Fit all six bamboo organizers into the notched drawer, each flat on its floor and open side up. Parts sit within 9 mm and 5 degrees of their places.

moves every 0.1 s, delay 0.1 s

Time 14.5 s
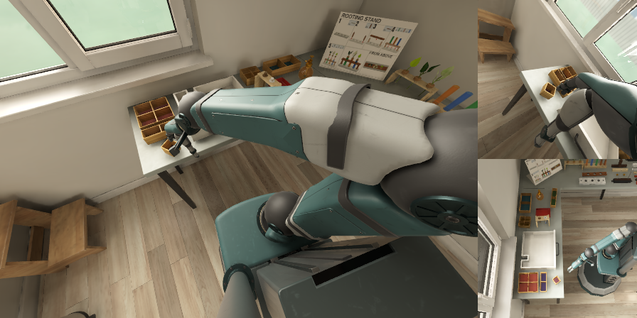C559 R453611328499600499421500561096t515488623i524605624m506606625e545529263 E482559

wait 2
Ri501500500
Ri502500500m501500500
Rm502500500
Rm502500500
hold
Ri501500500
hold
Rt500501500i501499500m500499500
R499500501t500511501i500485501m500488500
R497500502499501500500t500512501i500485501
R494500502497504501500t500515501i500487500m500488500
R492500502494507501500t500513500i500489500m500488500
R491500502492510502500t500513500i500488500m500488500
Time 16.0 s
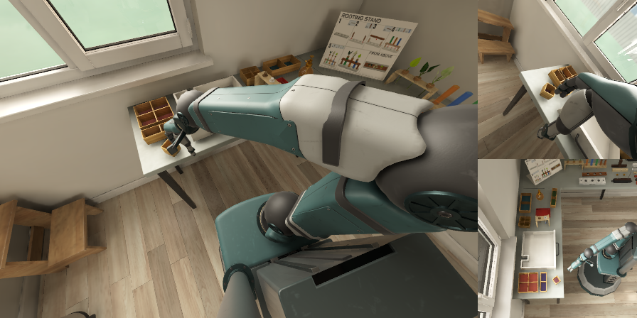C559 R451611329499600496423501564074t515502624i524589625m506593625e542529265 E482559

R490500502490513502500t500512500i500488500m500488500
R489499503489514502500t500512500i500488500m500488500
R487499503489515502500t500510500i500488500m500488500
R486500503489515502500t500509500i500490500m500488500
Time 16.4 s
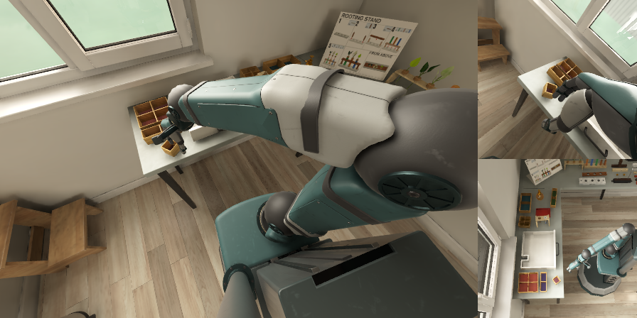C559 R446610329494598482437510577044t515517624i524574625m506578625e537528269 E482559

R486500503489515502500t500509500i500495500m500495500
R486500504490516501500t500503500i500497500m500495500
R486500504490516501500t500504500m500496500
R487500503490516501500t500503499i500497499m500497499
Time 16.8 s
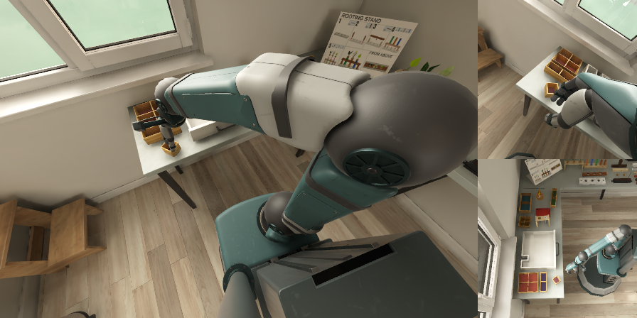C559 R440610330486594469456522587028t515525625i524567625m506569626e530528274 E482559

R487500503491516501500t501512497i499494498m500494498
R487500503491516501500t500504499i500498499m500498499
R486500503491516500500t501508498i499497499m500496499
R486500502491516500500t499495501i500504501m500502501
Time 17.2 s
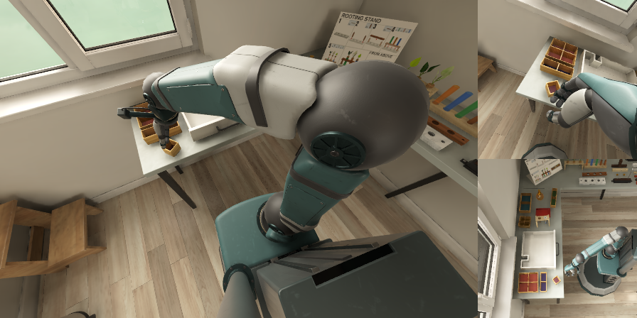C559 R434610331476589460477534591016t516532623i523563624m506564624e525528278 E482559

R486500502491516500500
R486500502491517500500t499494502
R486500503492517499500
R486500503492516499500
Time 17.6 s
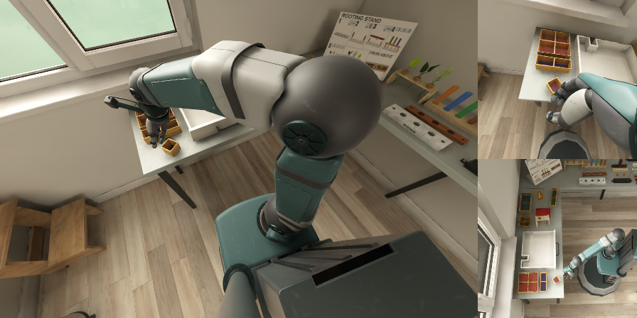C559 R427610332466583456500547589023t515528624i523566625m506566625e518529282 E482559

R486500502492517499500
R485499501493517499500
R485499501493517498500
R485500502493517498500
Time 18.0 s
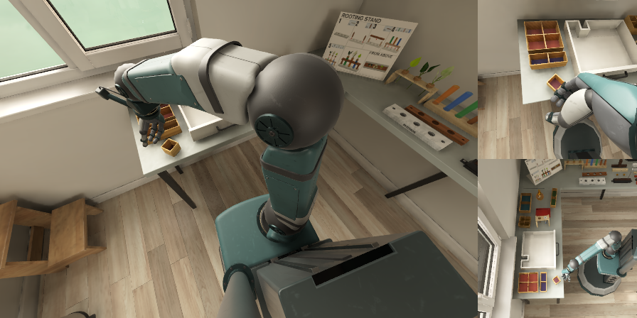C559 R421610333457579457522556580024t515527625i523566625m506566625e512531286 E482559

R486500502494517498500
R486500501494517497500
R485499501494518497500
R484499501495518497500
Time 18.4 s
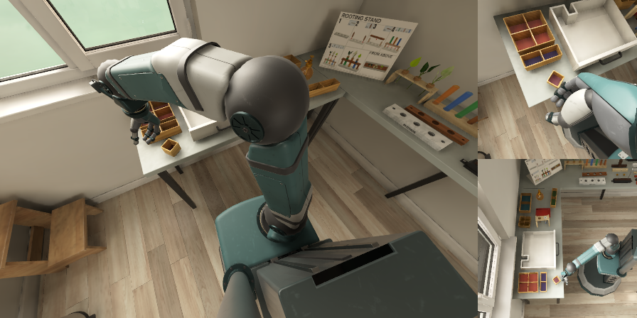C559 R414609334449577461543562566024t515527625i523566625m506566625e505534289 E482559

R485499501495517497500
R485500501495517496500
R484500501496518496500
R484499501496518496500
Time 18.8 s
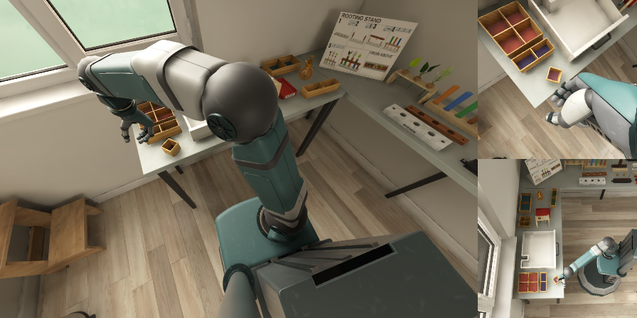C559 R407609335444577469561563547024t515527625i523566625m506566625e497538292 E482559

R485499501497518496500
R485499501497518496500
R484499500497518495500
R484499500498517495500
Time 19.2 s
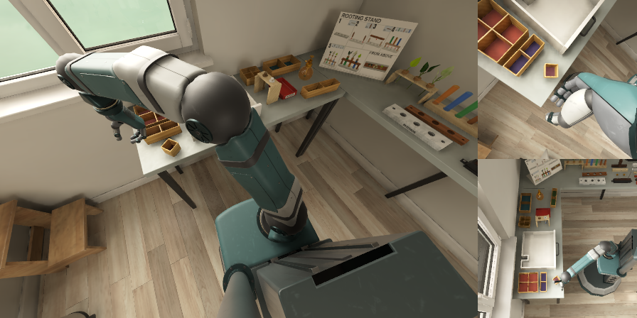C559 R401609336443580481575561526024t515527625i523566625m506566625e488543295 E482559

R484500501498517495500
R485499501499517495500
R486499501499516496500
R489499501500512497500
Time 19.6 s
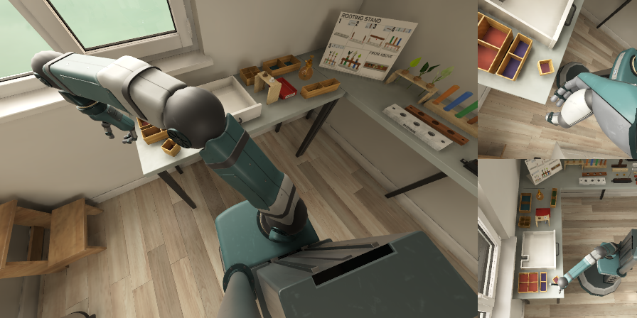C559 R394609336446584493584555504024t515527625i523566625m506566625e479551298 E482559

R493500501500508498500
R496500500500504498500
hold
R500500500500500500500
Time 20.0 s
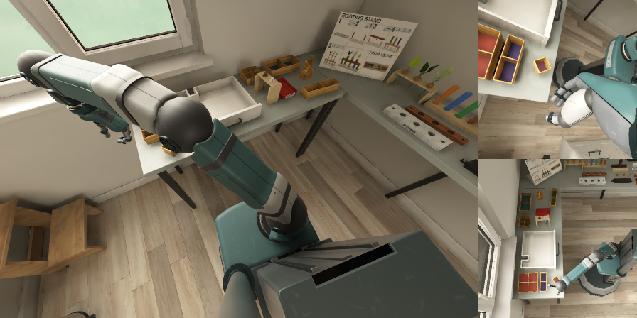C559 R391609337448585499585552495024t515527625i523566625m506566625e475555299 E482559

hold
hold
B500500496
B500500485
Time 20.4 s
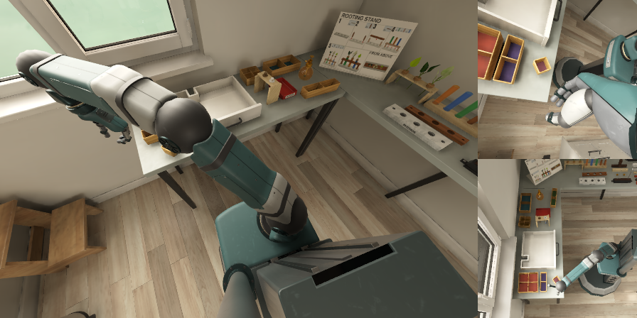C559 R391609337448585499585552495024t515527625i523566625m506566625e475555299 E482559

B500500469
R501500502 B501500455
B501500443
R501500502 B501500434
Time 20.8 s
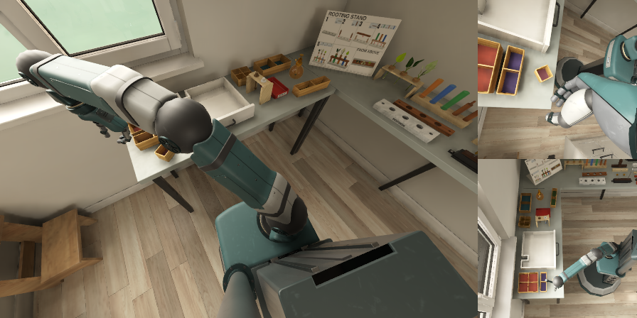C559 R391609337448585499585552495024t515527625i523566625m506566625e476555300 E482559

R501499501500501500500 B501500429
B501500427
B501500428
R500500500 B501500432
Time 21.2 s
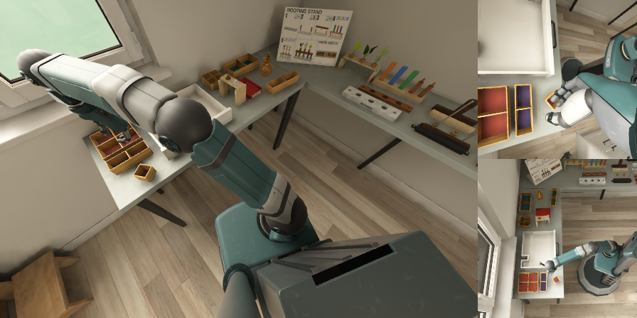C560 R392609337448585499585552494024t515527625i523566625m506566625e476555300 E482559

B501500440
B501500451
R500500499 B500500464
B500500480
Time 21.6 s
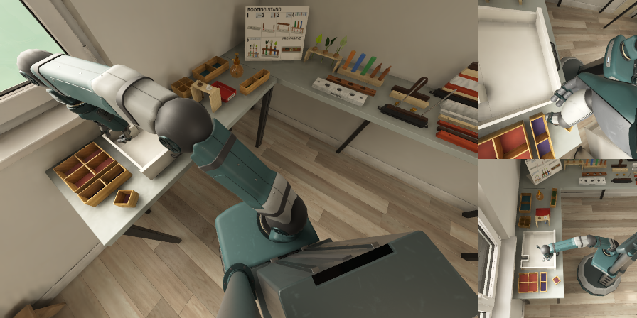C560 R392609337448585499585552494024t515527625i523566625m506566625e476555299 E482559

R499500498 B502500492
R499500497500499500500 B508500493
B517500485
R500500502 B529499474
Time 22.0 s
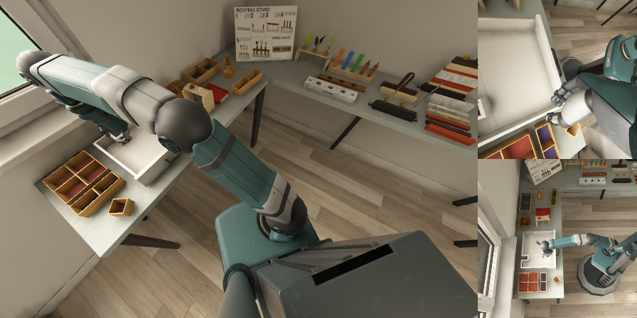C559 R391608337448585499585552495024t515527625i523566625m506566625e475555301 E482559

B539499465
R501501504 B547498458
B555498451
B560497445
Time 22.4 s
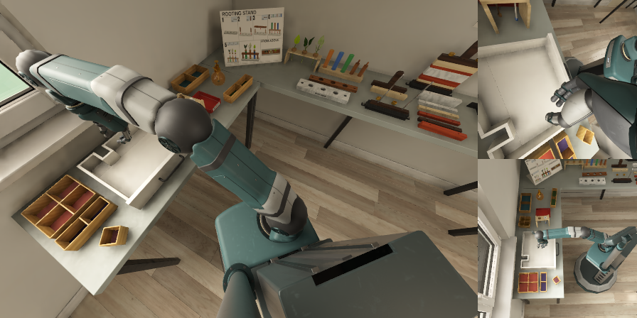C559 R391609337448585499585552495024t515527625i523566625m506566625e475555304 E482559

B565496441
R501500501500501500500 B567496439
R501499501 B569496440
B568496440
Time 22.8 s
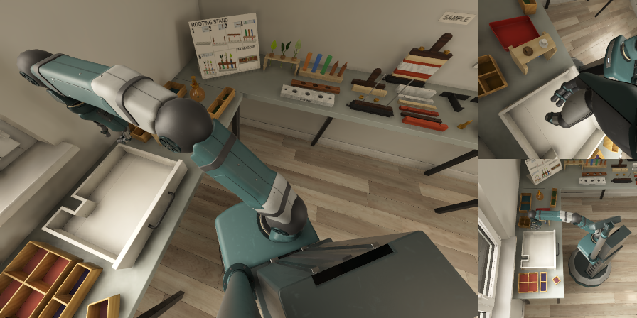C560 R392609337448585499585552494024t515527625i523566625m506566625e475555304 E482559

B566496442
B561497446
B555497451
B548498457
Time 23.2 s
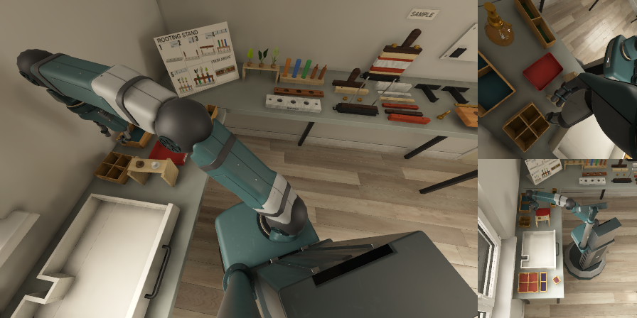C560 R392609337448585499585552494024t515527625i523566625m506566625e475555302 E482559

B540498465
R500499498 B530499474
B520499483
R500499496500499500500 B509499493
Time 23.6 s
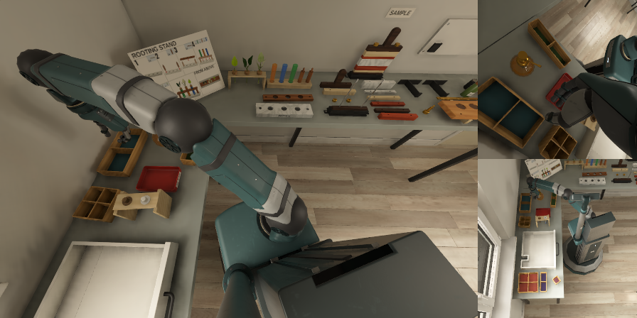C560 R391609337448585499585552494024t515527625i523566625m506566625e475555299 E482559

hold
R500500498
R500500500
hold
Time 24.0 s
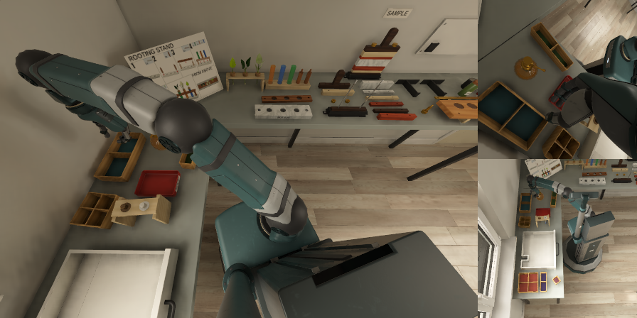C559 R391609337448585499585552495024t515527625i523566625m506566625e475555299 E482559

hold
hold
hold
B500500500 E504500
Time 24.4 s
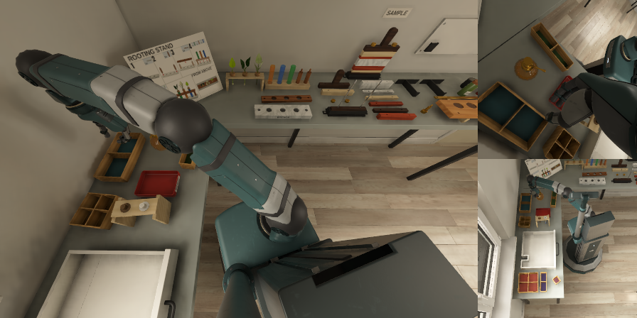C559 R391609337448585498585552495024t515527625i523566625m506566625e475555299 E482559

E520498
E546494
E577490
E607487
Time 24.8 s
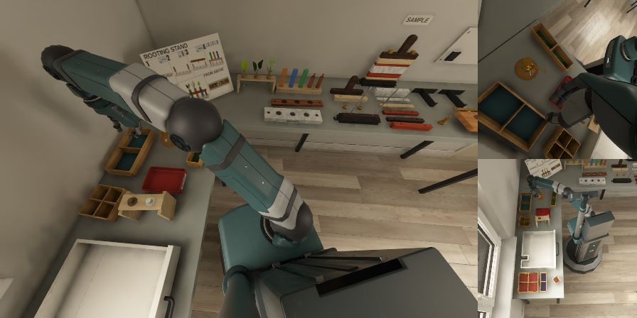C558 R409609352448585507583552482024t515527625i523566625m506566625e486555301 E491558

E633484
E651482
E660481
E661481
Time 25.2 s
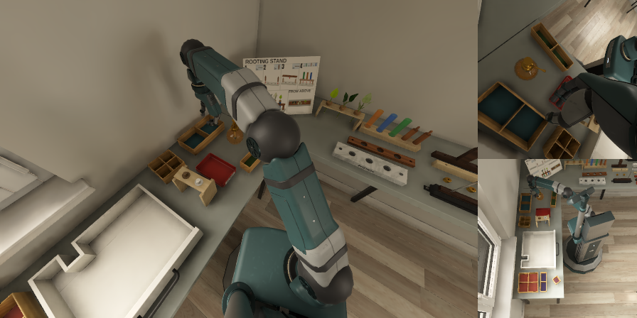C554 R493610381461585535558552437024t515527625i523566625m506566625e528557296 E526554

E652482
E635484
E610486
E579490
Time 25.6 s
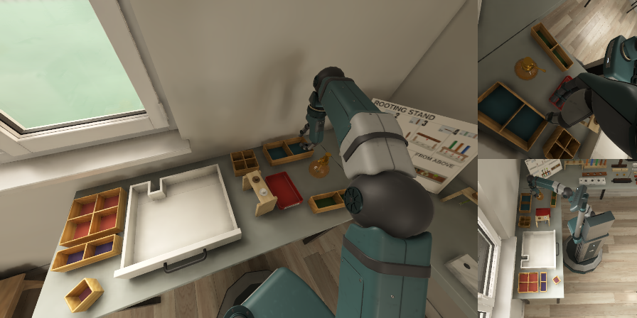C550 R580612357488585551512552415024t515527625i523566625m506566625e560558267 E560550

E546494
hold
hold
hold
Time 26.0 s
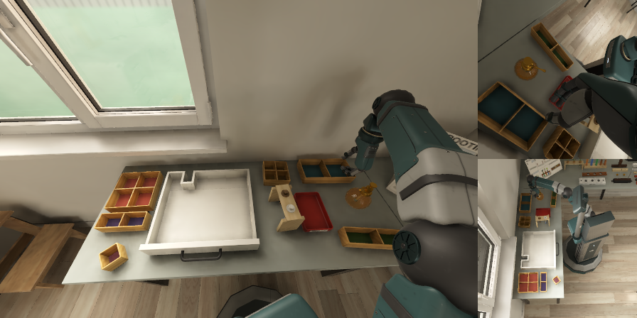C549 R599612342496585552499552415024t515527625i523566625m506566625e565558257 E570549

hold
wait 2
R502506501
R503514503
R504524507
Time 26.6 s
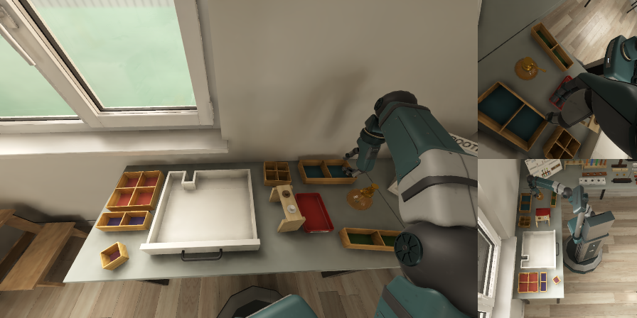C549 R600614342496585552499552415024t515527625i523566625m506566625e566559257 E570549

R505532510
R506540512
R506544514
R506542513
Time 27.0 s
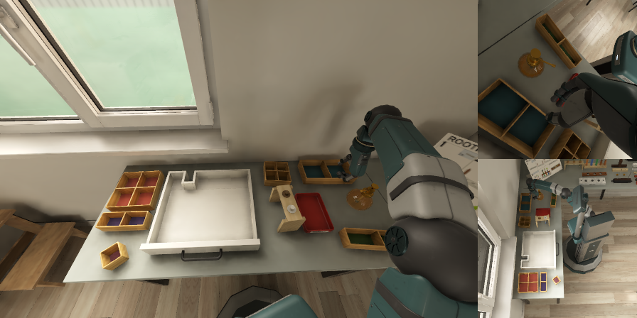C549 R602629347496585552499552414024t515527625i523566625m506566625e568566262 E570549

R505537512
R504526508
R502517505
R501507502
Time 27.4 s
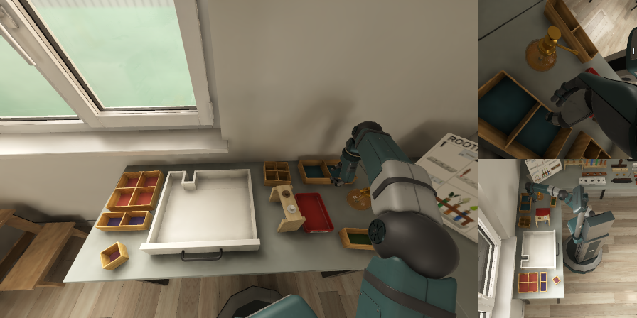C549 R604643351496586552499552414024t515527625i523566625m506566625e570573266 E570549

hold
hold
hold
R500500500
R500506500t500507500i500497500m500496500
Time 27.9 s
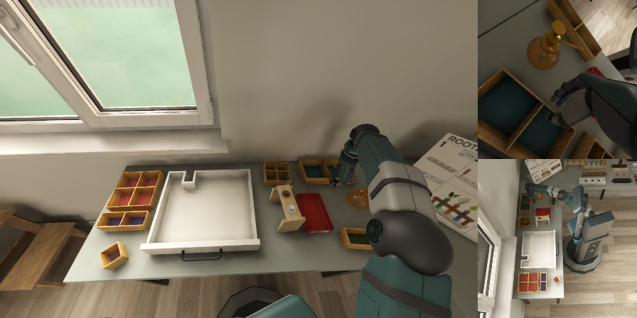C549 R604644351496585552499552415024t515527625i523566625m506566625e570574267 E570549

R500517500
R499525500i500496500m500496500
R499528501t500505500i500496500m500495500
R499521501t500505500i500496500
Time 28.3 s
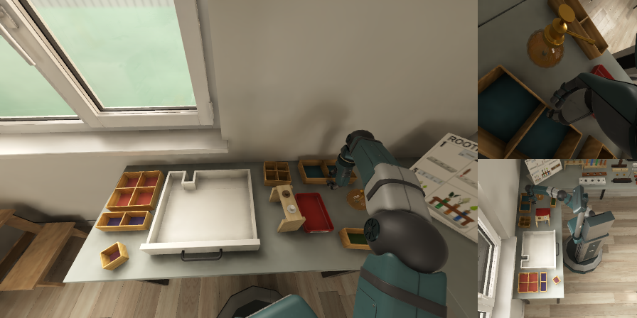C549 R604653352496585552499552415013t515534625i523562625m506561625e570576268 E570549

R500511500t500500499i500496500m500495500
Rt500499499i500496500m500495500
Ri500496500m501500500
R500499500i500496500
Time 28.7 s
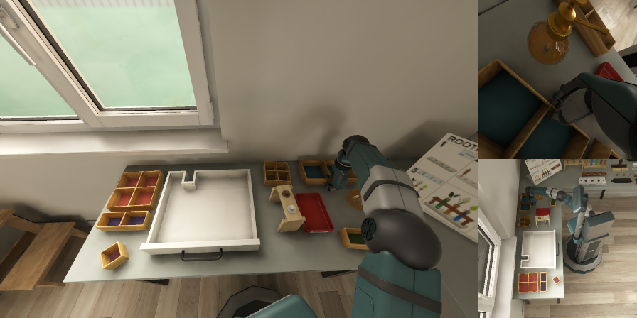C549 R604656352496585552499552414008t515534624i523557625m506557626e570577269 E570549

Rt500499500i500496500
Rt500502500i500499500m500498500
Rt501508498i499497499m499495499
Rt502515495i499495497m499492497
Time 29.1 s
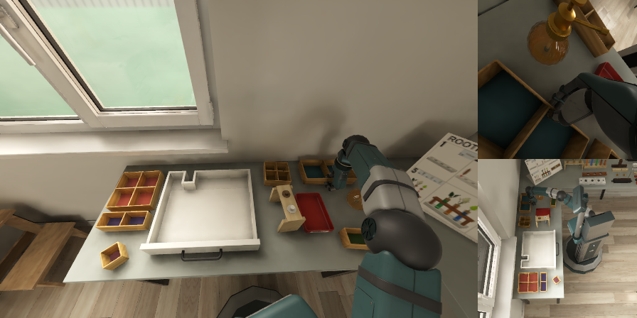C549 R604656352496585552499552415007t515534624i524556626m507556625e570577268 E570549

Rt502515495i499494497
R500497500i499493497m499492496
R500491500t501511497
R499481499
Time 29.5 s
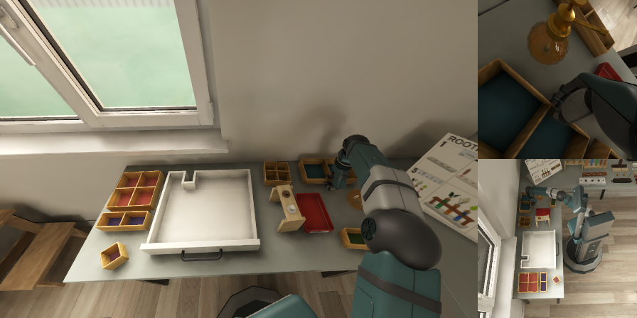C549 R604654352496586552499552414002t516538623i524555625m506555625e570577268 E570549

R497471497501498500500
R497473496501497500500
R498485497
R500496499t500512496
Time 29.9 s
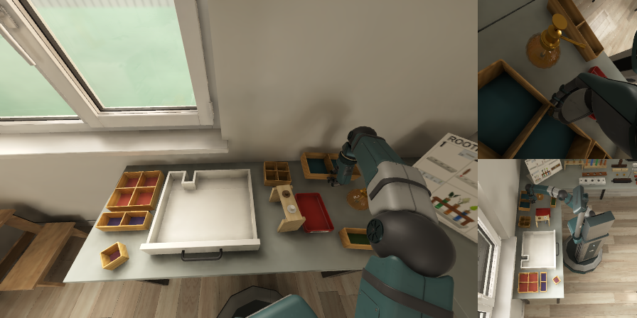C549 R603645351495585552501552415002t516538624i524554624m506554624e569572266 E570549

hold
hold
R498493499
R495486497501499500500
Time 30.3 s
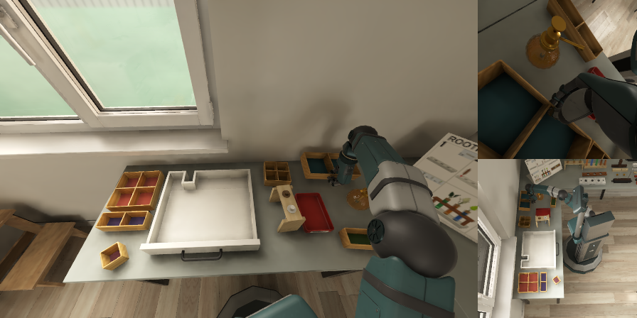C549 R602644351495585552501552415002t516538624i524554624m506554624e569572266 E570549

R488474494501497500500
R482464491501496500500
R475457488501494500500
R471453486501491500500
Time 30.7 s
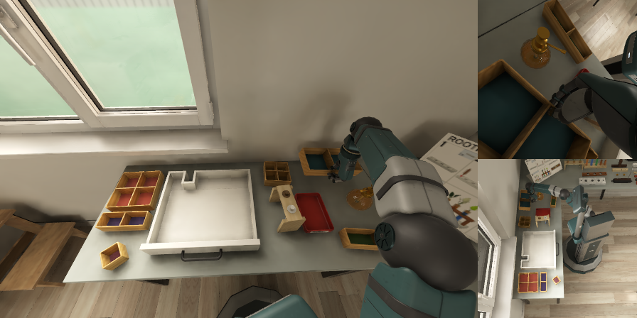C549 R595630347492585552506553415002t516538624i524554624m506554624e564562260 E570549

R468454486501488500500
R467459487501486501500t499512495
R465470488501484501500
R464480488502483501500
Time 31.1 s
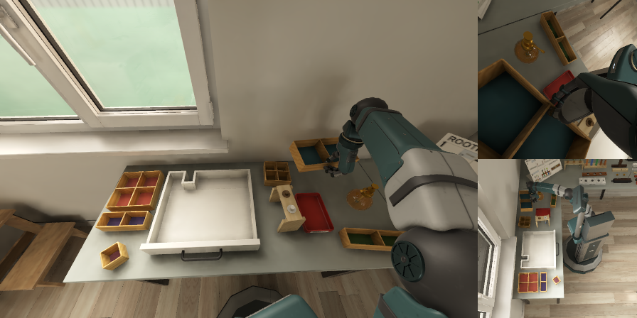C549 R580614342481584551522554419001t515538623i524554624m506554624e557551251 E570549

R464488488502481500500
R465493489502479501500
R467497492502479500500
R468498493503479500500
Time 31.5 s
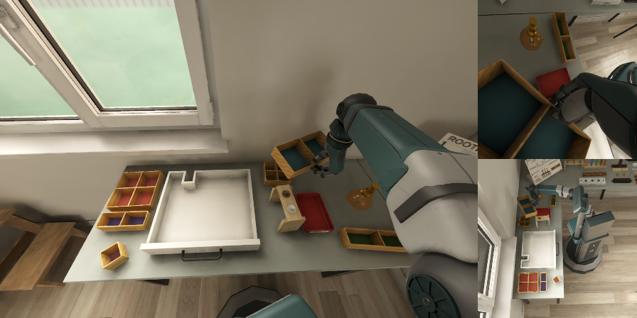C549 R564610337466582545544557431001t515538623i524554624m506554624e551545244 E570549

R470498495503479500500
R472498495502479500500
R473499497502480500500
R473499497503480500500
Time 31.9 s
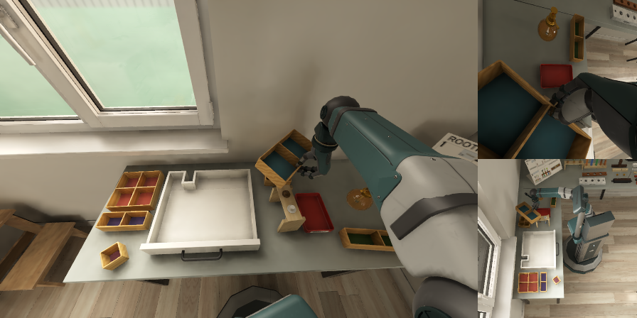C549 R551610335453581535563559449001t515538623i524554624m506554624e547542240 E570549

R474499498503479500500
R475500499502479500500
R476500500503479500500
R476499500503479500500
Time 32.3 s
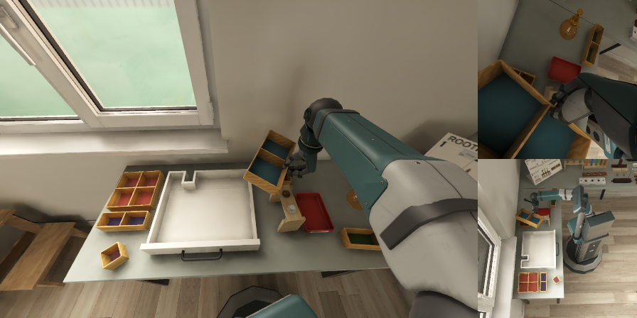C549 R540610334444580522575560473001t515538623i524554624m506554624e544541238 E570549

R476500500503480500500
R477502501502480499500
R477505502502479499500
R477507502503479499500t498512496m500494498
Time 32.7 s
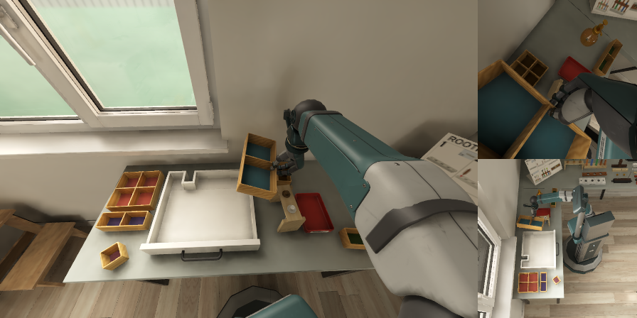C549 R530611334440580506580560499001t515538623i524554624m506554624e541542239 E570549

R477509502503480499500
R478509503503480499500
R478509503503479499500
R478509503503479499500
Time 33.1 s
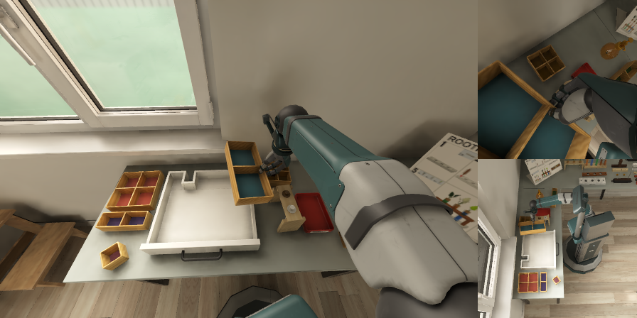C549 R520615335441580491577559526001t514538623i524554624m506554625e538543241 E570549

R477509503503480499500
R478509504503480499500
R478509504503480498500
R478509504503480498500
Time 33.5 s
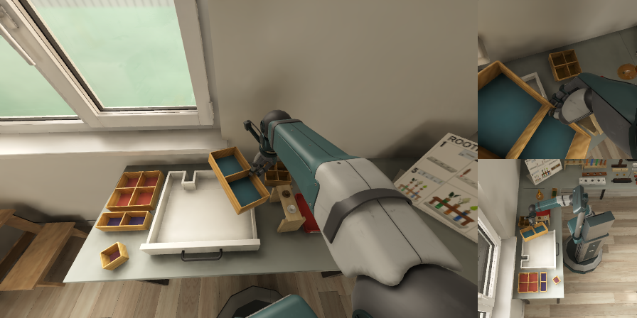C549 R511620336448582477566556550001t514538623i524553624m506554625e535545244 E570549

R478509504503479498500
R479508505503479498500
R479508505503480498500
R478508505503480498500
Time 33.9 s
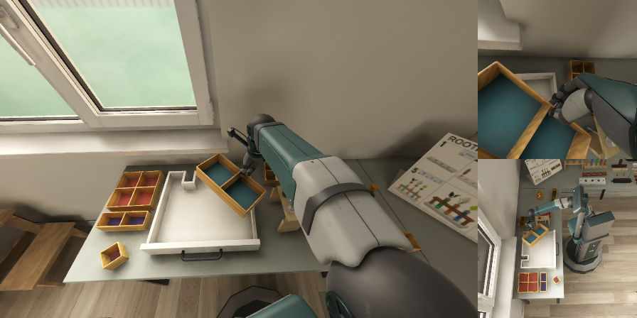C549 R503624338459585466549552570001t514538623i524553624m506554625e532548248 E570549

R478509504503480498500
R479508504503480498500
R479508504503480498500
R479508505504480498500t500512495
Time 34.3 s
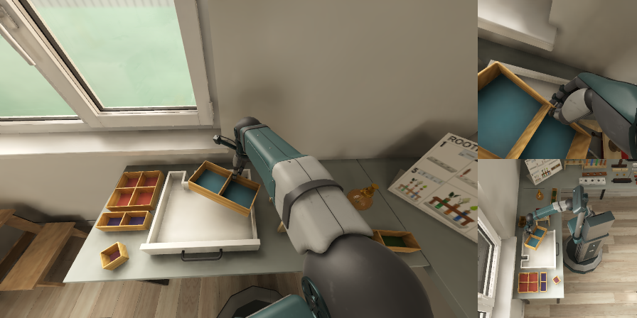C549 R494628340474588460527547584001t514538623i524553624m506554625e528552251 E570549

R479510505504480497500
R479510505503480497500
R481510504503482497500
R483509503503484498500
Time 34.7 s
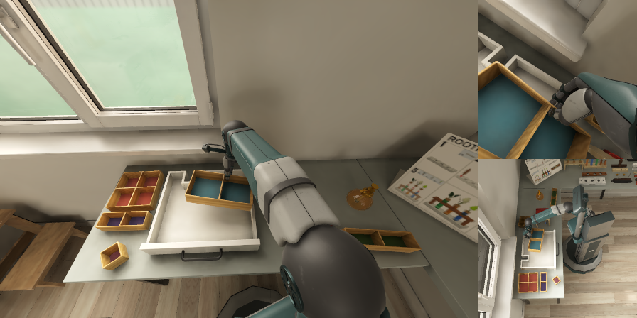C549 R487633342489590458502542591001t514538623i524553624m506554625e524556255 E570549

R487506502502488498500
R492503502501493499500
R496501501501496500500
R498500499
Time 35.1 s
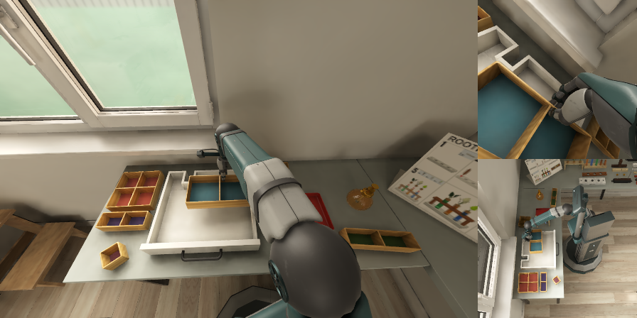C549 R484635343496591460491540591001t514538623i523553624m506554625e522558256 E570549

hold
R499499499499501500500
Rt501513496m500493497
hold
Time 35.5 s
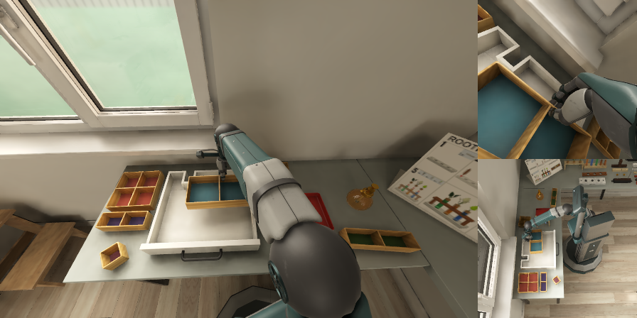C549 R483635343496591460492540591001t514538623i523553624m506554625e521558256 E570549

R500499500
hold
R502500500501501501500
R505500500503505502500
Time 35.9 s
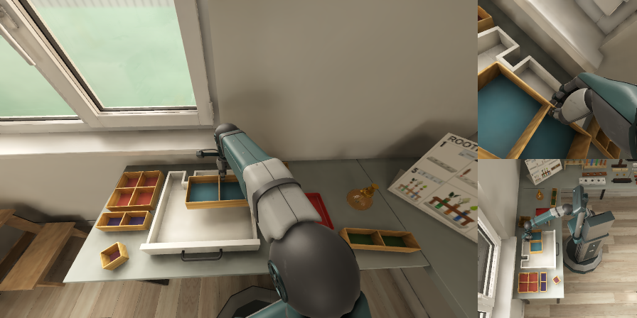C549 R484635343495592460492539592001t515538624i524553624m506554625e522557256 E570549

R506500500503506503500
R503501500
R500507500
R500517500
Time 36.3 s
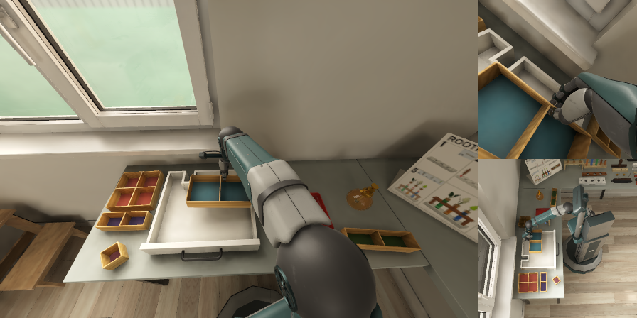C549 R485636344491593464496536593001t515538624i524553624m506554625e523556255 E570549

R501524500
R502527500
R502528500
R501528500500500500500
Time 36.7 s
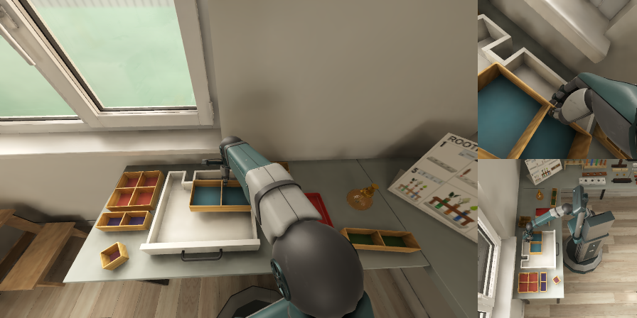C549 R486647344491593463496536593001t515538624i524553624m506554625e522558257 E570549

R500523499
R501511499
hold
hold
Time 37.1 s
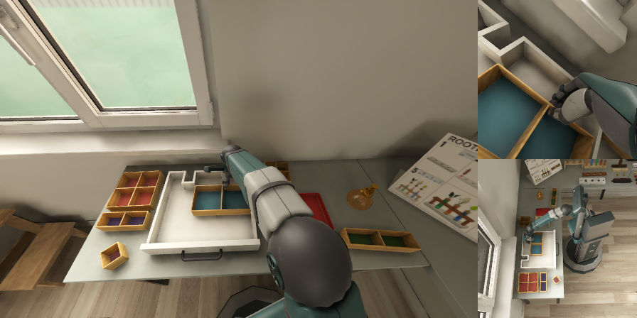C549 R486653344491593464496536593001t515538624i523553624m506554625e522560259 E570549

hold
Rt500507498i499498500m500497498
R500499500500500500500t500501500i500500501m500500501
Rt500498500i500502500m500502500
R500498500t500496500i501505500m500504500
R500494500t500494499i501509500m500509499
R500488500t500494500m500508500
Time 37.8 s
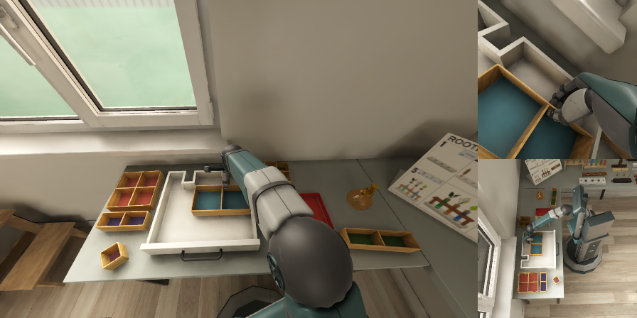C549 R486652344491593464496536593010t515533624i524558625m507558625e522560259 E570549

R500479500t500497500
R500472499
R500470495501500500500
R501474489502500501500
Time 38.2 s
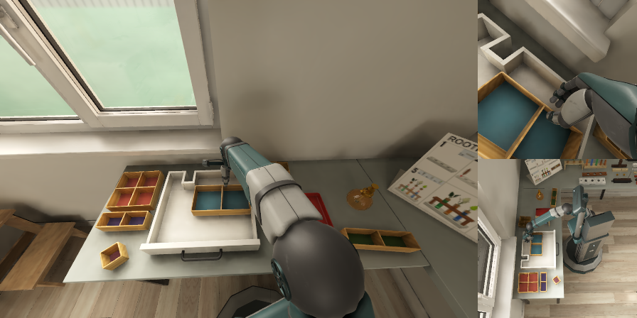C549 R486642343491593464496535593018t515530624i524563625m507563625e523556255 E570549

R503484479503500501500
R505496470505499502500
R505507465506499502500
R504513466506499502500
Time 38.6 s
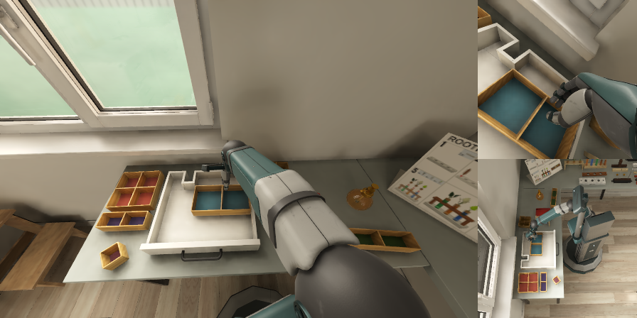C549 R487639332489595471494529596018t515530624i524563625m507563625e526546244 E570549

R503513474504500502500
R502512483502500501500
R501518492
R500526498500500500500
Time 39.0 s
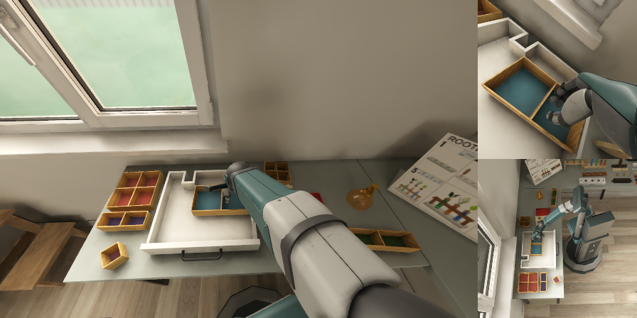C549 R488646325487596475493524597018t515530624i524563625m507563625e527543239 E570549

R500531500
R500528501
R500517505
R500505510
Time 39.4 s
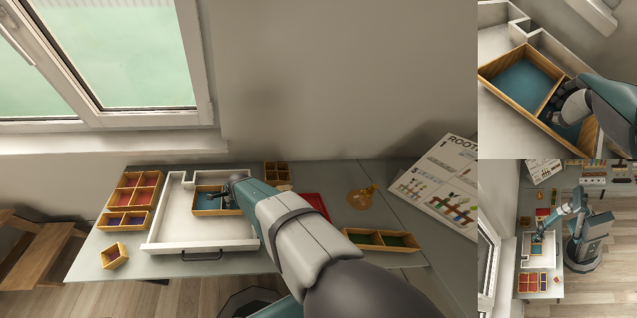C549 R488657325487596475494525597018t515530624i524563625m507563625e525547244 E570549

R501499511
R501499512
R501498517501500499500
R502497521
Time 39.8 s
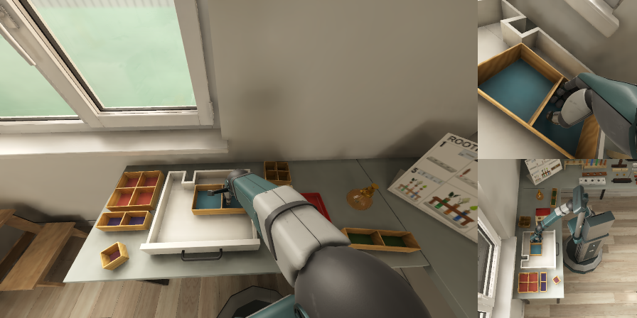C549 R488656331488596475494524597018t515530624i524563625m507563625e525549248 E570549

R501498514
hold
R500499501m500501501
hold
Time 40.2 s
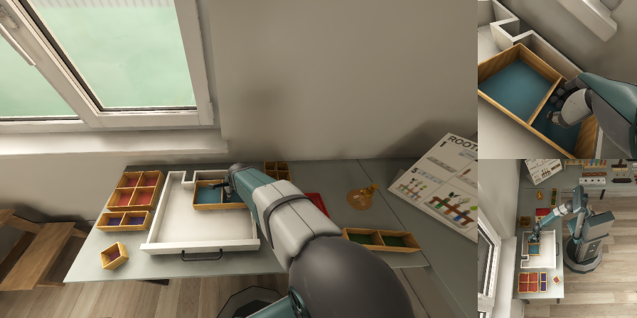C549 R489656335488596475494524597018t515530624i524563625m507563625e525551250 E570549

R501500501
R501499506
R501498513
R501498517
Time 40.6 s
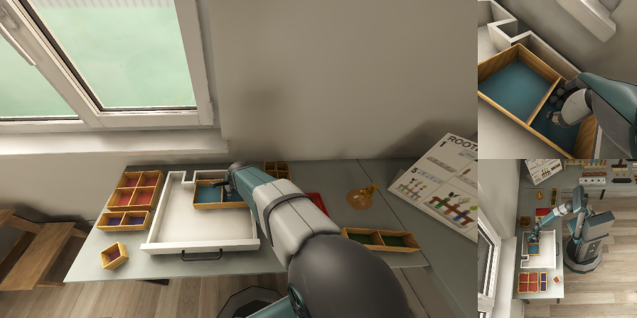C549 R489655338488596475494524597018t515530624i524563625m507563626e525552251 E570549

R501498517500500499500m500501499
R502498516
R502497516
R501498511
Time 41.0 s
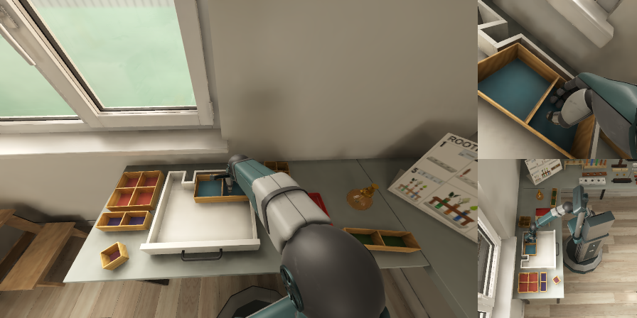C549 R490655345489596475494524597018t515530624i524563625m507563625e524556255 E570549

R500499505
Rm500501501
hold
Rm500502501
hold
R500499500t501493500i499507500m499509500
R500495500i499508500m499511500
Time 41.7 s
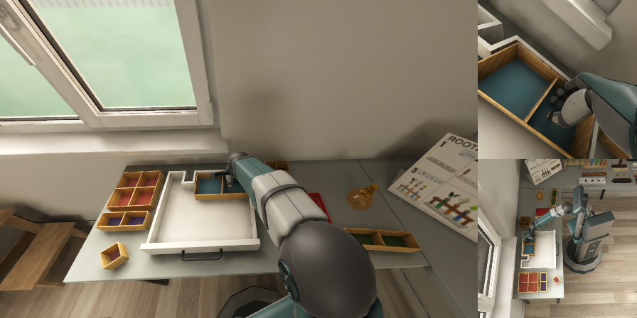C549 R490654346489596475494524597020t515529624i524564625m506564625e524556256 E570549

R500489501m499512500
R500479502m500510500
R500474501m500504500
R499471499501498499500m501498500
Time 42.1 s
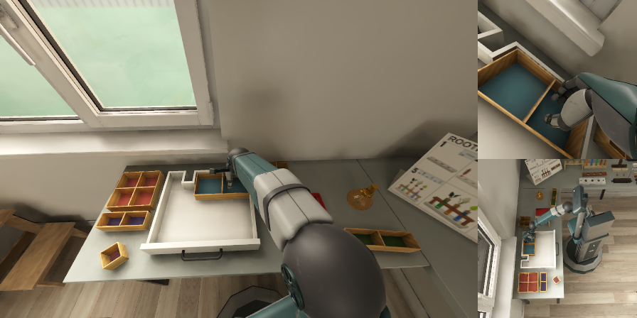C549 R490647346489596476494524597035t515523624i523571625m506576625e525554254 E570549

R498473500502495499500m501496500
R497480501503492498500
R496488501504489496500m500498500
R495494501505487496500
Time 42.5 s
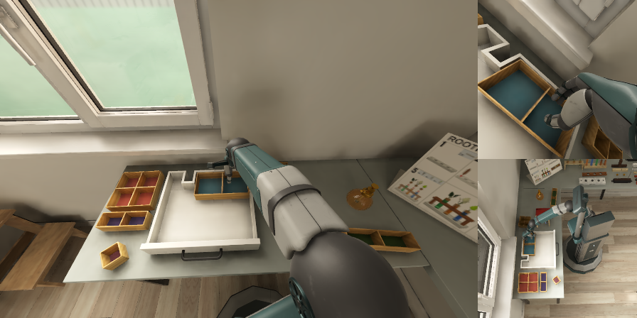C549 R489638346495598479484520597033t515523624i523571625m507572625e525552251 E570549

R495499501506486495500
R495501501507485495500
R495501501507485494500
R495501500507485494500
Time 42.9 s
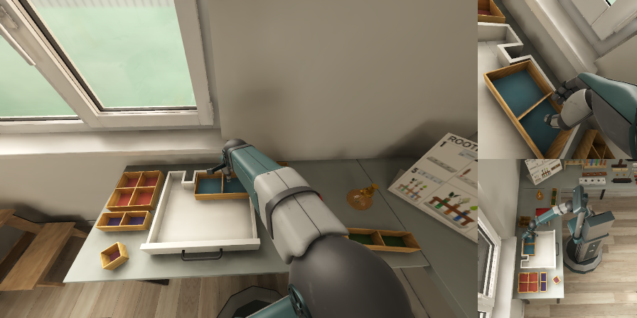C549 R487638347506599489465513593033t515523624i523571625m506571625e525551250 E570549

R495501501507485494500
R495500500506487495500
R496500500505489495500
R497500500504492497500
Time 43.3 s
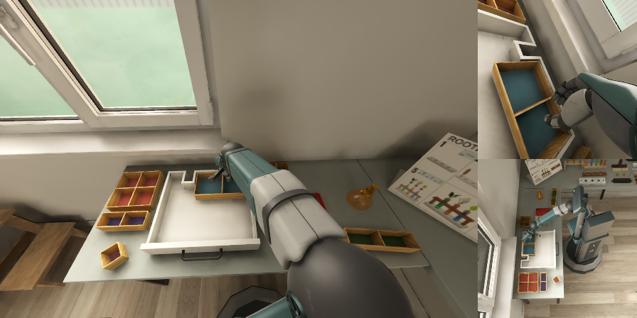C549 R486638348516599500448509585033t515523624i523571625m506571625e524550249 E570549

R498500500502495498500
R499500500501498499500
hold
hold
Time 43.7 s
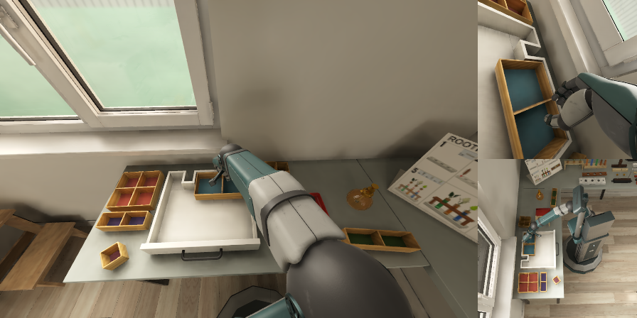C549 R485639348518598503444508583033t515523624i523571625m506571625e524550249 E570549

R500500500500500500500
hold
B494500501
B483500503
B471500506
B460500509
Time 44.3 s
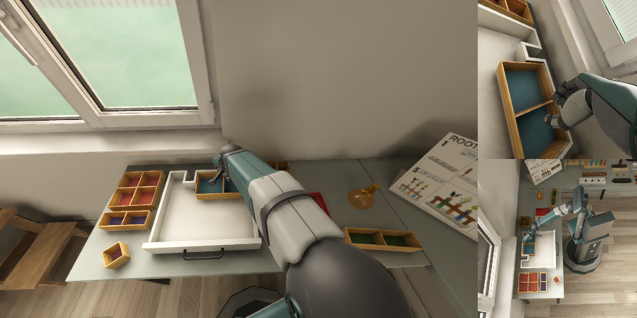C549 R485639348517598503444508583033t515523624i523571625m506571625e521550248 E570549

B450499510
B442499512
B437499512
B434499511
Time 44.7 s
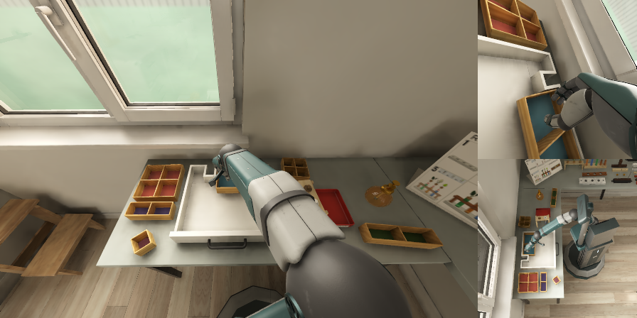C549 R485639348518598503444508583033t515523624i523571625m506571625e520550247 E570549

B433499512
B435499512
B439499511
B446500510
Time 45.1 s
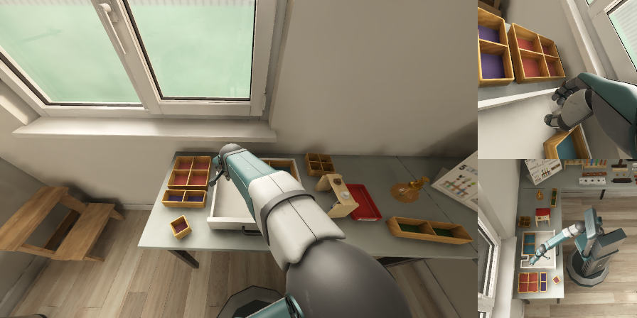C549 R485639348518598503444508583033t515523624i523571625m506571625e521550248 E570549

B454500508
B464500508
B475500506
B487500503
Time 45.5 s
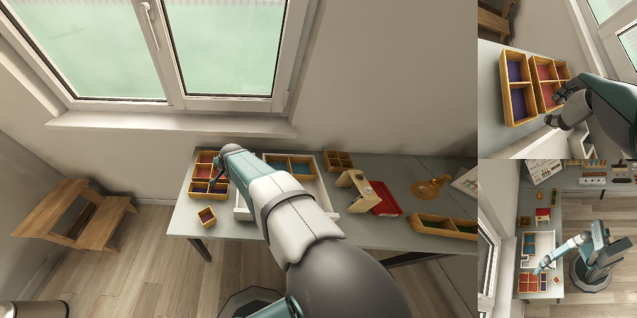C549 R486639349518598503444508583033t515523624i523571625m506571625e523550249 E570549

hold
hold
hold
hold
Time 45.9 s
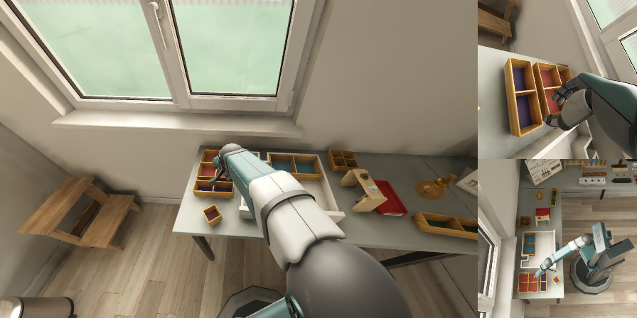C549 R485639348518598503444508583033t515523624i523571625m506571625e524550249 E570549

R497501505500499500500
R495502511501498499500
R490505521502497499500
R486506529502496498500
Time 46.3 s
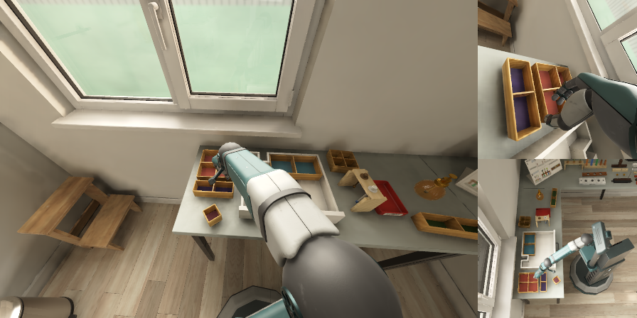C549 R484639352518598504443508582033t515523624i523571625m506571625e522554252 E570549

R483508537502495498500
R481509542503495498500
R482509539504495498500
R485508534503495498500
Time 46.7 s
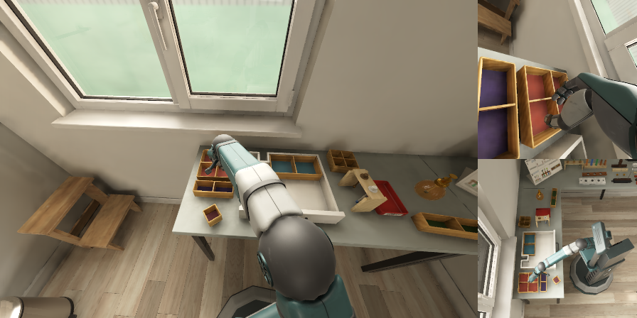C549 R477643368521597508438507578033t515523624i523571625m506571625e517570265 E570549

R489505525503496498500
R492504516
R496501507
hold
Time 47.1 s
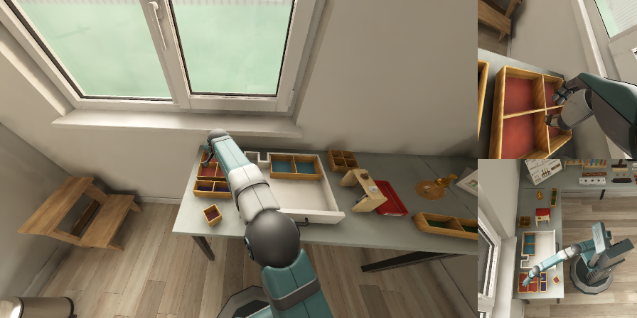C549 R472645378523597512434506575033t515523624i523571625m506571625e514581270 E570549

hold
hold
R500511499t500503500i500497500m500495500
R500521499
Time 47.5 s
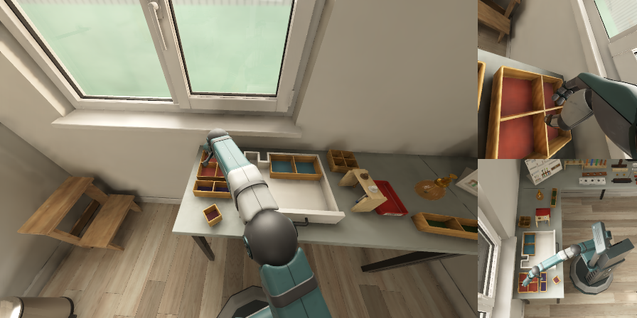C549 R472645378523597512434506575033t515523624i523571625m506571625e514581271 E570549

R501526500i500497500m500495500
R501523500t500503500i500497500m500495500
R501515499i500497500m500495500
Rt499503500i500497500m500495500
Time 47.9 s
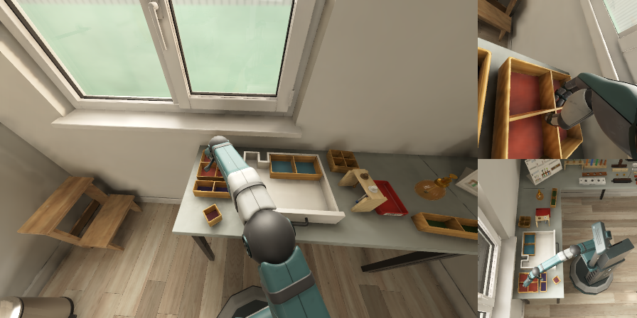C549 R473655378523597512434506575024t516527624i523567625m506565625e514583272 E570549

R500500500t499503500i500497500m500501500
Ri500497501
Rt500503501i500497501
Rt500498500i500496500
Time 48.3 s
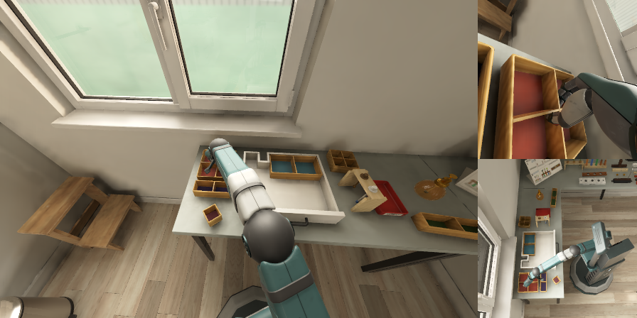C549 R473656378523597512434506575020t515529624i523563626m506565625e514583272 E570549

Ri500493499
Rt501503499i500497499m500499499
Rt501508499i500497499m500497499
hold
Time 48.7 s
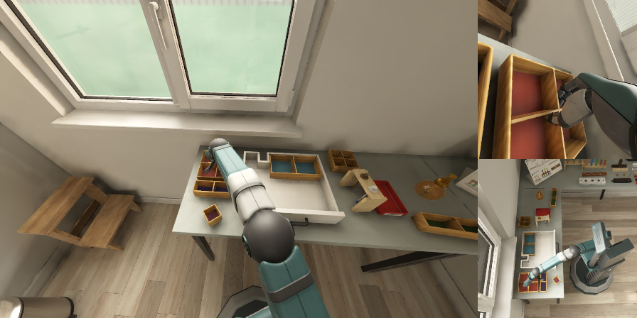C549 R473656378523597512434506575019t515528624i524559625m506565625e514583272 E570549

R500495500t500506499
R500489500t500506499i499497499
R500479500t500507498i499496499m500496499
R500470499t500508498
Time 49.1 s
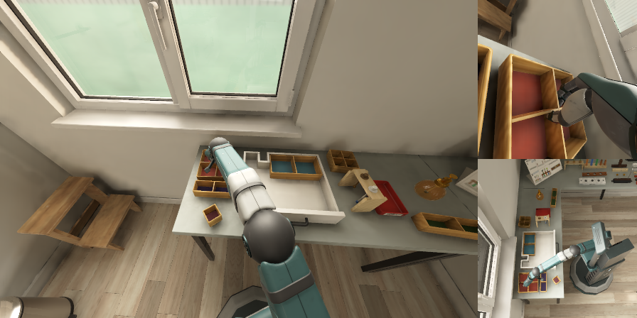C549 R473653378523597512434506575016t515531624i524560625m507564625e514582271 E570549

R500463498500499500500t500509497i499495498m499495498
R501460496t500510497i499494498m499495498
R502463490
R503469483500499500500
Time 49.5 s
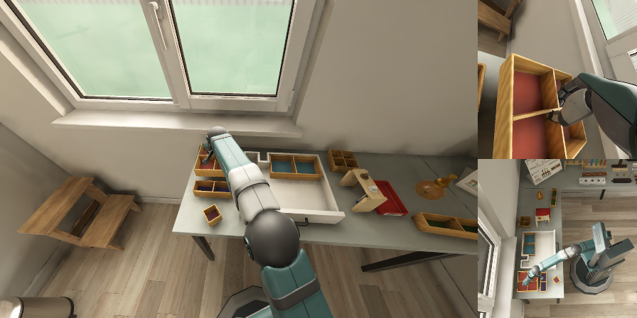C549 R473638377523597512434506575015t515532624i523559625m506564625e515576268 E570549

R504477472
R505484463500498500500
R506490455
R507494451500498500500
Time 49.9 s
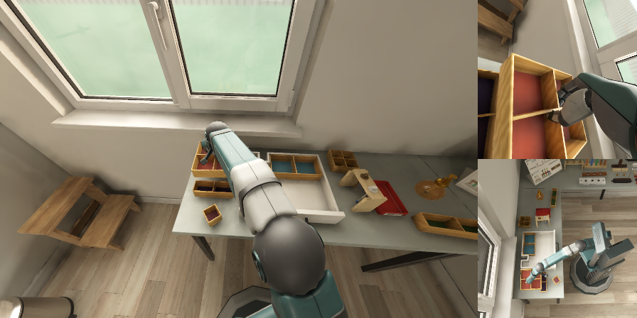C549 R474630364523596514432506573015t515532624i523559625m506564625e519558255 E570549

R508496449499497499500
R508496449499497499500
R507497448499497500500
R507499449499497500500
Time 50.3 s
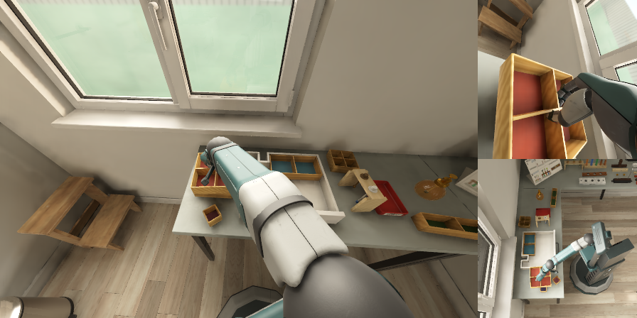C549 R478628342522596515429506571015t515532624i523559625m506564625e524544239 E570549

R508499449499497500500
R507500450499497499500
R506499454499497499500
R505500461499497500500t499510497i500495498m500495498
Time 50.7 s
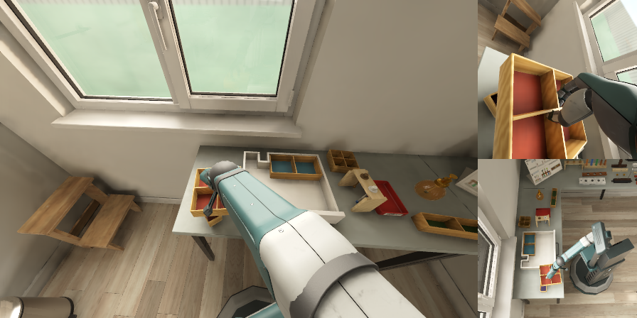C549 R481628321522596516426506567015t515532624i523559625m506564625e530536223 E570549

R504500471499498500500
R502499481
R501499491499499500500
hold
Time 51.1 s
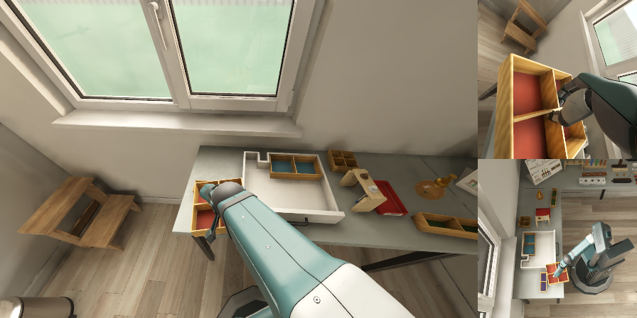C549 R482628310521596516425506565015t515532624i524559625m507564625e533534217 E570549

hold
hold
R500499500500500500500 B503500499
B511500497
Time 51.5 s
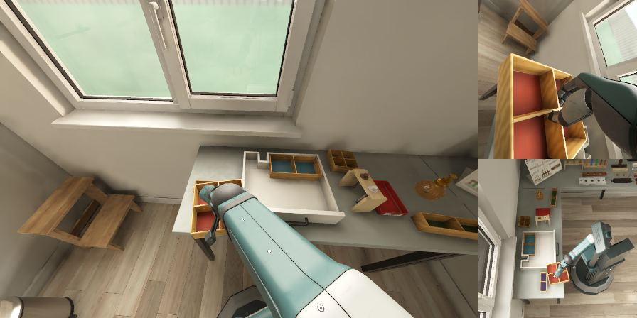C549 R482628310522596516424507565015t515532624i524559625m507564625e533534217 E570549

B523500493
B535500488
B545499485
B554499482
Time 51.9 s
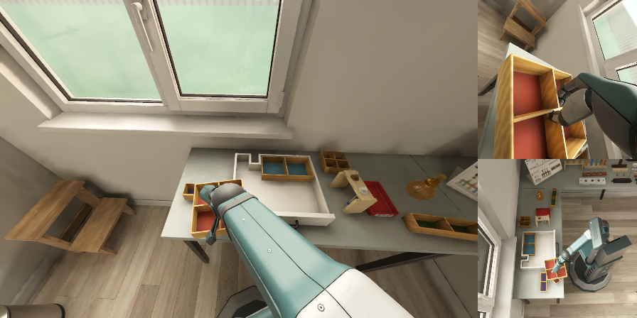C549 R483628310522596516424507565015t515532624i524559625m507564625e533534217 E570549

B560499482
B564499481
Ri500496499m499494497 B566499480
B566499480
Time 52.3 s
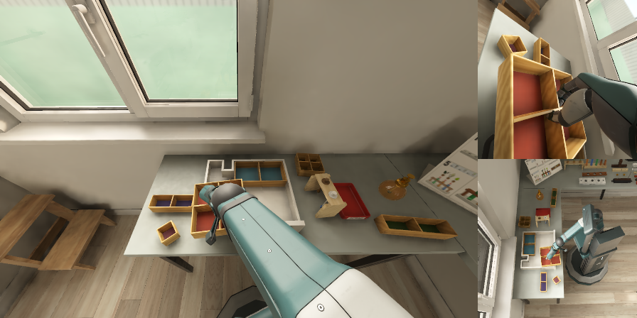C549 R482628310522596516424507565015t515532624i524559625m507564625e533534217 E570549

B563499481
B557499482
B549499485
B539499488
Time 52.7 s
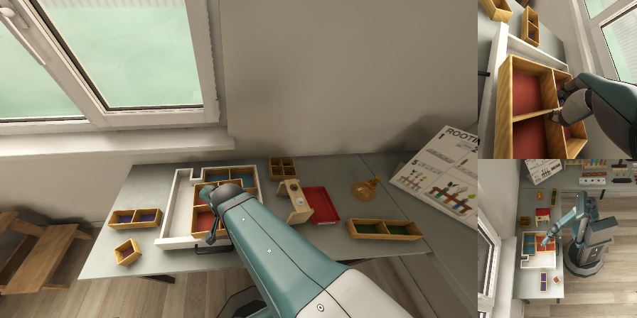C549 R482628310522596516424506565015t515532624i524560625m507564625e532534216 E570549

B529500492
B517500496
hold
hold
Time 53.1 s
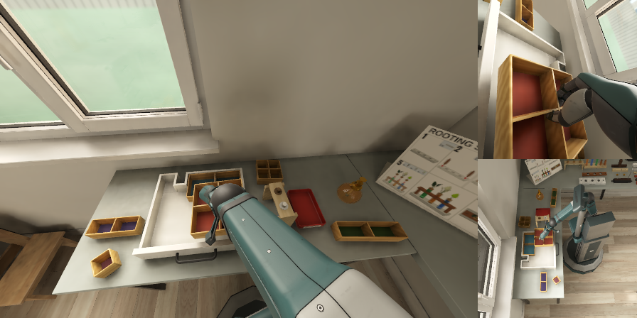C549 R482628310522596516424506565015t515532624i524560625m507564625e532534217 E570549

hold
hold
hold
hold
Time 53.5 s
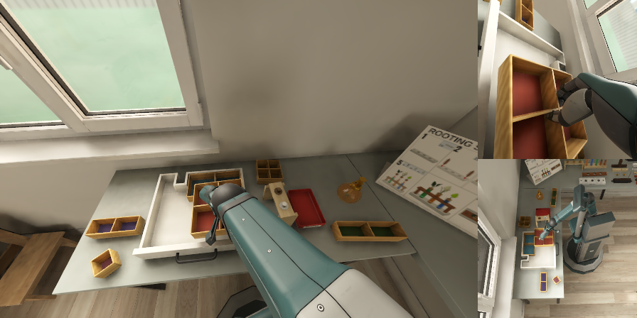C549 R482628310522596516424506565015t515532624i524560625m507564625e532534217 E570549

R499505499501501501500
R498510499502502502500
R498512499501501502500
R500513499
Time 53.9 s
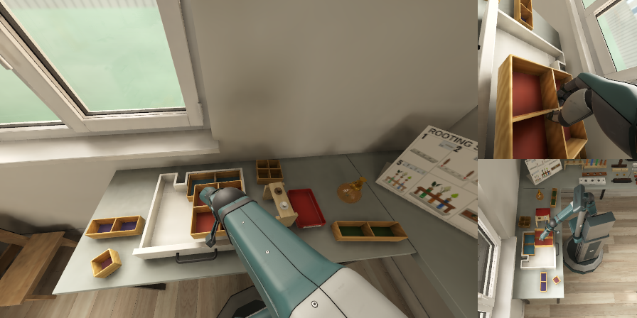C549 R482632310520597517425504566015t515532624i524560625m507564625e532534218 E570549

R500513499
R500513500
R500514499
R500514500
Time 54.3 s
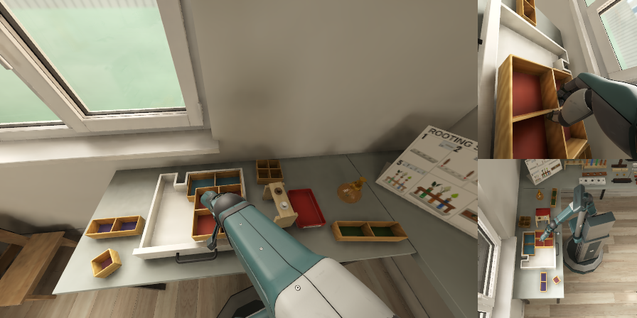C549 R482638310520597517425504566015t515532624i524560625m507564625e530535221 E570549

R500508500
hold
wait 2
R501500499
R501500498
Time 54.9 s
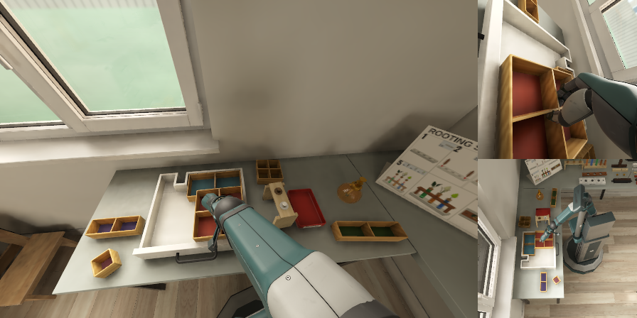C549 R482640310520597517425504566015t515532624i524560625m507564625e530536222 E570549

R501501498
R500503499
R500509500
R501514501
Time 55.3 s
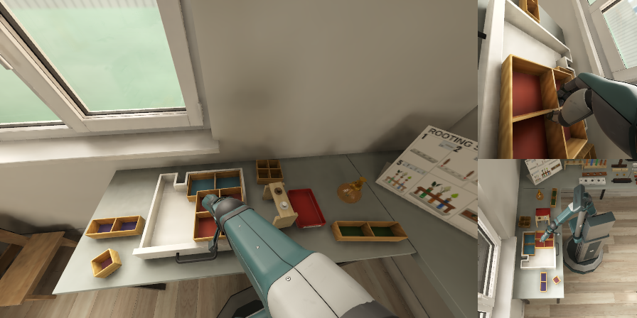C549 R482642309520597517425504566015t515532624i524560625m507564625e529536223 E570549

R501517501
R501518501
R501519500
R501518500
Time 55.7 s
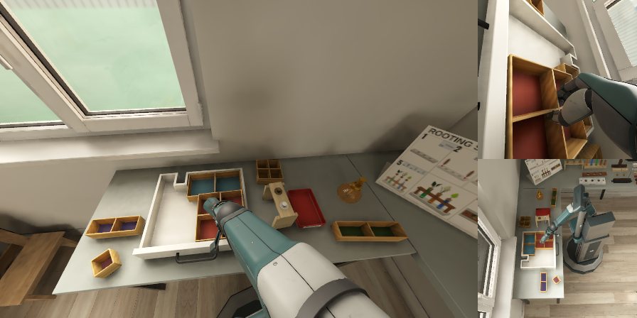C549 R482649310520597517425504566015t515532624i524560625m507564625e527538227 E570549

R503510500501500500500
R504503500
R503500500
hold
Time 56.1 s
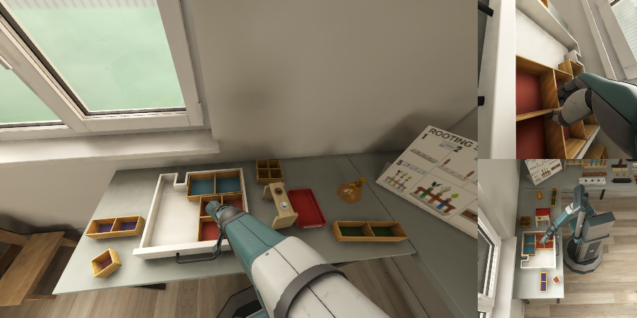C549 R483654310520596518425503566015t515532624i524560625m507564625e526539229 E570549

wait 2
R500500500t500505499i500498500m500497499
R500499500t500499500i500499500m500499500
Rt500498500i500502500m500502500
R501498500t500496500i500504500m500505500
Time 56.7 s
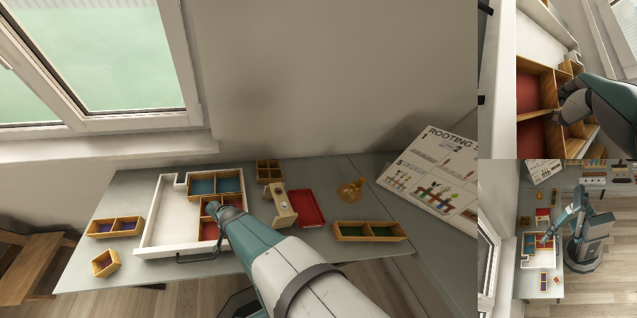C549 R483654310520596518425503566017t515530624i524560626m507564625e526539229 E570549

R501494499t500494500i500510500m500508500
R500488499t500494500i500510500
R500478500t500496500i500506500m500502501
R501470500500501500500t500499500
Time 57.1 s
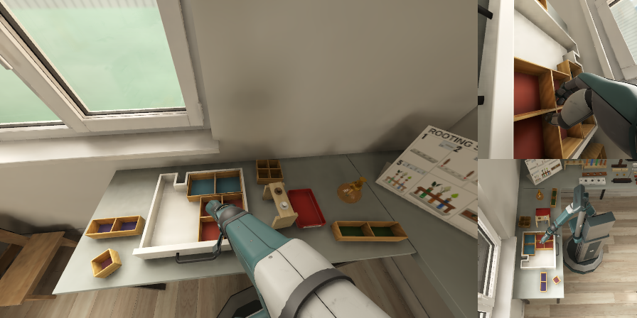C549 R483650310520596518425503566031t515524624i524569625m507571625e528537226 E570549

R504469499499503501500
R508472498498505502500
R513480498497509504500
R518489497497513506500
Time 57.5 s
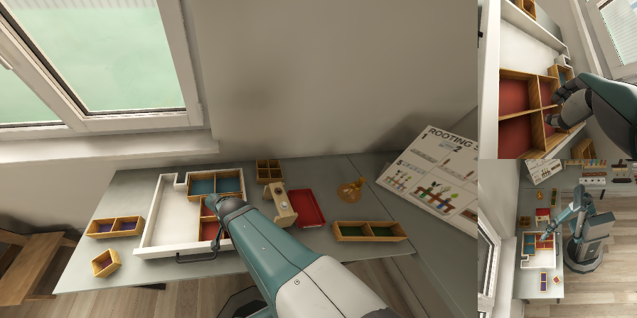C549 R485638309519597515429503570031t515524624i524570625m507570626e532534218 E570549

R521495496496515507500
R523498495496516507500
R524498496496516507500
R524499496496517507500
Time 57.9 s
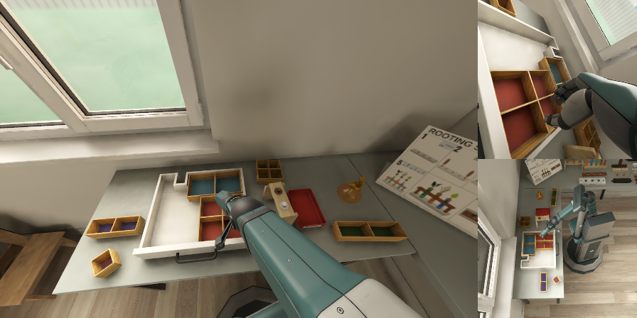C549 R494636307510599506446500584031t515524624i524570625m507570626e536533214 E570549

R524499496496517507500
R524500495496517507500
R522499496497516507500
R519499496497513506500
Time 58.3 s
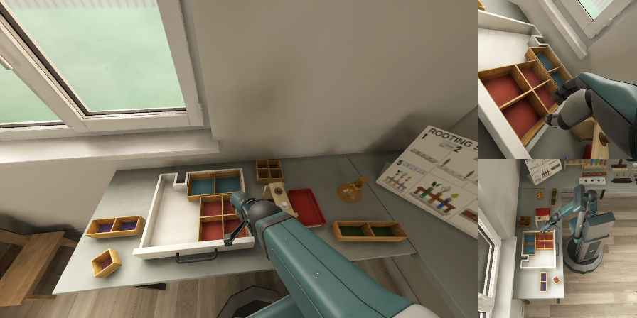C549 R503635304500600499469501595031t515524624i524570625m507570626e539532209 E570549

R515499497498510504500
R511500498499506502500
R506500500500503501500
hold
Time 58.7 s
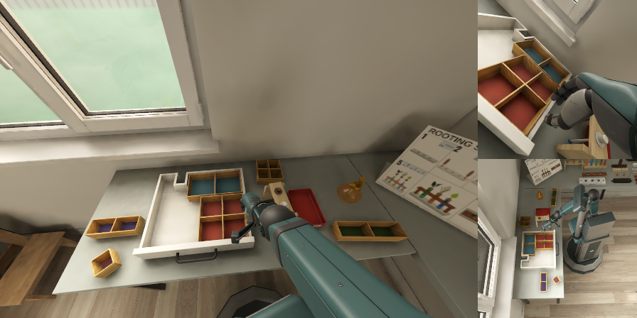C549 R508635303494600497481502598031t515524624i524570625m507570626e540532207 E570549

hold
hold
B497500497
B487500488
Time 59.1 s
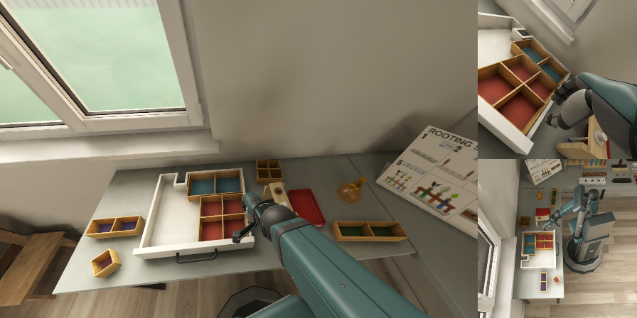C549 R508635303494600497482502598031t515524624i524570625m507570626e540532207 E570549

B474501474
B461501461
B450502453
R500500500 B442503445
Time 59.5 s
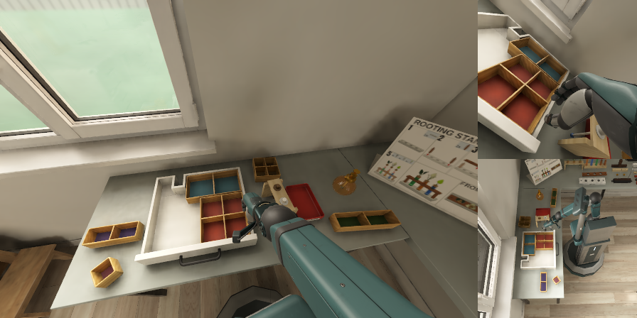C549 R508635303494600497482502598031t515524624i524570625m507570626e539532207 E570549

R500500500 B438503439
R501500500 B437503439
B440503442
B445503446
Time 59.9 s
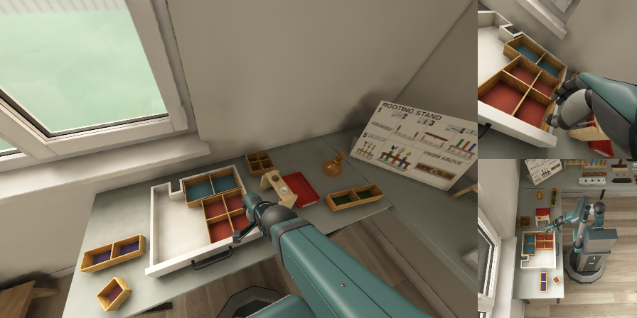C549 R508635303494600497482502598031t515524624i524570625m507570626e540532207 E570549

B454502455
B465501466
B478501480
R501500500
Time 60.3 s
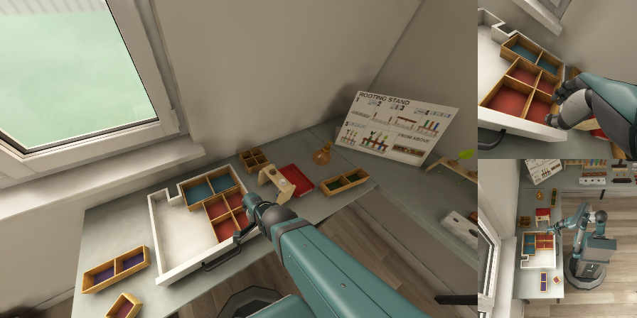C549 R509635303494600497482501598031t515524624i524570625m507570626e540532207 E570549

R500500500 B499500505
B501500515
B499500526
B498500536
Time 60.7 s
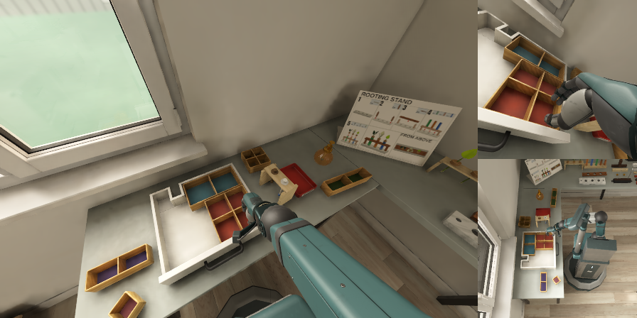C549 R508635303494600497482502598031t515524624i524570625m507570626e540532207 E570549

R499500500 B498500546
B498500554
B498500561
B498500567
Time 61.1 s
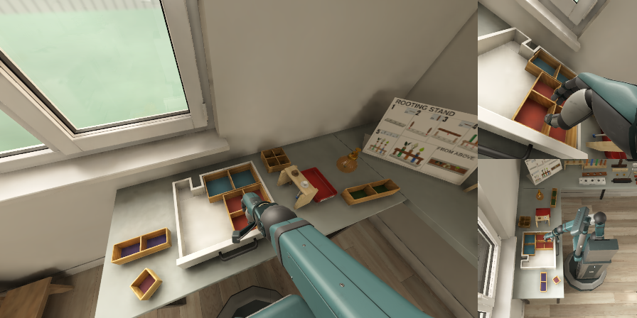C549 R508635303494600497482502598031t515524624i524570625m507570626e540532207 E570549

B497500573
B497500578
R499499499 B497500581
B497500581
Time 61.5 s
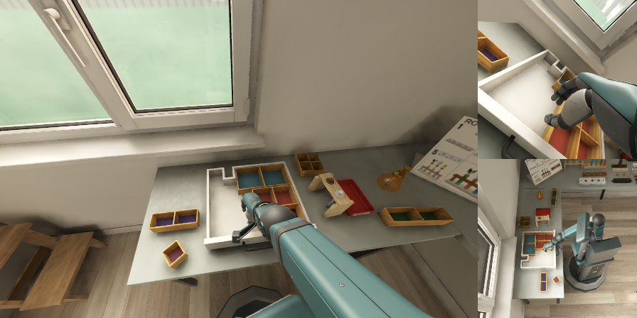C549 R508635303494600497482502598031t515524624i524570625m507570626e540532207 E570549

R500500500 B497500581
B497500580
B497500578
R500500499500500500500 B497500574
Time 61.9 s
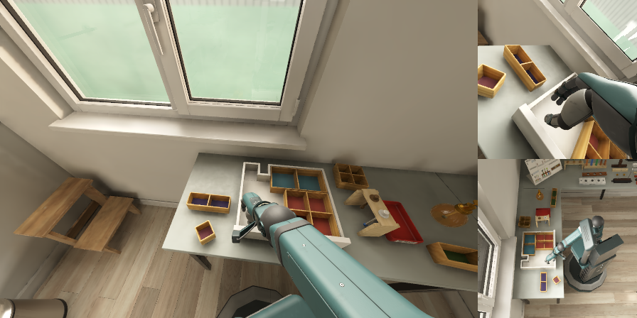C549 R508635303494600497482502598031t515524624i524570625m507570626e540532207 E570549

B497500568
B497500562
R500499500 B498500554
B498501545
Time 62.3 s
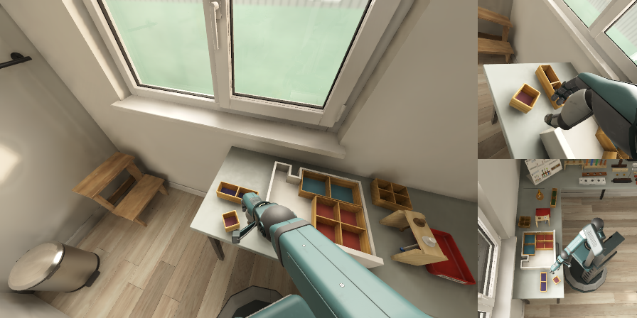C549 R508635303494600497482502598031t515524624i524570625m507570626e540532207 E570549

B498501536
R500500500 B499501527
R500500500 B499501516
R502500500 B500501506
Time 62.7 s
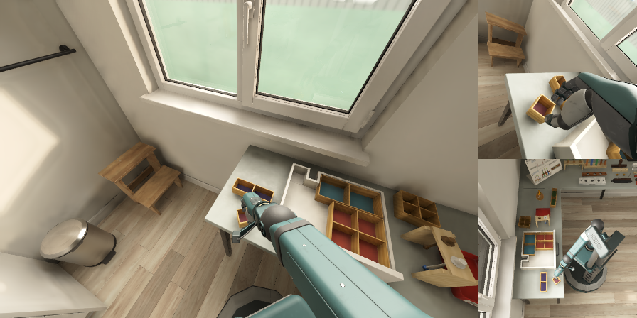C549 R508635303494600497482502598031t515524624i524570625m507570626e540532207 E570549

R501500500
hold
hold
hold
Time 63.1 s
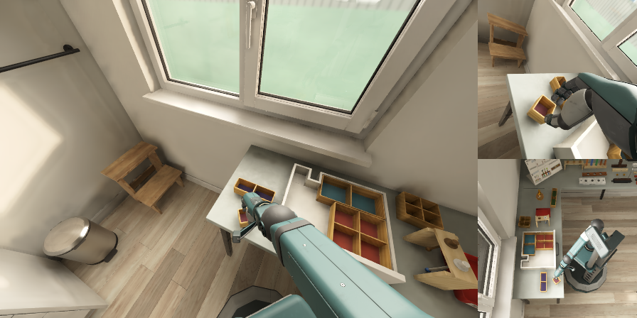C549 R508635303494600497482502598031t515524624i524570625m507570626e540532207 E570549

B500500500 E497500
E480500
E451500
E416501
E388501
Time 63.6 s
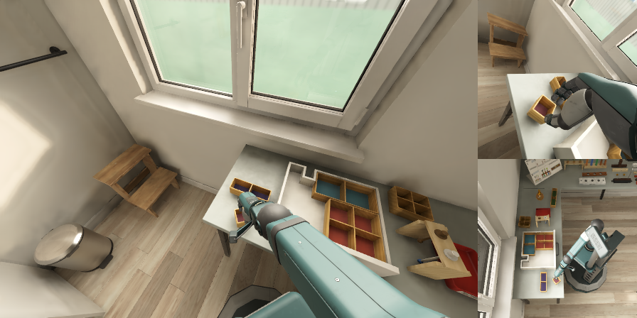C549 R500635304494600496471502596031t515524624i524570625m507570626e542532212 E563549

E373501
E374500
E392500
E424500
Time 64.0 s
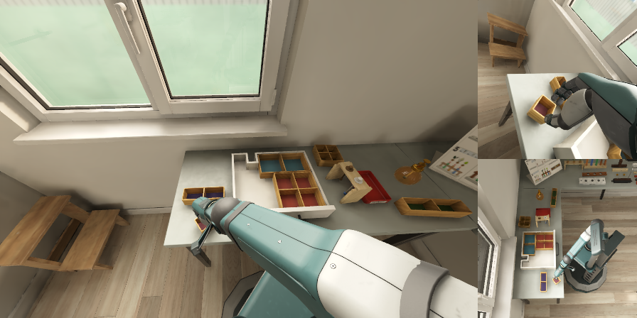C549 R462635294497600494427502568031t515524624i524570625m507570626e545532235 E533549

hold
hold
hold
hold
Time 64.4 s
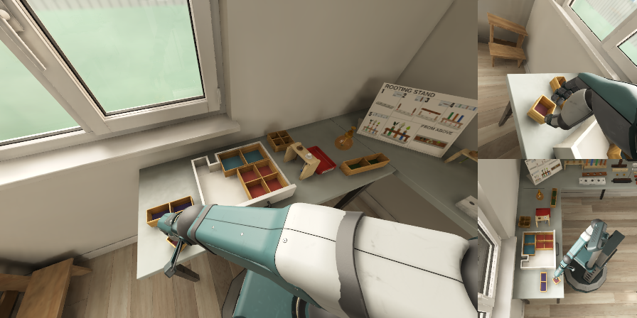C549 R450635286498600494415502553031t515524624i524570625m507570626e543532244 E522549

hold
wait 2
R501506500501500502500t500502500i500499500m500499500
R501512500501501504500t500506499i499497499m499497499
R502518501502501505500t500501500i500499500m500499500
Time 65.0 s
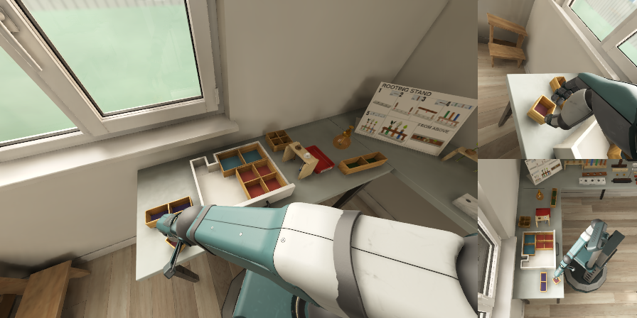C549 R450637285496600494415500553030t515525624i524569625m507570625e542532245 E522549

R501521501502501505500t500505499i500497499m500497499
R501520501502501505500t500502500i500497500m500496500
R500515501502500504500i500499500m500499500
R501508500501500502500t500505499i500498500m500498499
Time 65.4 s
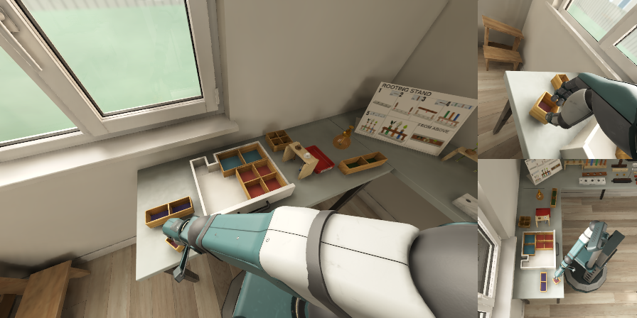C549 R450645286489599497416492554022t515529624i524566625m507566625e537533247 E522549

Rt500499500i500501500m500499500
Rt500503500i500499500m500497500
R500500500t500498501i500501501m500501501
R500502500t500502501i500497501m500497501
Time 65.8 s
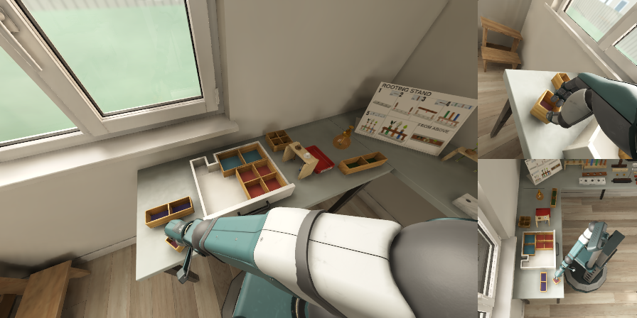C549 R450646286488599498416491554019t515531624i524566625m507564625e537533247 E522549

R500509500t500503500i500496500m500496500
R500518500t500504500i500494500m500495500
R500522500t500504500i500494500m500494500
R500521500t500503500i500495500m500495500
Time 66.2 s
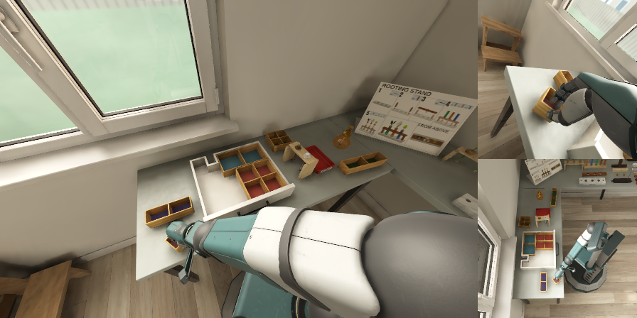C549 R450652286488599498416491554011t515534624i524561626m507560625e532534250 E522549

R500513500t500503500i500494500m500495500
R500505500t500504500i500494500m500494500
Ri500494500m500495500
Rt499504500i500495499m500495499
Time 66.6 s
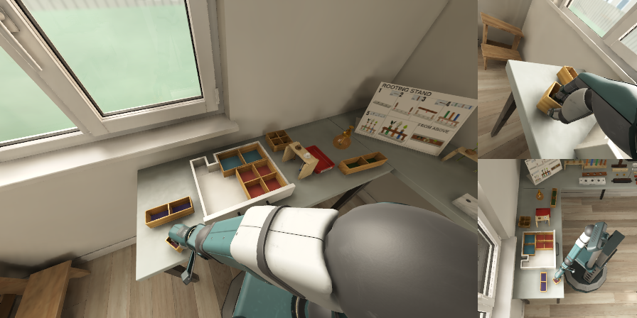C549 R450656286488599498416491554002t516537625i524554626m507554626e529535252 E522549

Rt500502499i499498499m500498499
Rt500507497i499497498m499497498
Rt501512496i498495498m499495497
Rt501512496
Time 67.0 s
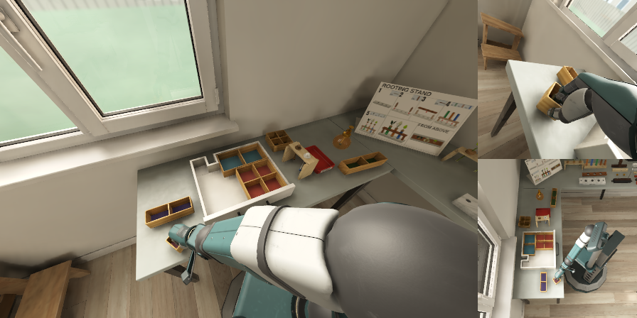C549 R450656286488599498416491554000t515538624i524553625m506553625e529535252 E522549

hold
R500499500i499494498
R500495500
R500489502
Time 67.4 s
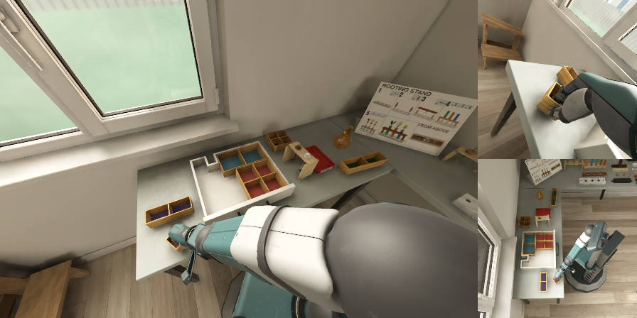C549 R450655286488599498416491554000t515538624i524553626m506553625e529535251 E522549

R502480506500502500500
R504472511499503500500
R507467519499506500500
R510466527500508500500
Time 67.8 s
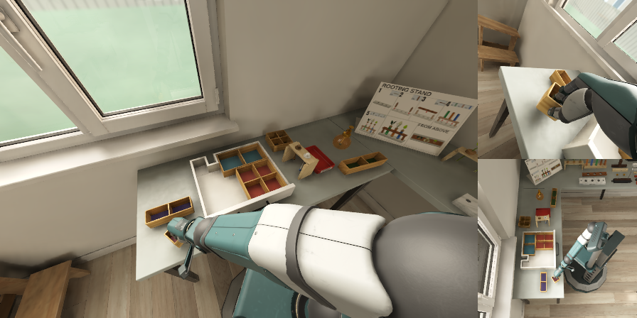C549 R452644291488599498419491558000t515538624i524553626m506553625e538533248 E522549

R513470535500510500500
R515475541500511501500
R517483546500513501500
R518489549500513501500
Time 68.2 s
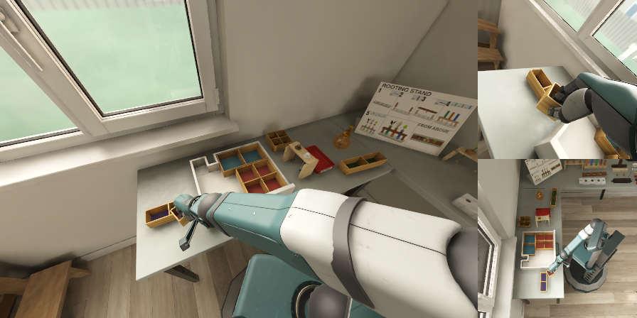C549 R457633307486599499430491570000t515538624i524553626m506553625e543532246 E522549

R518494551500513501500
R519498552500513501500
R520500552500513501500
R520501552500512501500
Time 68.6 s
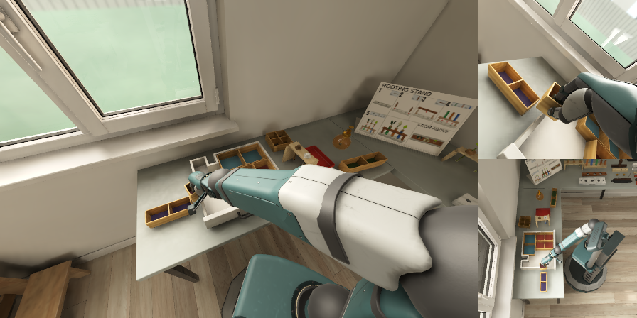C549 R464632327485599501444491582000t515538624i524553626m506553625e540533252 E522549

R520502552500512501500
R520504551500511501500
R519506547501510501500
R516506540501508501500
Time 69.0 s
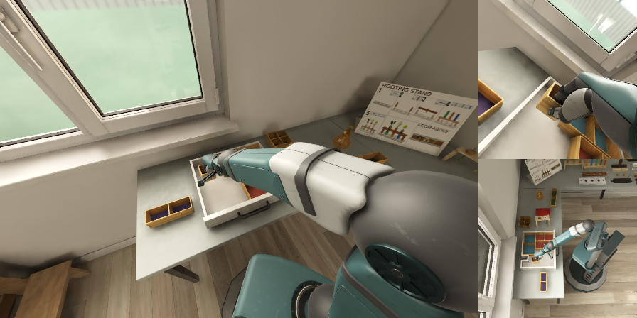C549 R472633348484599503458491590000t515538624i524553626m506553625e537535261 E522549

R512505530501506501500
R509504520
R505502510501502500500
hold
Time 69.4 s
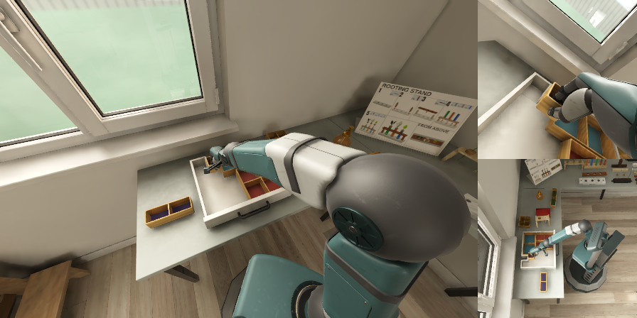C549 R475635357483598504464490593000t515538624i524553626m506553625e535537266 E522549

hold
R501500500
R501501500
R500508499501499500500
R500515499503498500500
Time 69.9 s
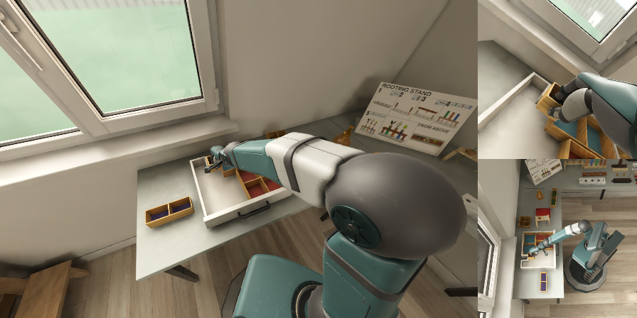C549 R475635357483598505464489593000t515538624i524553626m506553625e535537267 E522549

R500519499
R500521500
R500523500
R500524500
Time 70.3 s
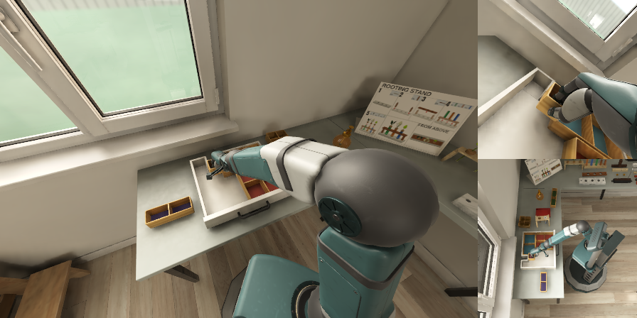C549 R475644357483598507463487592000t515538624i524553626m506553625e532539271 E522549

R500524500
R500522500
R501514502500500499500
R502505505
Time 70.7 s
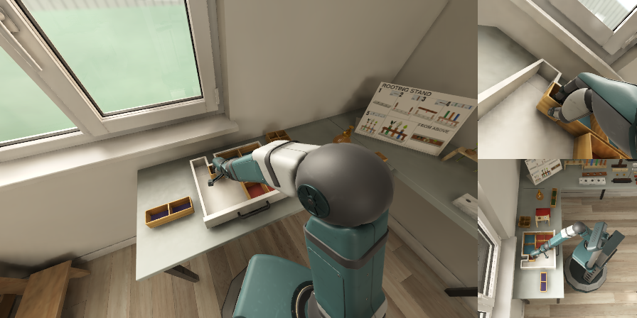C549 R475653357483598507462487592000t515538624i524553626m506553625e529542276 E522549

hold
R501501501
hold
hold
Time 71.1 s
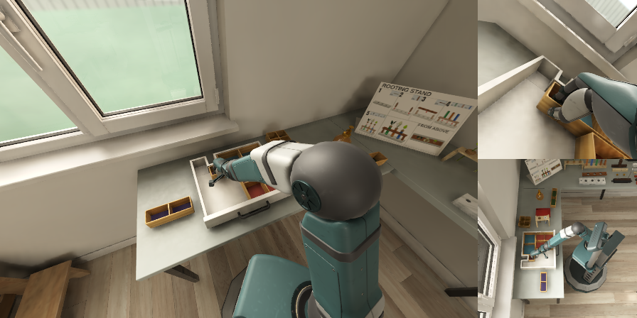C549 R476654358484598507462487592000t516538624i524553625m507553625e529543277 E522549

R500500500t500509497i499496498m500496498
Rt500503499i500499499m500499499
R500499500t500499500i500501500m500501500
R500498500t500497500i500503500m500503500
R500494500t500495500i500505500m500505500
R501488500t500489500i500513500m500512500
R500480499t500492500i500510500
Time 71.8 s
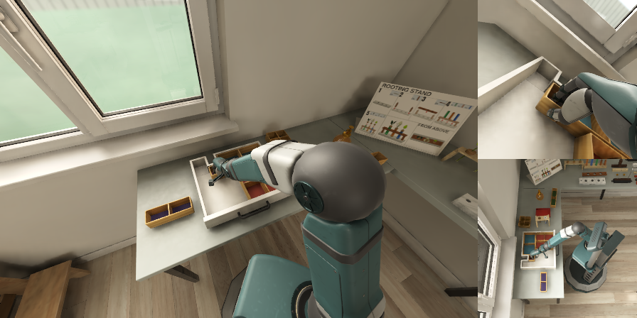C549 R476651358484598507462487592012t515532624i524559625m507559625e530542275 E522549

R500473499t500496500m500507500
R497468498499499500500
R493468495498499500500
R485476489495499500500
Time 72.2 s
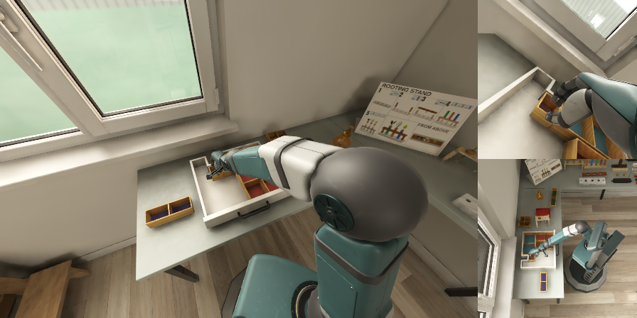C549 R474639357484599506462488592023t516528624i524566625m507566625e534538269 E522549

R476486484492498500500
R467496478490498499500
R461502474489498499500
R457505472488498498500
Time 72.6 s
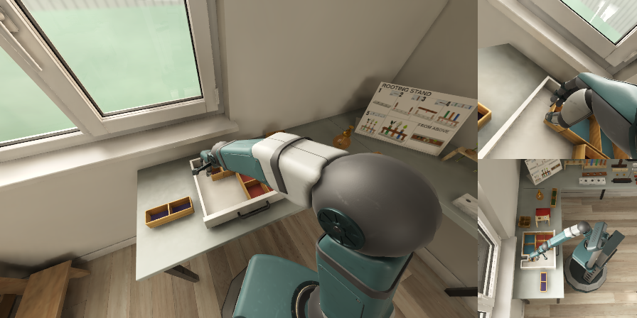C549 R462636348485598492459501591022t516528624i524566625m507566625e530538267 E522549

R456507471488498497500
R456508470489498497500
R457508470489498496500
R457509470489499496500
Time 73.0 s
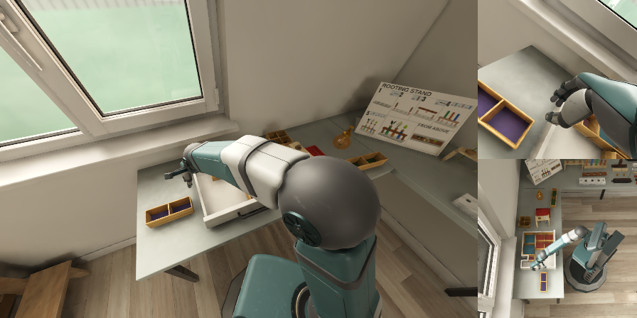C549 R444639336490596475457519588022t516528624i524566625m507566625e521543270 E522549

R457511470490500495500
R461510473491500495500
R467508476493500496500
R475506482495500497500
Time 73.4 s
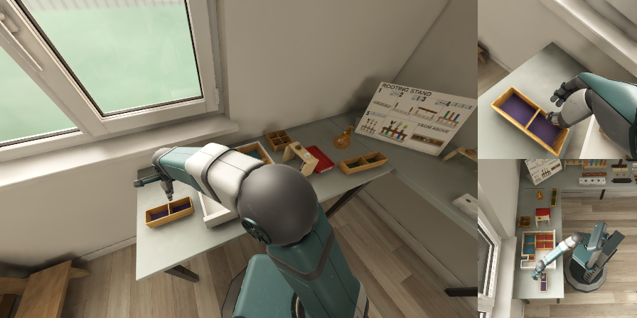C549 R428643324497592462459534585022t516528624i524566625m507566625e509549272 E522549

R484504488497500498500
R492502494
hold
R500499500500500500500
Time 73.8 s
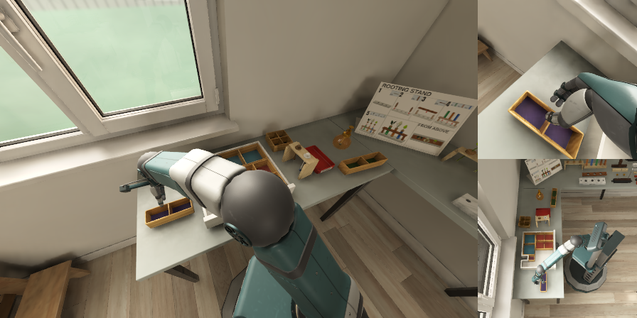C549 R424644321499591459460537584022t516528624i524566625m507566625e506552272 E522549

R500499500
hold
R500502500t500505500i500495500m500495500
R501511500
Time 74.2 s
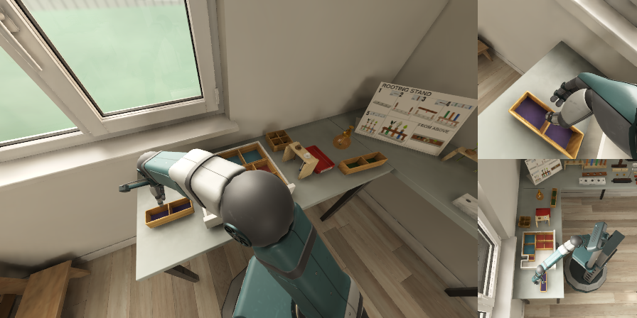C549 R424644321499591459460537584021t516529624i524565625m507565625e506552272 E522549

R501522500i500495500m500495500
R500527500t500504500i500495500m500495500
R500526500t499504500i500495500m500495500
R500516500i500495500m500495500
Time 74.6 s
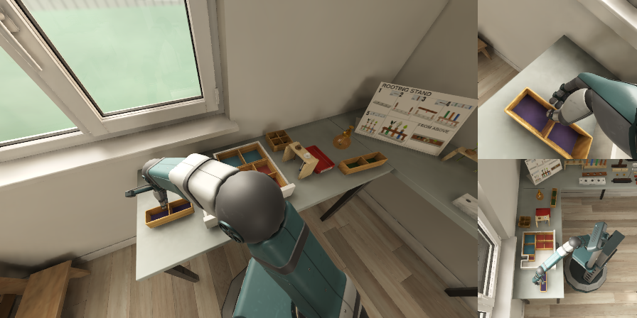C549 R424655321499591459460537584009t516535624i524558626m507558625e503555274 E522549

Rt500504500i500494500m500495500
Rt500504500i500494500m500495500
Rt500502499i499498499m500499499
Rt501508497i498497498m499497498
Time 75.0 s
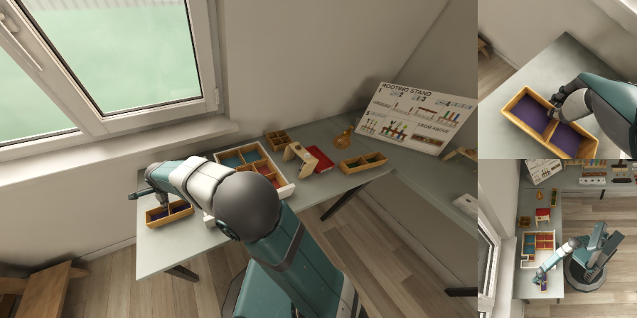C549 R424656321499591459460537584003t515536625i524554626m507554626e502555275 E522549

Rt502514494i498495497m499495496
Rt502516494i499494497m499494496
Ri499493497m500493497
Rt501513496
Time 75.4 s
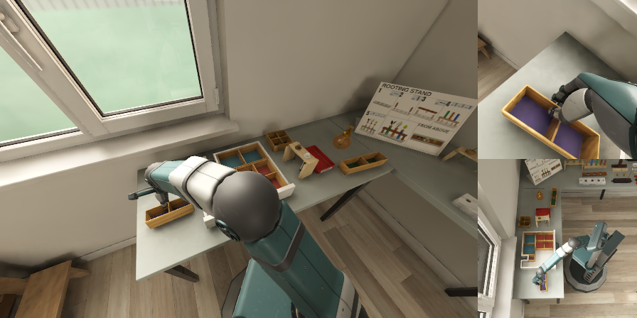C549 R424656321499591459460537584000t515539623i524554625m506554625e502555275 E522549

R500498500
R500494500
R500489500
R501480500
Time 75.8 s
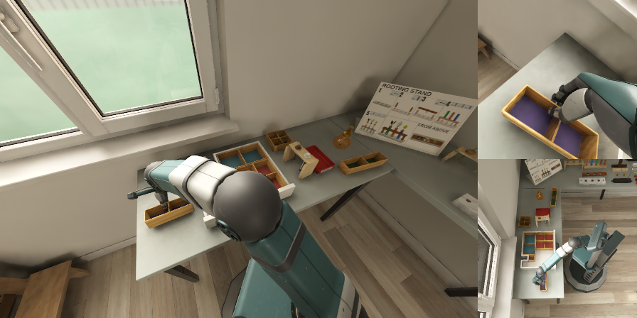C549 R424654321499591459460537584000t515539624i524554625m507554625e503555274 E522549

R501472500
R503464500
R507460500501499500500
R515462501502499501500
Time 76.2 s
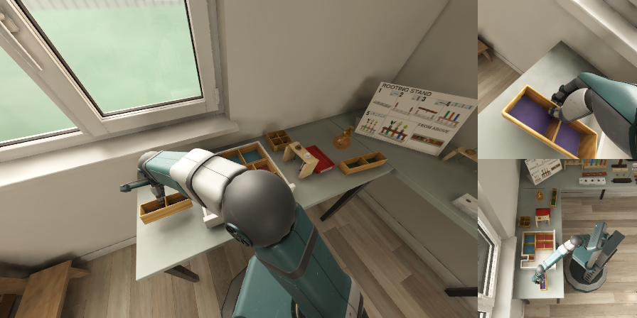C549 R425640321499592460459536584000t515539624i524554625m507554625e508550271 E522549

R524468502502500501500
R534477504503500501500
R541486504504499501500
R547494505504499501500
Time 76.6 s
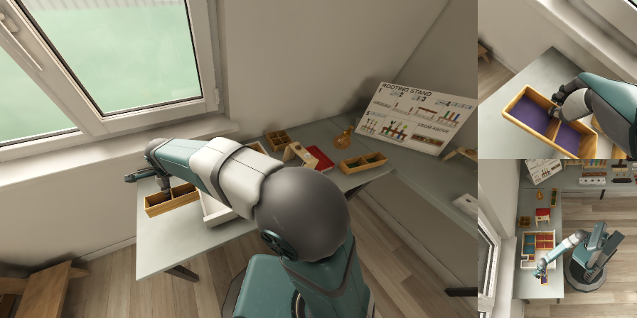C549 R438630323497593464458531585000t515539624i524554625m507554625e520541266 E522549

R550498506505500501500i498494498m499492496
R551500506505500501500
R552501506505501500500
R552503506505501500500
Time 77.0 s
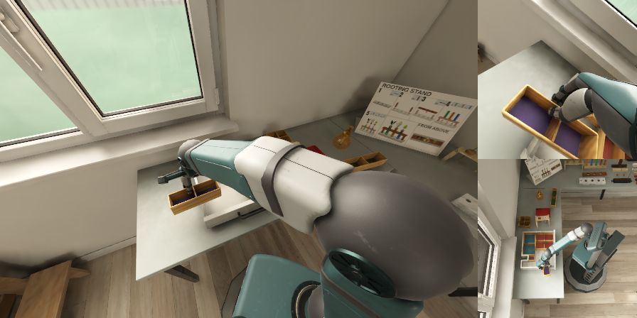C549 R459629325495596472458524587000t515539624i523554625m507554625e533535259 E522549

R550506506505502500500
R544509506505502499500
R538511506504502499500
R527510505503501499500
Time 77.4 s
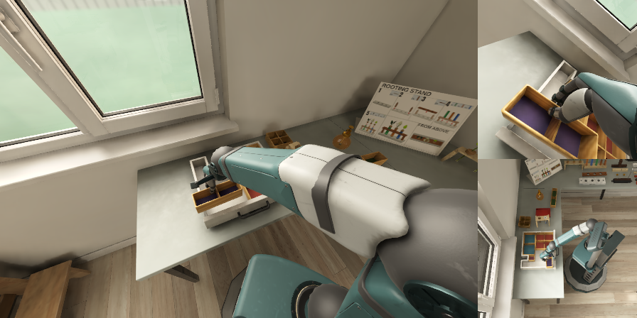C549 R478633327495598479460517590000t515539624i523554625m507554625e541533253 E522549

R518508503502501499500
R509504502
hold
hold
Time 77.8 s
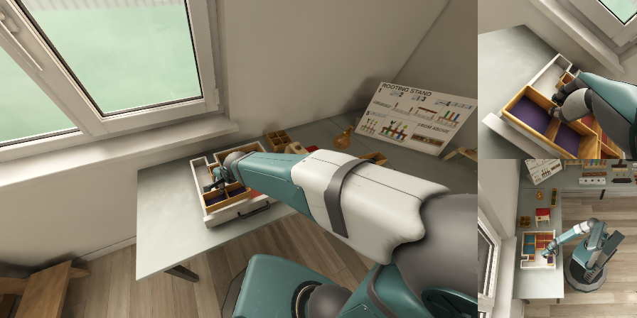C549 R482635328495598480461516591000t515539624i523554625m507554625e543533252 E522549

hold
R502497499501501501500
R502495498502502502500
R501496498501502502500
R500500499
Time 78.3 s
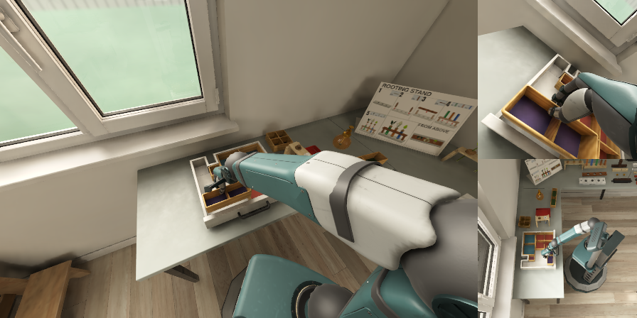C549 R483634327493598482462514592000t515539624i523554625m507554625e544532250 E522549

R500506500
R501511500
R501513500
R500513500
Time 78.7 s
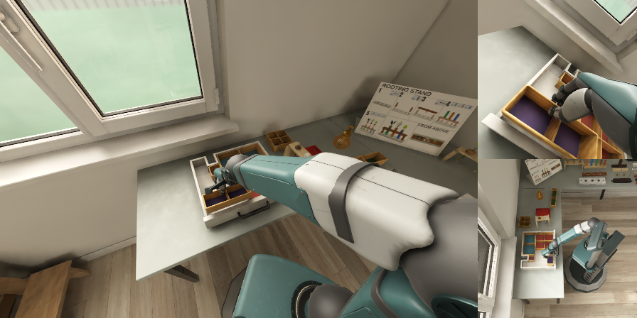C549 R483637327492598482463514592000t515539624i523554625m507554625e542533252 E522549

R500513500
R500513500
R500508500
Rm498492495
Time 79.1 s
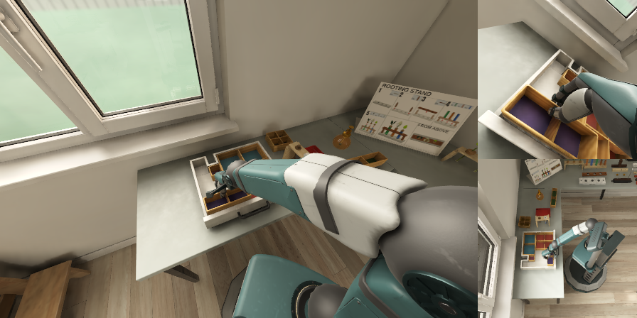C549 R483643327492598482463514592000t515539624i523554625m507554625e541533255 E522549

hold
hold
R500500500501499500500
R500500500501498499500
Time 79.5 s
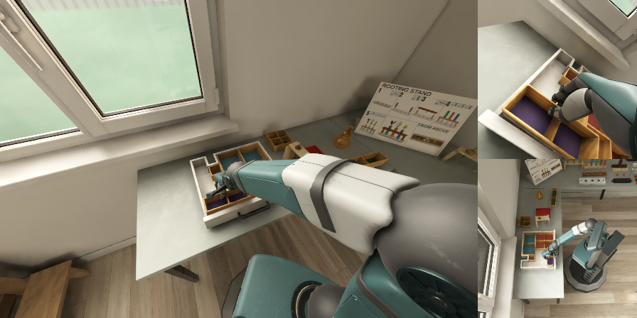C549 R483643327492598482463514592000t515539624i523554625m506553624e541533255 E522549

R500501500
R500503500
R500508500
R501512500500501501500
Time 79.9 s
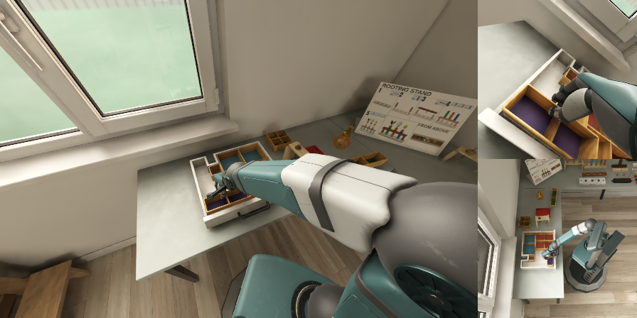C549 R482644327493598483461513591000t515539624i523554625m505553624e540534256 E522549

R501514500i499494498m500494497
R501515499499501501500
R500515499499501500500
R500514500
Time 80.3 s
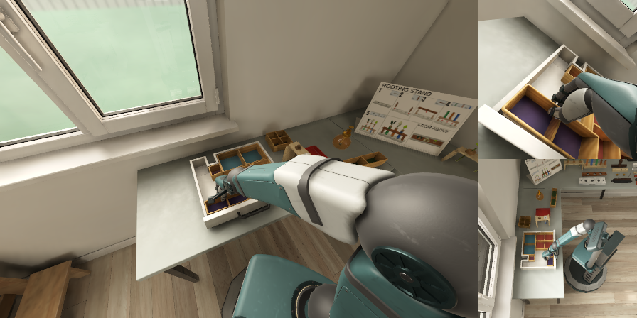C549 R483651327492598482463514592000t515539624i524554625m506554624e537535260 E522549

R501509499
R502503497
R502500497
R501500499
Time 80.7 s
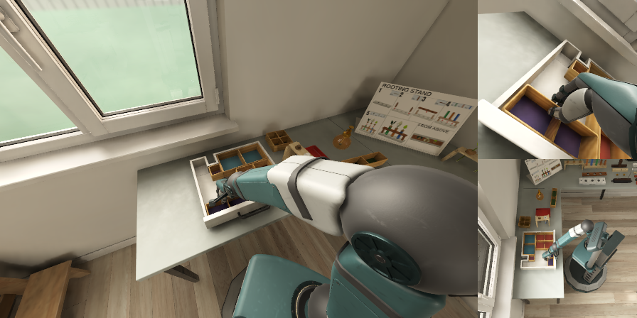C549 R483654326492598482463514592000t515539624i524554625m506554625e536535261 E522549

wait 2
Rt500509496i499495498m500494497
Rt500503499i500498499m500498499
R501499500t500499500i500501500m500501500
R501497500t500497500i500503500m500503500
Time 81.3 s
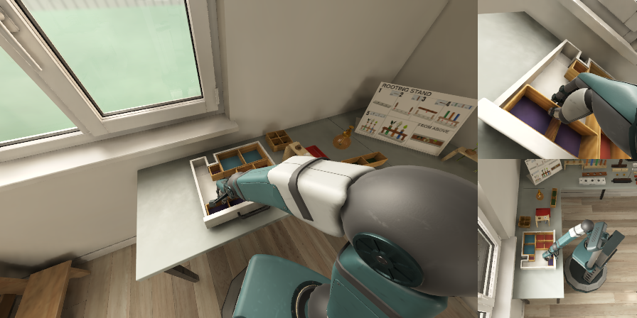C549 R483654326492598482463514592002t515538624i524555625m506555625e537535261 E522549

R500493500t500495500i500505500m500505500
R500487500t500490500i501511500m500510500
R500478500t500493500i500509500m500508500
R501469501i500505500
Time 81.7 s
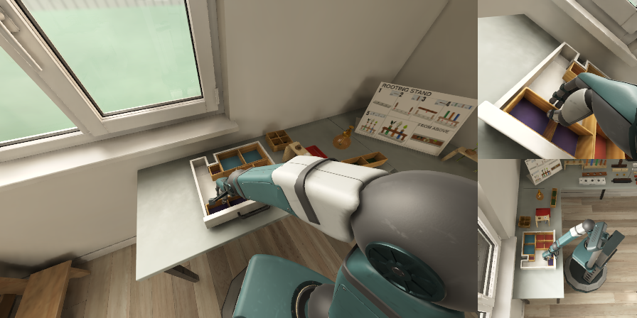C549 R483648326492598482463514592019t515530624i524564625m506564625e539534257 E522549

R503466504
R507468508501501499500
R515476518501502498500t500499501
R522485527501504498500
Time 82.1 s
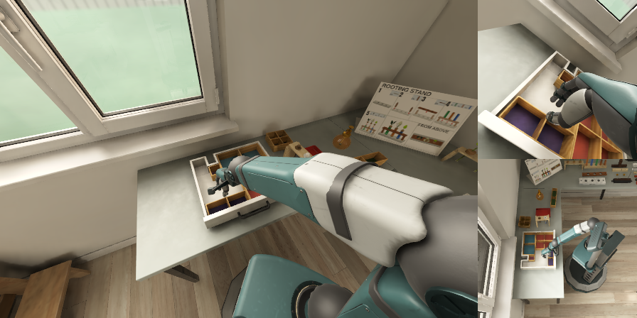C549 R486635330493598483464513592021t515529624i524565625m506565625e544532251 E522549

R529495536502504497500
R534501541502504496500
R536503543502504496500
R537504543502504496500
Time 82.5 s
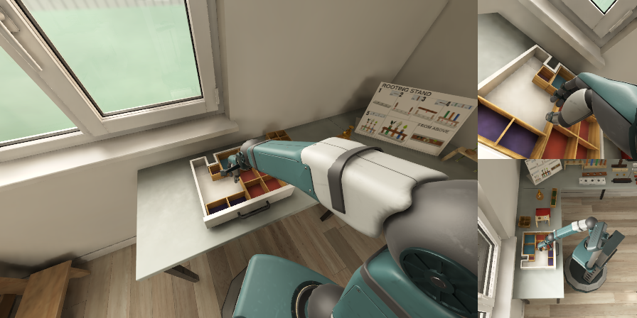C549 R499634346497599486471513595022t515529625i524565625m506565625e543534258 E522549

R537504543502503496500
R538503543502503496500
R538503544502502496500
R538503544502502496500
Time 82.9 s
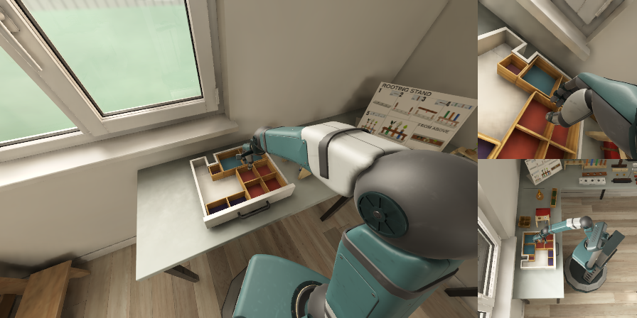C549 R514636364502599488476512596022t515529625i524565625m506565625e543537269 E522549

R537504543501501496500
R537504543501501495500
R537503543501500496500
R537503543501500496500
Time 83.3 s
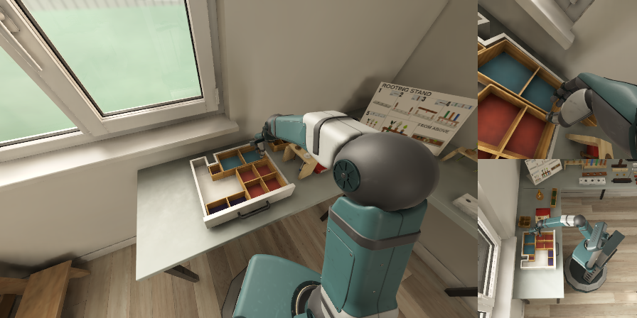C549 R529637383509599488478513597021t515529625i524565625m506565625e545543283 E522549

R536503543501499496500
R536504543502499496500
R536505542501499496500
R536507542501498496500
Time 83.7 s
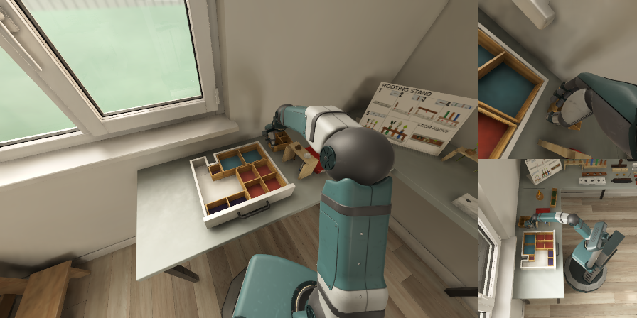C549 R544639401515598489478514597021t515529625i524565625m506565625e549552296 E522549

R535508542501498495500
R534509541501498496500
R532510538501498496500
R529510533501498496500
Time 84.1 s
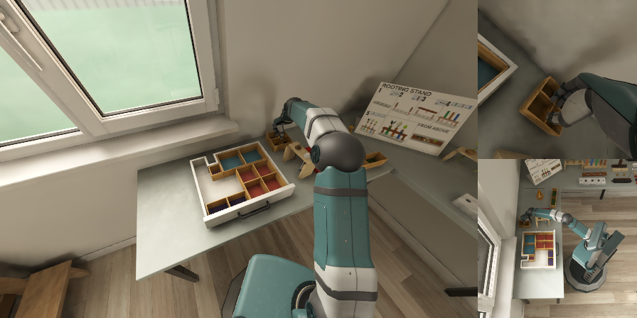C549 R559643418521597490476515596021t515529625i524565625m506565625e554568310 E522549

R521508524501498497500
R514505516
R507502508500499499500
hold
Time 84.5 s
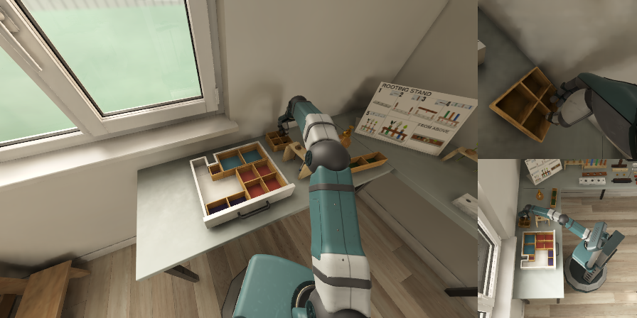C549 R565645426524597490475516595021t515529625i524565625m506565625e557579317 E522549

hold
hold
hold
R499509500t501506500i500495500m500496501
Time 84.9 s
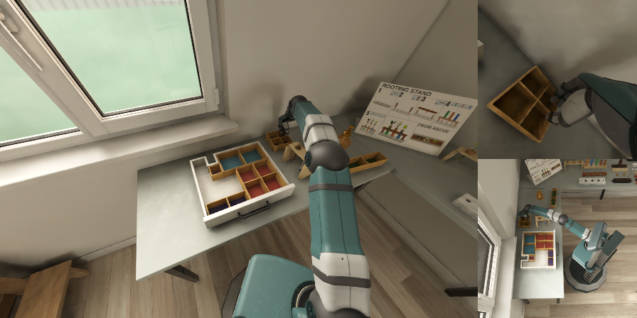C549 R566645426524597490474516595021t515529625i524565625m506565625e557579317 E522549

R499518499
R499523499t500506500i500495500m500495500
R499521499501501500500t500505500i500495500m500494500
R499513499t500505500i500495500m500494500
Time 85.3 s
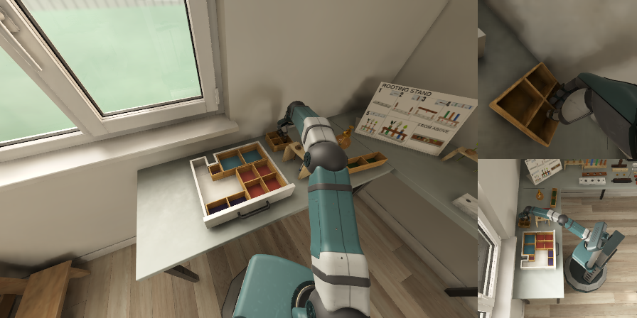C549 R565653425524597491475516595009t515535625i524559626m506560625e557580317 E522549

Rt500505500i500494500m500495500
R500500500500500500500t500505500i500494500m500494500
Rt500503499i499497499m500499499
Rt501508497i498497498m500497498
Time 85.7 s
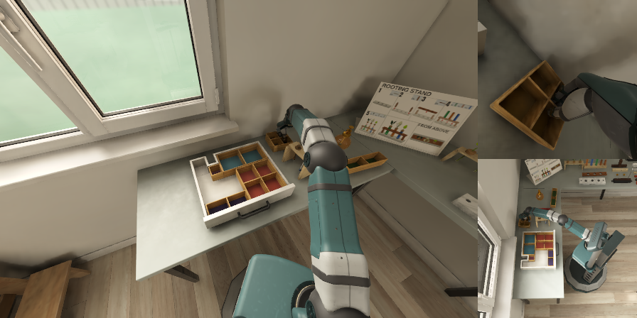C549 R565654425524597491475515596002t515538625i525554626m506554626e557580317 E522549

Rt501516494i498495497m500494496
Rt502519492i498492497m499492496
R500498500
R500494500i498491497m499491496
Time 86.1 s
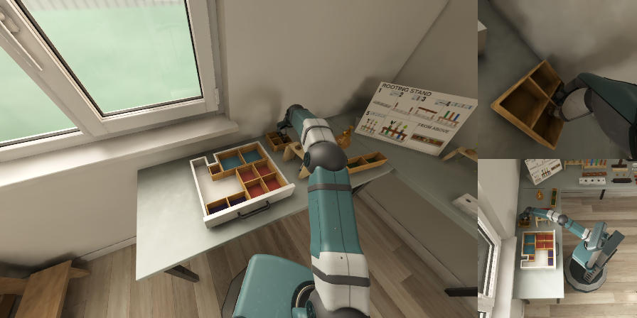C549 R565655425524597491475515596000t515540624i524555625m506555625e557580317 E522549

R500488500
R498478499i498491496
R495469497
R489464493500500501500
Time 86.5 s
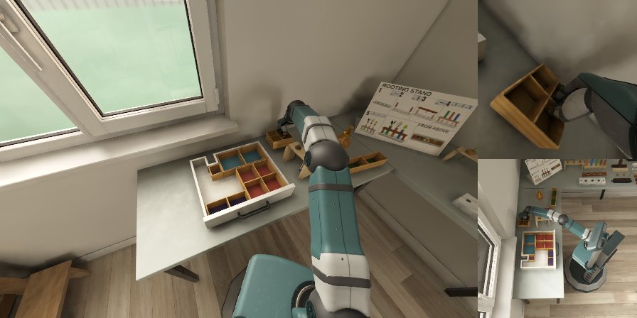C549 R564646425524597491475515596000t515541624i524555625m506554625e556577316 E522549

R482463489501501502500
R473465483501501503500
R466470478501501503500
R462478474502500504500
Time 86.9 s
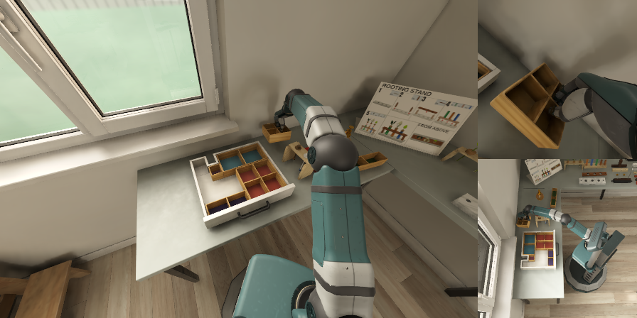C549 R553632418520598493475512596000t515541624i524555625m506554625e552564308 E522549

R461486470502500504500
R461493466501500504500
R460497464501500505500
R460499463501500505500
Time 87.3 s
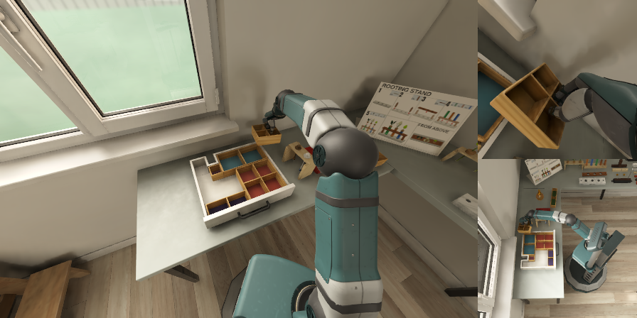C549 R537628405514599496474508596000t515541624i524555625m506554625e547551295 E522549

R461500461501500505500
R463501460501499505500
R464500459501499504500
R464500458500498504500
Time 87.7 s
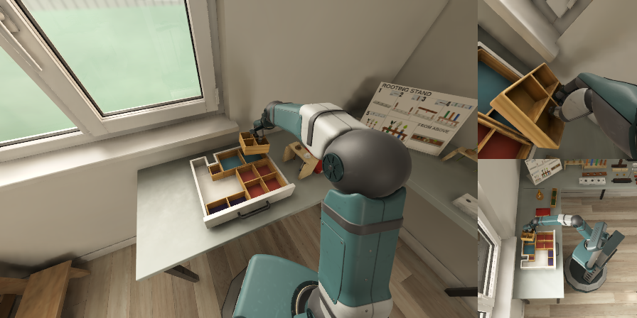C549 R521629388508600498473504596000t515541624i524555625m506554625e543542281 E522549

R465500457500498504500
R467500456500498505500
R468501455500497505500
R469503455500497504500
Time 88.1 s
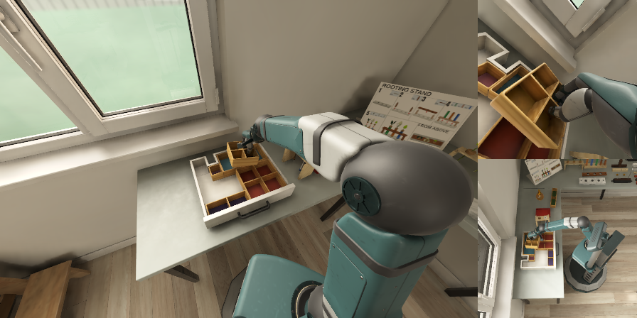C549 R508629370501600499469501595000t515541624i524555625m506554625e542537268 E522549

R470505455500496504500
R473506458500496504500
R476507463499496503500t501516494
R482506473499497502500
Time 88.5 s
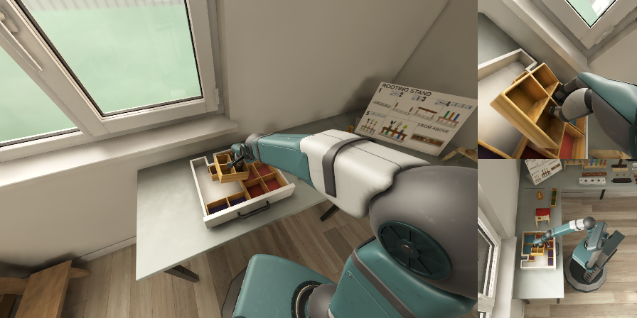C549 R497632352496600500464499593000t515541624i524555625m506554625e543534258 E522549

R488504482499498502500
R493501490
hold
hold
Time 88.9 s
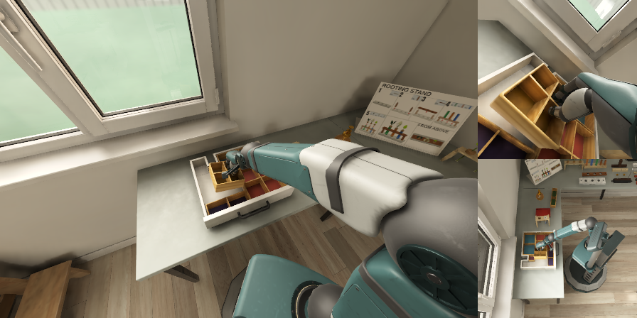C549 R494633347495600499462499593000t515540624i524555625m506554625e543533256 E522549

hold
hold
hold
R502503501502498500500
R505506502504497499500
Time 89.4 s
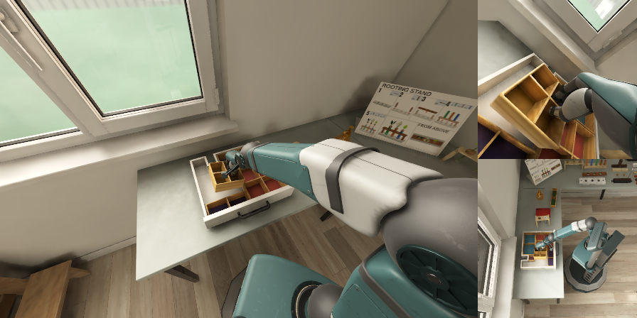C549 R493633348495600499462499593000t515540624i524555625m506554625e543533256 E522549

R504508501503498499500
R501509500
R500512500
R500515500
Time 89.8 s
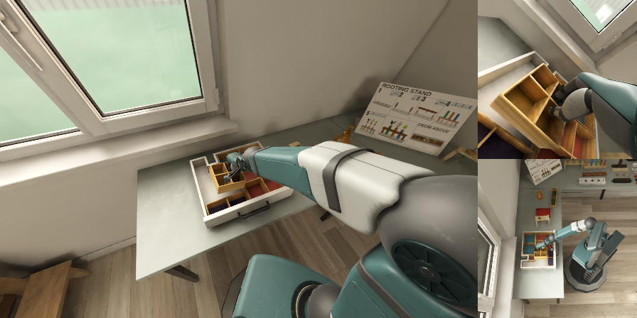C549 R495637348496600502460496592000t515540624i524555625m506554625e542534258 E522549

R499517499
R499518499
R498519499
R498519499
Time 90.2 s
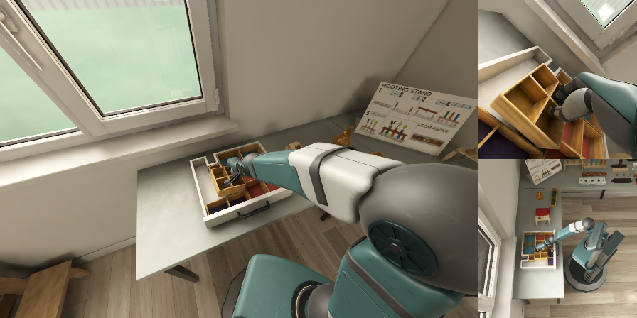C549 R494644348496600502460496591000t515540624i524554625m506554625e540535263 E522549

R498519499
R499517499500500500500
R502510500
R503504500
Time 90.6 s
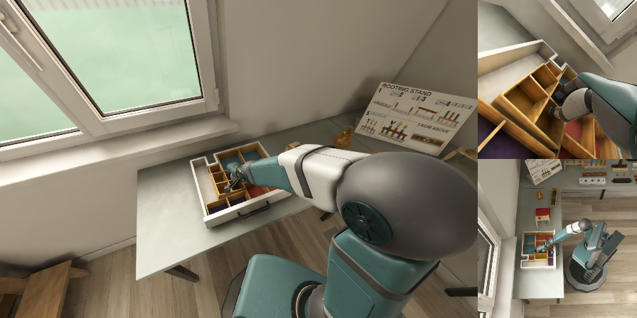C549 R494652348496600502460496591000t515541624i524555625m506554625e538537267 E522549

R503502500
hold
R501502500
hold
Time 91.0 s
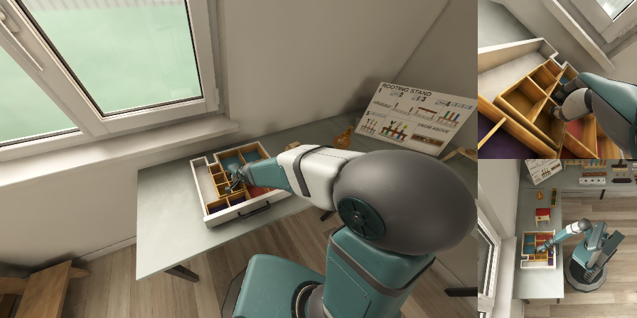C549 R495652348496600503460496591000t516540624i524554625m506554625e538537268 E522549

hold
R500500500500500500500t500512495i499493497m499494497
R500499500t500504499i500498499m500498499
Rt500499500i500501500m500501500
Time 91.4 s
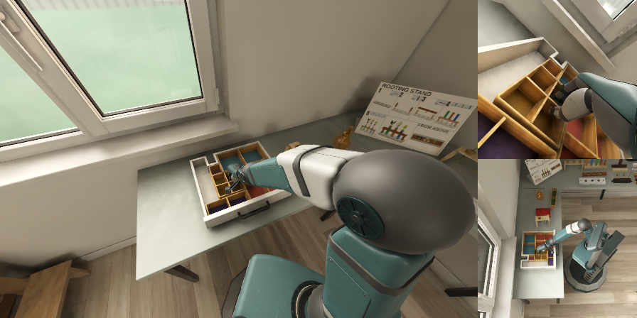C549 R495652348496600503460496591000t516540624i524554625m506554625e538537268 E522549

R500498500t500497500i500503500m500503500
R500493499t500496500i500505500m500505500
R500486500t500490500i499510500m500511500
R501477500m500509500
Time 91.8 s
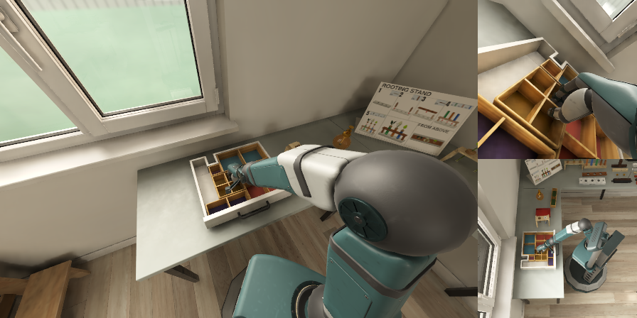C549 R495651348496600503460496591007t515536624i524558625m506558625e539536265 E522549

R504470501500502500500i500505500
R514469503499505501500
R525471505498508501500
R537477508498512501500
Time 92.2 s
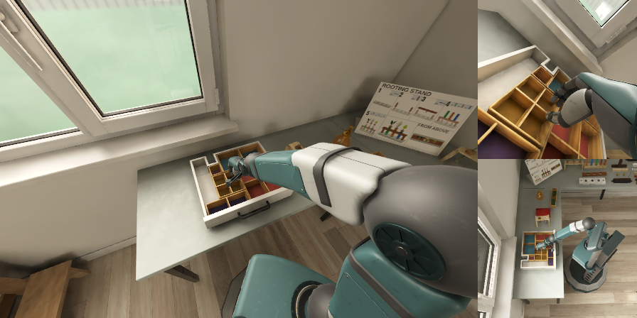C549 R499639349495600502464496593022t515528624i524565625m506566625e544533257 E522549

R547481510497515502500
R553485511497517502500
R556486512497518502500
R558486512497518502500
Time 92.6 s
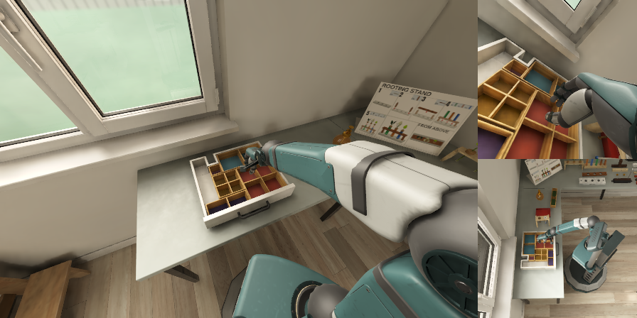C549 R517631353492600499486499599022t515528624i524565625m506566625e548532252 E522549

R558486512497518502500
R558486512497518502500
R558487512497518503500
R558487512497518503500
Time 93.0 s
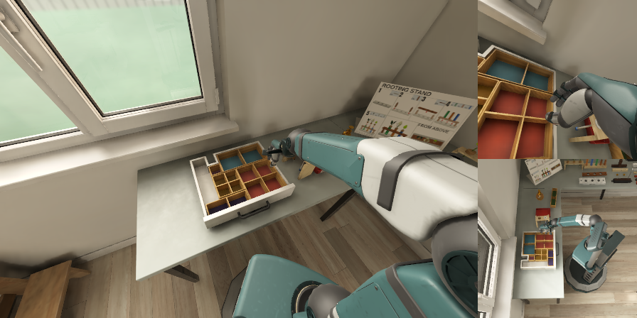C549 R540624357488599498512504599022t515528624i524565625m506566625e551532251 E522549

R559488511498518503500
R559491511498518503500
R560494511498517503500
R560497511498517503500
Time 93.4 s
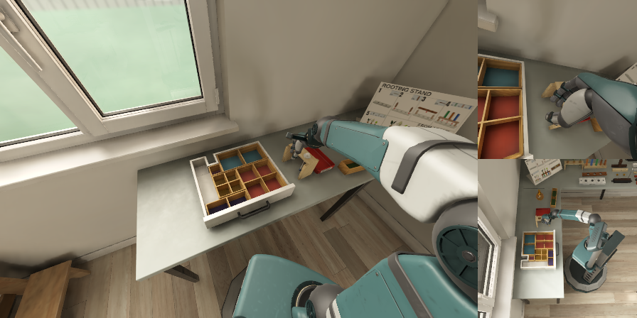C549 R563620362482598498538509592022t515528624i524565625m506566625e553533255 E522549

R560499511498517503500
R560501510498516503500
R560503510499516503500
R559506510499515503500
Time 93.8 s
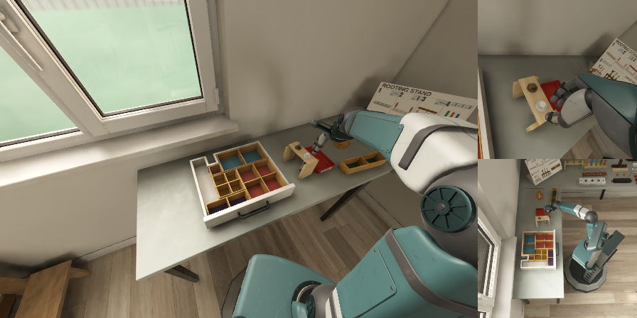C549 R586619367477597500558514580022t515528624i524565625m506566625e559535264 E522549

R559510510499514503500
R558515510499514503500
R556518509499514503500
R555521509500513503500
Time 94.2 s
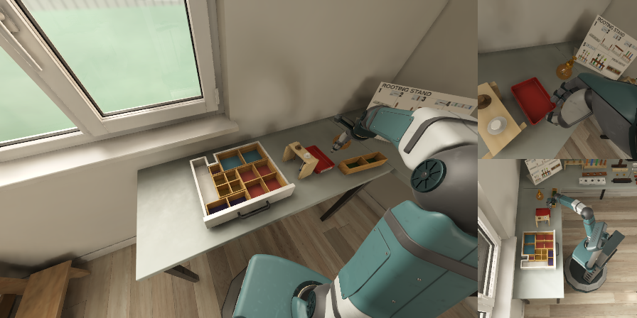C549 R610623371472596503573519566022t515528624i524565625m506566625e569541274 E522549

R554522509500512502500
R554523509500512502500
R554523509500512503500
R554523509500511503500
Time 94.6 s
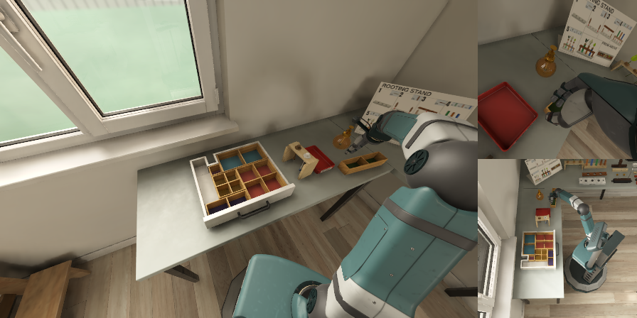C549 R632632375469595508583523551022t515528624i524565625m506566625e581550285 E522549

R553523509500511503500
R549521509500510503500
R543519508500508502500
R532515505500506501500
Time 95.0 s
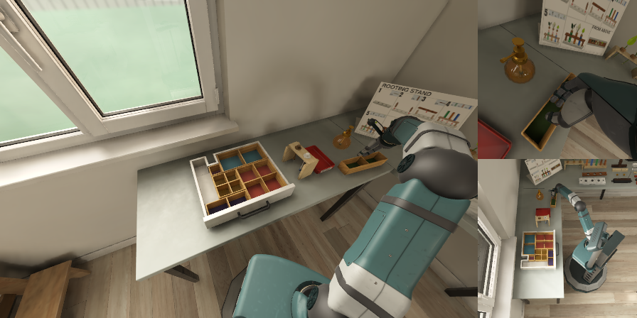C549 R653641380466593512588528538022t515528624i524565625m506566625e594565293 E522549

R521509503500504501500
R510504501
hold
hold
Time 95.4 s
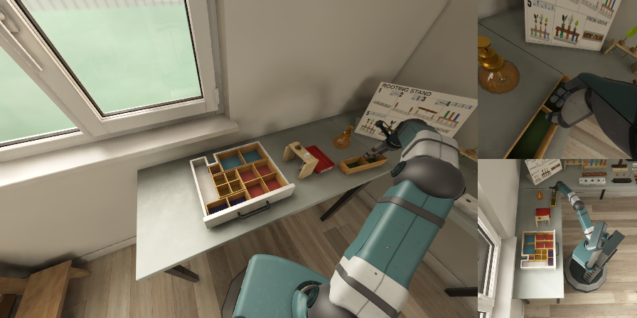C549 R660645381465593513590529533022t515528624i524565625m506566625e597570295 E522549

hold
R500511500t500506500i500496500m500496500
R500522500
R499527499i500496500m500496500
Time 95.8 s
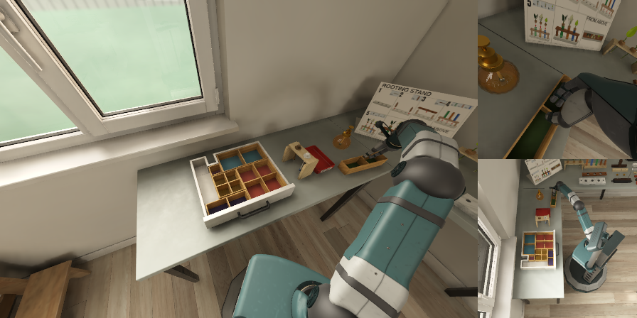C549 R660647381465593513590529534018t515531624i524563625m506564625e598572295 E522549

R499524499t500505500i500495500m500495500
R499515499
Rt500504500i500495500m500495500
Rt500504500i500495500m500495500
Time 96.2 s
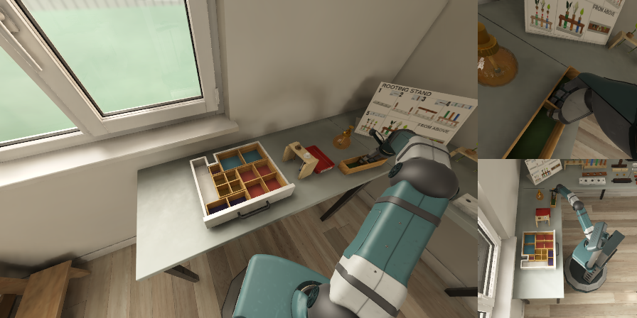C549 R660656380465593513590529534007t516536624i524558625m506559625e598573296 E522549

R500500500t499504500i500495500m500495500
Ri499499500m500495500
Rt500504498i499498499m500499499
Rt501509496i499497498m500498498
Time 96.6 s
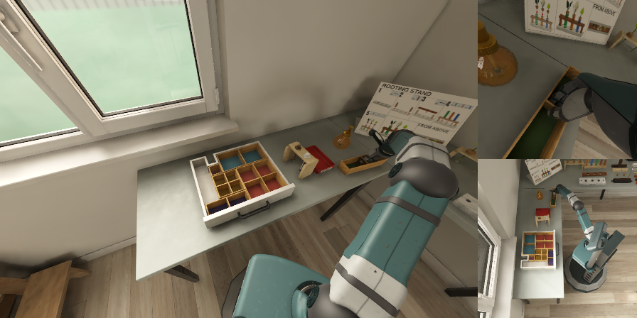C549 R660656381465593513590529534002t515537625i524555626m506554626e598573296 E522549

Rt502513495i499495498m500497497
Rm499496498
R500498500t501511496
R500494500i499495498m499495498
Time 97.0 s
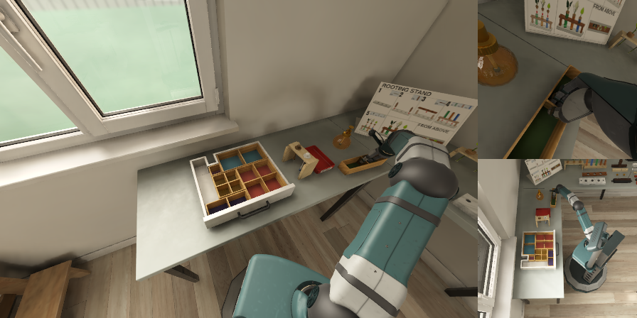C549 R660656381465593513590529534001t515539624i524555625m506555625e598573296 E522549

R500487500
R499477500
R499471500
R499479500
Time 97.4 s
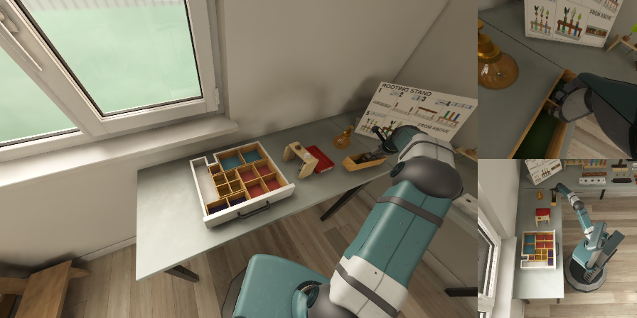C549 R660647381465593514590528534000t515540623i524555625m506555625e597570295 E522549

hold
R500499500
hold
R500498500
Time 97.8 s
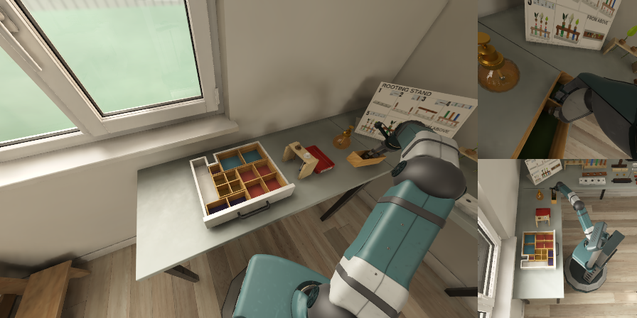C549 R660646380465593513590529534000t515540623i524555625m506555625e597570295 E522549

R500494500
R498489500
R492481499501499499500
R485475497501498499500
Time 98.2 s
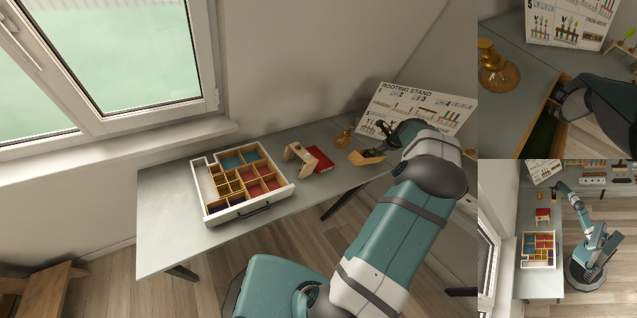C549 R658641380466593514590528534000t515540623i524555625m506555625e595567293 E522549

R473471495501496499500
R464471494501495499500
R458471494501493498500
R454472493501492498500
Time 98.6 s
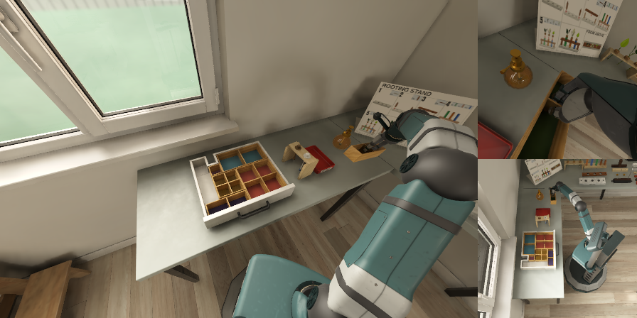C549 R645629378467594513588525541000t515540623i524555625m506555625e586554287 E522549

R452474493501492498500
R452475493501492499500t502509498i498494498m500494497
R451477493501492499500
R449480493501491499500
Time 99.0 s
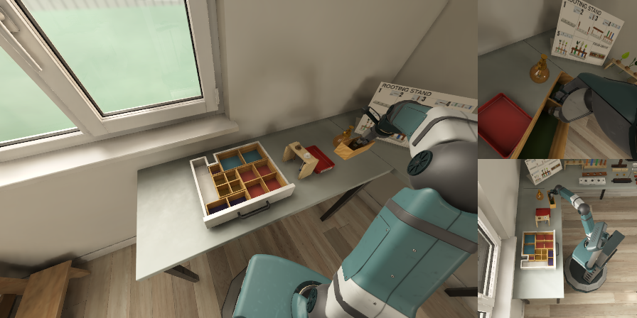C549 R625619375468594511583522552000t515540624i524555625m506555625e574543277 E522549

R448483493501490498500
R448485493501490498500
R447486493501490499500
R446487493502489499500
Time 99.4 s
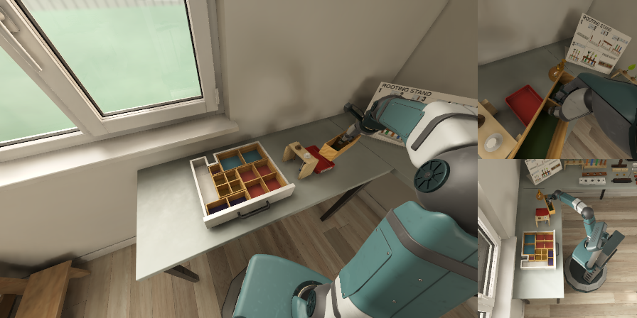C549 R603612371470595509575518564000t515540624i524555625m506555625e563537267 E522549

R445489493502488498500
R445490493502488499500
R445492494502488499500
R445494493502488499500
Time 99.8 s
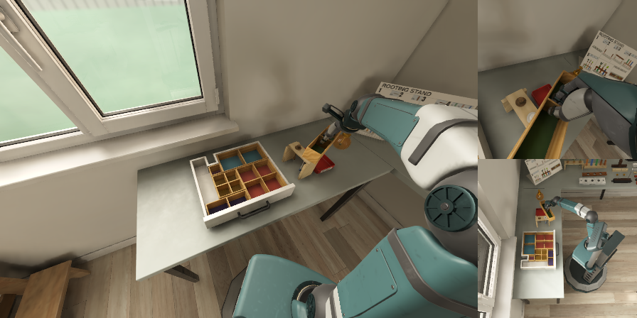C549 R580608368471596507563513576000t515540624i524555625m506555625e556533258 E522549

R445497493502487499500
R444499493502486499500
R444501493502486499500
R443502493502486499500
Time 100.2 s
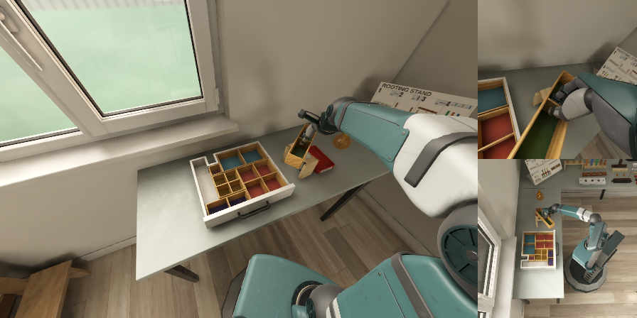C549 R558608365473596504547509588000t515540624i524555625m506555625e552532250 E522549

R444504492502486499500
R444506493502486500500
R444510493502486500500
R444513493503486500500
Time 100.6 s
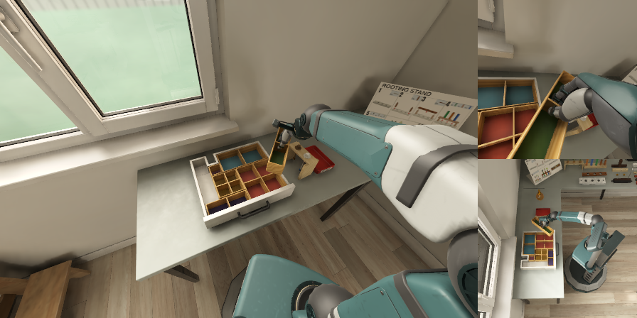C549 R536611361474596502528506596000t515540624i524555625m506555625e550532248 E522549

R445515492503486500500
R445515492503486500500
R445515492502486500500
R446516492502487500500
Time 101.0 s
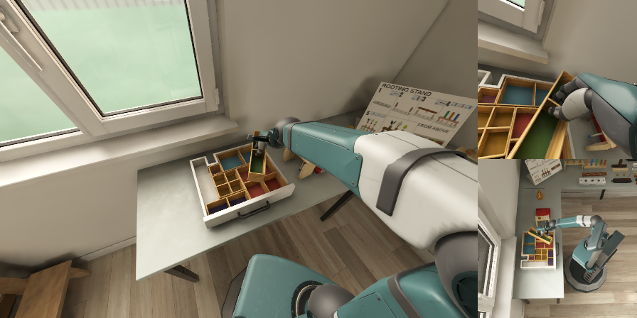C549 R514617358475597500508502600000t515540624i524555625m506555625e548532250 E522549

R446516492503487500500
R445516492503487500500
R445515492503487501500
R445516492503487501500
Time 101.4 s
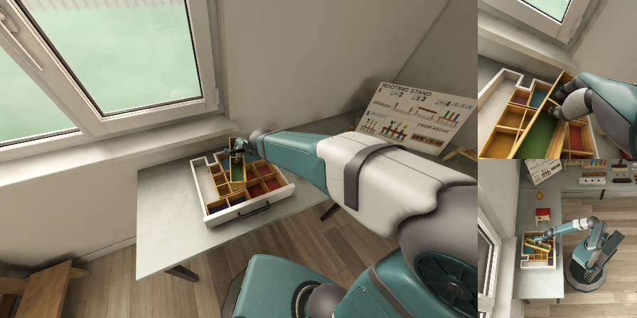C549 R492624355475597499489498599000t515540624i524555625m506555625e544533256 E522549

R445516491503487501500t501509496
R446516491503488501500
R450514492502489501500
R457513493502491501500
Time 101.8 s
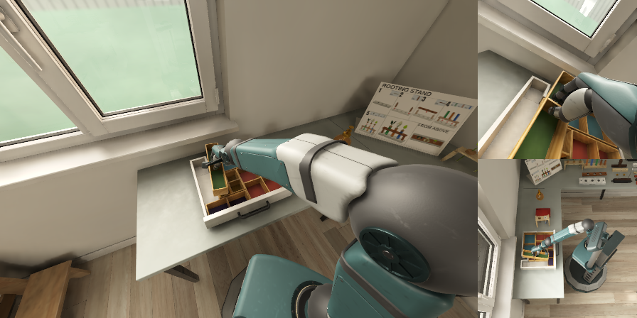C549 R471630351475597499472494596000t515540624i524554625m506554625e536536262 E522549

R467509495502493501500
R478506496501496501500
R489502498
R496501499
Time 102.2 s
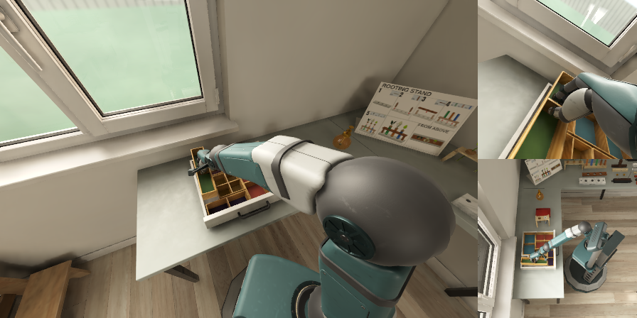C549 R461633350475597499465492593000t515540624i523554625m506554625e532537266 E522549

hold
hold
R500504501500498498500
R500508502500496496500
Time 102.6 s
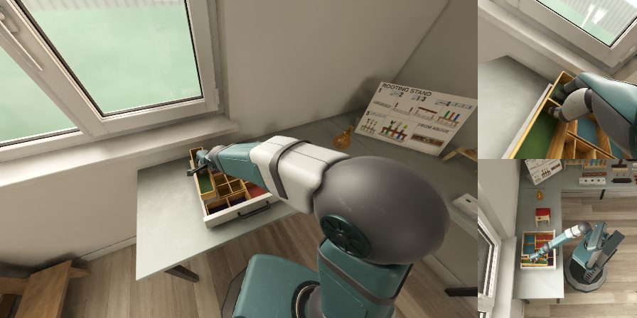C549 R460634350475597499464492593000t515540624i523554625m506554625e531538266 E522549

R499510502500497496500
R500509501
R500509500
R500509500
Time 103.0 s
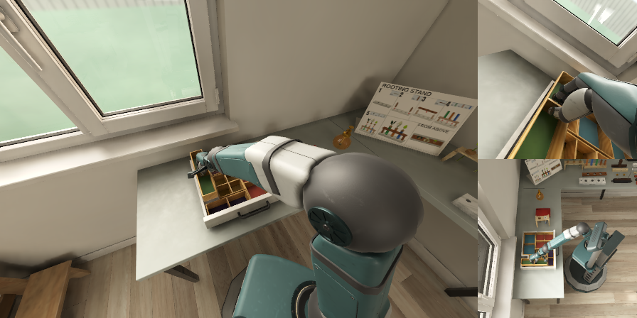C549 R460638350479598498461494592000t515540624i523554625m506554625e530539269 E522549

hold
R501502500
hold
hold
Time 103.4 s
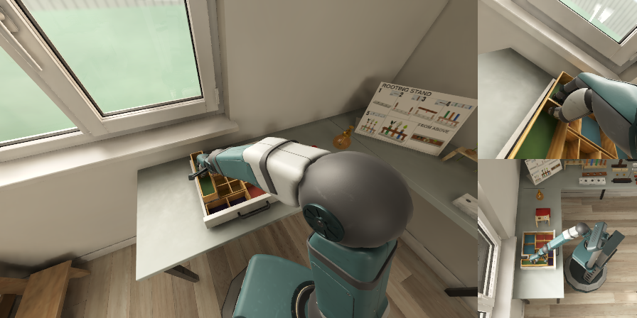C549 R461640350479598498462494592000t515540624i523554625m506554625e529539269 E522549

R500499499
R500500498
R500502498
R500504499
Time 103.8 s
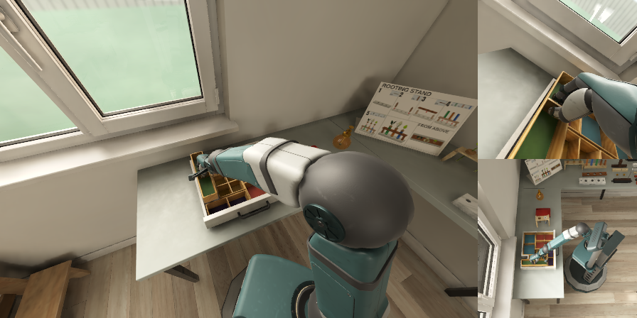C549 R460640350479598498461494592000t515540624i523554625m506554625e529539269 E522549

R500507500499501500500
R500510500
R500513500
R500514500
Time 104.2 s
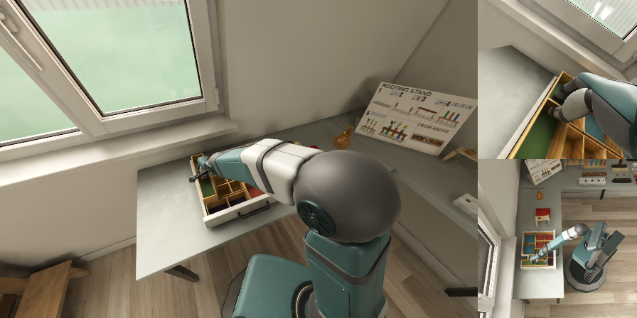C549 R460645350478598497462495592000t515540624i523554625m506554625e528541271 E522549

R500515501
R500514501
R500515500t500509497i499495498
R500514500
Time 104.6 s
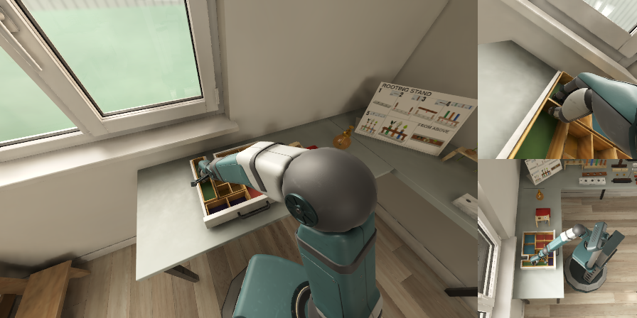C549 R460651350478598497462495592000t515540624i523554625m506554625e525543275 E522549

R500509500
hold
hold
Rt501507498i500497499m500496498
R500499500t500502499i500499499m500499499
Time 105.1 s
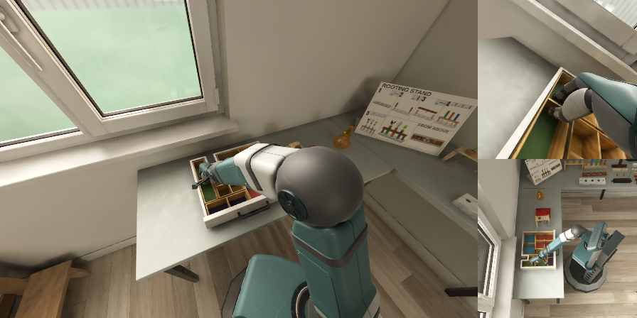C549 R460654350478598497462495592000t515539624i524555625m506555625e524544276 E522549

Rt500499500i500501500m500501500
R500498500t500497500i500503500m500503500
R500494500t500495500i500505500m500505500
R500488500t500482500i500517500m500517500
R500480500t500473501i500522501m500522501
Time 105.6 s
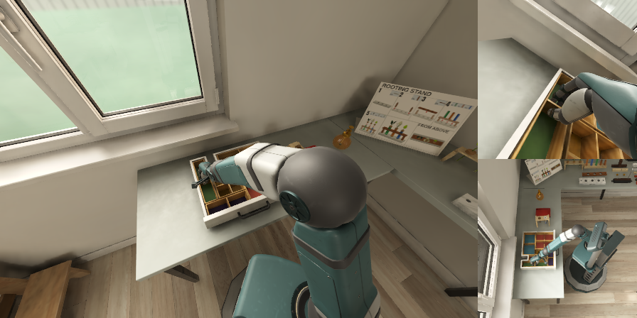C549 R460651350478598497462494592014t515533624i524561625m506561625e525543274 E522549

R501473498t500477500
R504465495i500514500m500514500
R508460491
R512457486
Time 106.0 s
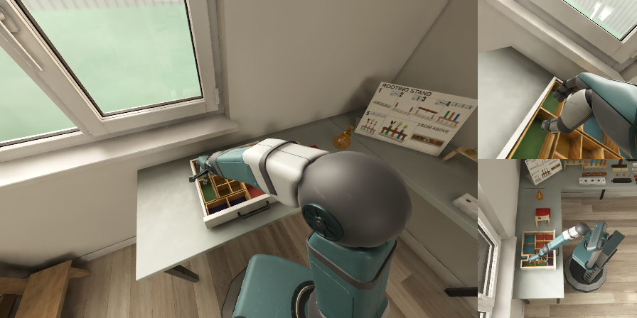C549 R462637348478598497462494592057t515511624i524582626m506582625e531538266 E522549

R515458482m500502500
R515462481i500501500
R513467483
R510477488
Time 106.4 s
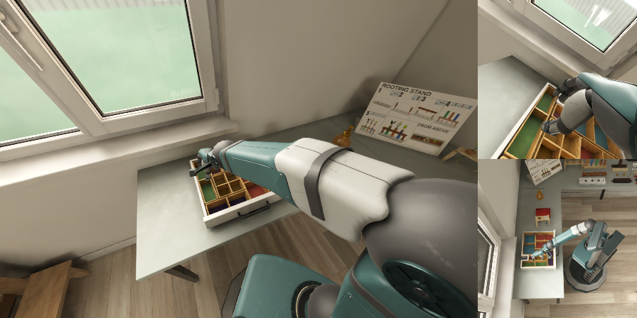C549 R468621341478598497462494592060t515510624i524584626m507584625e541533254 E522549

R507485492
R503492497
hold
hold
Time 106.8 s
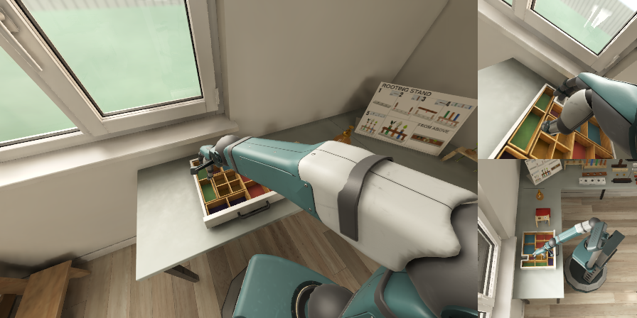C549 R470617339479598497462494592060t515510624i524584626m507584625e544532250 E522549

hold
hold
hold
hold
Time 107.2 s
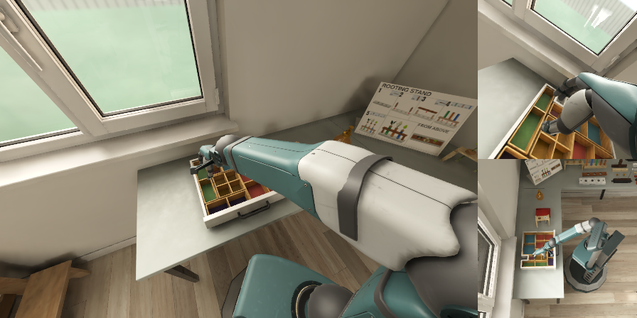C549 R470617339479598497462494592060t515510624i524584626m507584625e543532250 E522549

hold
hold
hold
hold
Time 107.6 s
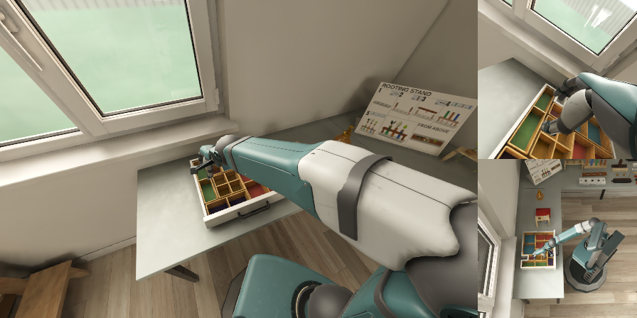C549 R470617339479598497462494592060t515510624i524584626m507584625e543532250 E522549

done
